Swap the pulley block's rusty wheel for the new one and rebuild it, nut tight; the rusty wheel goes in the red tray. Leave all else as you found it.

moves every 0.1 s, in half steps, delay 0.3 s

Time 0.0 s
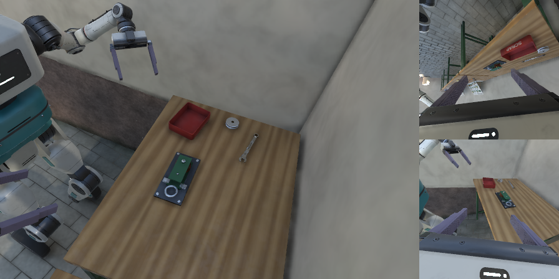C549 R413655335557549566576500435128e318671293 L451662467532555423592501540128e367668525

hold
R500494500 L500494500
R500482500e500482500 L500480500e500482500
R500466500e500464500 L500464500e500464500
R500454500e502456498 L500456500e502456502
R500452500e504456496 L500454500e504458502
R500458500e502458498 L500458500e502460500
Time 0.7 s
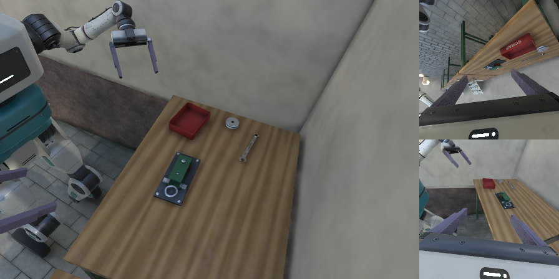C549 R413652335557549566576500435128e318669293 L451658467532555423592501540128e368666525

R500464500e498462502 L500462500e498462498
R500472500e494466506 L500472500e494464496
Le494480496
R500498500
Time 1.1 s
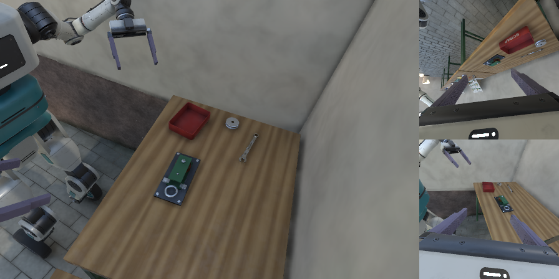C549 R413642335557549566576500435128e319660293 L451648467532555423592501540128e368656526

hold
hold
hold
B500500501
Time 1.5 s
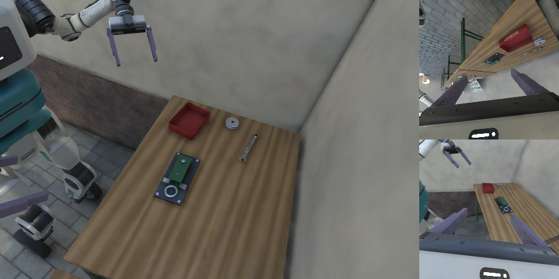C549 R413639335557549566576500435128e318655294 L451646467533555423592501540128e367652525

B501500507
B503500518
B506500531
L500500502 B508500544
R502500502 B509501554
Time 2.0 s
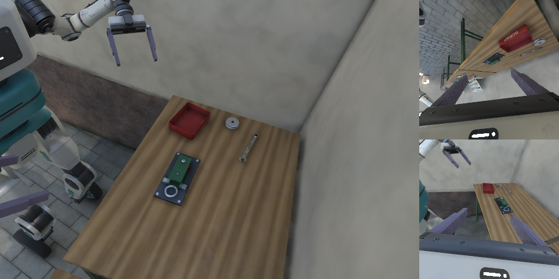C549 R414639336556549567576500435128e319655293 L451646468533555423591501540128e367652525

B510501562
L500500502 B512501568
B513500572
L500500500 B513501573
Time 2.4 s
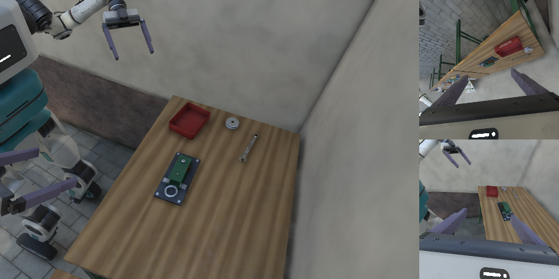C549 R426639345547549573584500446128e338655291 L446646481543555428585501552128e355652527

R500500500 B512501572
B511501569
B510501563
B509500554
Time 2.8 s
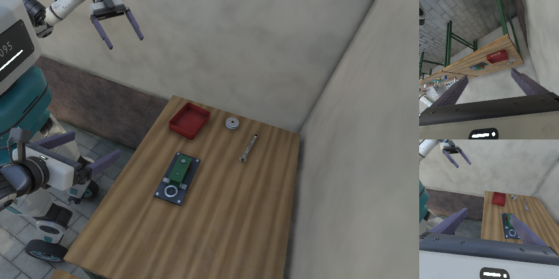C549 R444639365530549582594500466128e370655292 L433646502558555439572501569128e335652526

B508500544
L501500498 B506500533
B504500521
R499500497
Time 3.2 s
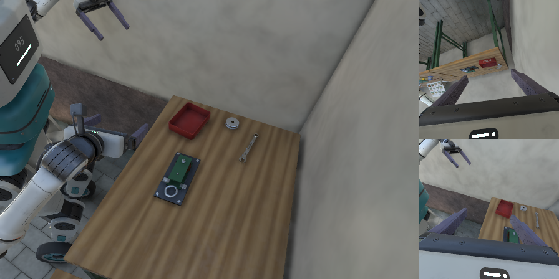C549 R456639385513549586599500485128e398655299 L418646518568555452557501582128e317652522

L501498498
hold
hold
hold
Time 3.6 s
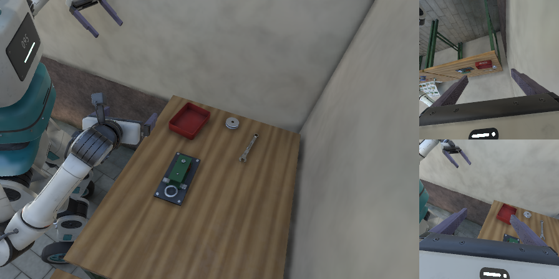C549 R460639393507549587600500492128e407655303 L413646522572555457551501586128e311652519

E492500
E468499
E436498
E407497
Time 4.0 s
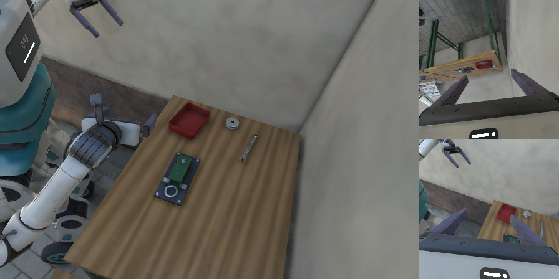C549 R460639392507549587600500492128e407655303 L413646522571555457551501586128e312652520

E392497
E396497
E418498
hold
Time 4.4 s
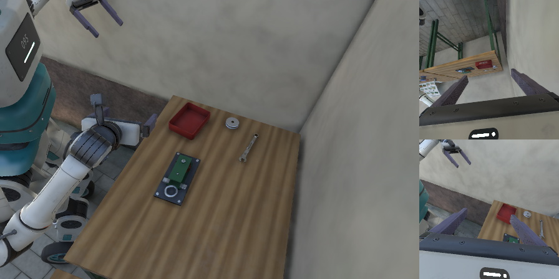C549 R460639392507549587600500492128e407655303 L413646522571555457551501586128e312652520

hold
hold
hold
hold
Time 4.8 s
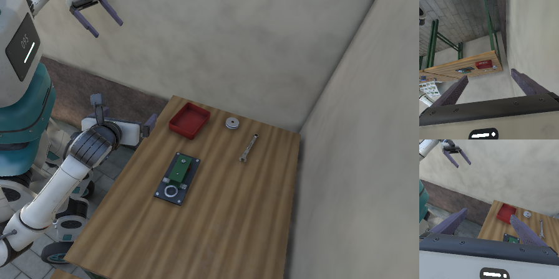C549 R460639392507549587600500492128e407655303 L413646522571555457551501586128e312652520

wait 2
R506506506499504512460 L517486491499504492500
R513516513498510528460 L539472479497510482500
R522528527497520550460 L556468468497516478500
R531540538493530569500 L567468455498520474500
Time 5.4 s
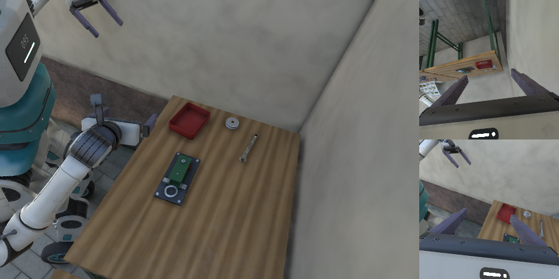C549 R460639392507549587600500492128e407655303 L413646522571555457551501586128e311652519

R533552544487538579460e551492537 L578472441504528472500
R531558546482542583460e553494546 L587478428512536471500
R531562546476548584460e556490550 L589486420522540470500
R529564540469550578460e552488551 L585494418528540472500
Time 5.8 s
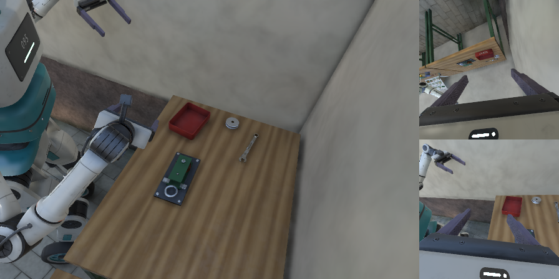C549 R464645398501553585591535477097e414653306 L425639515574542447560494579128e319653524

R524558530468548564462 L573500427534536476500
R521550521469544550500 L562504436536530475500e566430552
R517544513471540542500 L556506444537528477500e559418548
R517536507474536534500 L545510457535524480500e555422536
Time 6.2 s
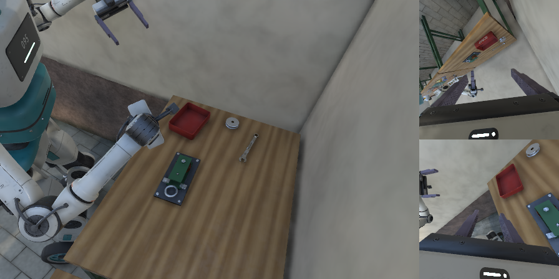C549 R471659408490566575540571442050e426651317 L444636498564537432577469556128e335648536

R516532503476532526500 L538514469533520482500e555462516
R514528501477530522500 L534512474533520484500e572516495
R514526501479530521500 L536512471535520484500e581542482
R522534493472540524500 L542518471543524479500e591536476
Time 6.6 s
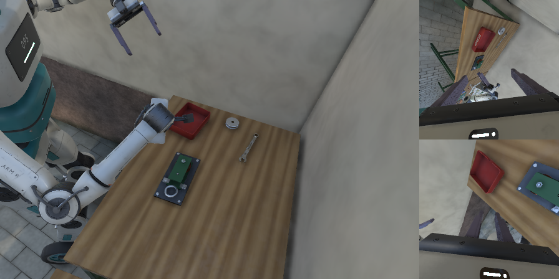C549 R475668411487576563500564423034e433649325 L455637486556545430580447529128e349631547

R533542484462556527500 L552524474558532474500e604518473
R542544473454568525500 L559526482572536471500
R551538460449578519500 L562524496580538468500
R557528450451582509500 L559520512584540470500
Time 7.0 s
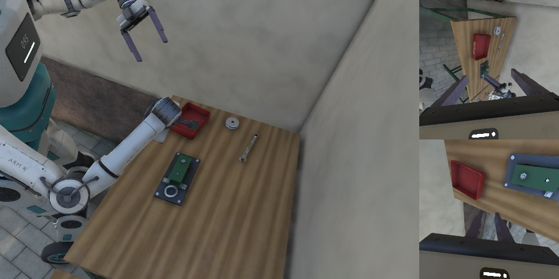C549 R479676411486586549464542417034e437646331 L465641479551558437572431494128e367636544

R556518442454578501500 L556512528586540474500
R550508444462568497500e519462519 L555504540585536478500
R537500459474548494500e515468509 L549494549581532482500
R524496474486528495500 L539488547569528485500
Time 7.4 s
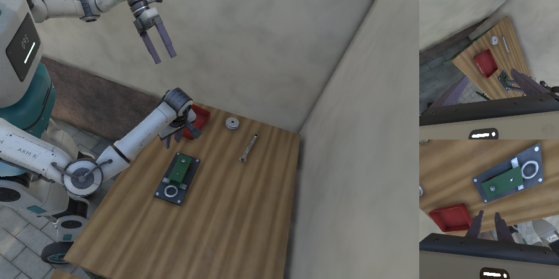C549 R490685403493598521418506443034e442640339 L478647478550578463546440434128e390634537

R509498487494512498500 L527488536549520491500
R502500498 L516492523530510496500
hold
hold
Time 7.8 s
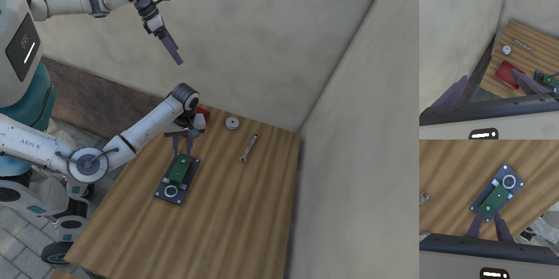C549 R499685393500600501402500478034e445634342 L489647488556583499518487402128e401626532

L500500500
hold
R502502498 L500500500500500500500
R504512494
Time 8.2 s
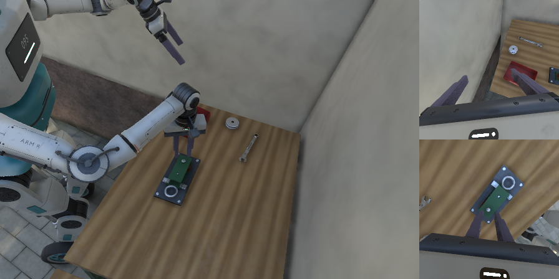C549 R499685393500600500402500479034e446634342 L491646491558581508513500401128e403624531

R505524492
R506534494
R504534498
R500524500
R500514500
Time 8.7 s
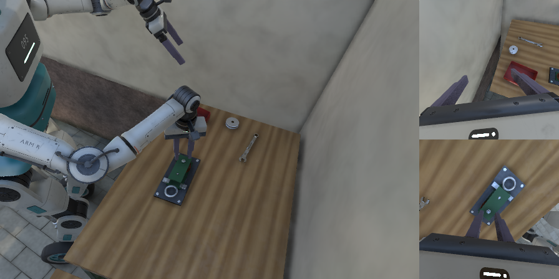C549 R500688392500600500402500479034e445635342 L491646491558581508513500401128e403624532

hold
R500502500
R500500500500500500466
hold
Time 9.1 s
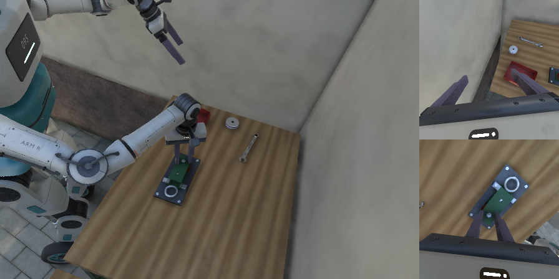C549 R500694391500600500402500479034e444637342 L491646491558581508513500401128e403624532

hold
hold
hold
hold
hold
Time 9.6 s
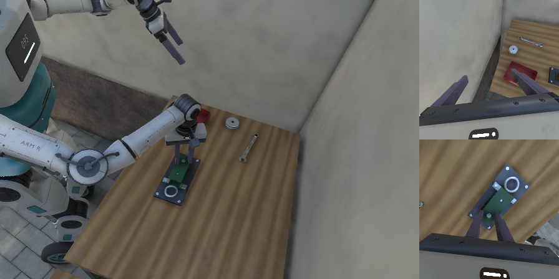C549 R500694391500600500402500479026e444637342 L491646491558581508513500401128e403624532

hold
R500500500500452500500
R500500500500412500500
R500500500500438500500
R500500500500478500500
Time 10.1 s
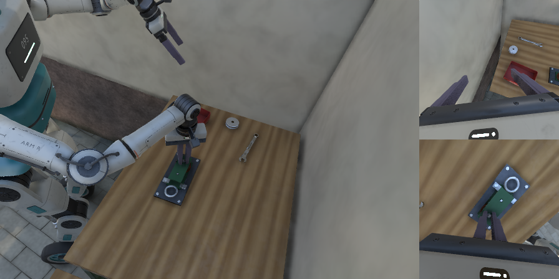C549 R500694391500600500403500474012e444637342 L491646491558581508513500401128e403624532

hold
hold
R500500500500456500500
R500500500500408500500
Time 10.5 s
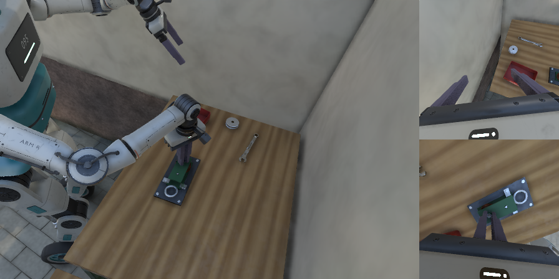C549 R500694391500600500420500440012e445635341 L491646491558581508513500401128e403624532

R500500500500394500500
R500500500500394500500
R500500500500392500500
R500500500500392500500
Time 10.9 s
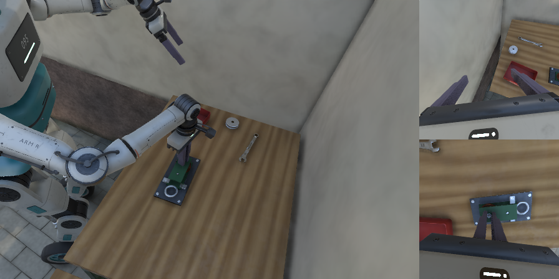C549 R500694391500600500445500416012e445634340 L491646491558581508513500401128e403624532

R500500500500394500500
R500500502500394500500
R500500502500392500500
R500500502500392500500
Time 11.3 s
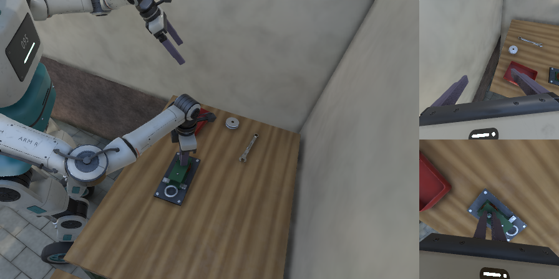C549 R500694391500600500534500406012e446631339 L491646491558581508513500401128e403624532

R500500502500392500500e500496498
R500500502500392500500
R500500502500392500500
R498500502500392500500
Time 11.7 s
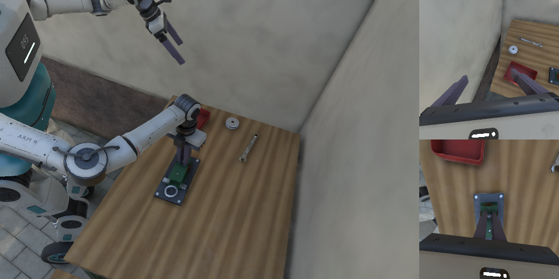C549 R500694391500600500592500462012e447628338 L491646491558581508513500401128e403624531

R498500502500392500500
R498500502500392500500
R498500502500394500500
R498500502500394502500
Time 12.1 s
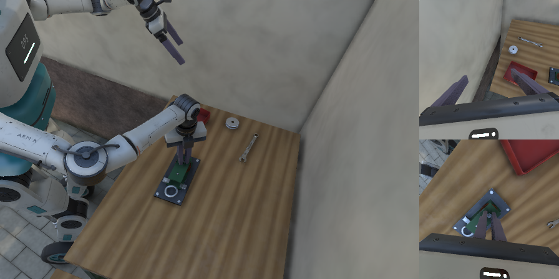C549 R500694391500600500590500543012e447626338 L491646491558581508513500401128e403624532

R498500502500392502500
R498500502500392500500
R498500502500392500500
R498500502500400500500
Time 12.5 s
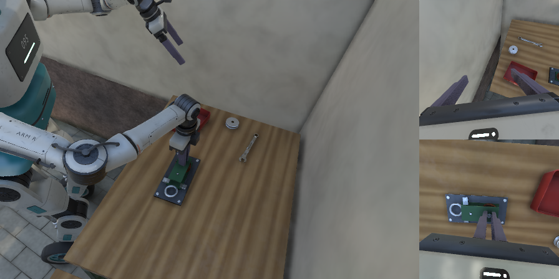C549 R500694391500600500530500595012e447624337 L491646491558581508513500401128e403624532

R498500500500438500500
hold
hold
hold
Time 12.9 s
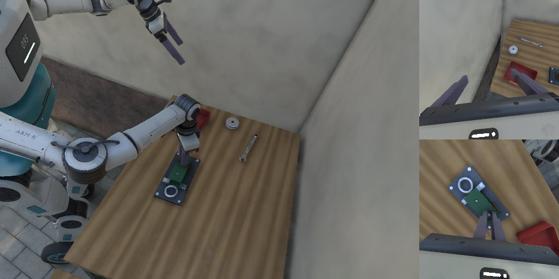C549 R500694391500600500456500590012e448623337 L491646491558581508513500401128e403624532

R498500500500500500511
hold
hold
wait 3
R500500500500526500500
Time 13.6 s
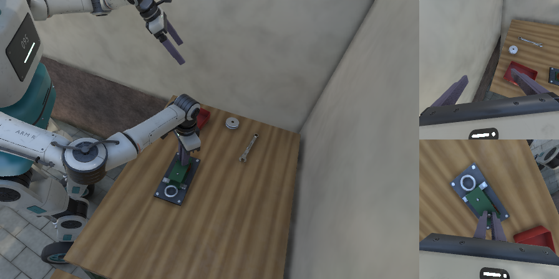C549 R500694391501600500453500588012e448622337 L491646491558581508513500401128e403624532

R500500500500572500500
R500500500500604500500
R500500500500612500500e498516506
R502500500500614500500
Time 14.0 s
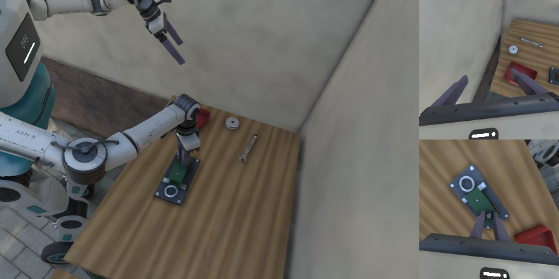C549 R500694391500600500455500589023e448623337 L491646491558581508513500401128e403624532

R500500500500614500500
R500500500502612500500
R500500500502612500500
R500500498500614500500
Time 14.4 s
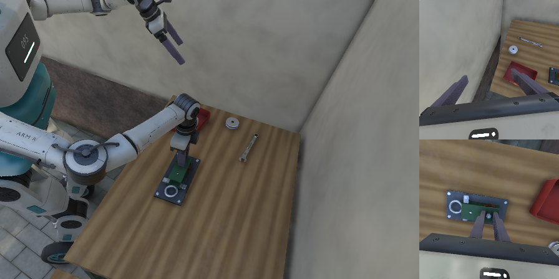C549 R500694391500600500541500591023e447625338 L491646491558581508513500401128e403624532

R500500500500614500500
R500500500500612500500
R500500500500612500500
R500500500500614500500
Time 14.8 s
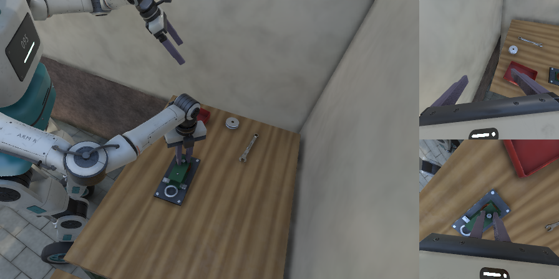C549 R500694391500600500593500538023e447627338 L491646491558581508513500401128e403624532

R500500502502614500500
R500500500500612500500
R500500500500612500500
R500500500500614500500
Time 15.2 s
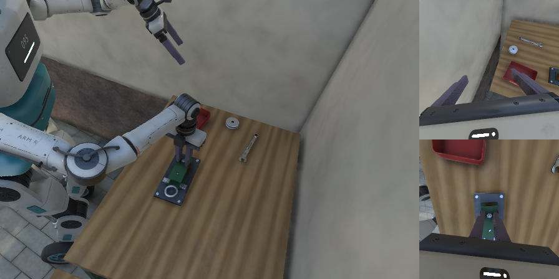C549 R500694391500600500583500444023e447629339 L491646491558581508513500401128e403624532

R500500500500614500500e494520506
R500500500500612500500
R500502500500612500500
R500500500500614500500
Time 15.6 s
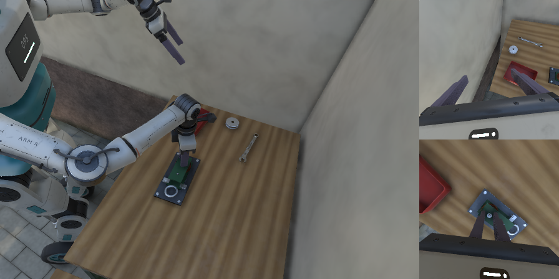C549 R500694391500600500510500401023e446631339 L491646491558581508513500401128e403624532

R500500500500614500500
R500500500500612500500
R500500500498612500500
R500502500498588500477
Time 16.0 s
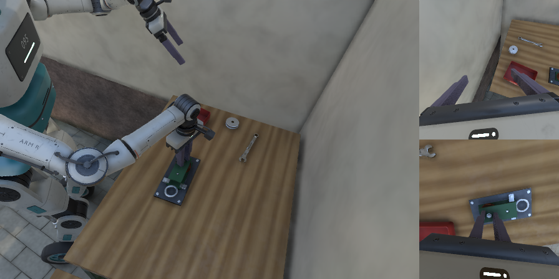C549 R500694391500600501439500421023e445635340 L491646491558581508513500401128e403624532

R500500500500542500500
hold
hold
hold
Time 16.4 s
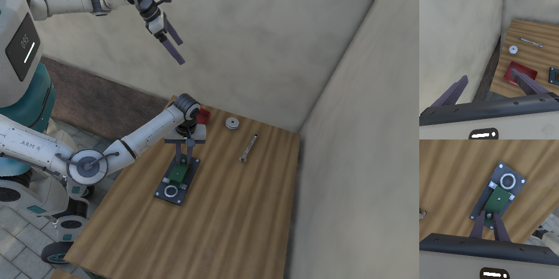C549 R500694391500600500400500499023e444637342 L491646491558581508513500401128e403624532

hold
R500500500500474500500
R500500500500428500500
R500500500500396500500
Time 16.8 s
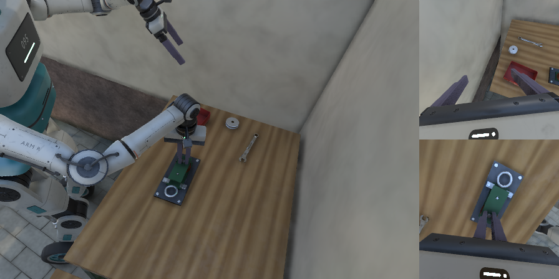C549 R500694391500600500400500504012e444637342 L491646491558581508513500401128e403624532

R500500500500388500500
R500500500500388500500
R500500500500386500500
R500500500500386500500
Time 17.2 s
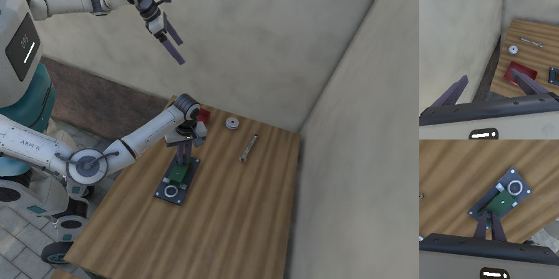C549 R500694391500600500410500457012e445635341 L491646491558581508513500401128e403624532

R500500500500388500500
R500500500500388500500
R500500500500386500500e502494498
R500500502500386500500
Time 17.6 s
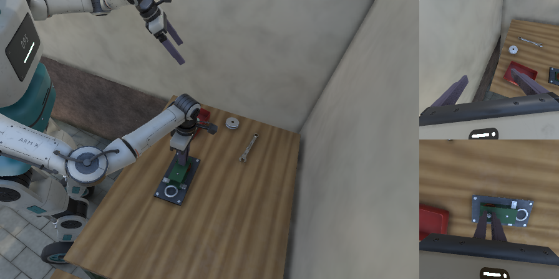C549 R500694391500600500475500403012e446632339 L491646491558581508513500401128e403624532

R500500502500386500500
R500500502500388500500
R500500502500388500500
R500500502500386500500
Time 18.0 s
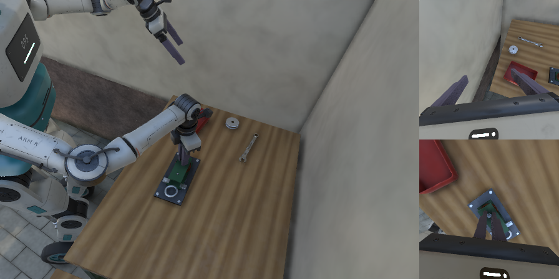C549 R500694391500600500558500418012e446630339 L491646491558581508513500401128e403624532

R500500502500386500500
R498500502500386500500
R498500502500386500500
R498500502500388500500
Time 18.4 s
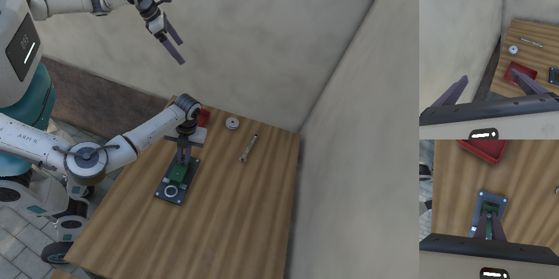C549 R500694391500600500600500492012e447627338 L491646491558581508513500401128e403624532

R498500502500388500500
R498500502500386500500
R498500502500386502500
R498500502500386502500
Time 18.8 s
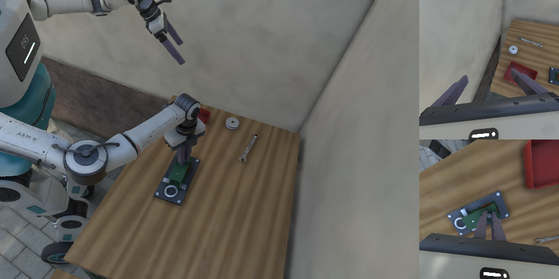C549 R500693391500600500571500571012e447625337 L491646491558581508513500401128e403624532

R498500502500386500500
R498500502500414500500
R498500500500460500500
hold
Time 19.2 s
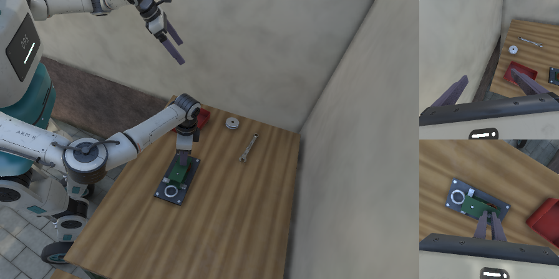C549 R500693391500600500491500600012e448623337 L491646491558581508513500401128e403624532

hold
R498500500500500500511
hold
hold
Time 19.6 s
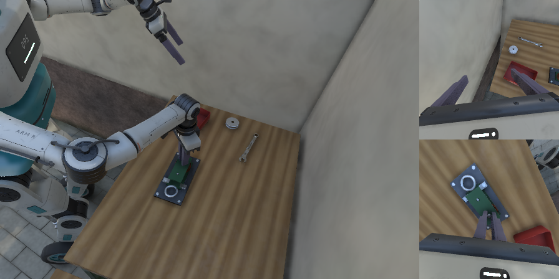C549 R500693391500600500453500588012e448622337 L491646491558581508513500401128e403624532

hold
hold
hold
R502500500500508500500
R500500500500550500500
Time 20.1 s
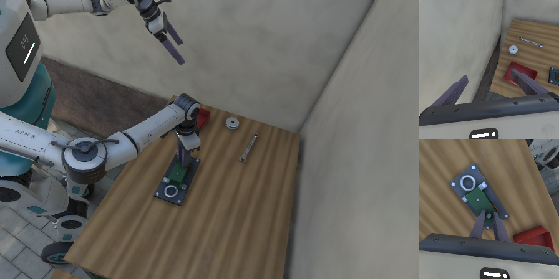C549 R500693391500600500452500588023e448622337 L491646491558581508513500401128e403624532

R500500500500592500500e498512504
R500500500500610500500
R500500500500612500500
R500500500500612500500
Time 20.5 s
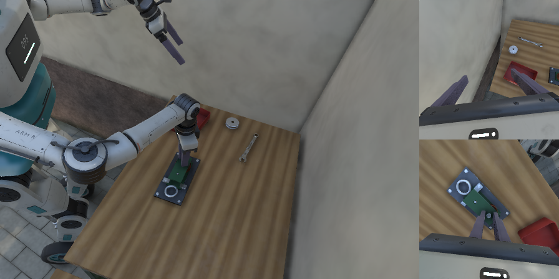C549 R500693391500600500477500597023e448622337 L491646491558581508513500401128e403624532

R500500500500614500500
R500500500502614500500
R500500500502614500500
R500500498500612500500
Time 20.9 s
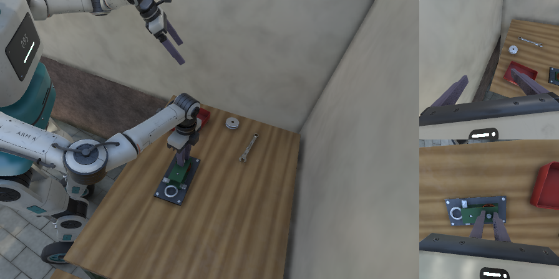C549 R500693391500600499559500581023e447625338 L491646491558581508513500401128e403624532

R500500500500612500500
R500500500500614500500
R500500500500614500500
R502500500500612500500e496516504
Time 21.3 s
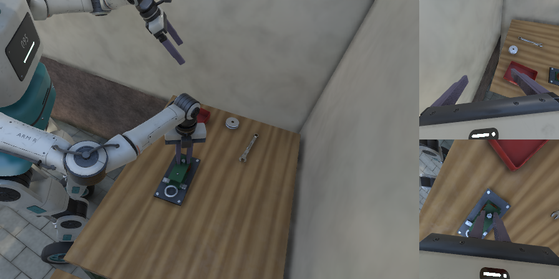C549 R500693391500600500600500506023e447626338 L491646491558581508513500401128e403624532

R500502500500612500500
R500500500500614500500
R500500502500614498500
R500500500500612500500
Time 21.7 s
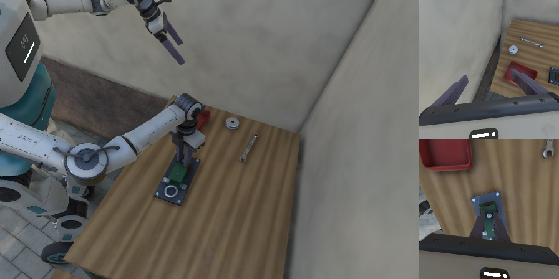C549 R500694391499600500569500428023e447629339 L491646491558581508513500401128e403624532

R500500500500612500500
R500500500500614500500
R498500500500614500500
R500500500500612500500
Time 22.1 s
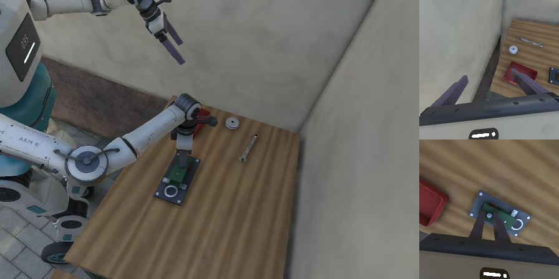C549 R500693391500600500489500401023e446631339 L491646491558581508513500401128e403624532

R500500500500612500500e495518510
R500502500500614500500
R500500500500606500477
R500500500500564500500
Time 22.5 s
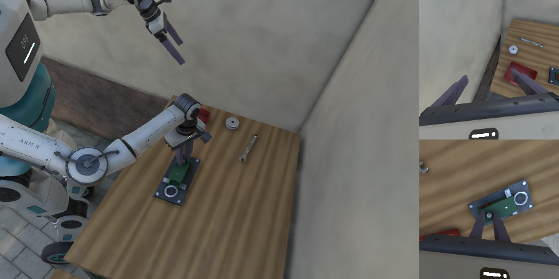C549 R500693391500600500417500445023e445634340 L491646491558581508513500401128e403624532

R500500500500520500500
hold
hold
hold
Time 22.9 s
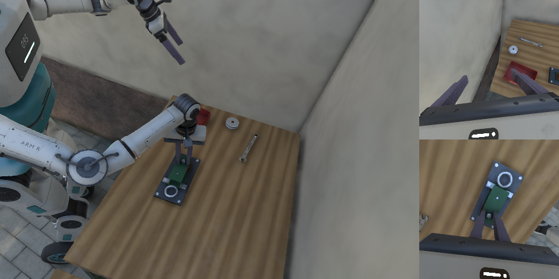C549 R500693391500600500400500503022e444637342 L491646491558581508513500401128e403624532

R500500500500492500500
R500500500498452500500
R500500500498410500500
R500500500500390500500
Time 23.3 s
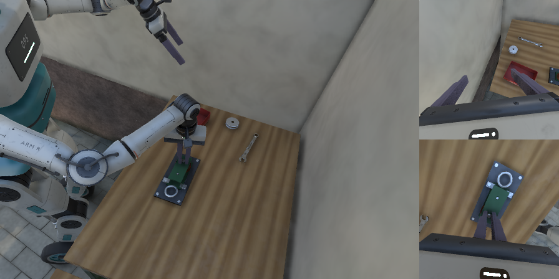C549 R500693391500600500400500502012e444637342 L491646491558581508513500401128e403624532

R500500500500386500500
R500500500500388500500
R500500500500388500500
R500500500500386500500
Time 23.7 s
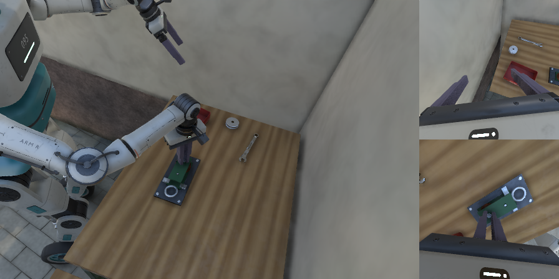C549 R500693391500600500421500438012e445635341 L491646491558581508513500401128e403624532

R500500500500386500500
R500500500500388500500
R500500502500388500500
R500500502500386500500e502496500
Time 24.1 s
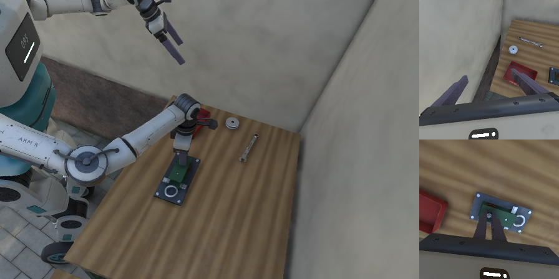C549 R500693391500600500496500400012e446631339 L491646491558581508513500401128e403624532

R500500502500386500500
R500500502500388500500
R500500502500388500500
R500500502500386500500
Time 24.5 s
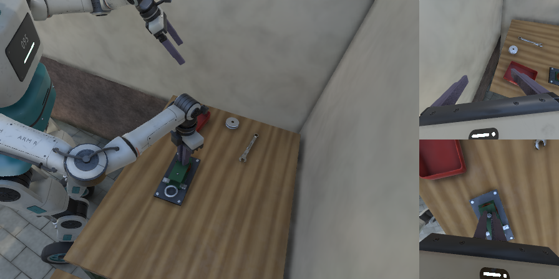C549 R500693391500600500574500433012e446629338 L491646491558581508513500401128e403624532

R500500502500386500500
R498500502500386500500
R498500502500386500500
R498500502500388500500
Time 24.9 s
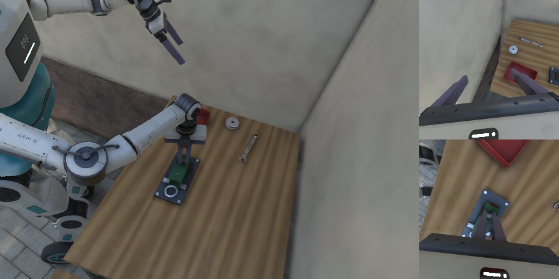C549 R500693391500600500599500514012e447627338 L491645491558581508513500401128e403624532

R498500502500388500500
R498500502500386500500
R498500502500386500500
R498500502498386500500
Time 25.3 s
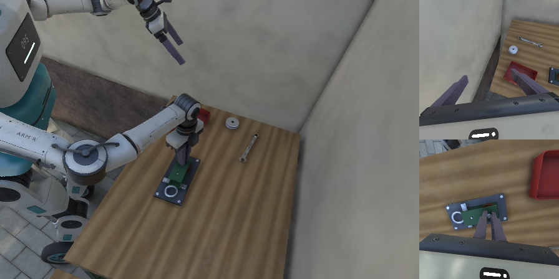C549 R500693391500600500554500584012e447625337 L491646491558581508513500401128e403624532

R498500502498394500500
R498500500500436500500
R498500500500478500500
hold
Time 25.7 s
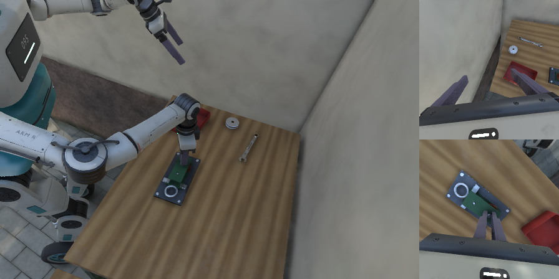C549 R500693391500600500470500595012e448623337 L491646491558581508513500401128e403624532

hold
R498500500500502502511
hold
R498500500500500500500
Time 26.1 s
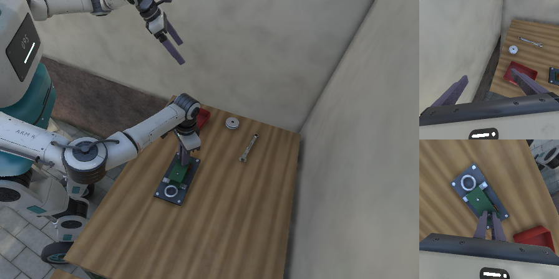C549 R500693391501600500452500588012e448622337 L491646491558581508513500401128e403624532

hold
hold
hold
R500500500500508500500
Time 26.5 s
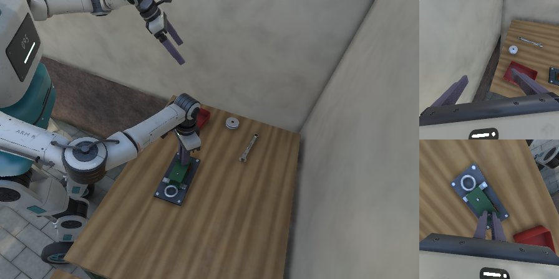C549 R500693391500600500453500588016e448622337 L491646491558581508513500401128e403624532

R500500500500548500500
R500500500500592500500
R500500500500610500500
R502500500500612500500e498514506
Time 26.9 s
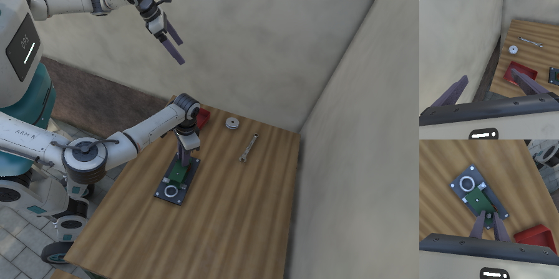C549 R500693391500600500460500592023e448622337 L491646491558581508513500401128e403624532

R502500500500614500500
R500500500500614500500
R500500500502612500500
R500500500502612500500
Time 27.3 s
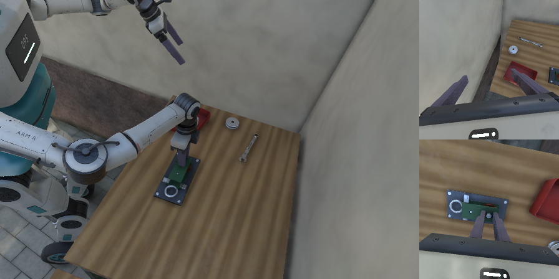C549 R500693391500600500541500591023e448624337 L491645491558581508513500401128e403624532

R500500498500614500500
R500500500500614500500
R500500500500612500500
R500500500500612500500
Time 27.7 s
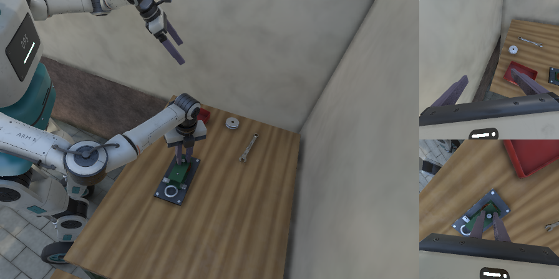C549 R500693391500600500592500538023e447626338 L491646491558581508513500401128e403624532

R500500500500614500500
R500500500500614500500
R500500500500612500500
R500500500500612500500e494518504
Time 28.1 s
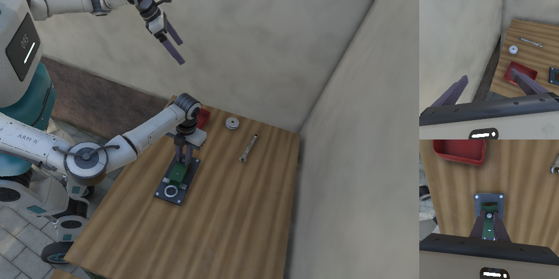C549 R500693391500600500583500444023e447628338 L491646491558581508513500401128e403624532

R500500502500614498500
R500502500500614500500
R500500500500612500500
R500500500500612500500
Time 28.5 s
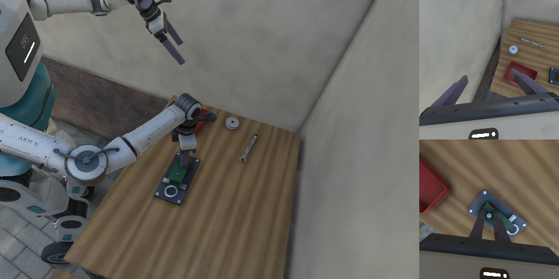C549 R500693391500600500511500401023e446630339 L491645491558581508513500401128e403624532

R500500500500614500500
R500500500500614500500
R500500500500612500500
R500500500500604500477
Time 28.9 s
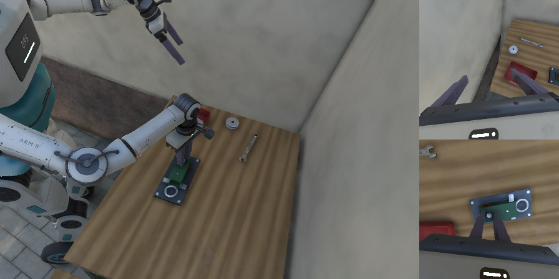C549 R500693391500600500431500428023e445633340 L491646491558581508513500401128e403624532

R500500500500566500500
hold
hold
R500500500500492500500
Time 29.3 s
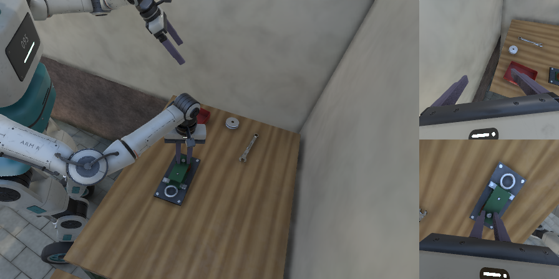C549 R500693391500600500400500499022e444636341 L491646491558581508513500401128e403624532

R500500500500452500500
R500500500498408500500
R500500500498390500500
R500500500500388500500e502494496
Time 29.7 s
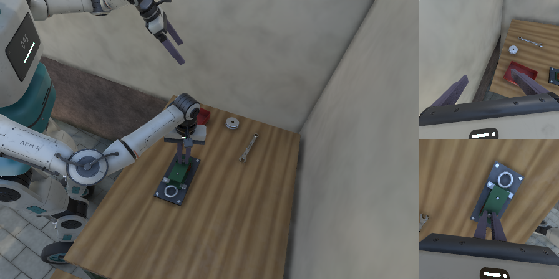C549 R500693391500600500400500496012e444636342 L491646491558581508513500401128e403624532

R500500500500386500500
R500500500500386500500
R500500500500388500500
R500500500500388500500
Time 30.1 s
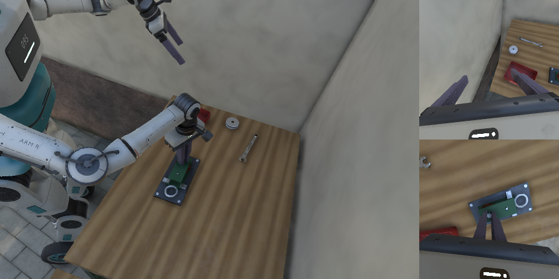C549 R500693391500600500436500423012e445634340 L491646491558581508513500401128e403624532

R500500500500386500500
R500500502500386500500
R500500502500386500500
R500500502500388500500
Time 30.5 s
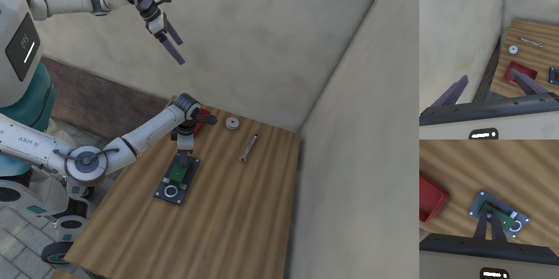C549 R500693391500600500518500402012e446631339 L491646491558581508513500401128e403624532

R500500502500388500500
R500500502500386500500
R500500502500386500500
R500500502500386500500
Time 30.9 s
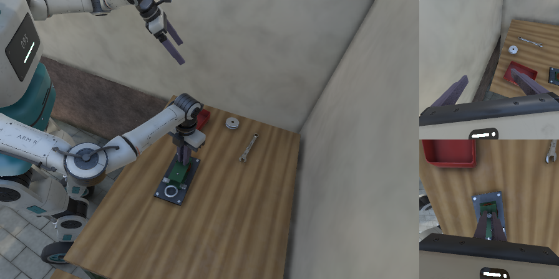C549 R500693391500600500587500450012e447628338 L491646491558581508513500401128e403624532

R498500502500386500500
R498500502500388500500
R498500502500388500500
R498500502500386500500
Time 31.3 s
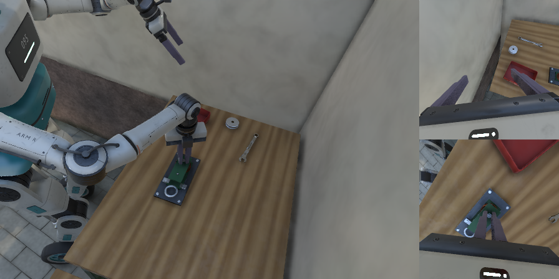C549 R500693391500600500594500535012e447625338 L491646491558581508513500401128e403624532

R498500502500386500500
R498500502498386500500
R498500502498386500500e500500502
R498500502500396502500
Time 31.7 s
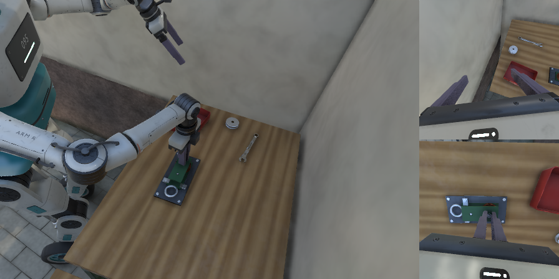C549 R500693391500600500534500594012e448623337 L491646491558581508513500401128e403624532

R498500500500436502500
R498500500500478500500
hold
hold
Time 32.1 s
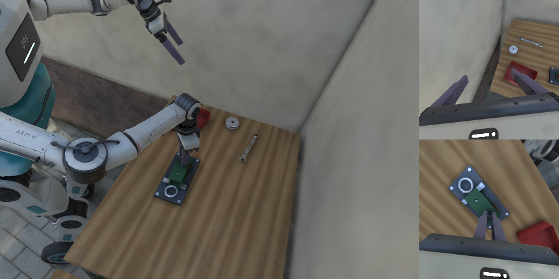C549 R500693391500600500457500590012e448623337 L491646491558581508513500401128e403624532

R498500500500500500511
hold
hold
hold
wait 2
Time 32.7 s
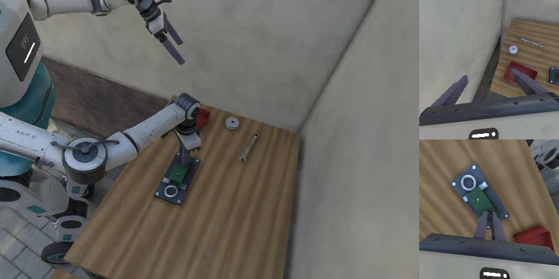C549 R500693391500600500452500588012e448622337 L491646491558581508513500401128e403624532

R500500500500528500500
R500500500500574500500
R500500500500602500500
R500500500500612500500
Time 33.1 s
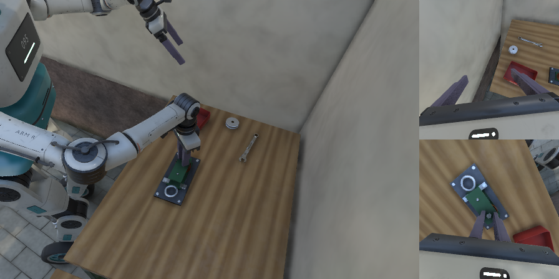C549 R500693391500600500455500589023e448623337 L491646491558581508513500401128e403624532

R500500500500614500500
R500500500500614500500
R500500500502612500500
R500500500502612500500
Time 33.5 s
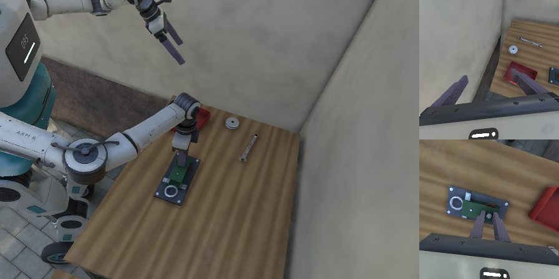C549 R500693391500600500531500595023e448624337 L491646491558581508513500401128e403624532

R502500498500614500500
R502500500500614500500
R500500500500612500500
R500500500500612500500e496516504
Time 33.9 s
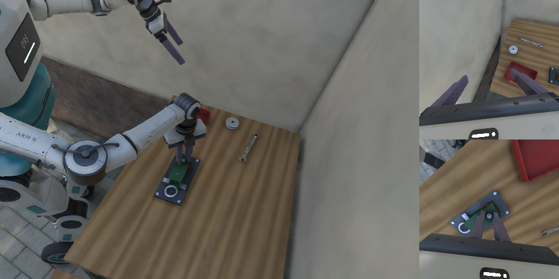C549 R500693391500600500593500538023e447625337 L491646491558581508513500401128e403624532

R500500500500614500500
R500500500500614500500
R500500500500612500500
R500500500500612498500
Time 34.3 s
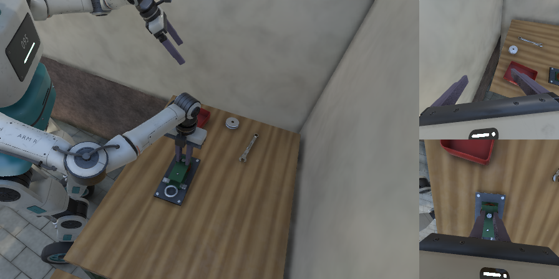C549 R500693391500600500593500464023e447627338 L491646491558581508513500401128e403624532

R500500500500614498500
R500502500500614500500
R500500500502612500500
R500500500500612500500
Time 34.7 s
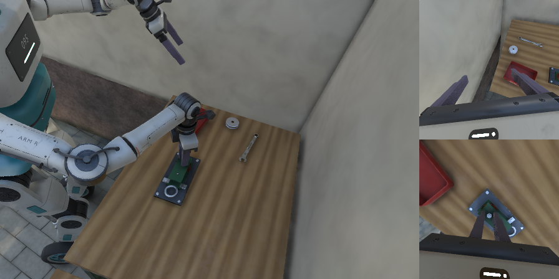C549 R500693391500600500521500402023e446630339 L491646491558581508513500401128e403624532

R500500500500614500500
R500500500500614500500
R500500500500612500500e495520510
R500500500500612500500
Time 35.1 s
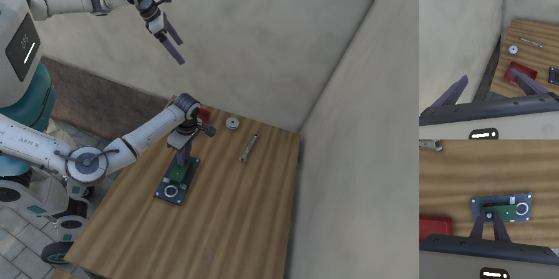C549 R500693391500600500448500415023e446632340 L491646491558581508513500401128e403624532

R498500500500588500477
R500500500500542500500
hold
hold
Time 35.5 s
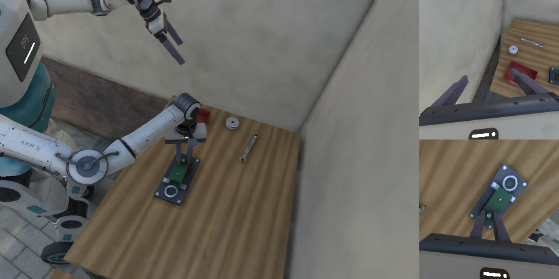C549 R500693391500600500400500493023e445636341 L491646491558581508513500401128e403624532

hold
hold
R500500500500476500500
R500500500500432500500
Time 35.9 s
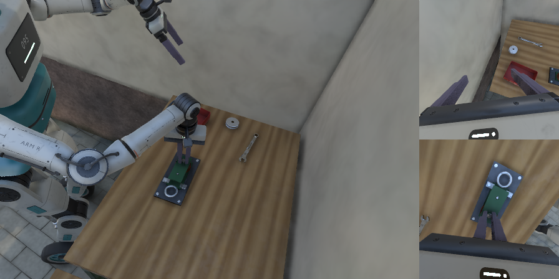C549 R500693391500600500400500504012e444637342 L491646491558581508513500401128e403624532

R500500500500404500500
R500500500500396500500
R500500500500396500500
R500500500500396500500
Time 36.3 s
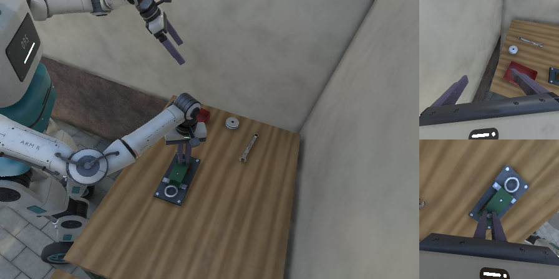C549 R500693391500600500402500479012e445636341 L491646491558581508513500401128e403624532

R500500500500394500500
R500500500500394500500
R500500500500396500500
R500500500500396500500
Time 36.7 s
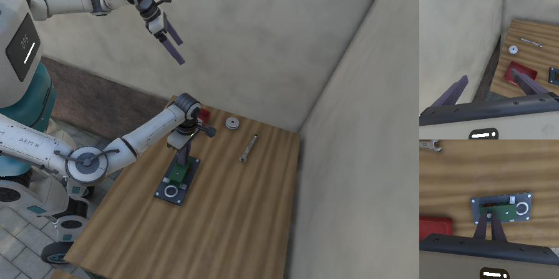C549 R500693391500600500456500410012e446632340 L491646491558581508513500401128e403624532

R500500500500394500500
R500500502500394500500
R500500502500396500500
R500500502500396500500
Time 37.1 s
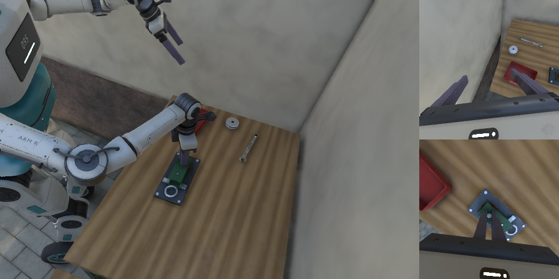C549 R500693391500600500535500406012e446630339 L491646491558581508513500401128e403624532

R500500502500394500500
R500500502500394500500
R498500502500396500500
R498500502500396500500
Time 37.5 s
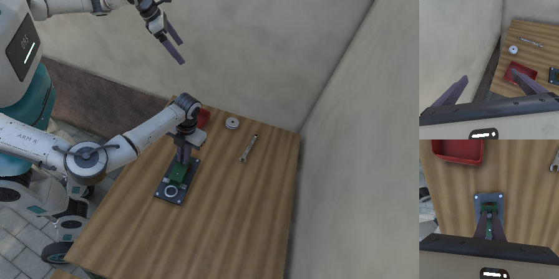C549 R500693391500600500592500461012e447627338 L491646491558581508513500401128e403624531

R498500502500394500500
R498500502500394500500e500500500
R498500502500394502500
R498500502500394502500
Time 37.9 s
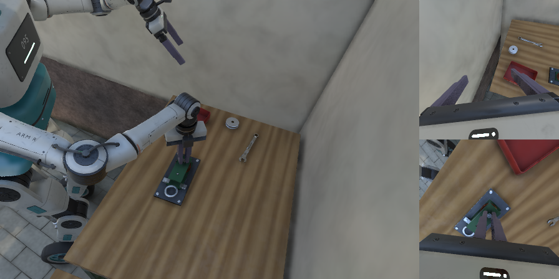C549 R500693391500600500592500539012e447625338 L491646491558581508513500401128e403624532

R498498502500396500500
R498496502500396500500
R500496500500418500500
R500498500500462500500
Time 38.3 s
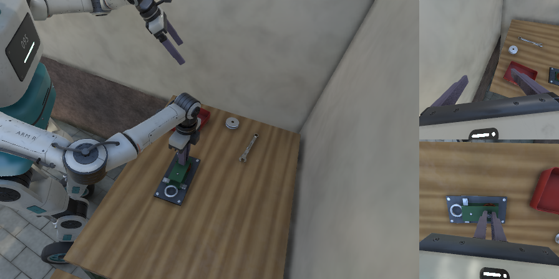C549 R500693391500600500534500594012e448624337 L491646491558581508513500401128e403624532

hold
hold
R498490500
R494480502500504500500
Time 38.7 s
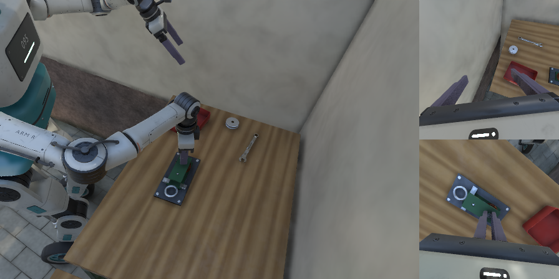C549 R500692391500600500488500599012e448623337 L491646491558581508513500401128e403624532

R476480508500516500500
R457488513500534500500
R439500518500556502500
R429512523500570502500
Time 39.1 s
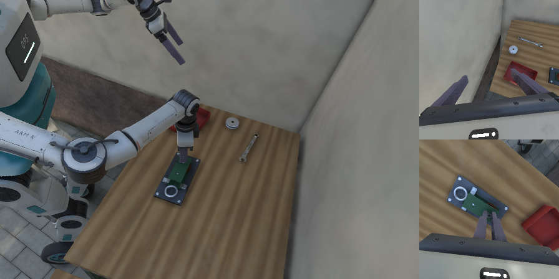C549 R500690391500600500489500599012e448622336 L491646491558581508513500401128e403624532

R435532520500564502500
R447550518500552502500
R467560512500534502500
R486558505500518500500
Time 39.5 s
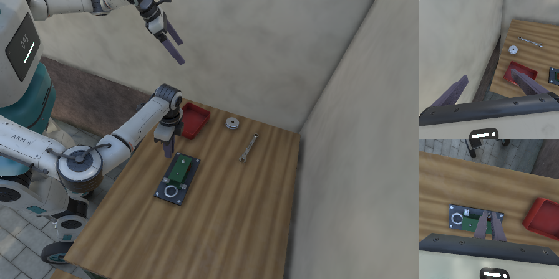C549 R487690395501600500528500596013e446624332 L491646491558581508513500401128e403624532

R496540502502508500500
R498522500502504500516
hold
R500502500
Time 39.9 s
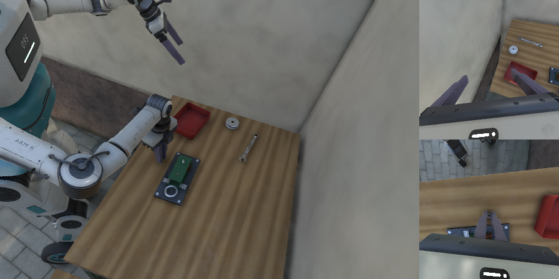C549 R479703398500600499554501584012e444631332 L491646491558581508513500401128e403624532

hold
hold
hold
hold
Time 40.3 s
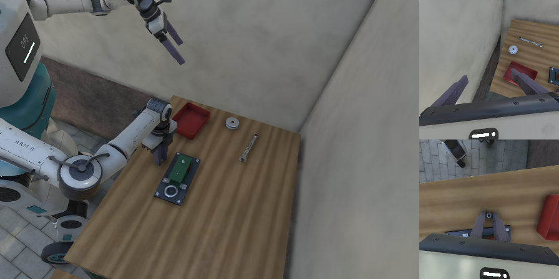C549 R479705398500600500555500583029e444632332 L491646491558581508513500401128e403624532

hold
R500484500500504498500
R502466500500512498540
R508450495500540496540
R513442491499568492540
R517452487499582490540
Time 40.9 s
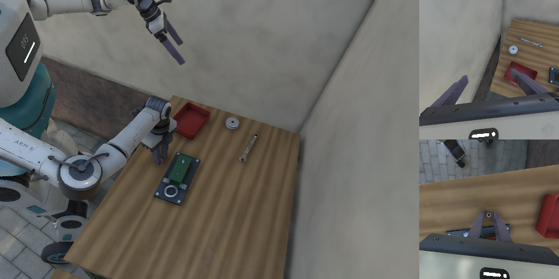C549 R479702398501600500557500582028e444631331 L491646491558581508513500401128e403624532

R519468485501588490540
R521480485503590490540e496508496
R519488485505590488540
R517494487507590487540
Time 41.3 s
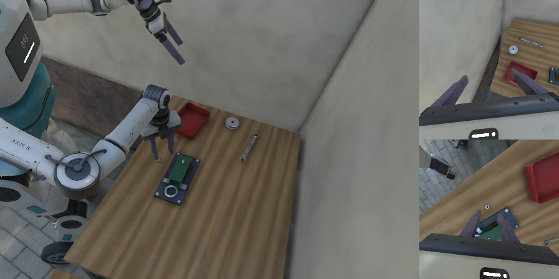C549 R482691396507600498590495542060e444628330 L491646491558581508513500401128e403624532

R519496487509590487500
R519498487511588485500
R517498487511588485500
R519498487513588485500
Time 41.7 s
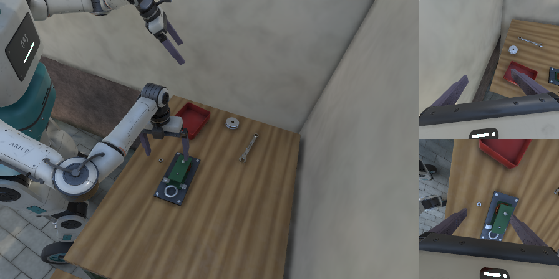C549 R486689393513599496596486474128e443630329 L491646491558581508513500401128e403624532

R519498489515588485500
R519500487517586485500
R521498485519586483500
R521498483519584483500
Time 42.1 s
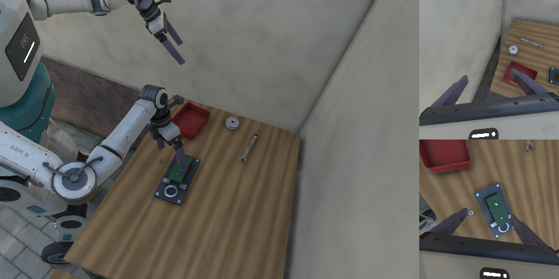C549 R491688390521598493555482419128e442633328 L491646491558581508513500401128e403624532

R521498485519576483500
R517498489515556487500
R511500491510536493500
R506500496504518496500
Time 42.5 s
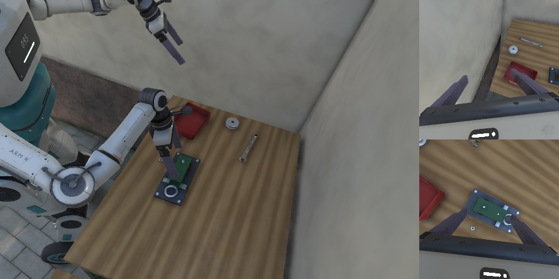C549 R495688386528596491492493401128e440637328 L491646491558581508513500401128e402624532

hold
hold
hold
R502508500
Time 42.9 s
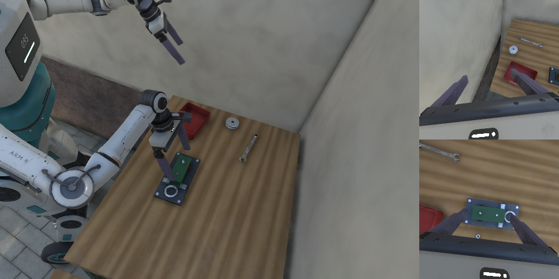C549 R497688385531595490468500405128e439639328 L491646491558581508513500401128e402624532

R506516500
R508524497
R508528495
R506522498
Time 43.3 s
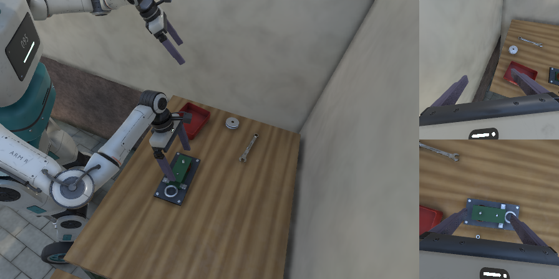C549 R498689385531594490469500405128e439639328 L491646491558581508513500401128e403624532

R504512500
R504506500
hold
hold
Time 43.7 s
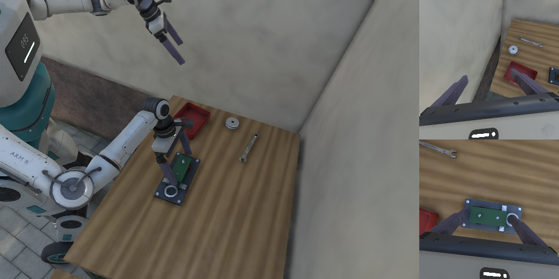C549 R499694384531594490469500405128e438641328 L491646491558581508513500401128e403624532

R498500500500500500460
R500500500500500500460
R500500500500500500460
hold
R500498500500500500460
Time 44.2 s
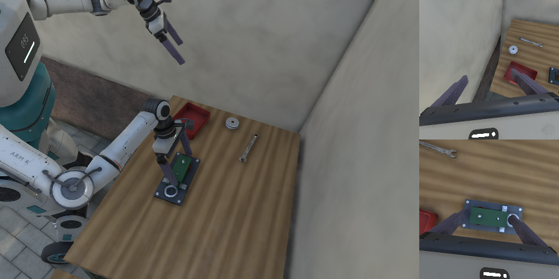C549 R500694384531594490469500405128e438641328 L491646491558581508513500401128e403624532

R500500500500500500490
R500500500500500500490
R500500500500500500490
hold
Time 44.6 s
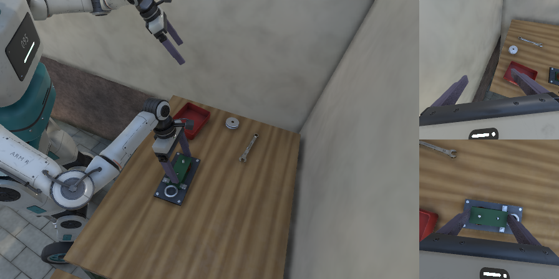C549 R500694384531594490469500405110e438641328 L491646491558581508513500401128e403624532

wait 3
R500484500
R502470496
R507464483
R510468467
R520482439
R528496412
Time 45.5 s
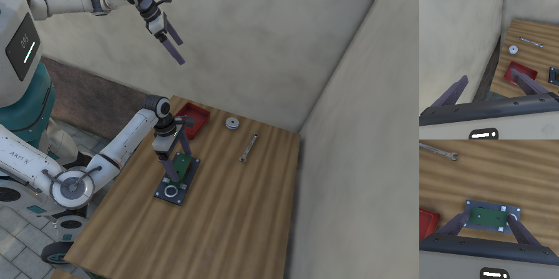C549 R500691384531595490469500405110e439640328 L491646491558581508513500401128e403624532

R531506398
R533508398
R532522406
R526538416
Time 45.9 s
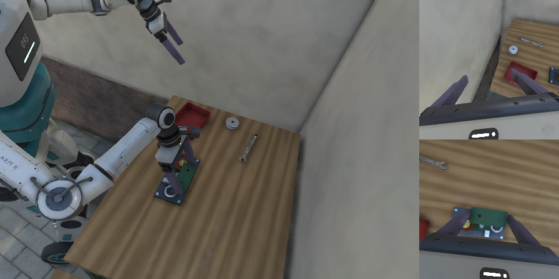C549 R505688368531595490469500405110e437637320 L491646491558581508513500401128e402624532

R518554441
R510562469
R503548488
R500528498500500500515
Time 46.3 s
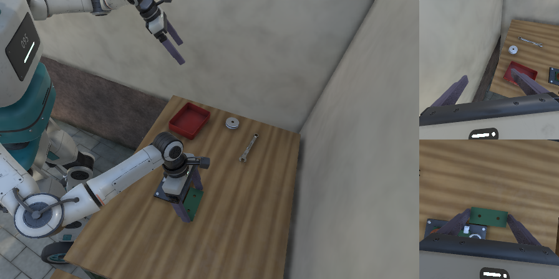C549 R511694348531595490469500405110e431635310 L491646491558581508513500401128e402624532

R500512500
hold
hold
hold
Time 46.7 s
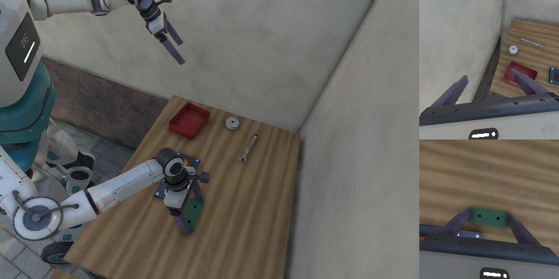C549 R512704345531595490469500405110e429638310 L491646491558581508513500401128e402624532

hold
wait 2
R498486502
R498470504500500500460
R497450510498500498460
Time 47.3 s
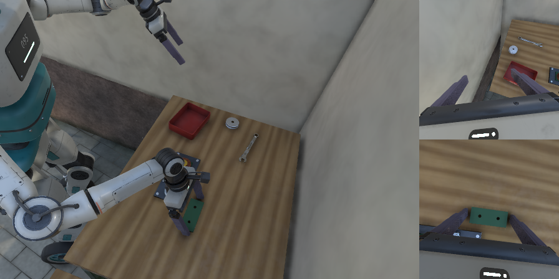C549 R512704345531595490469500405125e429639310 L491646491558581508513500401128e403624532

R494438524498500498460
R487446551500498500500
R479464574500498500460
R474482588500498500460
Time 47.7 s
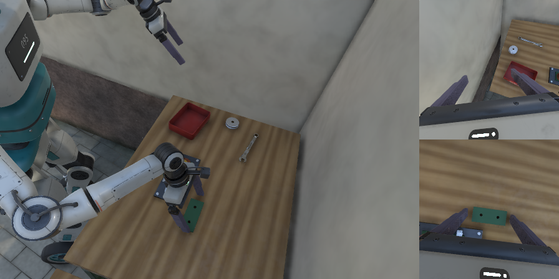C549 R512699346531595490469500405125e430637309 L491646491558581508513500401128e403624532

R474494592500498498467
R474500594
R474502594500498500500
R474502592500498500500
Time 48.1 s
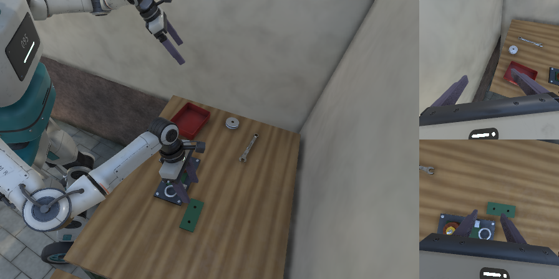C549 R508689361532594490470500405057e434636315 L491646491558581508513500401128e403624532

R476500582500498498500
R484500559
R490502535
R495502516
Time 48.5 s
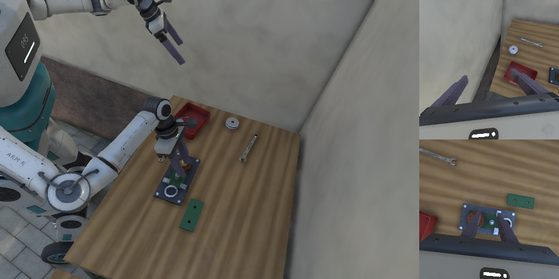C549 R502689382533594490471500404046e439639327 L491646491558581508513500401128e403624532

hold
hold
hold
R504508498
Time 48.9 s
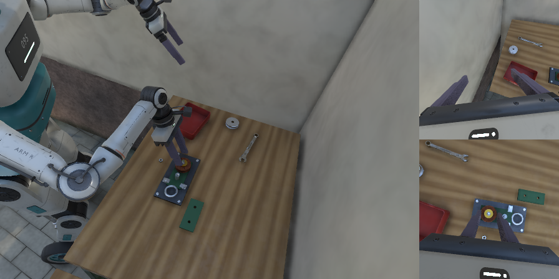C549 R499689391534593490472500404046e441640333 L491646491558581508513500401128e403624532

R508518497
R510526497
R510528497
R508522497
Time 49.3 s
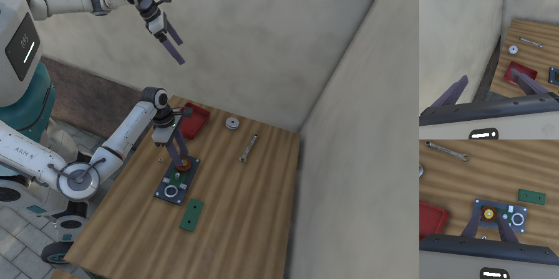C549 R500690391534593490472500404046e441640333 L491646491558581508513500401128e403624532

R504514500
R502506500
hold
hold
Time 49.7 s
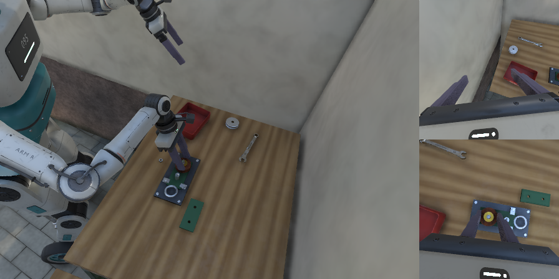C549 R502695391534594490472500404046e440641333 L491646491558581508513500401128e403624532

R500500500500500500460
R500500500500500500460
R500500500500500500460
hold
R500500500500500500460
R500500500500500500490
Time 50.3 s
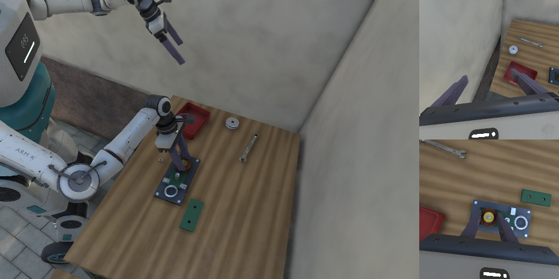C549 R502696391534593490472500404046e440642333 L491646491558581508513500401128e403624532

R500500500500500500490
R500500500500500500490
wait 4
R500484500
R500470500
R502462494500498500500
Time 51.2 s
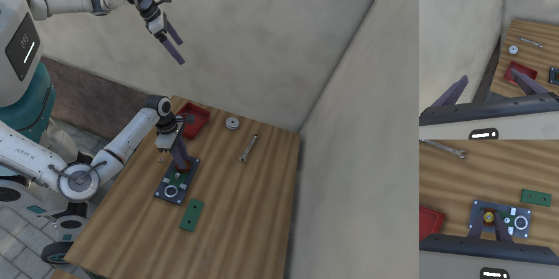C549 R502696391534593490472500404029e440642333 L491646491558581508513500401128e403624532

R505464482
R511474455500496500500
R515490427500492500500
R520500410500488502500
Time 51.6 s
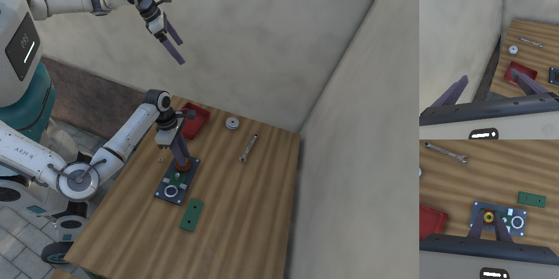C549 R502689390534593490473500404029e441640333 L491646491558581508513500401128e403624532

R523506402500484502500
R523506400500484500500
R521508402500484498500
R522520408500486498500
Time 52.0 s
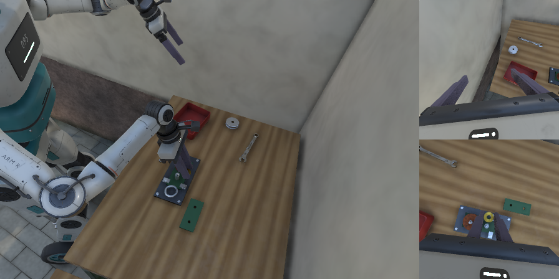C549 R506687373534594493480500402029e437637321 L491646491558581508513500401128e402624532

R520536418500490500500
R514552443498494500500
R508556469498496498500
R501544488
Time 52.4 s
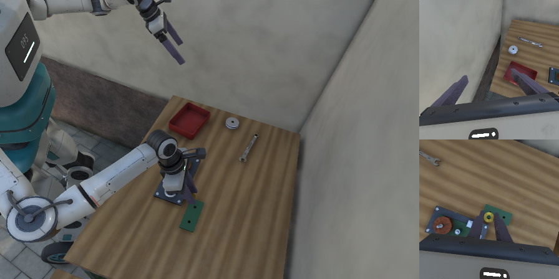C549 R511691352535594497491500400029e429634307 L491646491558581508513500401128e402624532

R500526498500500500513
R500512500
hold
hold
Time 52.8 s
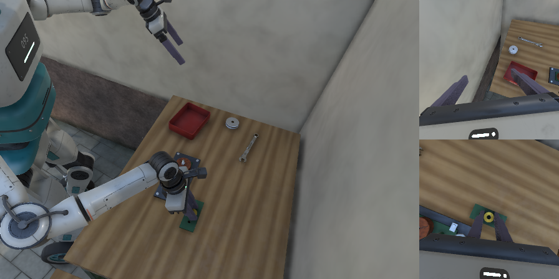C549 R512702345536593497494500400029e426636305 L491646491558581508513500401128e402624532

hold
hold
hold
hold
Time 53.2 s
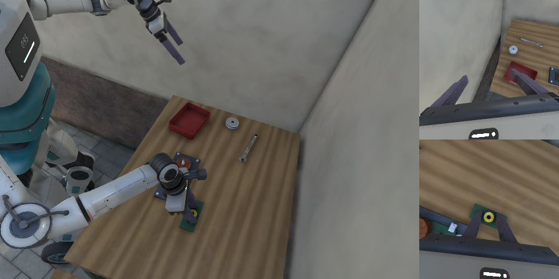C549 R512702345535593498494500400042e426637305 L491646491558581508513500401128e403624532

R500484502
R498464506500500500526
R495446520500502500500
R491438541500506500500
R485450569500510498500
R478472592500512496500
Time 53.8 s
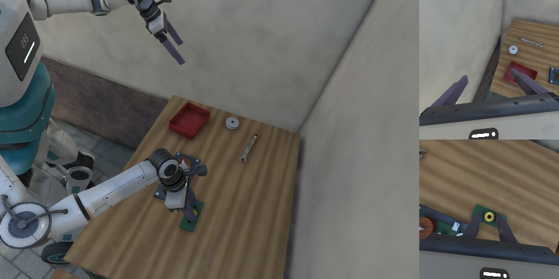C549 R512699346536593498494500400042e426636305 L491646491558581508513500401128e403624532

R475488602500514496500
R475494604500516498500
R475496604500516496500
R477498600500516496500
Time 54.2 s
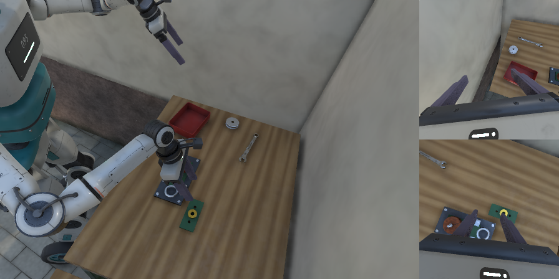C549 R508688363537593495486500401068e431635310 L491646491558581508513500401128e403624532

R479508580500512498500
R486522555500506498500
R494542526
R498556506
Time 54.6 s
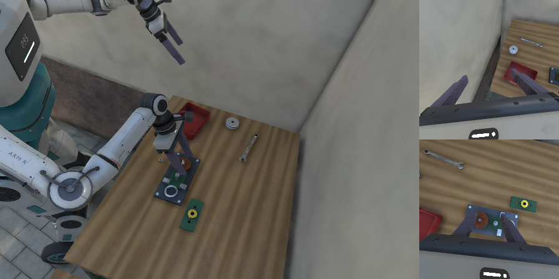C549 R503687386539592490474500403068e439639327 L491646491558581508513500401128e403624532

R500550500
R500534500
R500516500
hold
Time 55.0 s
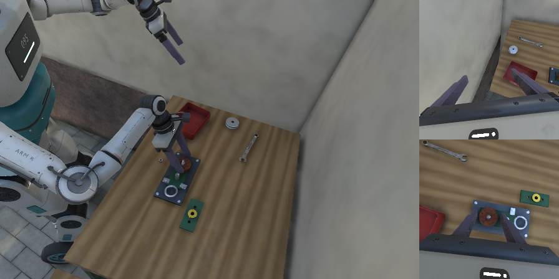C549 R501695391539591489472500404068e439643333 L491646491558581508513500401128e403624532

hold
R498500500500500500460
R498500500500500500460
R500500500500500500460
hold
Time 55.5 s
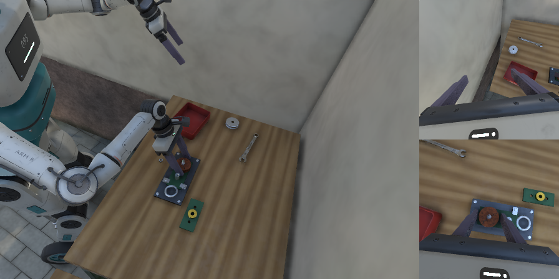C549 R501700391539591489472500404068e438644333 L491646491558581508513500401128e403624532

R500500500500500500490
R500500500500500500490
R500500500500500500490
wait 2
R502484500
R502466500
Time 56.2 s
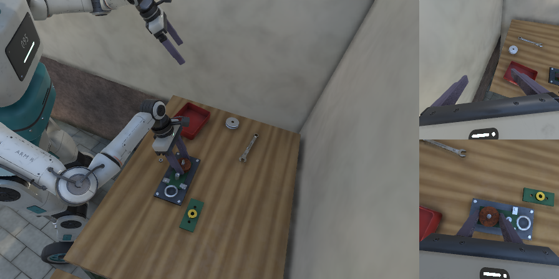C549 R501700391539591489472500404058e438644333 L491646491558581508513500401128e403624532

R500444500
R500436506
R502450528500494500500
R504472556500486502500
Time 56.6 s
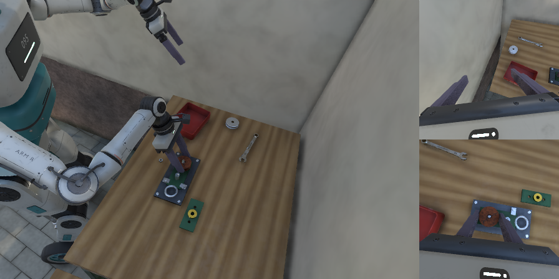C549 R501697391539591489472500404058e439643333 L491646491558581508513500401128e403624532

R506490582500476502500
R507498602500468502500
R508502612500464500500
R506504614502460500500
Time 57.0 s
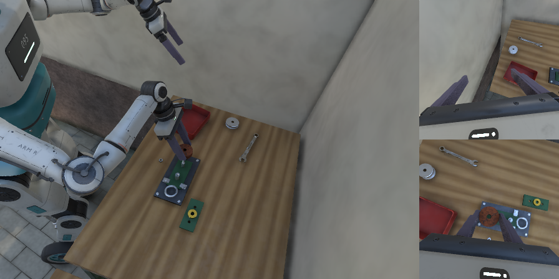C549 R502686399539592492480500402058e442639337 L491646491558581508513500401128e403624532

R508502614502458498500
R508502612502460498500
R507504610502464498500
R505506600502470496500
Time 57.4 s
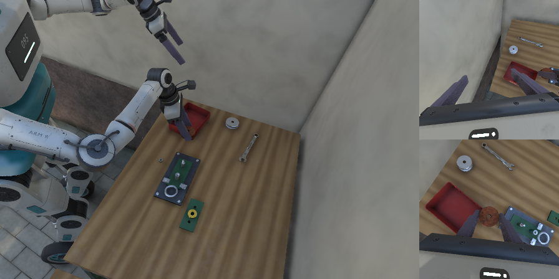C549 R503687424538592503509500400058e445637353 L491646491558581508513500401128e403624532

R505506574502480496500
R503508544502488498500
R501506518
R500502504
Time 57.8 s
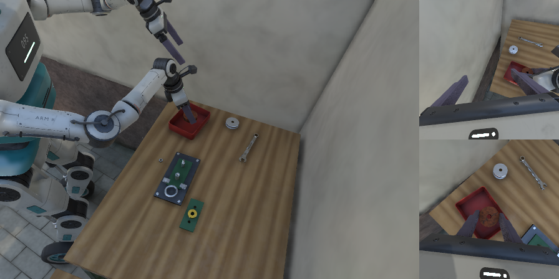C549 R505689445538592512531500405058e445633370 L491646491558581508513500401128e403624532

hold
hold
R498512498
R498526498
R498542498
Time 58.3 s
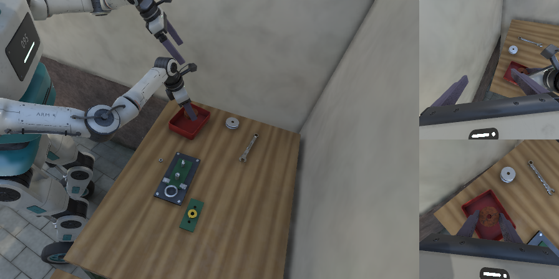C549 R505690451538591515536500407058e444632374 L491646491558581508513500401128e403624532

R498548500
R498538500
R498524498500500500510
hold
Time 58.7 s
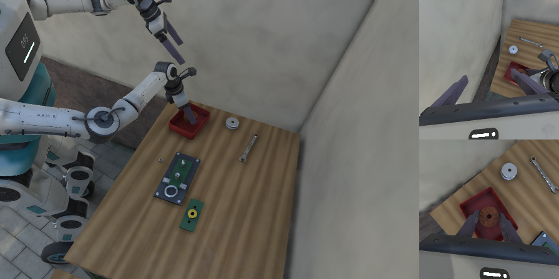C549 R505696450538591515536500407058e443635374 L491646491558581508513500401128e403624532

R500500500
Re496508502
hold
hold
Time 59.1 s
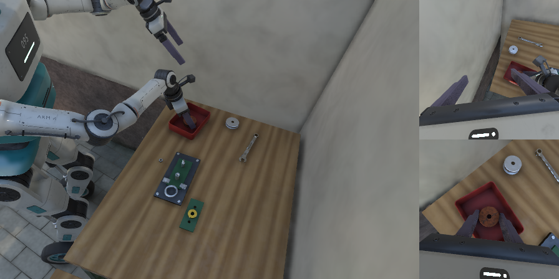C549 R505702450538591515536500407068e442637375 L491646491558581508513500401128e403624532

hold
R500492500
R500482500
R500466500
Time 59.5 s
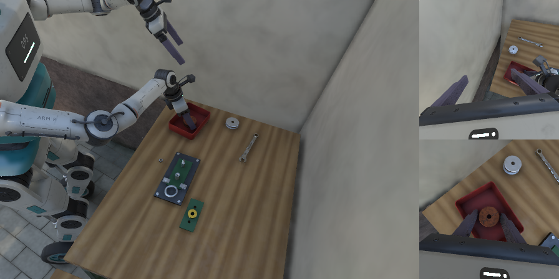C549 R505702450538591515536500407068e441638375 L491646491558581508513500401128e403624532

R500452500
R500446500
R500448500
R500460500
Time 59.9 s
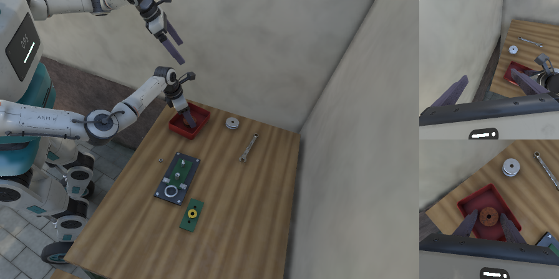C549 R505699450538591515536500407068e442637375 L491646491558581508513500401128e403624532

R500476500
R502490498
hold
R500500500
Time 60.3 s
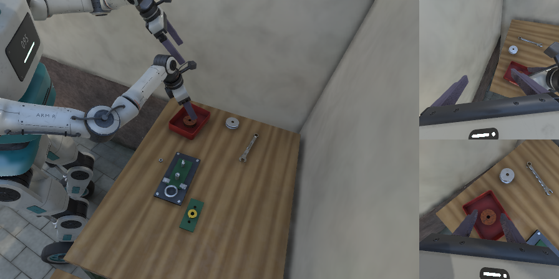C549 R505687450538591515536501407068e444632374 L491646491558581508513500401128e403624532

hold
B500500499
B500500493
B500500483
B500500471
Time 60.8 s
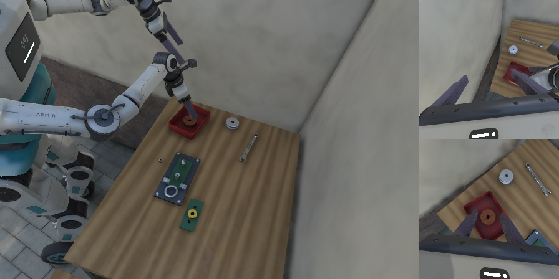C549 R505686450538591515536500407068e444631374 L491646491558581508513500401128e403624532

R500500498 L502500498 B499500459
R500500496 L502500496 B499500448
B500500440
B500500434
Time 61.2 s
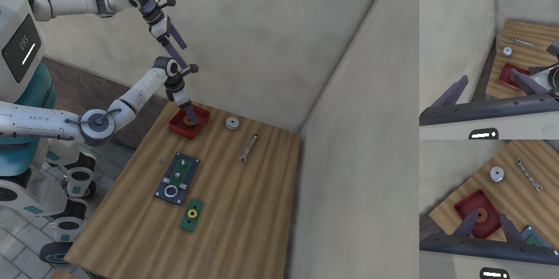C549 R507686440539591512530500405068e442631369 L496646481558581504506500400128e409624529

R502502500 B499500429
B499500426
L499498498 B500500426
B500500428
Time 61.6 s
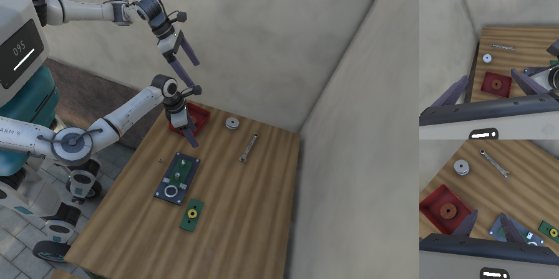C549 R509686409540591505511500401068e433632353 L506646452558581492487500401128e429624516

R500500500 B499500431
B499500436
B499500444
B500500453
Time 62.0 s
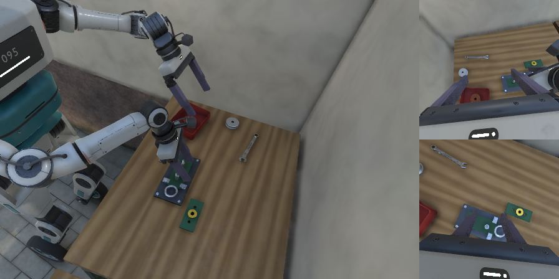C549 R505686373540591496488501401068e417632336 L511646415554581480465500406128e451624495

R500500503 L500500503 B500500463
L500500503 B500500474
R500500503 B500500487
R503500503 L501500504 B503500499
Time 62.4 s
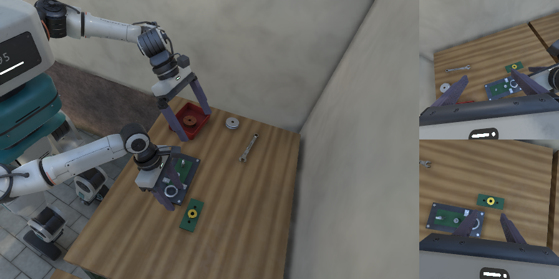C549 R496686348539591489472501404068e402632325 L509645389550581471450500413128e464624476

B513500508
B528501516
B541501523
R504504499 B551501528
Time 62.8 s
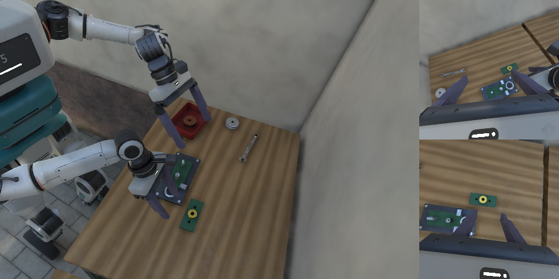C549 R495685344539591488469501405068e399632323 L509645384550581469447500415128e467624471

L501502502 B556501530
B557502531
B555502530
R500500503 B548501527
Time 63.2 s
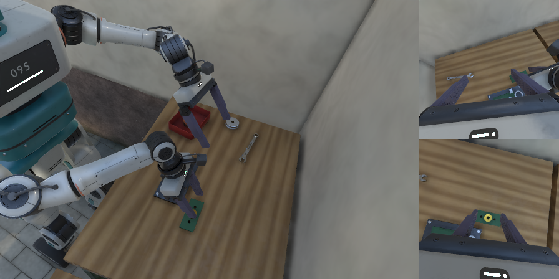C549 R513686345539591490475500403068e419631319 L525645387552581472453500412128e477624471

B538501522
B525501515
R497498499499500498500 L497498499 B511500506
hold
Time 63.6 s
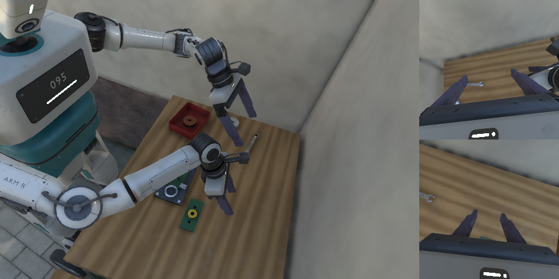C549 R543686350540592494485500401068e449631314 L551646392554581478462500408128e493624471

L496496498
hold
hold
hold
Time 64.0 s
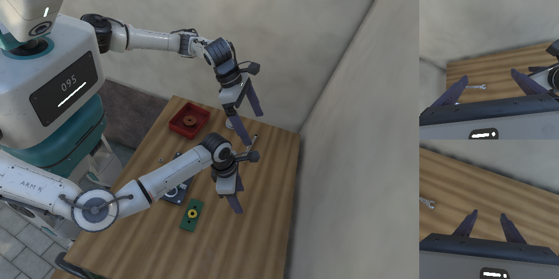C549 R547686351540591495487500401068e458631313 L554646393554581479463500407128e497624471

hold
hold
E513502
E539506
E573512
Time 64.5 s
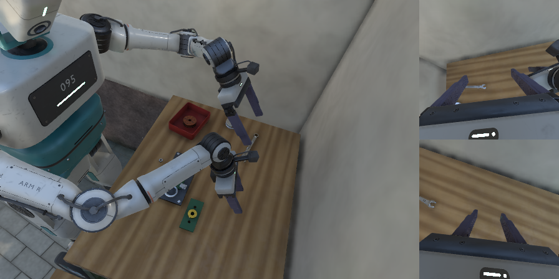C549 R547686351541591495487500401068e457632313 L554646393554581479463500407128e497624471

E603518
E621521
E623521
E608518
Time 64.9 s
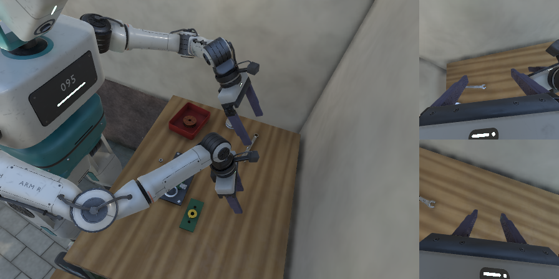C549 R547686351541591495487500401068e457632313 L554646393554581479463500407128e497624471

E579513
hold
hold
hold
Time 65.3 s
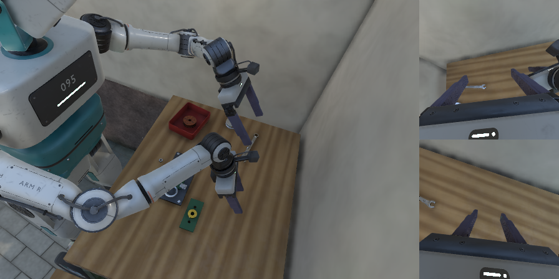C549 R547686351541591495487500401068e457632313 L554646393554581479463500407128e497624471

hold
hold
hold
hold
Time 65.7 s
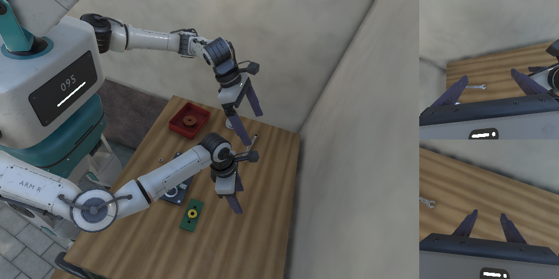C549 R547686351541591495487500401068e457632313 L554646393554581479463500407128e497624471

R484502498500498500482 L499510512500498502460
R466502496500494502500 L497522528499496504460
R439504489499490504500 L495536552500492506460
R415506487501484504500 L496552575502488509500
R401510486500480506500 L493562585501484513470
R396512487500478508500 L492564589501480515500
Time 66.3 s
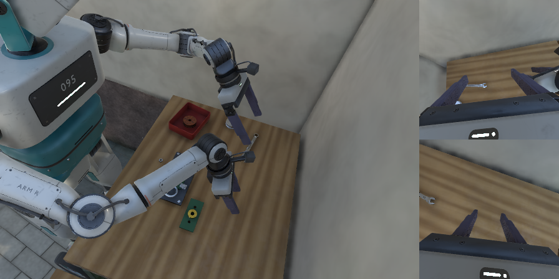C549 R545686350540591495488500401068e456633310 L554647395554582479464499407128e496625474

R402520488500478508500 L492564591501478515500
R412528488500482506500 L492564589502478515500
R442532492501490504500 L492564589503478513500
R474532496 L492564589503478513500
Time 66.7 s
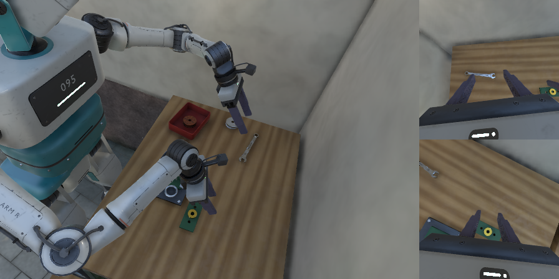C549 R526687348539592500501500400050e446639293 L553659412549586485475497403084e488627487

R492520498500498502500 L494566591503478513500
R498506500 L493566587503480511500
L491570576504484507500e470488530
L495570563505488505500
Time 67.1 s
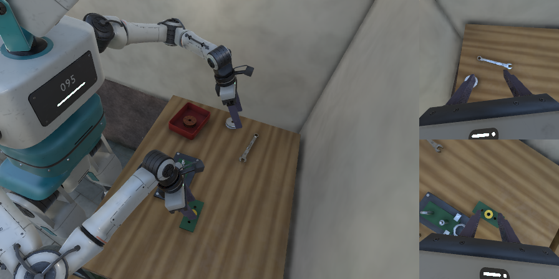C549 R510693345536593504512500401050e438643286 L551673432542591494492497400084e479627497

L499558539503492505500
L499540514
L499520504
hold
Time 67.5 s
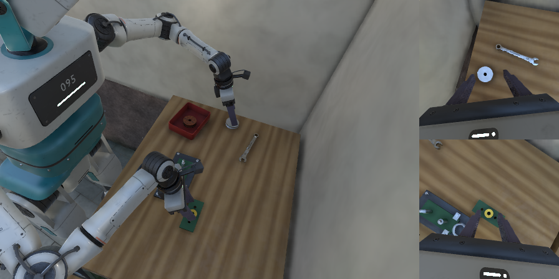C549 R509695345535594504512500401050e438644286 L549689450535594501506499400084e473626503

hold
hold
R504510501 L504508501
R506518500 L508518502
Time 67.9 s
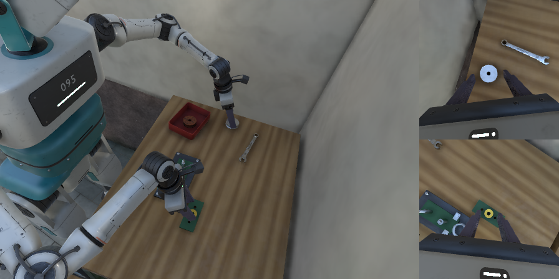C549 R510695345535594504512500401050e438644286 L549696454534594503508500400084e472627503

R510528500 L512526503500498500500
R512532501 L512530501
R508526502 L510526502
R506514501 L506516501
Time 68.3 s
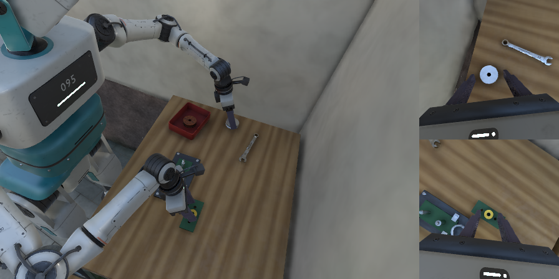C549 R511697345535594504512500401050e438644286 L550699454534594503508500400084e473628502

R502506500
hold
hold
R500498500500500500460 L500500500500500500460
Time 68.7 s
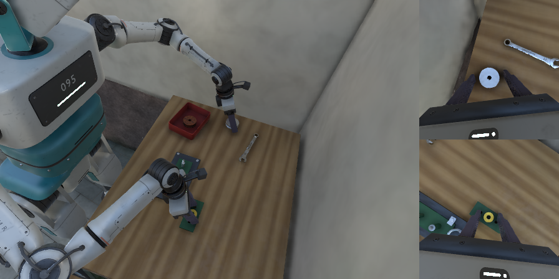C549 R512702346535594504512500401050e438646288 L552703454534594503509500400084e473630501

R500498500500500500460 L500500500500500500460
R500500500500500500460 L500500500500500500460
R500500500500500500462
L500500500500500500460
L500500500500500500490
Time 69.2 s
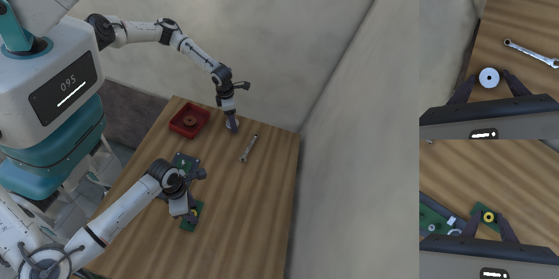C549 R512702346535594504512500401048e438646288 L552703454534594503509500400084e473630501

L500500500500500500490
L500500500500500500490
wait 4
L500486498
L499468496500502500500
L498444485500504500500
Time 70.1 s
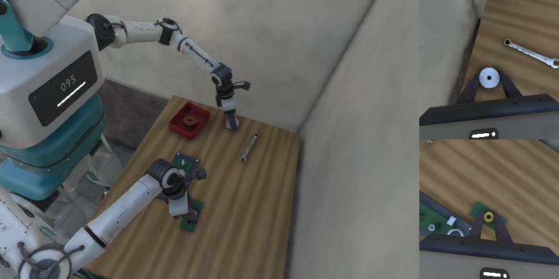C549 R512702346535594504512500401028e438646288 L552703454534594503509500400057e473630501

L493430471500506500500
L487440443500512500500
L479464419500518502500
L474484407500520502500
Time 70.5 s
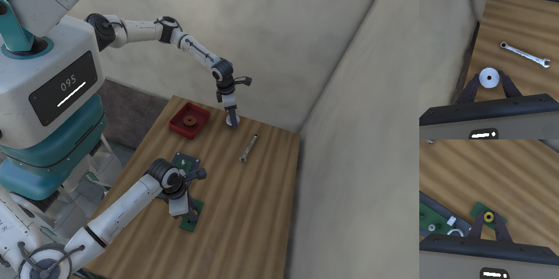C549 R512702346535594504512500401028e438646288 L552695452534594503507500400057e474628501

L468494404500524500500e530516462
L458498405500526500500
L448498409500528502500
L441498415500528502500
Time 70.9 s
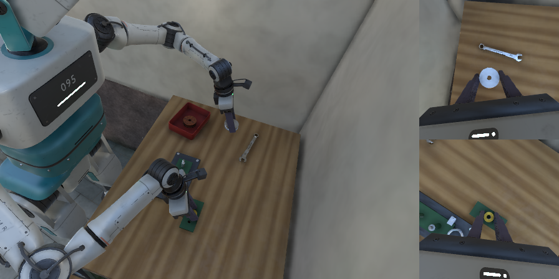C549 R512702346535594504512500401028e438646288 L547688434533595498493500400057e479630496

L435498420498528500500
L428500424498528500500
L422500431500528500500
L416498438500528500500
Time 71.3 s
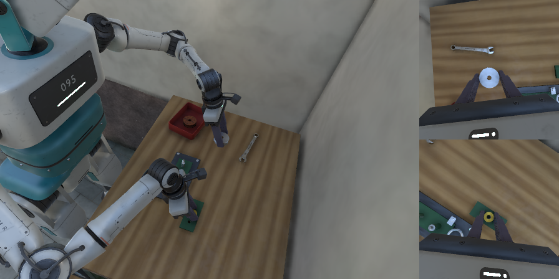C549 R512702346535594504512500401028e438646288 L535688414531595491472501404057e484634488

L413498443498526500500
L416498450498522500500e508514475
L422498458498518500500e509514473
L441498471500512500500e506514477
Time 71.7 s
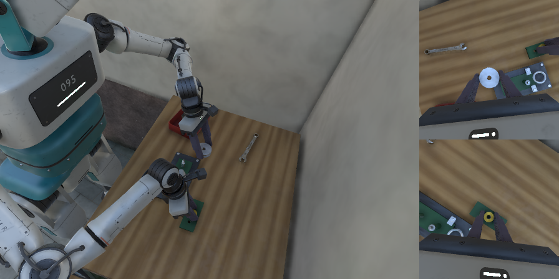C549 R512702346535594504512500401028e438646288 L517688399529594485452501412057e486639483

L463500483500506500500e504508483
L483500492
hold
hold
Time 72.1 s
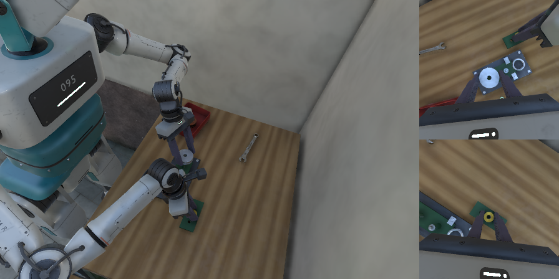C549 R512702346535594504512500401028e438646288 L503688391528594481442500418057e487642477

hold
L504500501
L505502503500502500500
L503510503
L502518500
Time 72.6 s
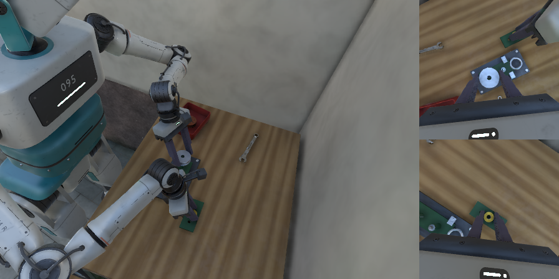C549 R512702346535594504512500401028e438646288 L501688390528594480442500419057e488643476

L500520500
L500520500
L500516500
L500510500
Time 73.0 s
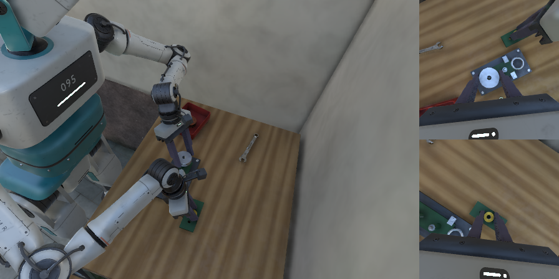C549 R512702346535594504512500401028e438646288 L502691391528594480441500419057e487643477

hold
hold
hold
L500512500
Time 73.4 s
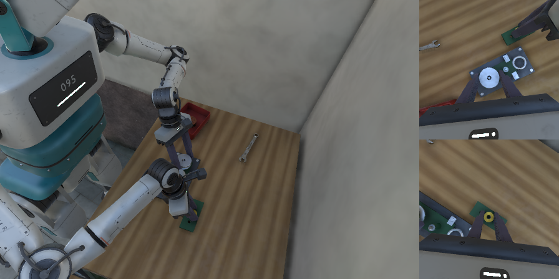C549 R512702346535594504512500401028e438646288 L502695391528594480441500419057e486644477

L500524500
L500524500
L500518500500500500510
L500510500
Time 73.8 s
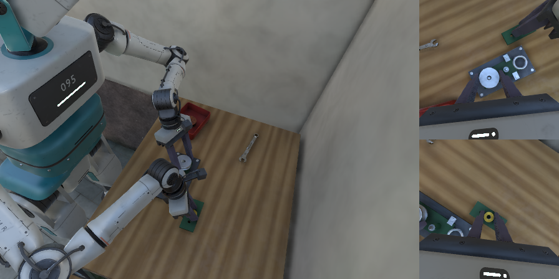C549 R512702346535594504512500401028e438646288 L502697391527594480441500419057e485645478

hold
hold
hold
hold
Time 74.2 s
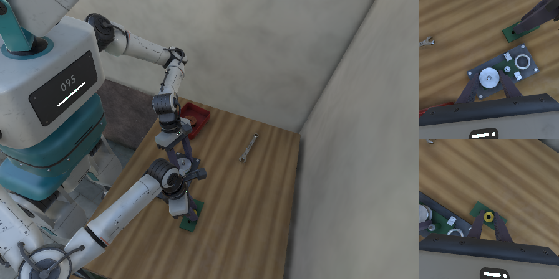C549 R512702346535594504512500401028e438646288 L502700391528594480441500419058e484646478

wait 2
L498484500
L498466500
L500450498
R500498500 L504442501498498501471
R500488500 L522454512497488503500
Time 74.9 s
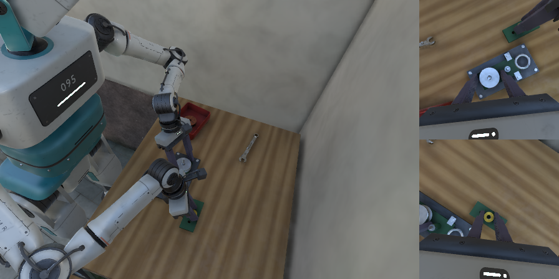C549 R512702346535594504512500401028e438646288 L502699391528594481441501419067e484646478

R501474502 L544472523498478508500
R497456514500504500500 L567490537496462516500
R492444531500508502500 L585502546493448519500
R488452555500512502500 L592506552493438521500
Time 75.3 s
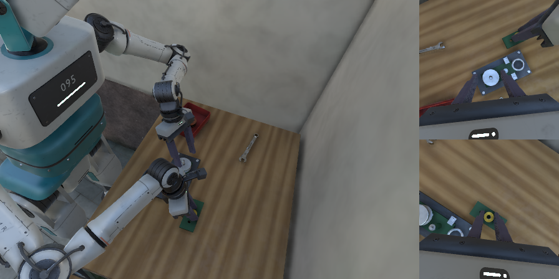C549 R512701346535594504512500401028e438646288 L504688391527594480444499417067e487642478

R484470574500518502500 L592504552493430521500e506488500
R479486583500524500500 L593504550495426521500e514490487
R478494589500526500500e537498575 L593504550497424520500e518494476
R477498591500526500500e542474572 L593504550500424518500e521492466
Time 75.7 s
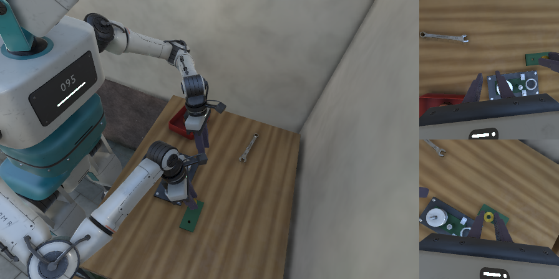C549 R511691353535594503507500400028e443643292 L521687401520597485480489403038e487640481

R480498590500524500500e539466574 L593504550502424517500
R481500586500522498500e533468574 L593504550504426516500
R481500576502518499500e527464564 L591506547505432512500
R486500554502512500500e519466546 L586514544506444508500
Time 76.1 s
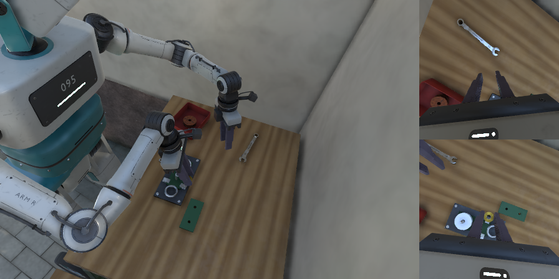C549 R506689372534594495487500401028e452641308 L542688412510599492539488409038e490638476

R492500533502506500500e511482532 L577524540505456505500
R496500517 L553530526503472503500
L526530513504486499500
R500498500500500500500 L509520504
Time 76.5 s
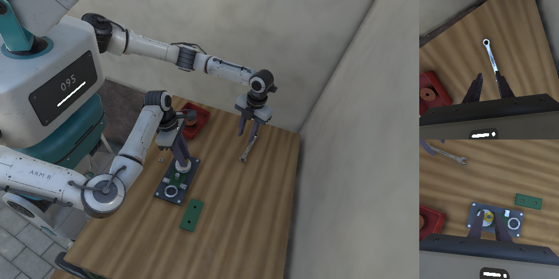C549 R502689388534593490474500404028e458633323 L562690423501600498580498440038e497633463

L503508503
R500500500
hold
hold
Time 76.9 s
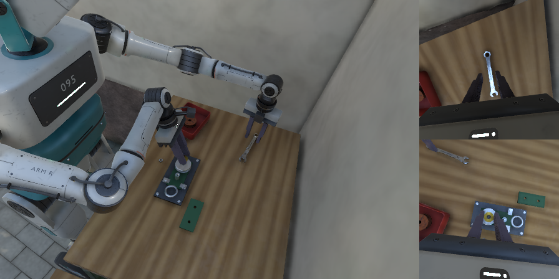C549 R502689390534594491473500404028e459633325 L569696427499600500588500452038e500631455

R500510500500502500500
R500520500
R500524500
R500526500
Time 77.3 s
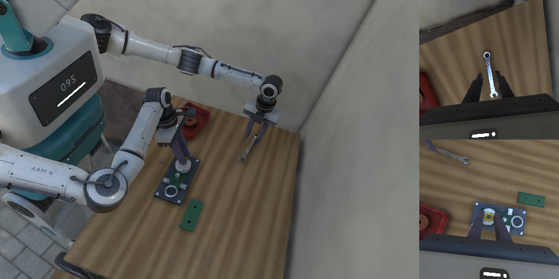C549 R502689390534594490472500404028e459633325 L569696427500600500588500452038e500631456

R500522500
R500514500
hold
hold
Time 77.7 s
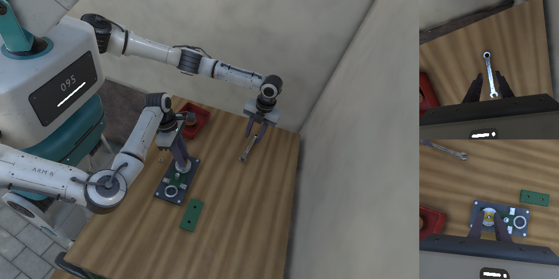C549 R502694391534594490472500404028e458635325 L569696427500600500588500452038e500631456

R500500500
hold
R500500500500502500514
hold
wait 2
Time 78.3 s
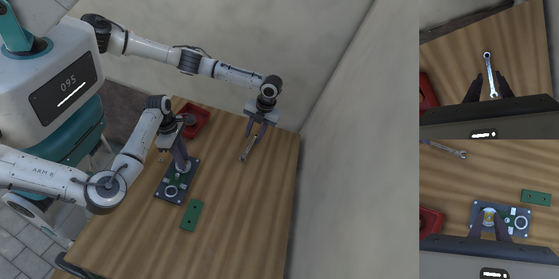C549 R502696391534594490472500404028e458636325 L569696427500600500588500452038e500631456

hold
hold
R500498500
R500486500
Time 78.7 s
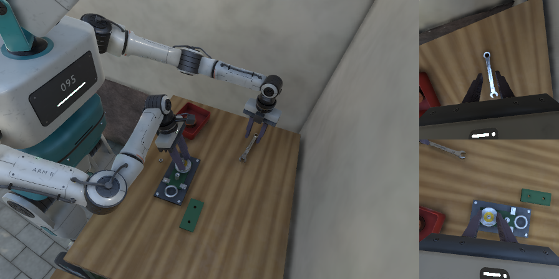C549 R502696391534594490471500404042e458636325 L569696427500600500588500452038e500631456

R500472500
R502466492
R504466483500500500540
R508476452500500500540
R513490425501500502540
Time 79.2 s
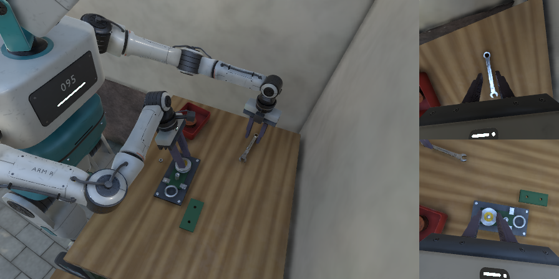C549 R502691390534594490471500404042e458634325 L569696427500600500588500452038e500631456

R517500407501502502540
R519504400500502502540
R519504398500502502540
R519506400500502502540
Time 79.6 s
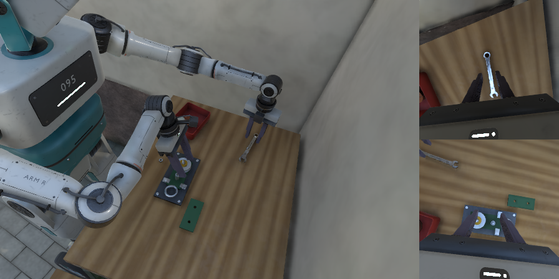C549 R504687378533594491471501404076e458632316 L569696427500600500588500452038e500631456

R517518407500502502540
R515530421
R509536449
R504534476
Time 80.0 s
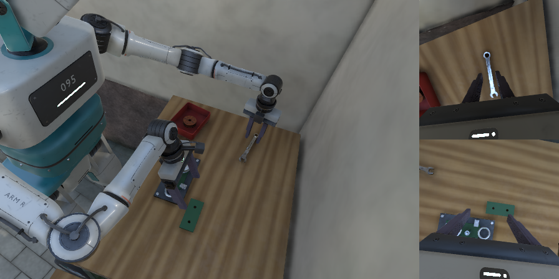C549 R508689355532594490469500405120e452631298 L569696427500600500588500452038e500631456

R502520492
hold
hold
R500500502500500502500
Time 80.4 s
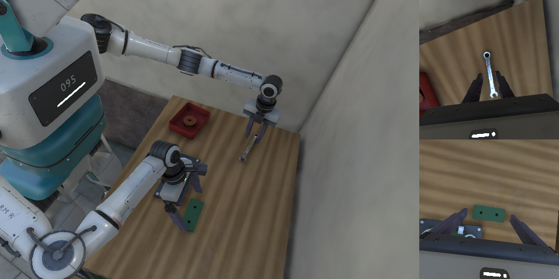C549 R510696346531594490469500405128e447634290 L569696427500600500588500452038e500631456

hold
hold
hold
R502508499 L504510501500498500500
R505518497 L505522503
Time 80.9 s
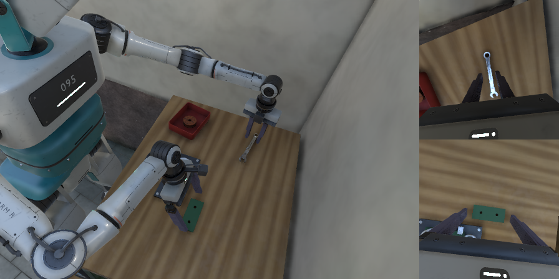C549 R510696346531595490469500405128e447634290 L569696427500600500588500452038e500631456

R509528496 L505532503500498500500
R511532497 L503538503
R507526498 L502532500
R504514499 L500520500
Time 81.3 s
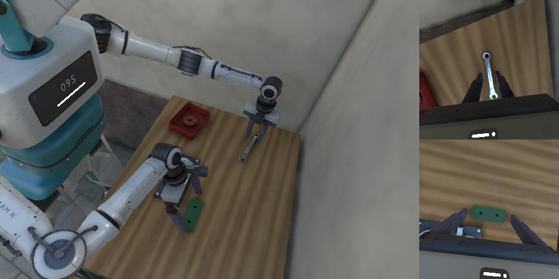C549 R510697346531595490469500405128e447635291 L569697427500600500588500453038e500632455

R502506499
hold
hold
R500500500500500500460 L500500500500500500462
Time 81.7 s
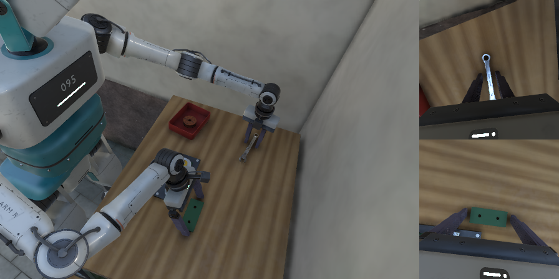C549 R512703345531595490469500405128e446637292 L570705428500600500588500453038e499633453

R500500500500500500460
R500500500500500500460
hold
R500500500500500500460
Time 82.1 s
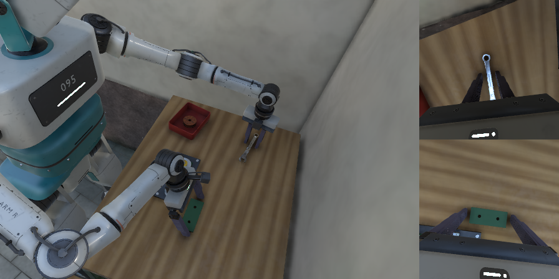C549 R512704345531595490469500405128e446637292 L570705428500600500588500453035e499634453

R500500500500500500490
R500500500500500500490
R500500500500500500490
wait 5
R500486500 L500486500
R499468504 L500468500
R496446517 L500444500
R489434534 L500428502
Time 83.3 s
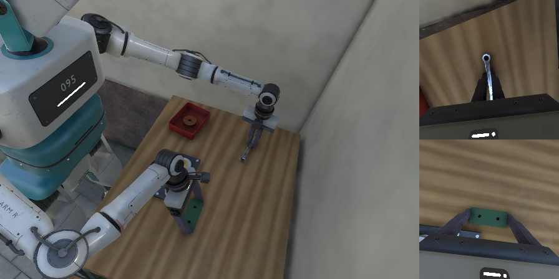C549 R512704345531595490469500405110e446637292 L570705428500600500588500453012e499634453

R481444561 L500438502
R473466582 L498460500
R471486594 L500482500
R470496596 L500494500
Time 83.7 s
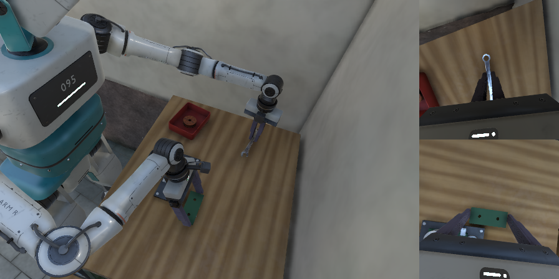C549 R511693349531595490469500405110e449633293 L570694428501600500588499453012e500630455

R468500595
R472498588
R480498563 L500500500
R486500540
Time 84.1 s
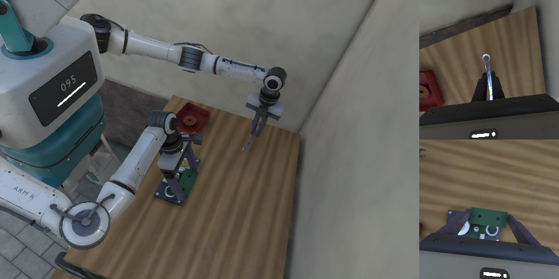C549 R505689368531595489469499405110e455632307 L570688428500600500588500453012e501628455

R494500517
R499498504
hold
hold
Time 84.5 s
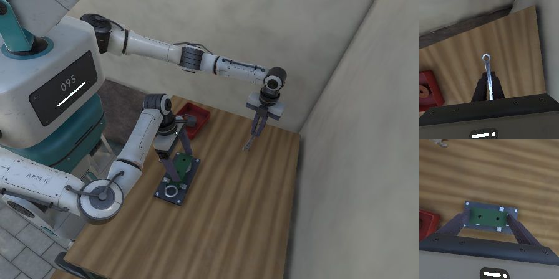C549 R500689383531595489469500405110e458633319 L570688428500600500588500453012e501628455

R500508500
R498516501
R498518500
R500516500502500500500
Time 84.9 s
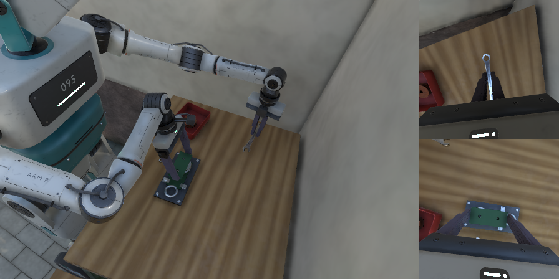C549 R500689384531595490469500405110e458633319 L570688428500600500588500453012e501628455

R500514500
R500510500
R500504500
hold
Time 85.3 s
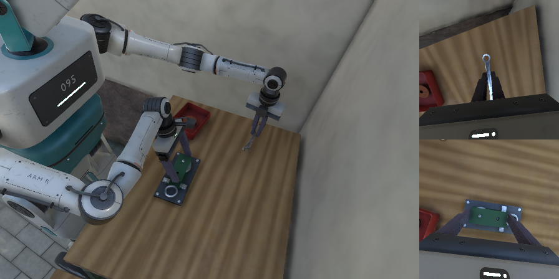C549 R500693384530595490469500405110e457635319 L570688428500600500588500453012e501628455

hold
R500502500500500500514
hold
hold
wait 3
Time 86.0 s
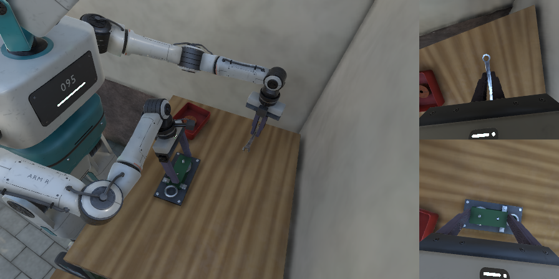C549 R500694384531595490469500405110e457636319 L570688428500600500588500453012e501628455

R500492500
R500478500
R496472501498490501460
R490476506493474504460
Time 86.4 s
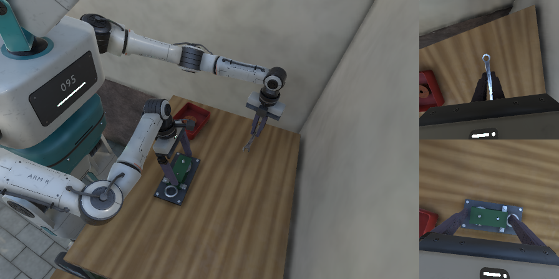C549 R500694384531595490469500405124e457636319 L570688428500600500588500453012e501628455

R485482511487456509460
R480490516482436514500
R477496517482422516460
R478500515482418516460
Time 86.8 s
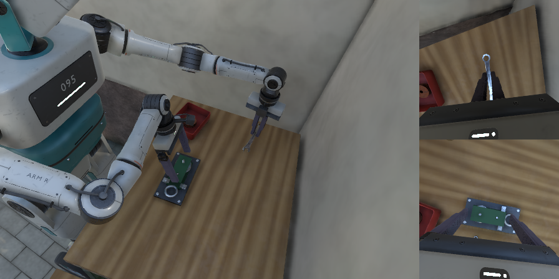C549 R499690384530595491475499403124e458633318 L570688428500600500588500453012e501628455

R480500514484418517460
R480500514484418515460
R480502514486416515460
R480502514488414516472
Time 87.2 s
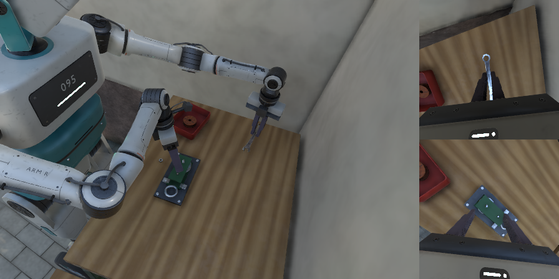C549 R494688388524597492534484407084e460626320 L570688428500600500588500453012e501628455

R480502514490416514500e502492507
R482502514491416512500e501496504
R481504512493414513500
R481504512493414513500
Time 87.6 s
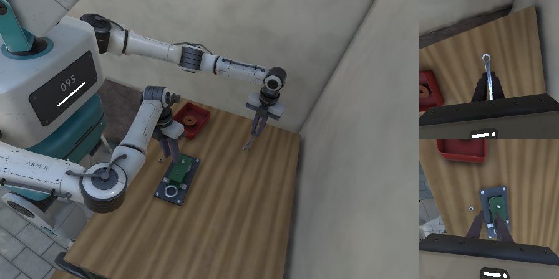C549 R490688391516598495585483449031e461622321 L570688428500600500588500453012e501628455

R480506514495416511500
R480510516495414511500
R480516516498416510500
R478524515500420510500
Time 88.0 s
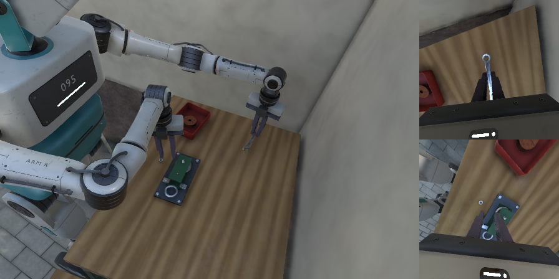C549 R486689393510599497599490505031e462620322 L570688428500600500588500453012e501628455

R481530510500434508500
R490532506501456504500
R495524503501476502500
hold
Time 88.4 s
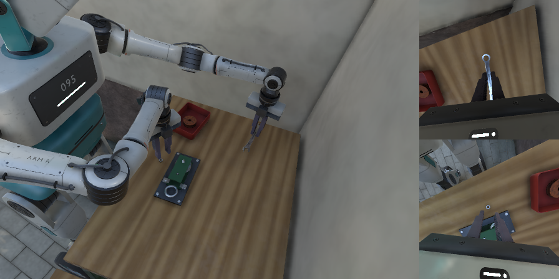C549 R481692397503600499577498564031e462620324 L570688428500600500588500453012e501628455

R500502500
hold
hold
R500508500
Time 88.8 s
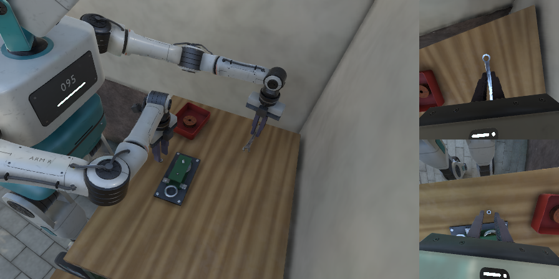C549 R479698398500600500555500584031e462622325 L570688428500600500588500453012e501628455

R498518500
R498524500
R500526500
R500522500
R500516500
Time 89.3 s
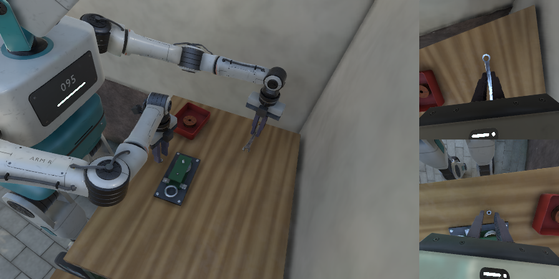C549 R479699398500600500555500584031e461623325 L570688428500600500588500453012e501628455

hold
hold
R500500500500500500470
hold
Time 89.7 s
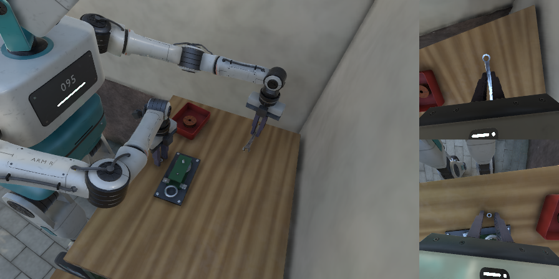C549 R479705398500600500555500584031e461625325 L570688428500600500588500453012e501628455

hold
hold
hold
hold
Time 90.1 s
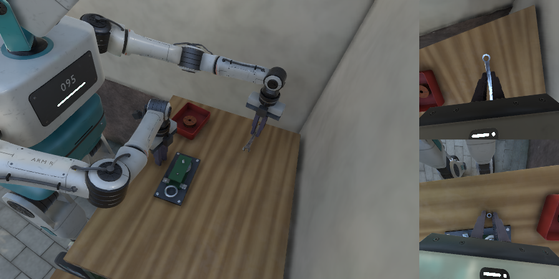C549 R479705398500600500555500584013e461625326 L570688428500600500588500453012e501628455

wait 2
R500484500500498500500
R502466500500492500500
R511448497500476500500
R521438491500460500500
R533448490500440500500
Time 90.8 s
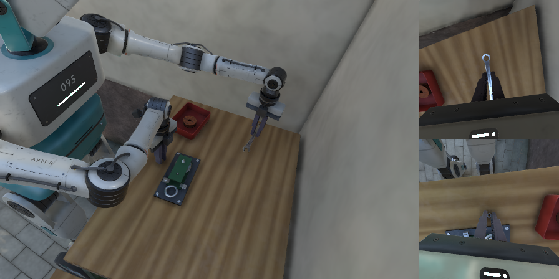C549 R479702398500600500554500584012e461625325 L570688428500600500588500453012e501628455

R543468486498424500500e502480499
R545486484498416500500e501490502
R545496486500414500500e501496504
R547498487500416500500
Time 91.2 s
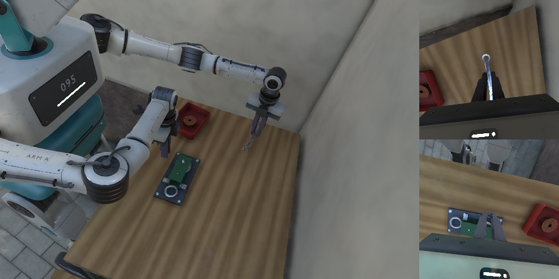C549 R484692396500600501526499596012e462617324 L570688428500600500588500453012e501628455

R547500487498422500500
R538502489499442498500
R527502492500464498500
R514502493500482498500
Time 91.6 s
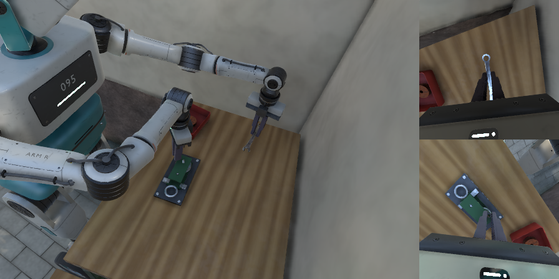C549 R495689393499600500456500590012e463616325 L570688428500600500588500453012e501628455

hold
hold
hold
R502504500
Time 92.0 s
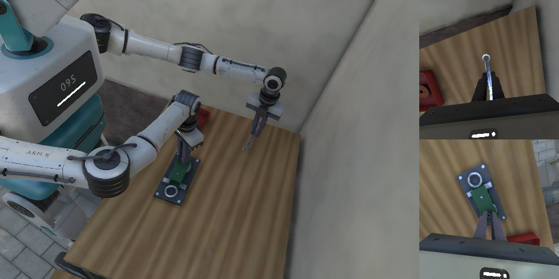C549 R500690391500600500436500577012e463615326 L570688428500600500588500453012e501628455

R502508499
R500510500
R500510500
R500508500
R500508500
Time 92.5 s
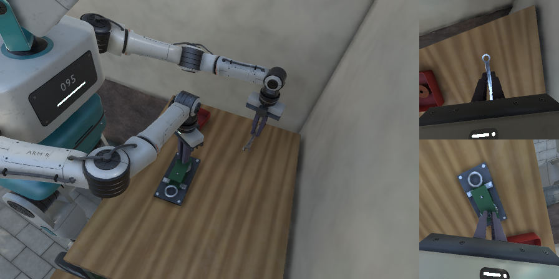C549 R500691391500600500436500577012e463616326 L570688428500600500588500453012e501628455

hold
hold
hold
hold
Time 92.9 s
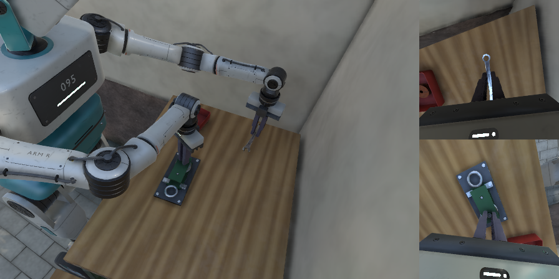C549 R500693391500600500436500577012e463617327 L570688428500600500588500453012e501628455

R500502498500548500500
R500502498500596500500
R500502500500610500500
R500502500500610500500
R500502500502612500500
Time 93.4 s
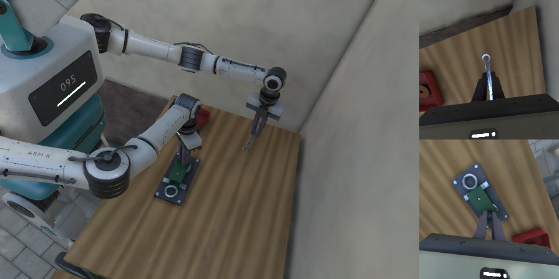C549 R500693391500600500448500586012e463617327 L570688428500600500588500453012e501628455

R500502500502612500500
R500502500500612500500
R500502502500612500500
R500502502502612500500
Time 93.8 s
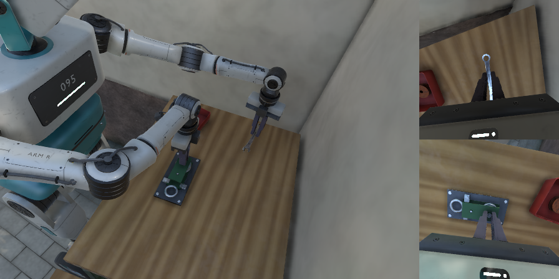C549 R500693391500600500530500595012e462618326 L570688428500600500588500453012e501628455

R500502502502612500500e498516500
R501502502500612500500
R501502502500612498500
R501502502500612498500
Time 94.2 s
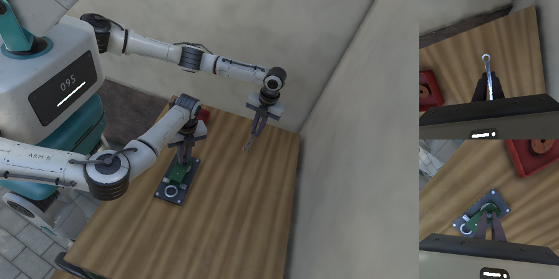C549 R500693391500600500595500530012e462619326 L570688428500600500588500453012e501628455

R501502502502612499500
R501502502502612499500
R504502501500612500500
R504502501500612500500
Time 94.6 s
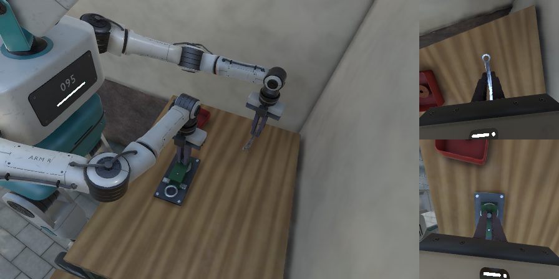C549 R500693391500600500585500447012e462621327 L570688428500600500588500453012e501628455

R504502501500612498500
R504502501500612498500
R504502501500612498500e496518501
R504502499500612498500
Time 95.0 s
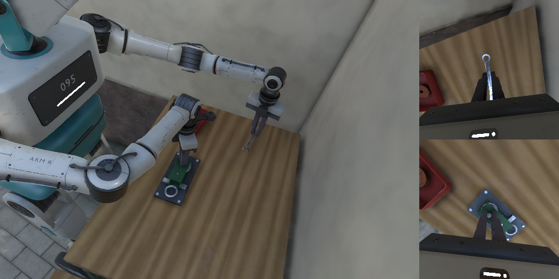C549 R500693391499600500516500401012e462623327 L570688428500600500588500453012e501628455

R504502499500612498500
R504502499500612500500
R502502499500612500500
R502502499500612498500
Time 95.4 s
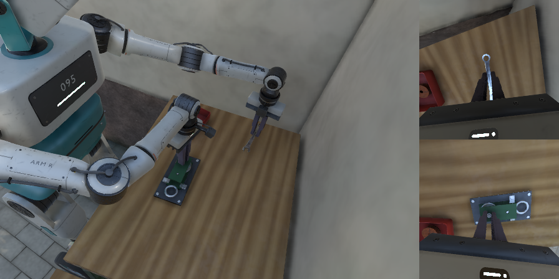C549 R500693391500600500436500423012e461626327 L570688428500600500588500453012e501628455

R502502499500604500500
R502502499500566500500
hold
hold
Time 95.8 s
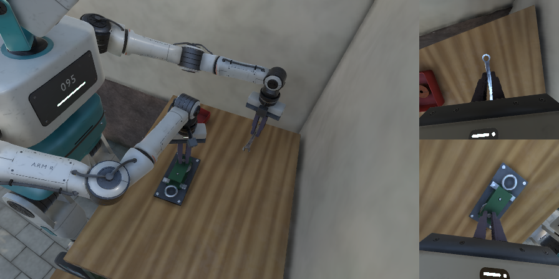C549 R500693391500600500400500497012e460629327 L570688428500600500588500453012e501628455

hold
R500502498498500500511
hold
hold
hold
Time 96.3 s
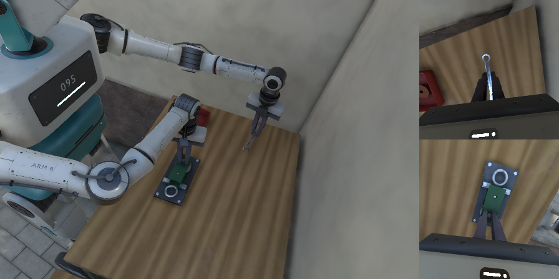C549 R500693391500600500401500517012e460630328 L570688428500600500588500453012e501628455

hold
hold
R502498500500474500500
R502498500500428500500
R500500500500396500500
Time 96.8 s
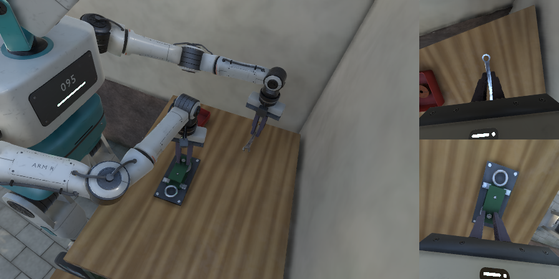C549 R500693391500600499401500517023e460630328 L570688428500600500588500453012e501628455

R498500500500388500500
R500498500500386500500e503490497
R500500500500386500500
R500500500500388500500
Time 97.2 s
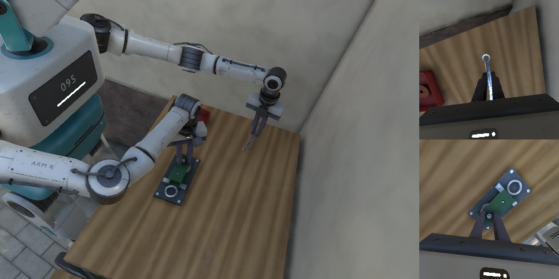C549 R500693391500600500409500460023e460628328 L570688428500600500588500453012e501628455

R500500500500388500500
R500500500500386500500
R500500500500386500500
R500500500500388500500
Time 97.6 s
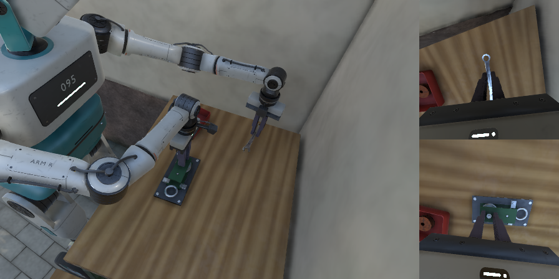C549 R500693391500600500472500404023e461625327 L570688428500600500588500453012e501628455

R500500500500388500500
R500500500500386500500
R500498500500386500500
R500498500500388500500
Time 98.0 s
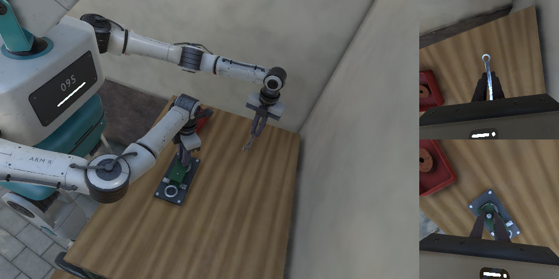C549 R500693391500600500546500411023e462622326 L570688428500600500588500453012e501628455

R500500500500388500500e500498500
R500500500500386500500
R500500500500386500500
R498500500498388500500
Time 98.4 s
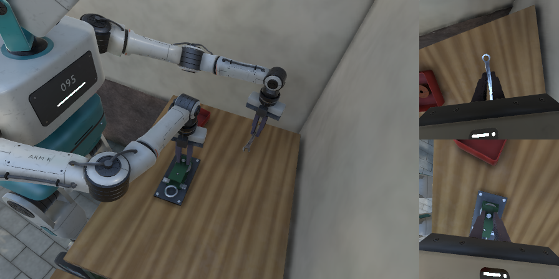C549 R500693391500600500598500479023e462620326 L570688428500600500588500453012e501628455

R500500500498388500500
R500500500500386500500
R500500500500386500500
R500498500500388500500
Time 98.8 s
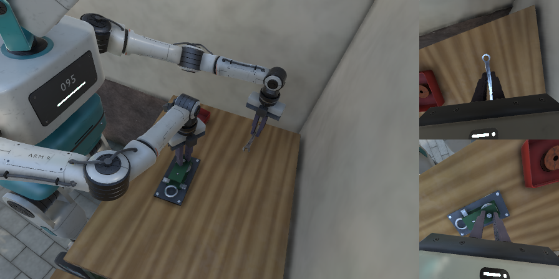C549 R500693391500600500572500569023e462619326 L570688428500600500588500453012e501628455

R500498500500388500500
R500500500498412500477
R500500500498458500500
R500500500
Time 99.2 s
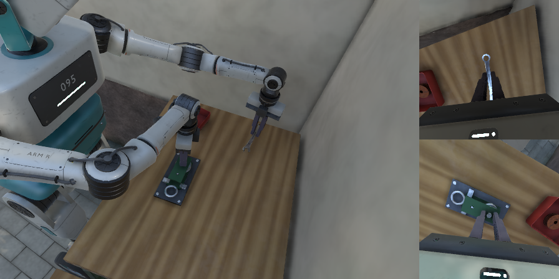C549 R500693391500600500504500600023e463617326 L570688428500600500588500453012e501628455

hold
hold
hold
R500500500500526500500
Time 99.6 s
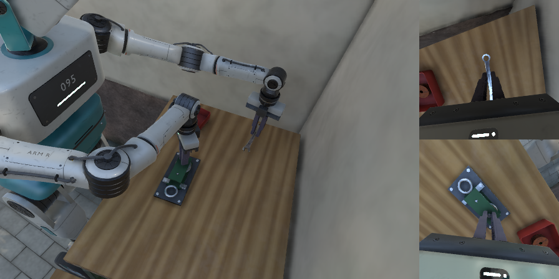C549 R500693391500600500465500594013e463616327 L570688428500600500588500453012e501628455

R500500500500572500500
R500502500500604500500e498512500
R500502500502612500500
R500500500502612500500
R500500500500612500500
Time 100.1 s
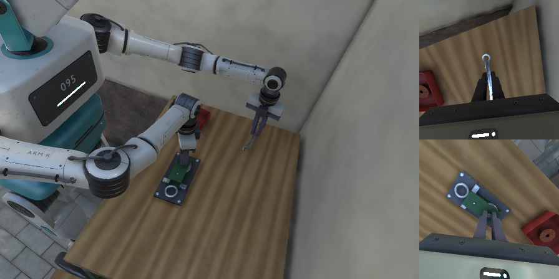C549 R500693391500600500480500598012e463616327 L570688428500600500588500453012e501628455

R500500500500614500500
R500500500502614500500
R500500500502614500500
R500500500500612500500
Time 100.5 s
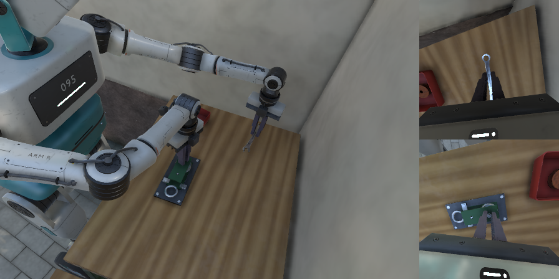C549 R500693391500600500569500572012e462618326 L570688428500600500588500453012e501628455

R500500500500612500500e498512500
R500500500500614500500
R500500500500614500500
R502500500500612500500
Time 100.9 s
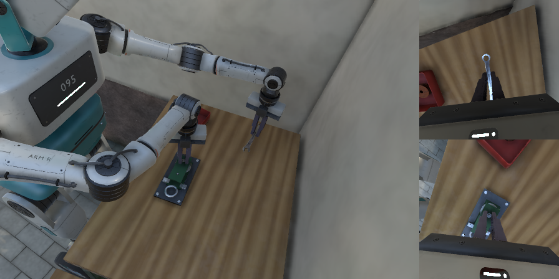C549 R500693391500600500600500493012e462620326 L570688428500600500588500453012e501628455

R502500500500612500500
R502500500500614500500
R502502500500614498500e496516499
R502502499500614498500
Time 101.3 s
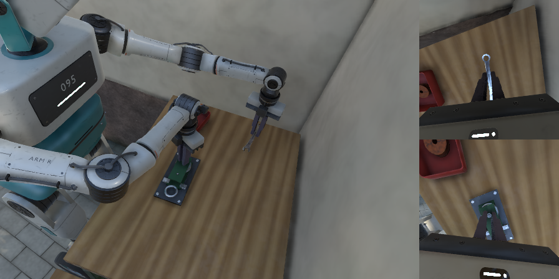C549 R500693391500600500559500419012e462622326 L570688428500600500588500453012e501628455

R502500499500614500500
R502500499500612500500
R502500499500612500500
R500500498500614500500
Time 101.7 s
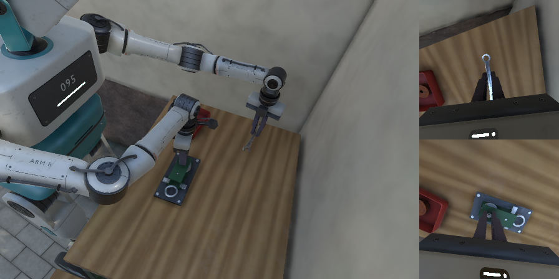C549 R500693391500600500486500401012e461625326 L570688428500600500588500453012e501628455

R500500498498614500500
R500500498500614500500
R500500498500588500500
R500500498500540502500
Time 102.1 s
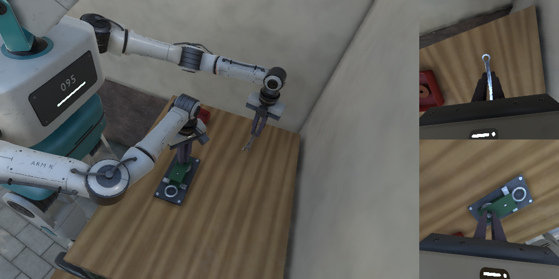C549 R500693391500600500410500456012e461627327 L570688428500600500588500453012e501628455

hold
hold
R500500498500500500511
hold
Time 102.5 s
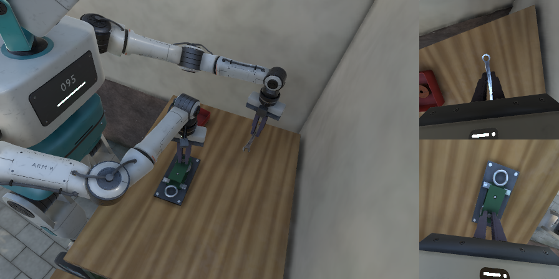C549 R500693391500600500401500516012e460630327 L570688428500600500588500453012e501628455

hold
hold
hold
hold
R500500502500492500500
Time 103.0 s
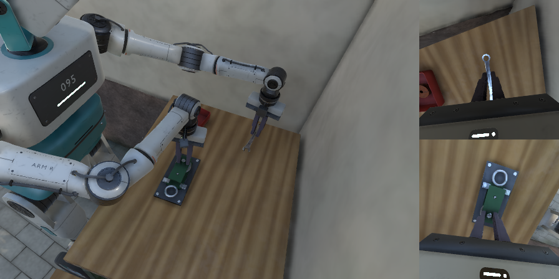C549 R500693391500600500401500517022e460630327 L570688428500600500588500453012e501628455

R500500500500450500500e500500500
R500500500500408500500
R500500500500390500500
R500500500500388500500
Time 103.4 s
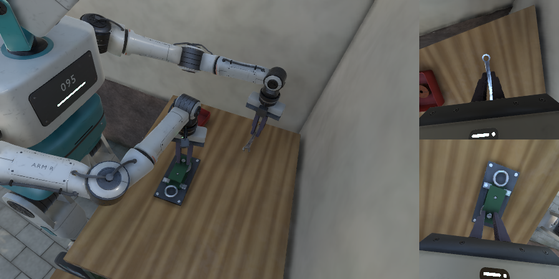C549 R500693391500600500400500509023e460629327 L570688428500600500588500453012e501628455

R500500500500388498500
R500500500500386498500
R500500500500386500500
R500500500500388500500
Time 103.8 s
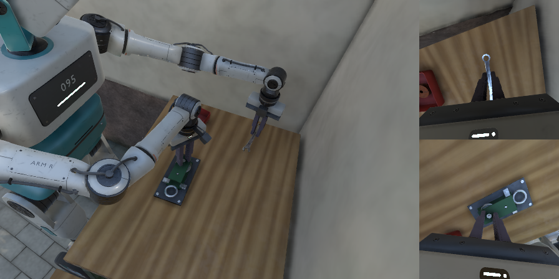C549 R500693391500600500426500433023e461627327 L570688428500600500588500453012e501628455

R500500502500388500500
R500500500500386500500
R500500500500386500500
R500500500500386500500
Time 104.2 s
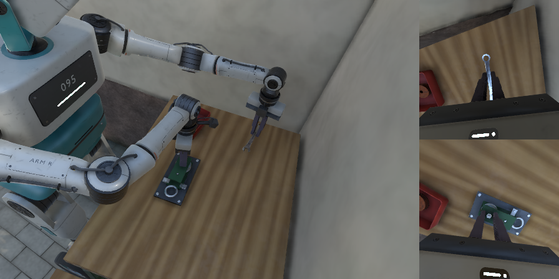C549 R500693391500600500504500400023e461624326 L570688428500600500588500453012e501628455

R498500500500388500500
R500500500500388500500
R500500500500386500500
R500500500500386500500e500498500
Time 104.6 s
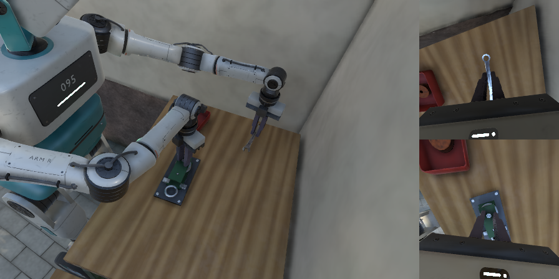C549 R500693391500600500580500439023e462621326 L570688428500600500588500453012e501628455

R500498500500388500500
R500500500500388500500
R500500500500386500500
R500500500500386500500
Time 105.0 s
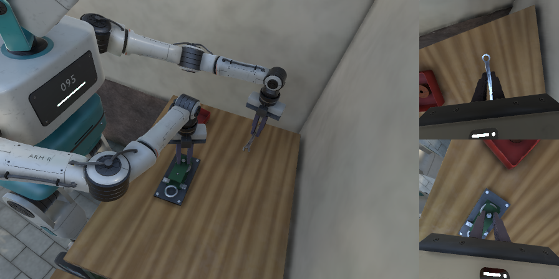C549 R500693391500600500598500522023e462620326 L570688428500600500588500453012e501628455

R500500500500388500500
R500500500500388500500
R500500500500386500500
R500500500498394500477
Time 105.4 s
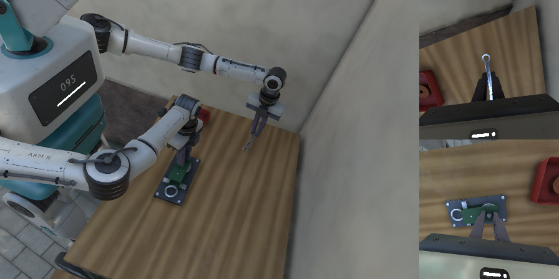C549 R500693391500600500546500589023e462618326 L570688428500600500588500453012e501628455

R500500500498436500500
R500500500500478500500
hold
hold
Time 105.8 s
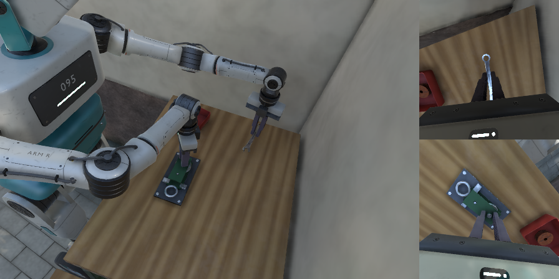C549 R500693391500600500469500595023e463617326 L570688428500600500588500453012e501628455

hold
R500500500500510500500
R500500500500550500500
R500500500500590500500
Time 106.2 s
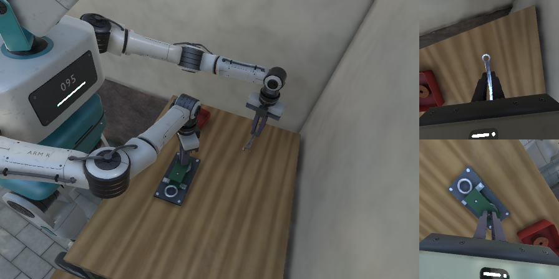C549 R500693391500600500465500593012e463616327 L570688428500600500588500453012e501628455

R500500500500608500500e498514500
R500500500500612500500
R500500500500614500500
R500500500500614500500
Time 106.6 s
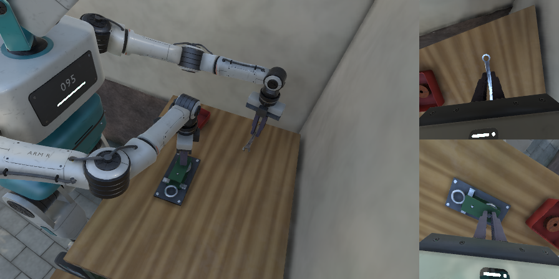C549 R500693391500600500501500600012e463617327 L570688428500600500588500453012e501628455

R500500500500614500500
R500500500500612500500
R500500500500612498500
R500500500500614498500
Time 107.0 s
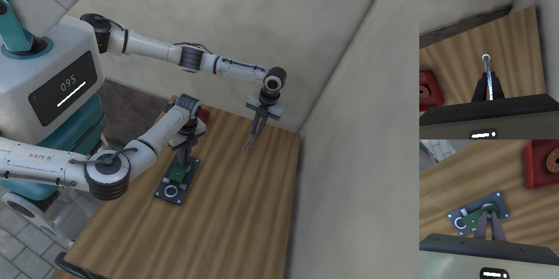C549 R500693391500600500577500564012e462619327 L570688428500600500588500453012e501628455

R500500500502614500500
R500500500502614500500
R500500500500612500500
R502500500500612500500
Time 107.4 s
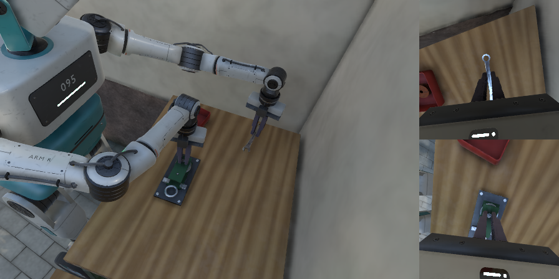C549 R500693391500600500596500471012e462620326 L570688428500600500588500453012e501628455

R502500500500614500500
R502500500500614500500e497516503
R502500500500612500500
R502500499500612500500
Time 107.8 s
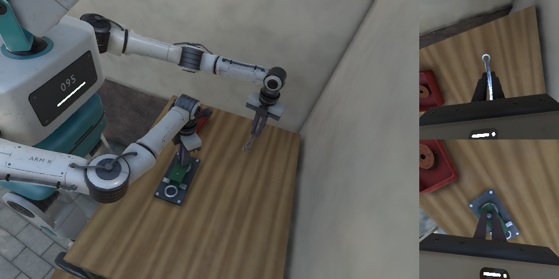C549 R500693391500600500550500413012e462622326 L570688428500600500588500453012e501628455

R502500499500614500500
R502500499498614500500
R500500498498614500500
R500500498500614500500
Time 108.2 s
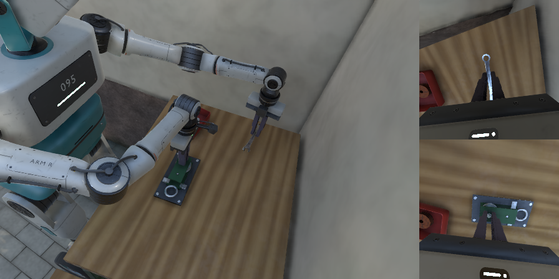C549 R500693391499600500456500410012e461625327 L570688428500600500588500453012e501628455

R500500498500612500500
R500500498500604500500
R500500498498566500500
hold
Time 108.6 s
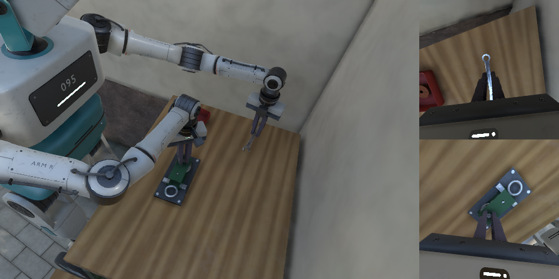C549 R500693391500600500403500477012e460628327 L570688428500600500588500453012e501628455

hold
R500500498500500500500
R500500498500500500511
hold
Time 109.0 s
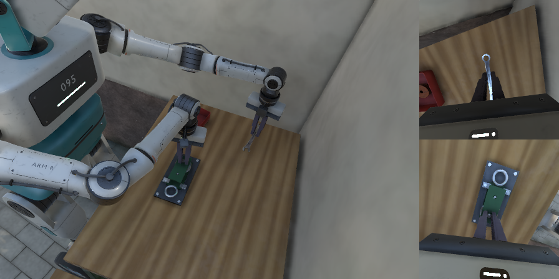C549 R500693391500600500401500517012e460629328 L570688428500600500588500453012e501628455

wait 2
R500500502500492500500
R500500502500450500500e500500500
R500500500500408500500
R500500500500390500500
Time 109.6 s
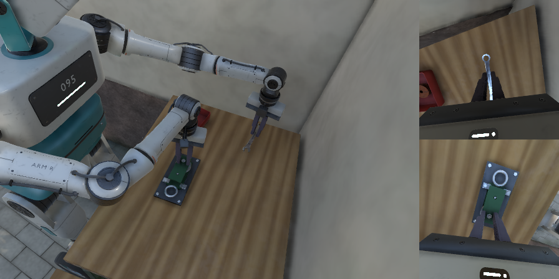C549 R500693391500600500401500517023e460629327 L570688428500600500588500453012e501628455

R500498500500388500500
R500498500500388500500
R500500500500386500500
R500500500500386500500
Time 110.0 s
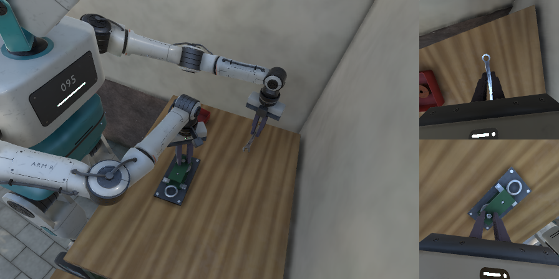C549 R500694391500600500405500470023e460628327 L570688428500600500588500453012e501628455

R500500500500388500500
R498500500500388500500
R500500500500386500500
R500500502500386500500
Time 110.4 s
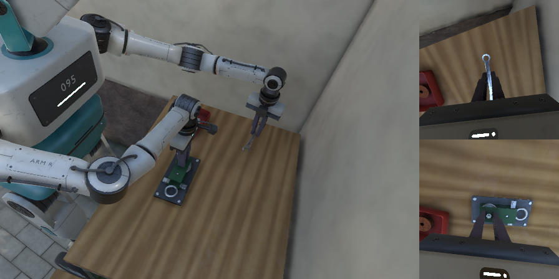C549 R500693391500600500472500404023e461624327 L570688428500600500588500453012e501628455

R500500500500386500500
R500500500500388500500
R500500500500388500500
R500500500500386500500
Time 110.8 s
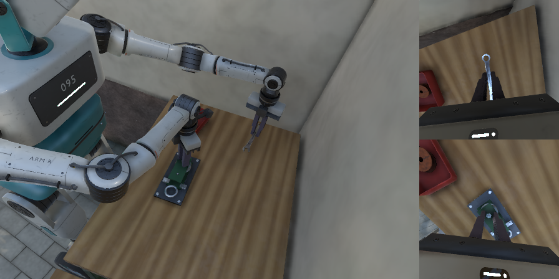C549 R500693391500600500546500411023e462622326 L570688428500600500588500453012e501628455

R500498500500386500500e500500500
R500500500500388500500
R500500500500388502500
R500500500500386500500
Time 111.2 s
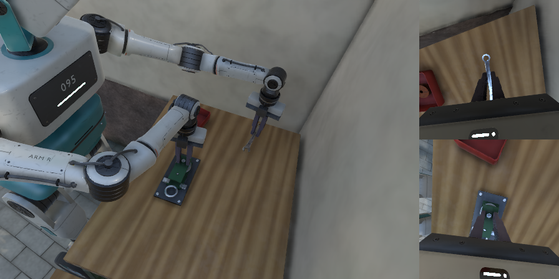C549 R500694391500600500599500490023e462620326 L570688428500600500588500453012e501628455

R500500500500386500500
R500500500500388500500
R500500500500388500500
R500500500498386500500
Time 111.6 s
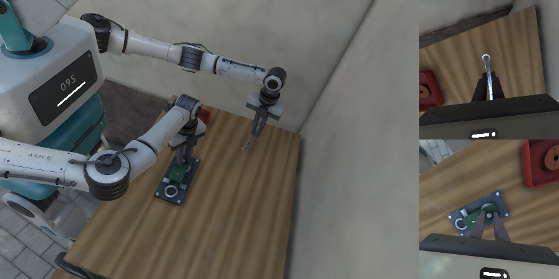C549 R500693391500600500579500561023e462619326 L570688428500600500588500453012e501628455

R500500500498394500477
R500500500500436500500
R500500500500478500500
hold
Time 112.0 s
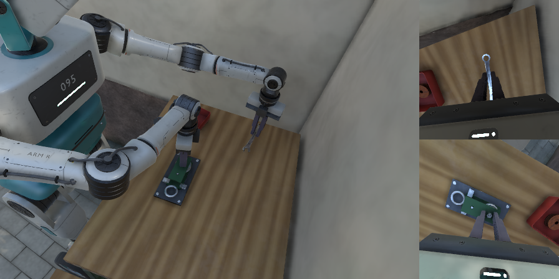C549 R500693391500600500504500600023e463617326 L570688428500600500588500453012e501628455

hold
hold
R500500500500508500500
R500500500500550500500
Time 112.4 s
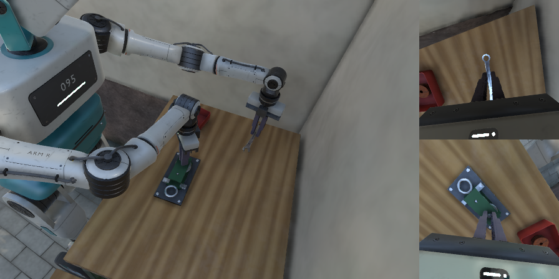C549 R500693391500600500464500593012e463617327 L570688428500600500588500453012e501628455

R500500500500592500500
R500500500500610500500
R500500500500612500500
R500500500500612500500e497510495
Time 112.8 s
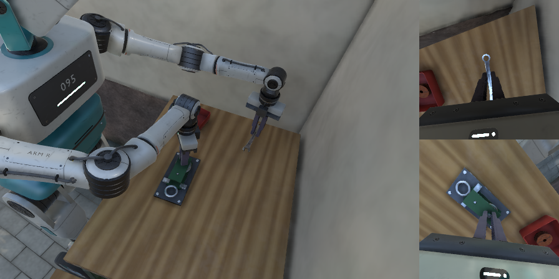C549 R500693391500600500481500598012e463617327 L570688428500600500588500453012e501628455

R500500500500614500500
R500500500500614500500
R500500500500612498500
R500500500500612498500
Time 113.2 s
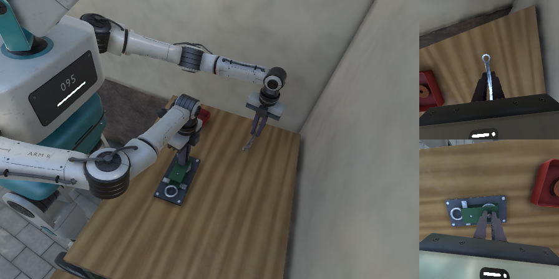C549 R500694391500600500552500585012e462618327 L570688428500600500588500453012e501628455

R500500500502614500500
R500500500502614500500e497516497
R500500500500612500500
R500500500500612500500
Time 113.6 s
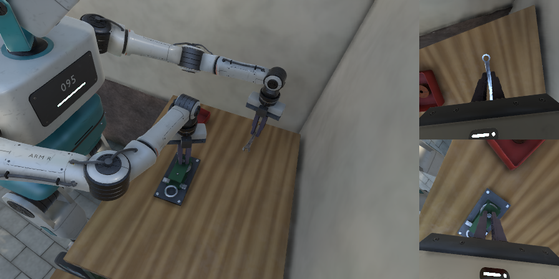C549 R500694391500600500599500515012e462619327 L570688428500600500588500453012e501628455

R500500500500614500500
R500500500500614500500
R500500500500614500500
R502500500500614500500
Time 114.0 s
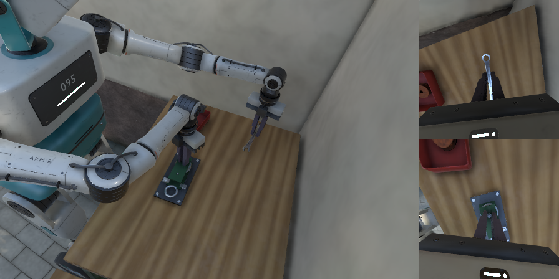C549 R500694391500600500575500434012e462622326 L570688428500600500588500453012e501628455

R502500499500612500500
R502500499500612500500
R500500498500614500500
R500500498500614500500e496518501
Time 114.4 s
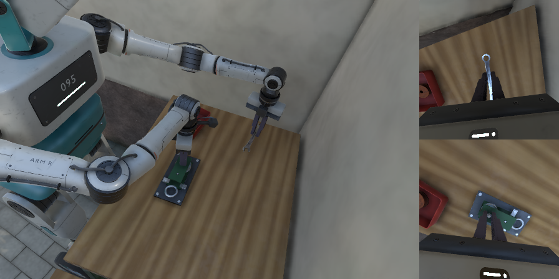C549 R500694391500600500486500401012e461624327 L570688428500600500588500453012e501628455

R500500498500612500500
R500500498500612500500
R500500498500606500500
R500500498498566500500
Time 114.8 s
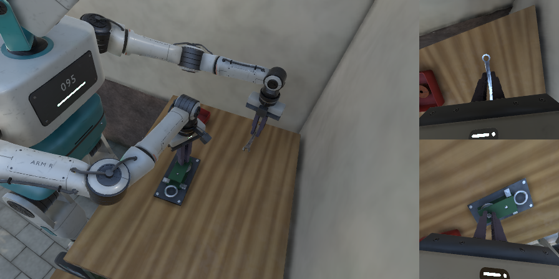C549 R500694391500600500415500447012e461627327 L570688428500600500588500453012e501628455

R500500498498522500500
hold
R500500498500500500500
R500500498500500500511
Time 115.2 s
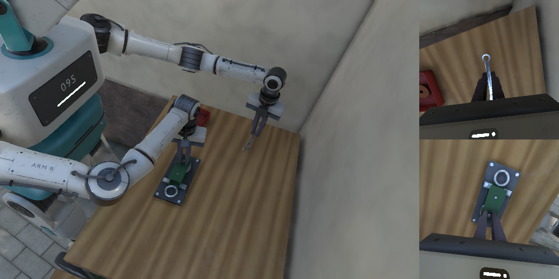C549 R500694391500600500401500515012e460630327 L570688428500600500588500453012e501628455

hold
hold
hold
hold
hold
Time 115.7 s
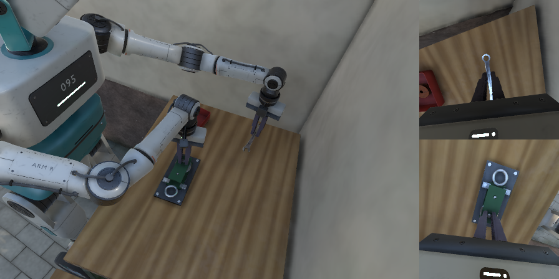C549 R500694391500600500401500517016e460630327 L570688428500600500588500453012e501628455

R500500502500492500500
R500500502500452500500
R500500500500412500500
R500500500500396500500
R500498500500392500500
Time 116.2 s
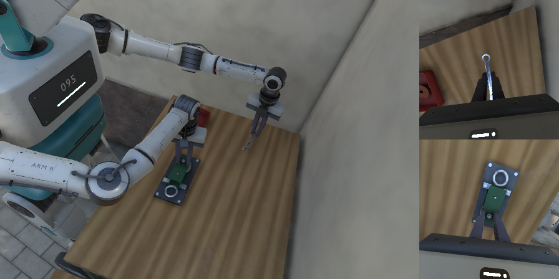C549 R500694391500600500401500514023e460630327 L570688428500600500588500453012e501628455

R500500500500390500500
R500500500500392500500
R500500500500392500500
R500500500500392500500
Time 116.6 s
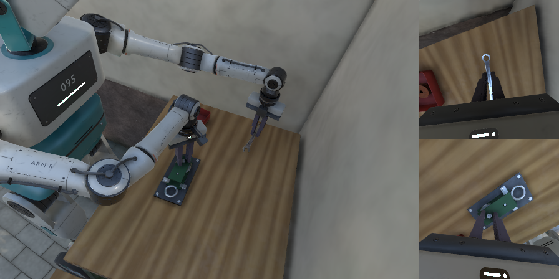C549 R500694391500600500418500443023e461626327 L570688428500600500588500453012e501628455

R500500500500392500500
R500498500500390500500
R498500500500390500500e500498498
R500500500500392500500
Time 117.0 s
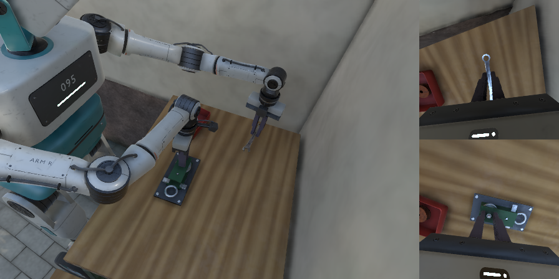C549 R500694391500600500487500401023e461623326 L570688428500600500588500453012e501628455

R500500500500392500500
R500500500500392500500
R500500500500392500500
R500500500500392500500
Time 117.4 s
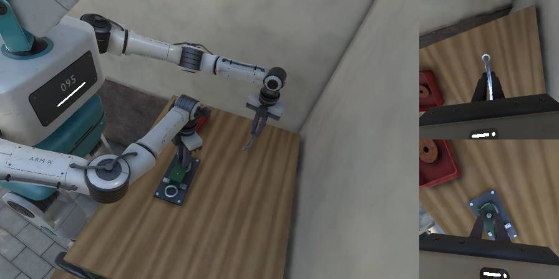C549 R500694391500600500565500424023e462622326 L570688428500600500588500453012e501628455

R500500502500392500500
R500500500500390500500
R500500500500390500500
R500500500500400500477
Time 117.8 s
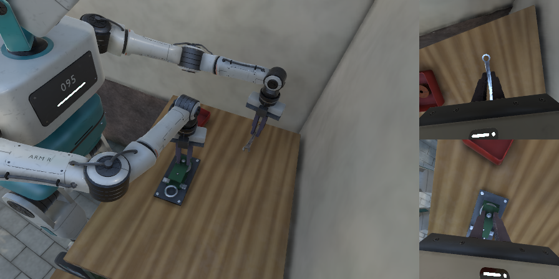C549 R500694391500600500600500497023e462620326 L570688428500600500588500453012e501628455

R500500500500438500500
hold
hold
R500500500500508500500
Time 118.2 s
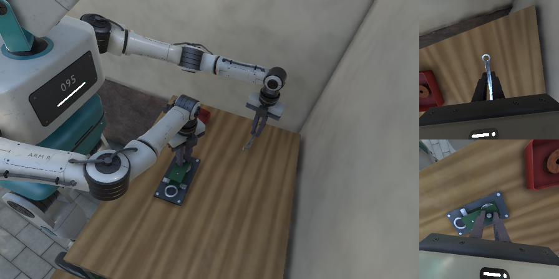C549 R500694391500600500570500571023e462618326 L570688428500600500588500453012e501628455

R500500500500546500500
R500500500500586500500
R500500500500602500500
R500500500500606500500e497512497
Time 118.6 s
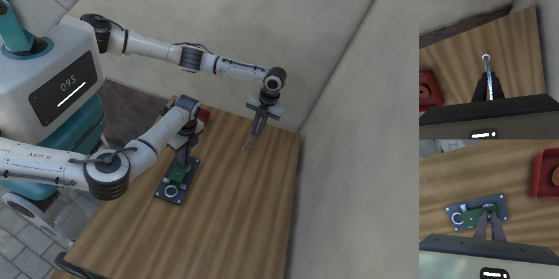C549 R500694391500600500565500576012e462618326 L570688428500600500588500453012e501628455

R500500500500606500500
R500500500500606500500
R500500500500606500500
R500500500502606500500
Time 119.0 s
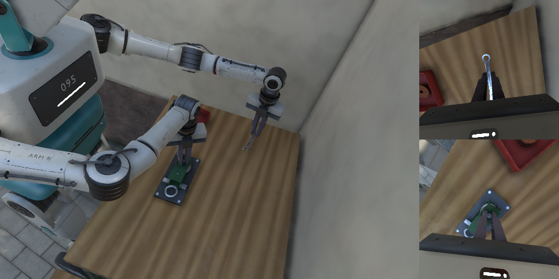C549 R500694391500600500597500523012e462620326 L570688428500600500588500453012e501628455

R500500500500606500500
R500500500500606500500
R500500500500606500500
R500500500500606500500
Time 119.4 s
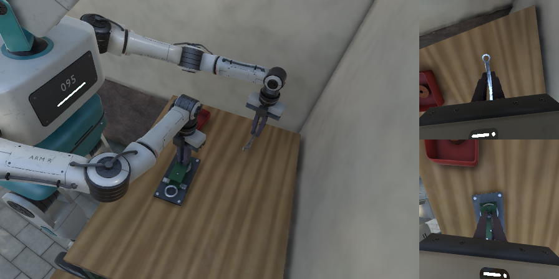C549 R500694391500600500577500437012e462621326 L570688428500600500588500453012e501628455

R500500500500608500500e496516501
R500500498500608500500
R500500498500606500500
R500500498500606500500
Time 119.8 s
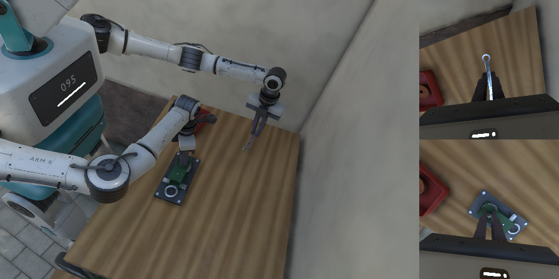C549 R500694391500600500506500400012e462623327 L570688428500600500588500453012e501628455

R500500498500606500500
R500500498500606500500
R500500498500606500500
R500500498500598500500
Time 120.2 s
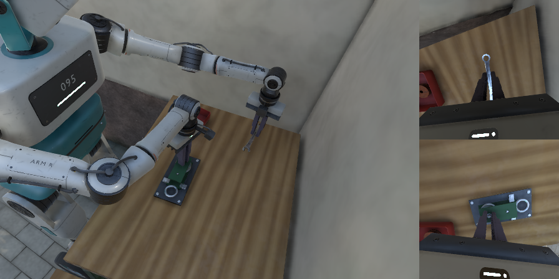C549 R500694391500600500431500428012e461626327 L570688428500600500588500453012e501628455

R500500498500560500500
R500500500500522500500
hold
hold
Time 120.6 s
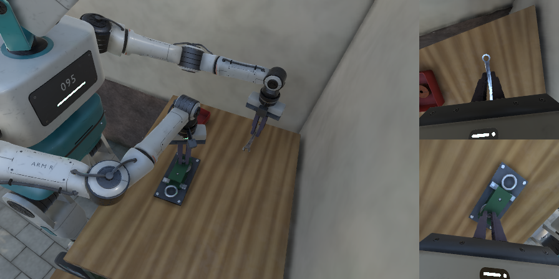C549 R500694391500600500400500498013e460629327 L570688428500600500588500453012e501628455

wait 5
R500500502500502500514
hold
hold
hold
hold
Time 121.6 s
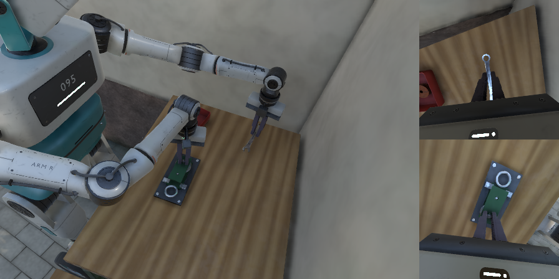C549 R500694391500600500400500507013e460629327 L570688428500600500588500453012e501628455

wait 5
R500500498
hold
hold
hold
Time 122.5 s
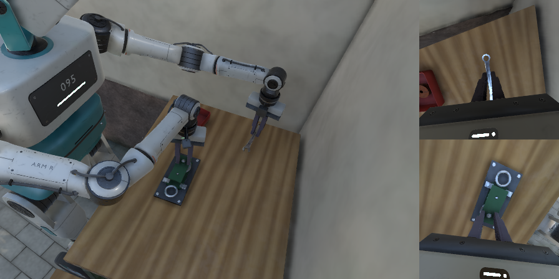C549 R500694391500600500400500508027e460629327 L570688428500600500588500453012e501628455

R500486500 L487500493500504500500
R496474499500498500500 L469500482500512500500
R478466497501490494500 L446500470500524502500
R458464494505480489500 L426500457500536502500e482524539
R438468491509468482500 L414500450500546502500
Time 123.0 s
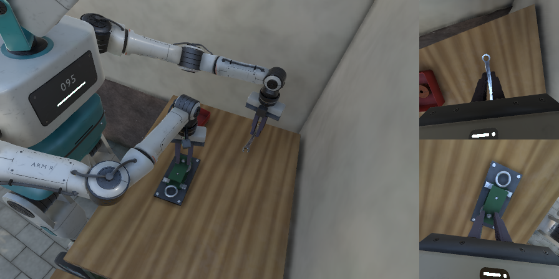C549 R500693391500600500400500508027e460628327 L569688427500600500588500452012e500629456

R422472489510456476500e480516421 L410500449501552502500
R416476489509452473500e478514424 L410500449501554502500
R420478490508456475500 L410500447499552504500e493508513
R440482491504470483500 L417506451499544504500e498498510
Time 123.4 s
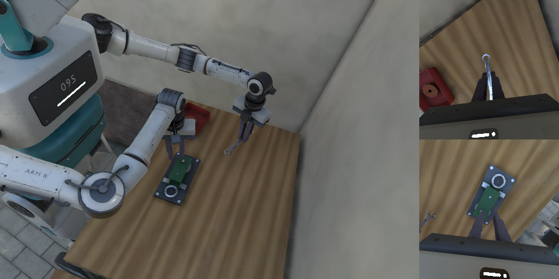C549 R492685390509600505401509493027e459628317 L554688418501600500572500431012e496635464

R462488495500484492500 L428512457500534502500e498504501
R482496498499492498500 L455520472500520502500e497510497
R494500500 L482524489500508502500e497510497
L495516497e498506500
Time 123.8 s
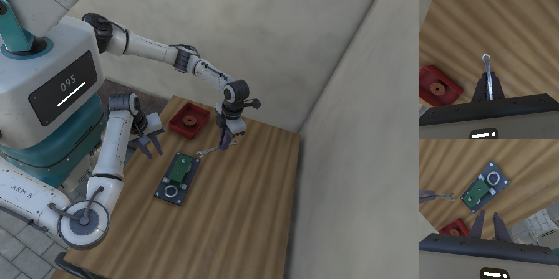C549 R475680387524596516411529464027e455629303 L535689407500600501541501409012e494637467

hold
L500500500
hold
hold
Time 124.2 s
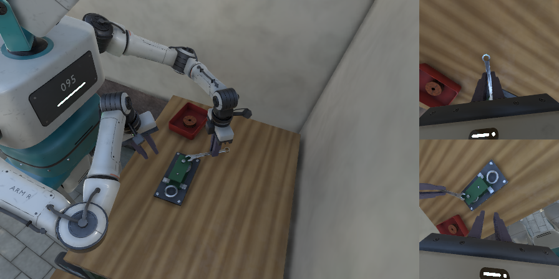C549 R473680387525595516413529461027e455629302 L528693403499600501532501405012e494639467

L499500498
L495502497
L491504494
L487502493
L488500491
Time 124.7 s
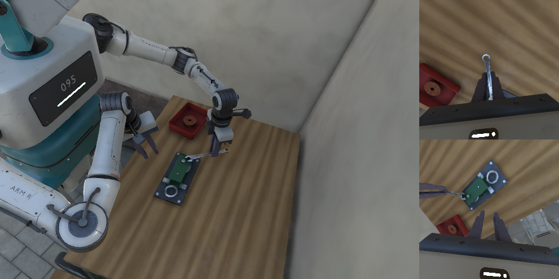C549 R473680387525596516413529461027e455629302 L528693403499600501532501405012e494639467

L488500491
L487500493
L489500493
hold
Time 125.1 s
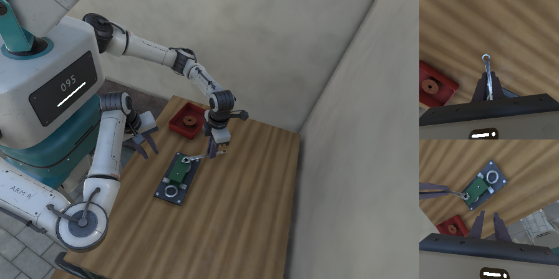C549 R473680387525596516413529461027e455629302 L526694401499600501532501405012e493640467

hold
hold
L501498494502504500500
L503498488502510500500
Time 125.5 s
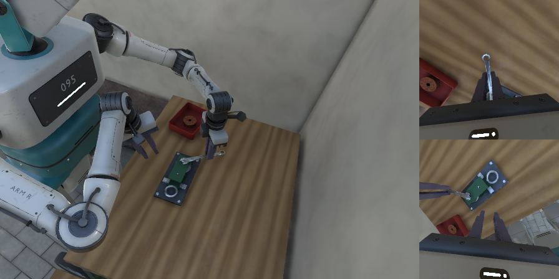C549 R473680387525596516413529461027e455629302 L524694400499600501532501405012e493640466

L505500479500522500500
L508500469498532500500
L507500463498540500500
L504498460498542500500
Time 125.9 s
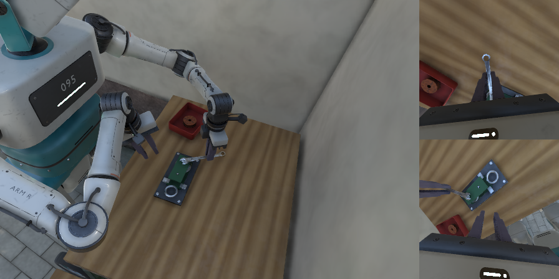C549 R473680387525596516413529461027e455629302 L524694398499600502526502404012e494640464

L500498457498542500500
L497500456498544500500
L493500455498544500500
L488500456498544500500
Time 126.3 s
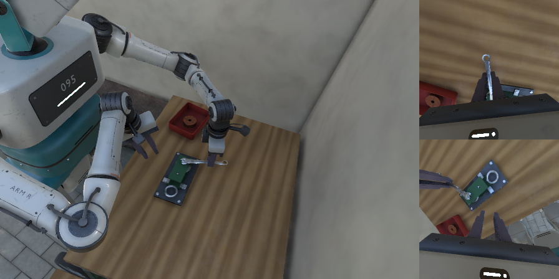C549 R473680387525596516413529461027e455629302 L525694391500600502496502400012e496639458

L484500455498544501500
L482500456498544501500
L478500457496544501500
L473500458496544501500
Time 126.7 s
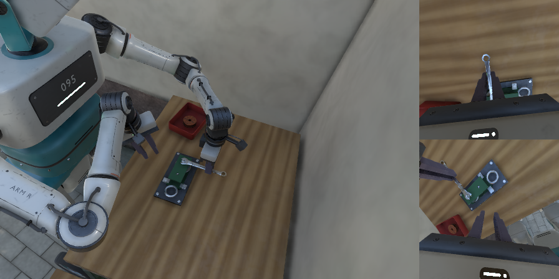C549 R473680387525596516413529461027e455629302 L524694383501600503464503407012e498638451

L471500460496544501500e503494480
L468500463496540501500e502494484
L472500470495530503500
L477500478497520503500
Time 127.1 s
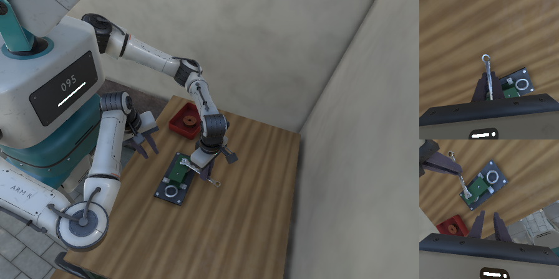C549 R473680387525596516413529461027e455629302 L520694376502600503436503423012e498637446

L482500481497512503500
hold
hold
L492500490495500503500
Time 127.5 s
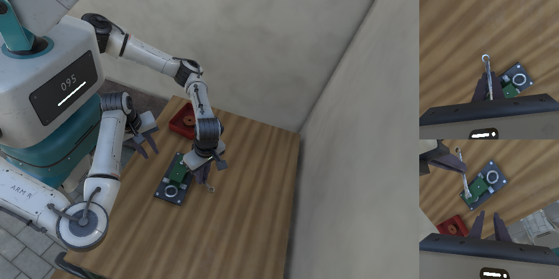C549 R473680387525596516413529461027e455629302 L517694373503600503424504435012e499636443

L499500496495496503500
L506498500495492503500
L515498499496490501500
L522500495498492501500
L525498490500496500500
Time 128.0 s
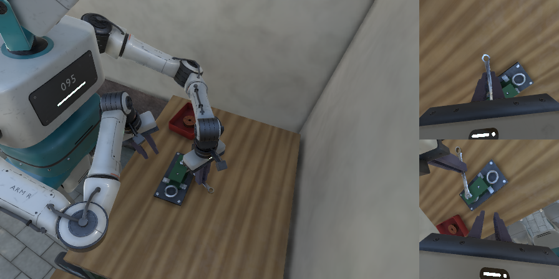C549 R473680387525596516413529461027e455629302 L517694373502600503424503435012e499636443

L518486492
L513476505500494498500
L526476529500478500500
L543482552500462502500
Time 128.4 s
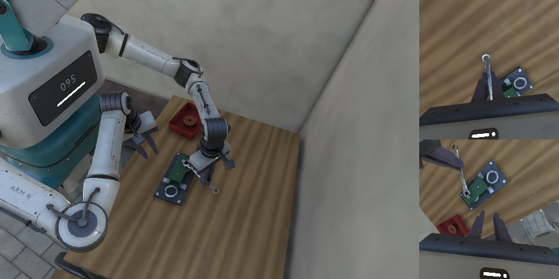C549 R473680387525596516413529461027e455629302 L521694372500600501427501431012e499635442

L558490566500446502500
L564498574500434500500
L565500578500424500500
L565500578500418500500e499490539
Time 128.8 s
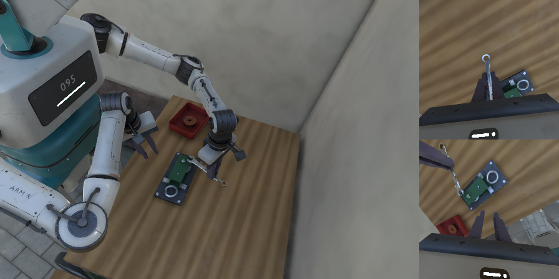C549 R473680387525596516413529461027e455629302 L527689378501600501440501420012e500633446

L566500576500416498500
L566498576500416498500
L566500576500416500500
L566500576500418500500
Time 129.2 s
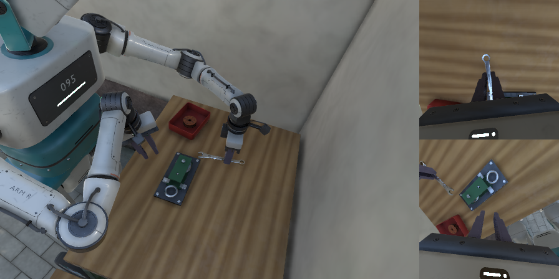C549 R473680387525596516413529461027e455629302 L542689395499600501493501400012e499632455

L566502576502422500500
L564510574502430500500
L555530561500444498500
L544548548500460498500
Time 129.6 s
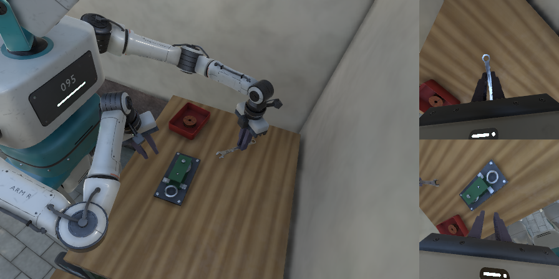C549 R473680387525596516413529461027e455629302 L557689412499600500555501416012e499631458

L526560529502478499500
L512558509500490498500
L504544501
L500522498500500498520
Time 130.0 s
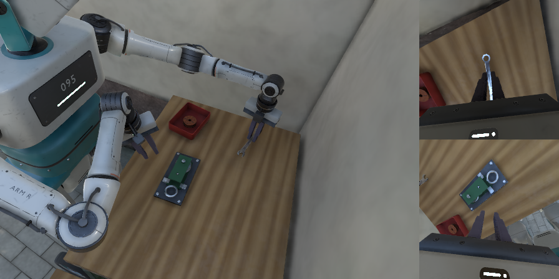C549 R473680387525596516413529461027e455629302 L568695426498600500586502449012e500629454

L500508498
hold
hold
hold
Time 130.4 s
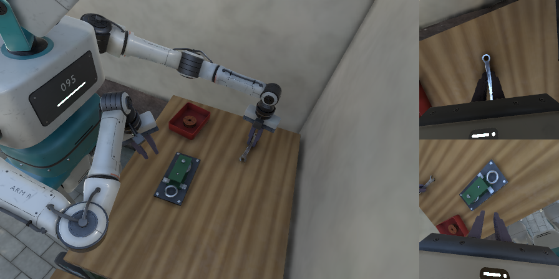C549 R473680387525596516413529461027e455629302 L570705428499600501588501453012e500632452

hold
L500488500
L500474500
L504456501499500487500e493496552
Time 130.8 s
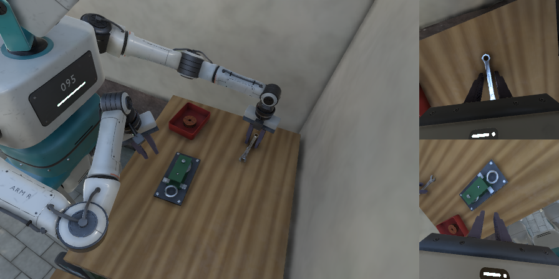C549 R473680387525596516413529461027e455629302 L570705428499600501588501453032e500632451

L508444500496500474500
L508436502496500468500
L511424499494500459500
L511426497494500459500
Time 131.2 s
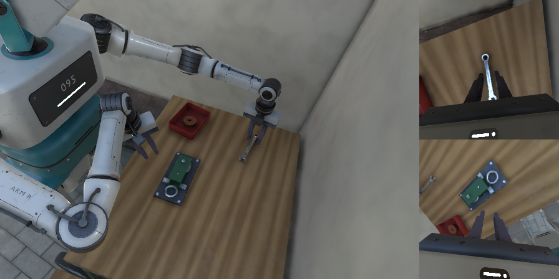C549 R473680387525596516413529461027e455629302 L571697428506600500588495453032e500631457

L507444498497502472500
L503468497497502487500
L500488498499500496500
L500498498
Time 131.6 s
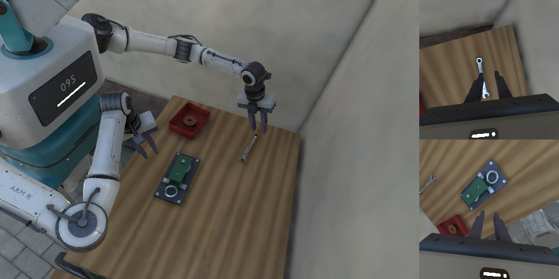C549 R473680387525596516413529461027e455629302 L573683428532595497584470454032e493632475

hold
L500500500
hold
hold
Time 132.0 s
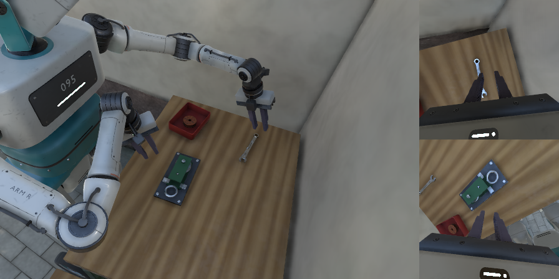C549 R473680387525596516413529461027e455629302 L573679427538593496581465454032e492631478

hold
hold
hold
hold
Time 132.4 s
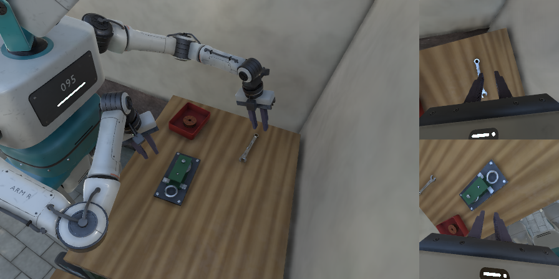C549 R473680387525596516413529461027e455629302 L573679427538593496581465454032e492631478

hold
hold
hold
hold
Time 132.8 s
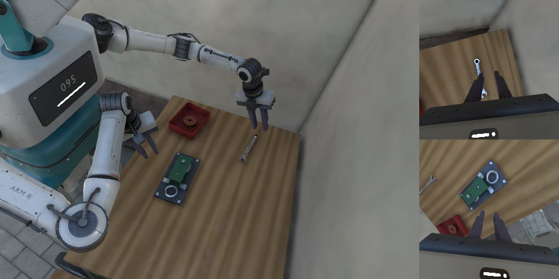C549 R473680387525596516413529461027e455629302 L573679427537593496581465454032e492631478

done
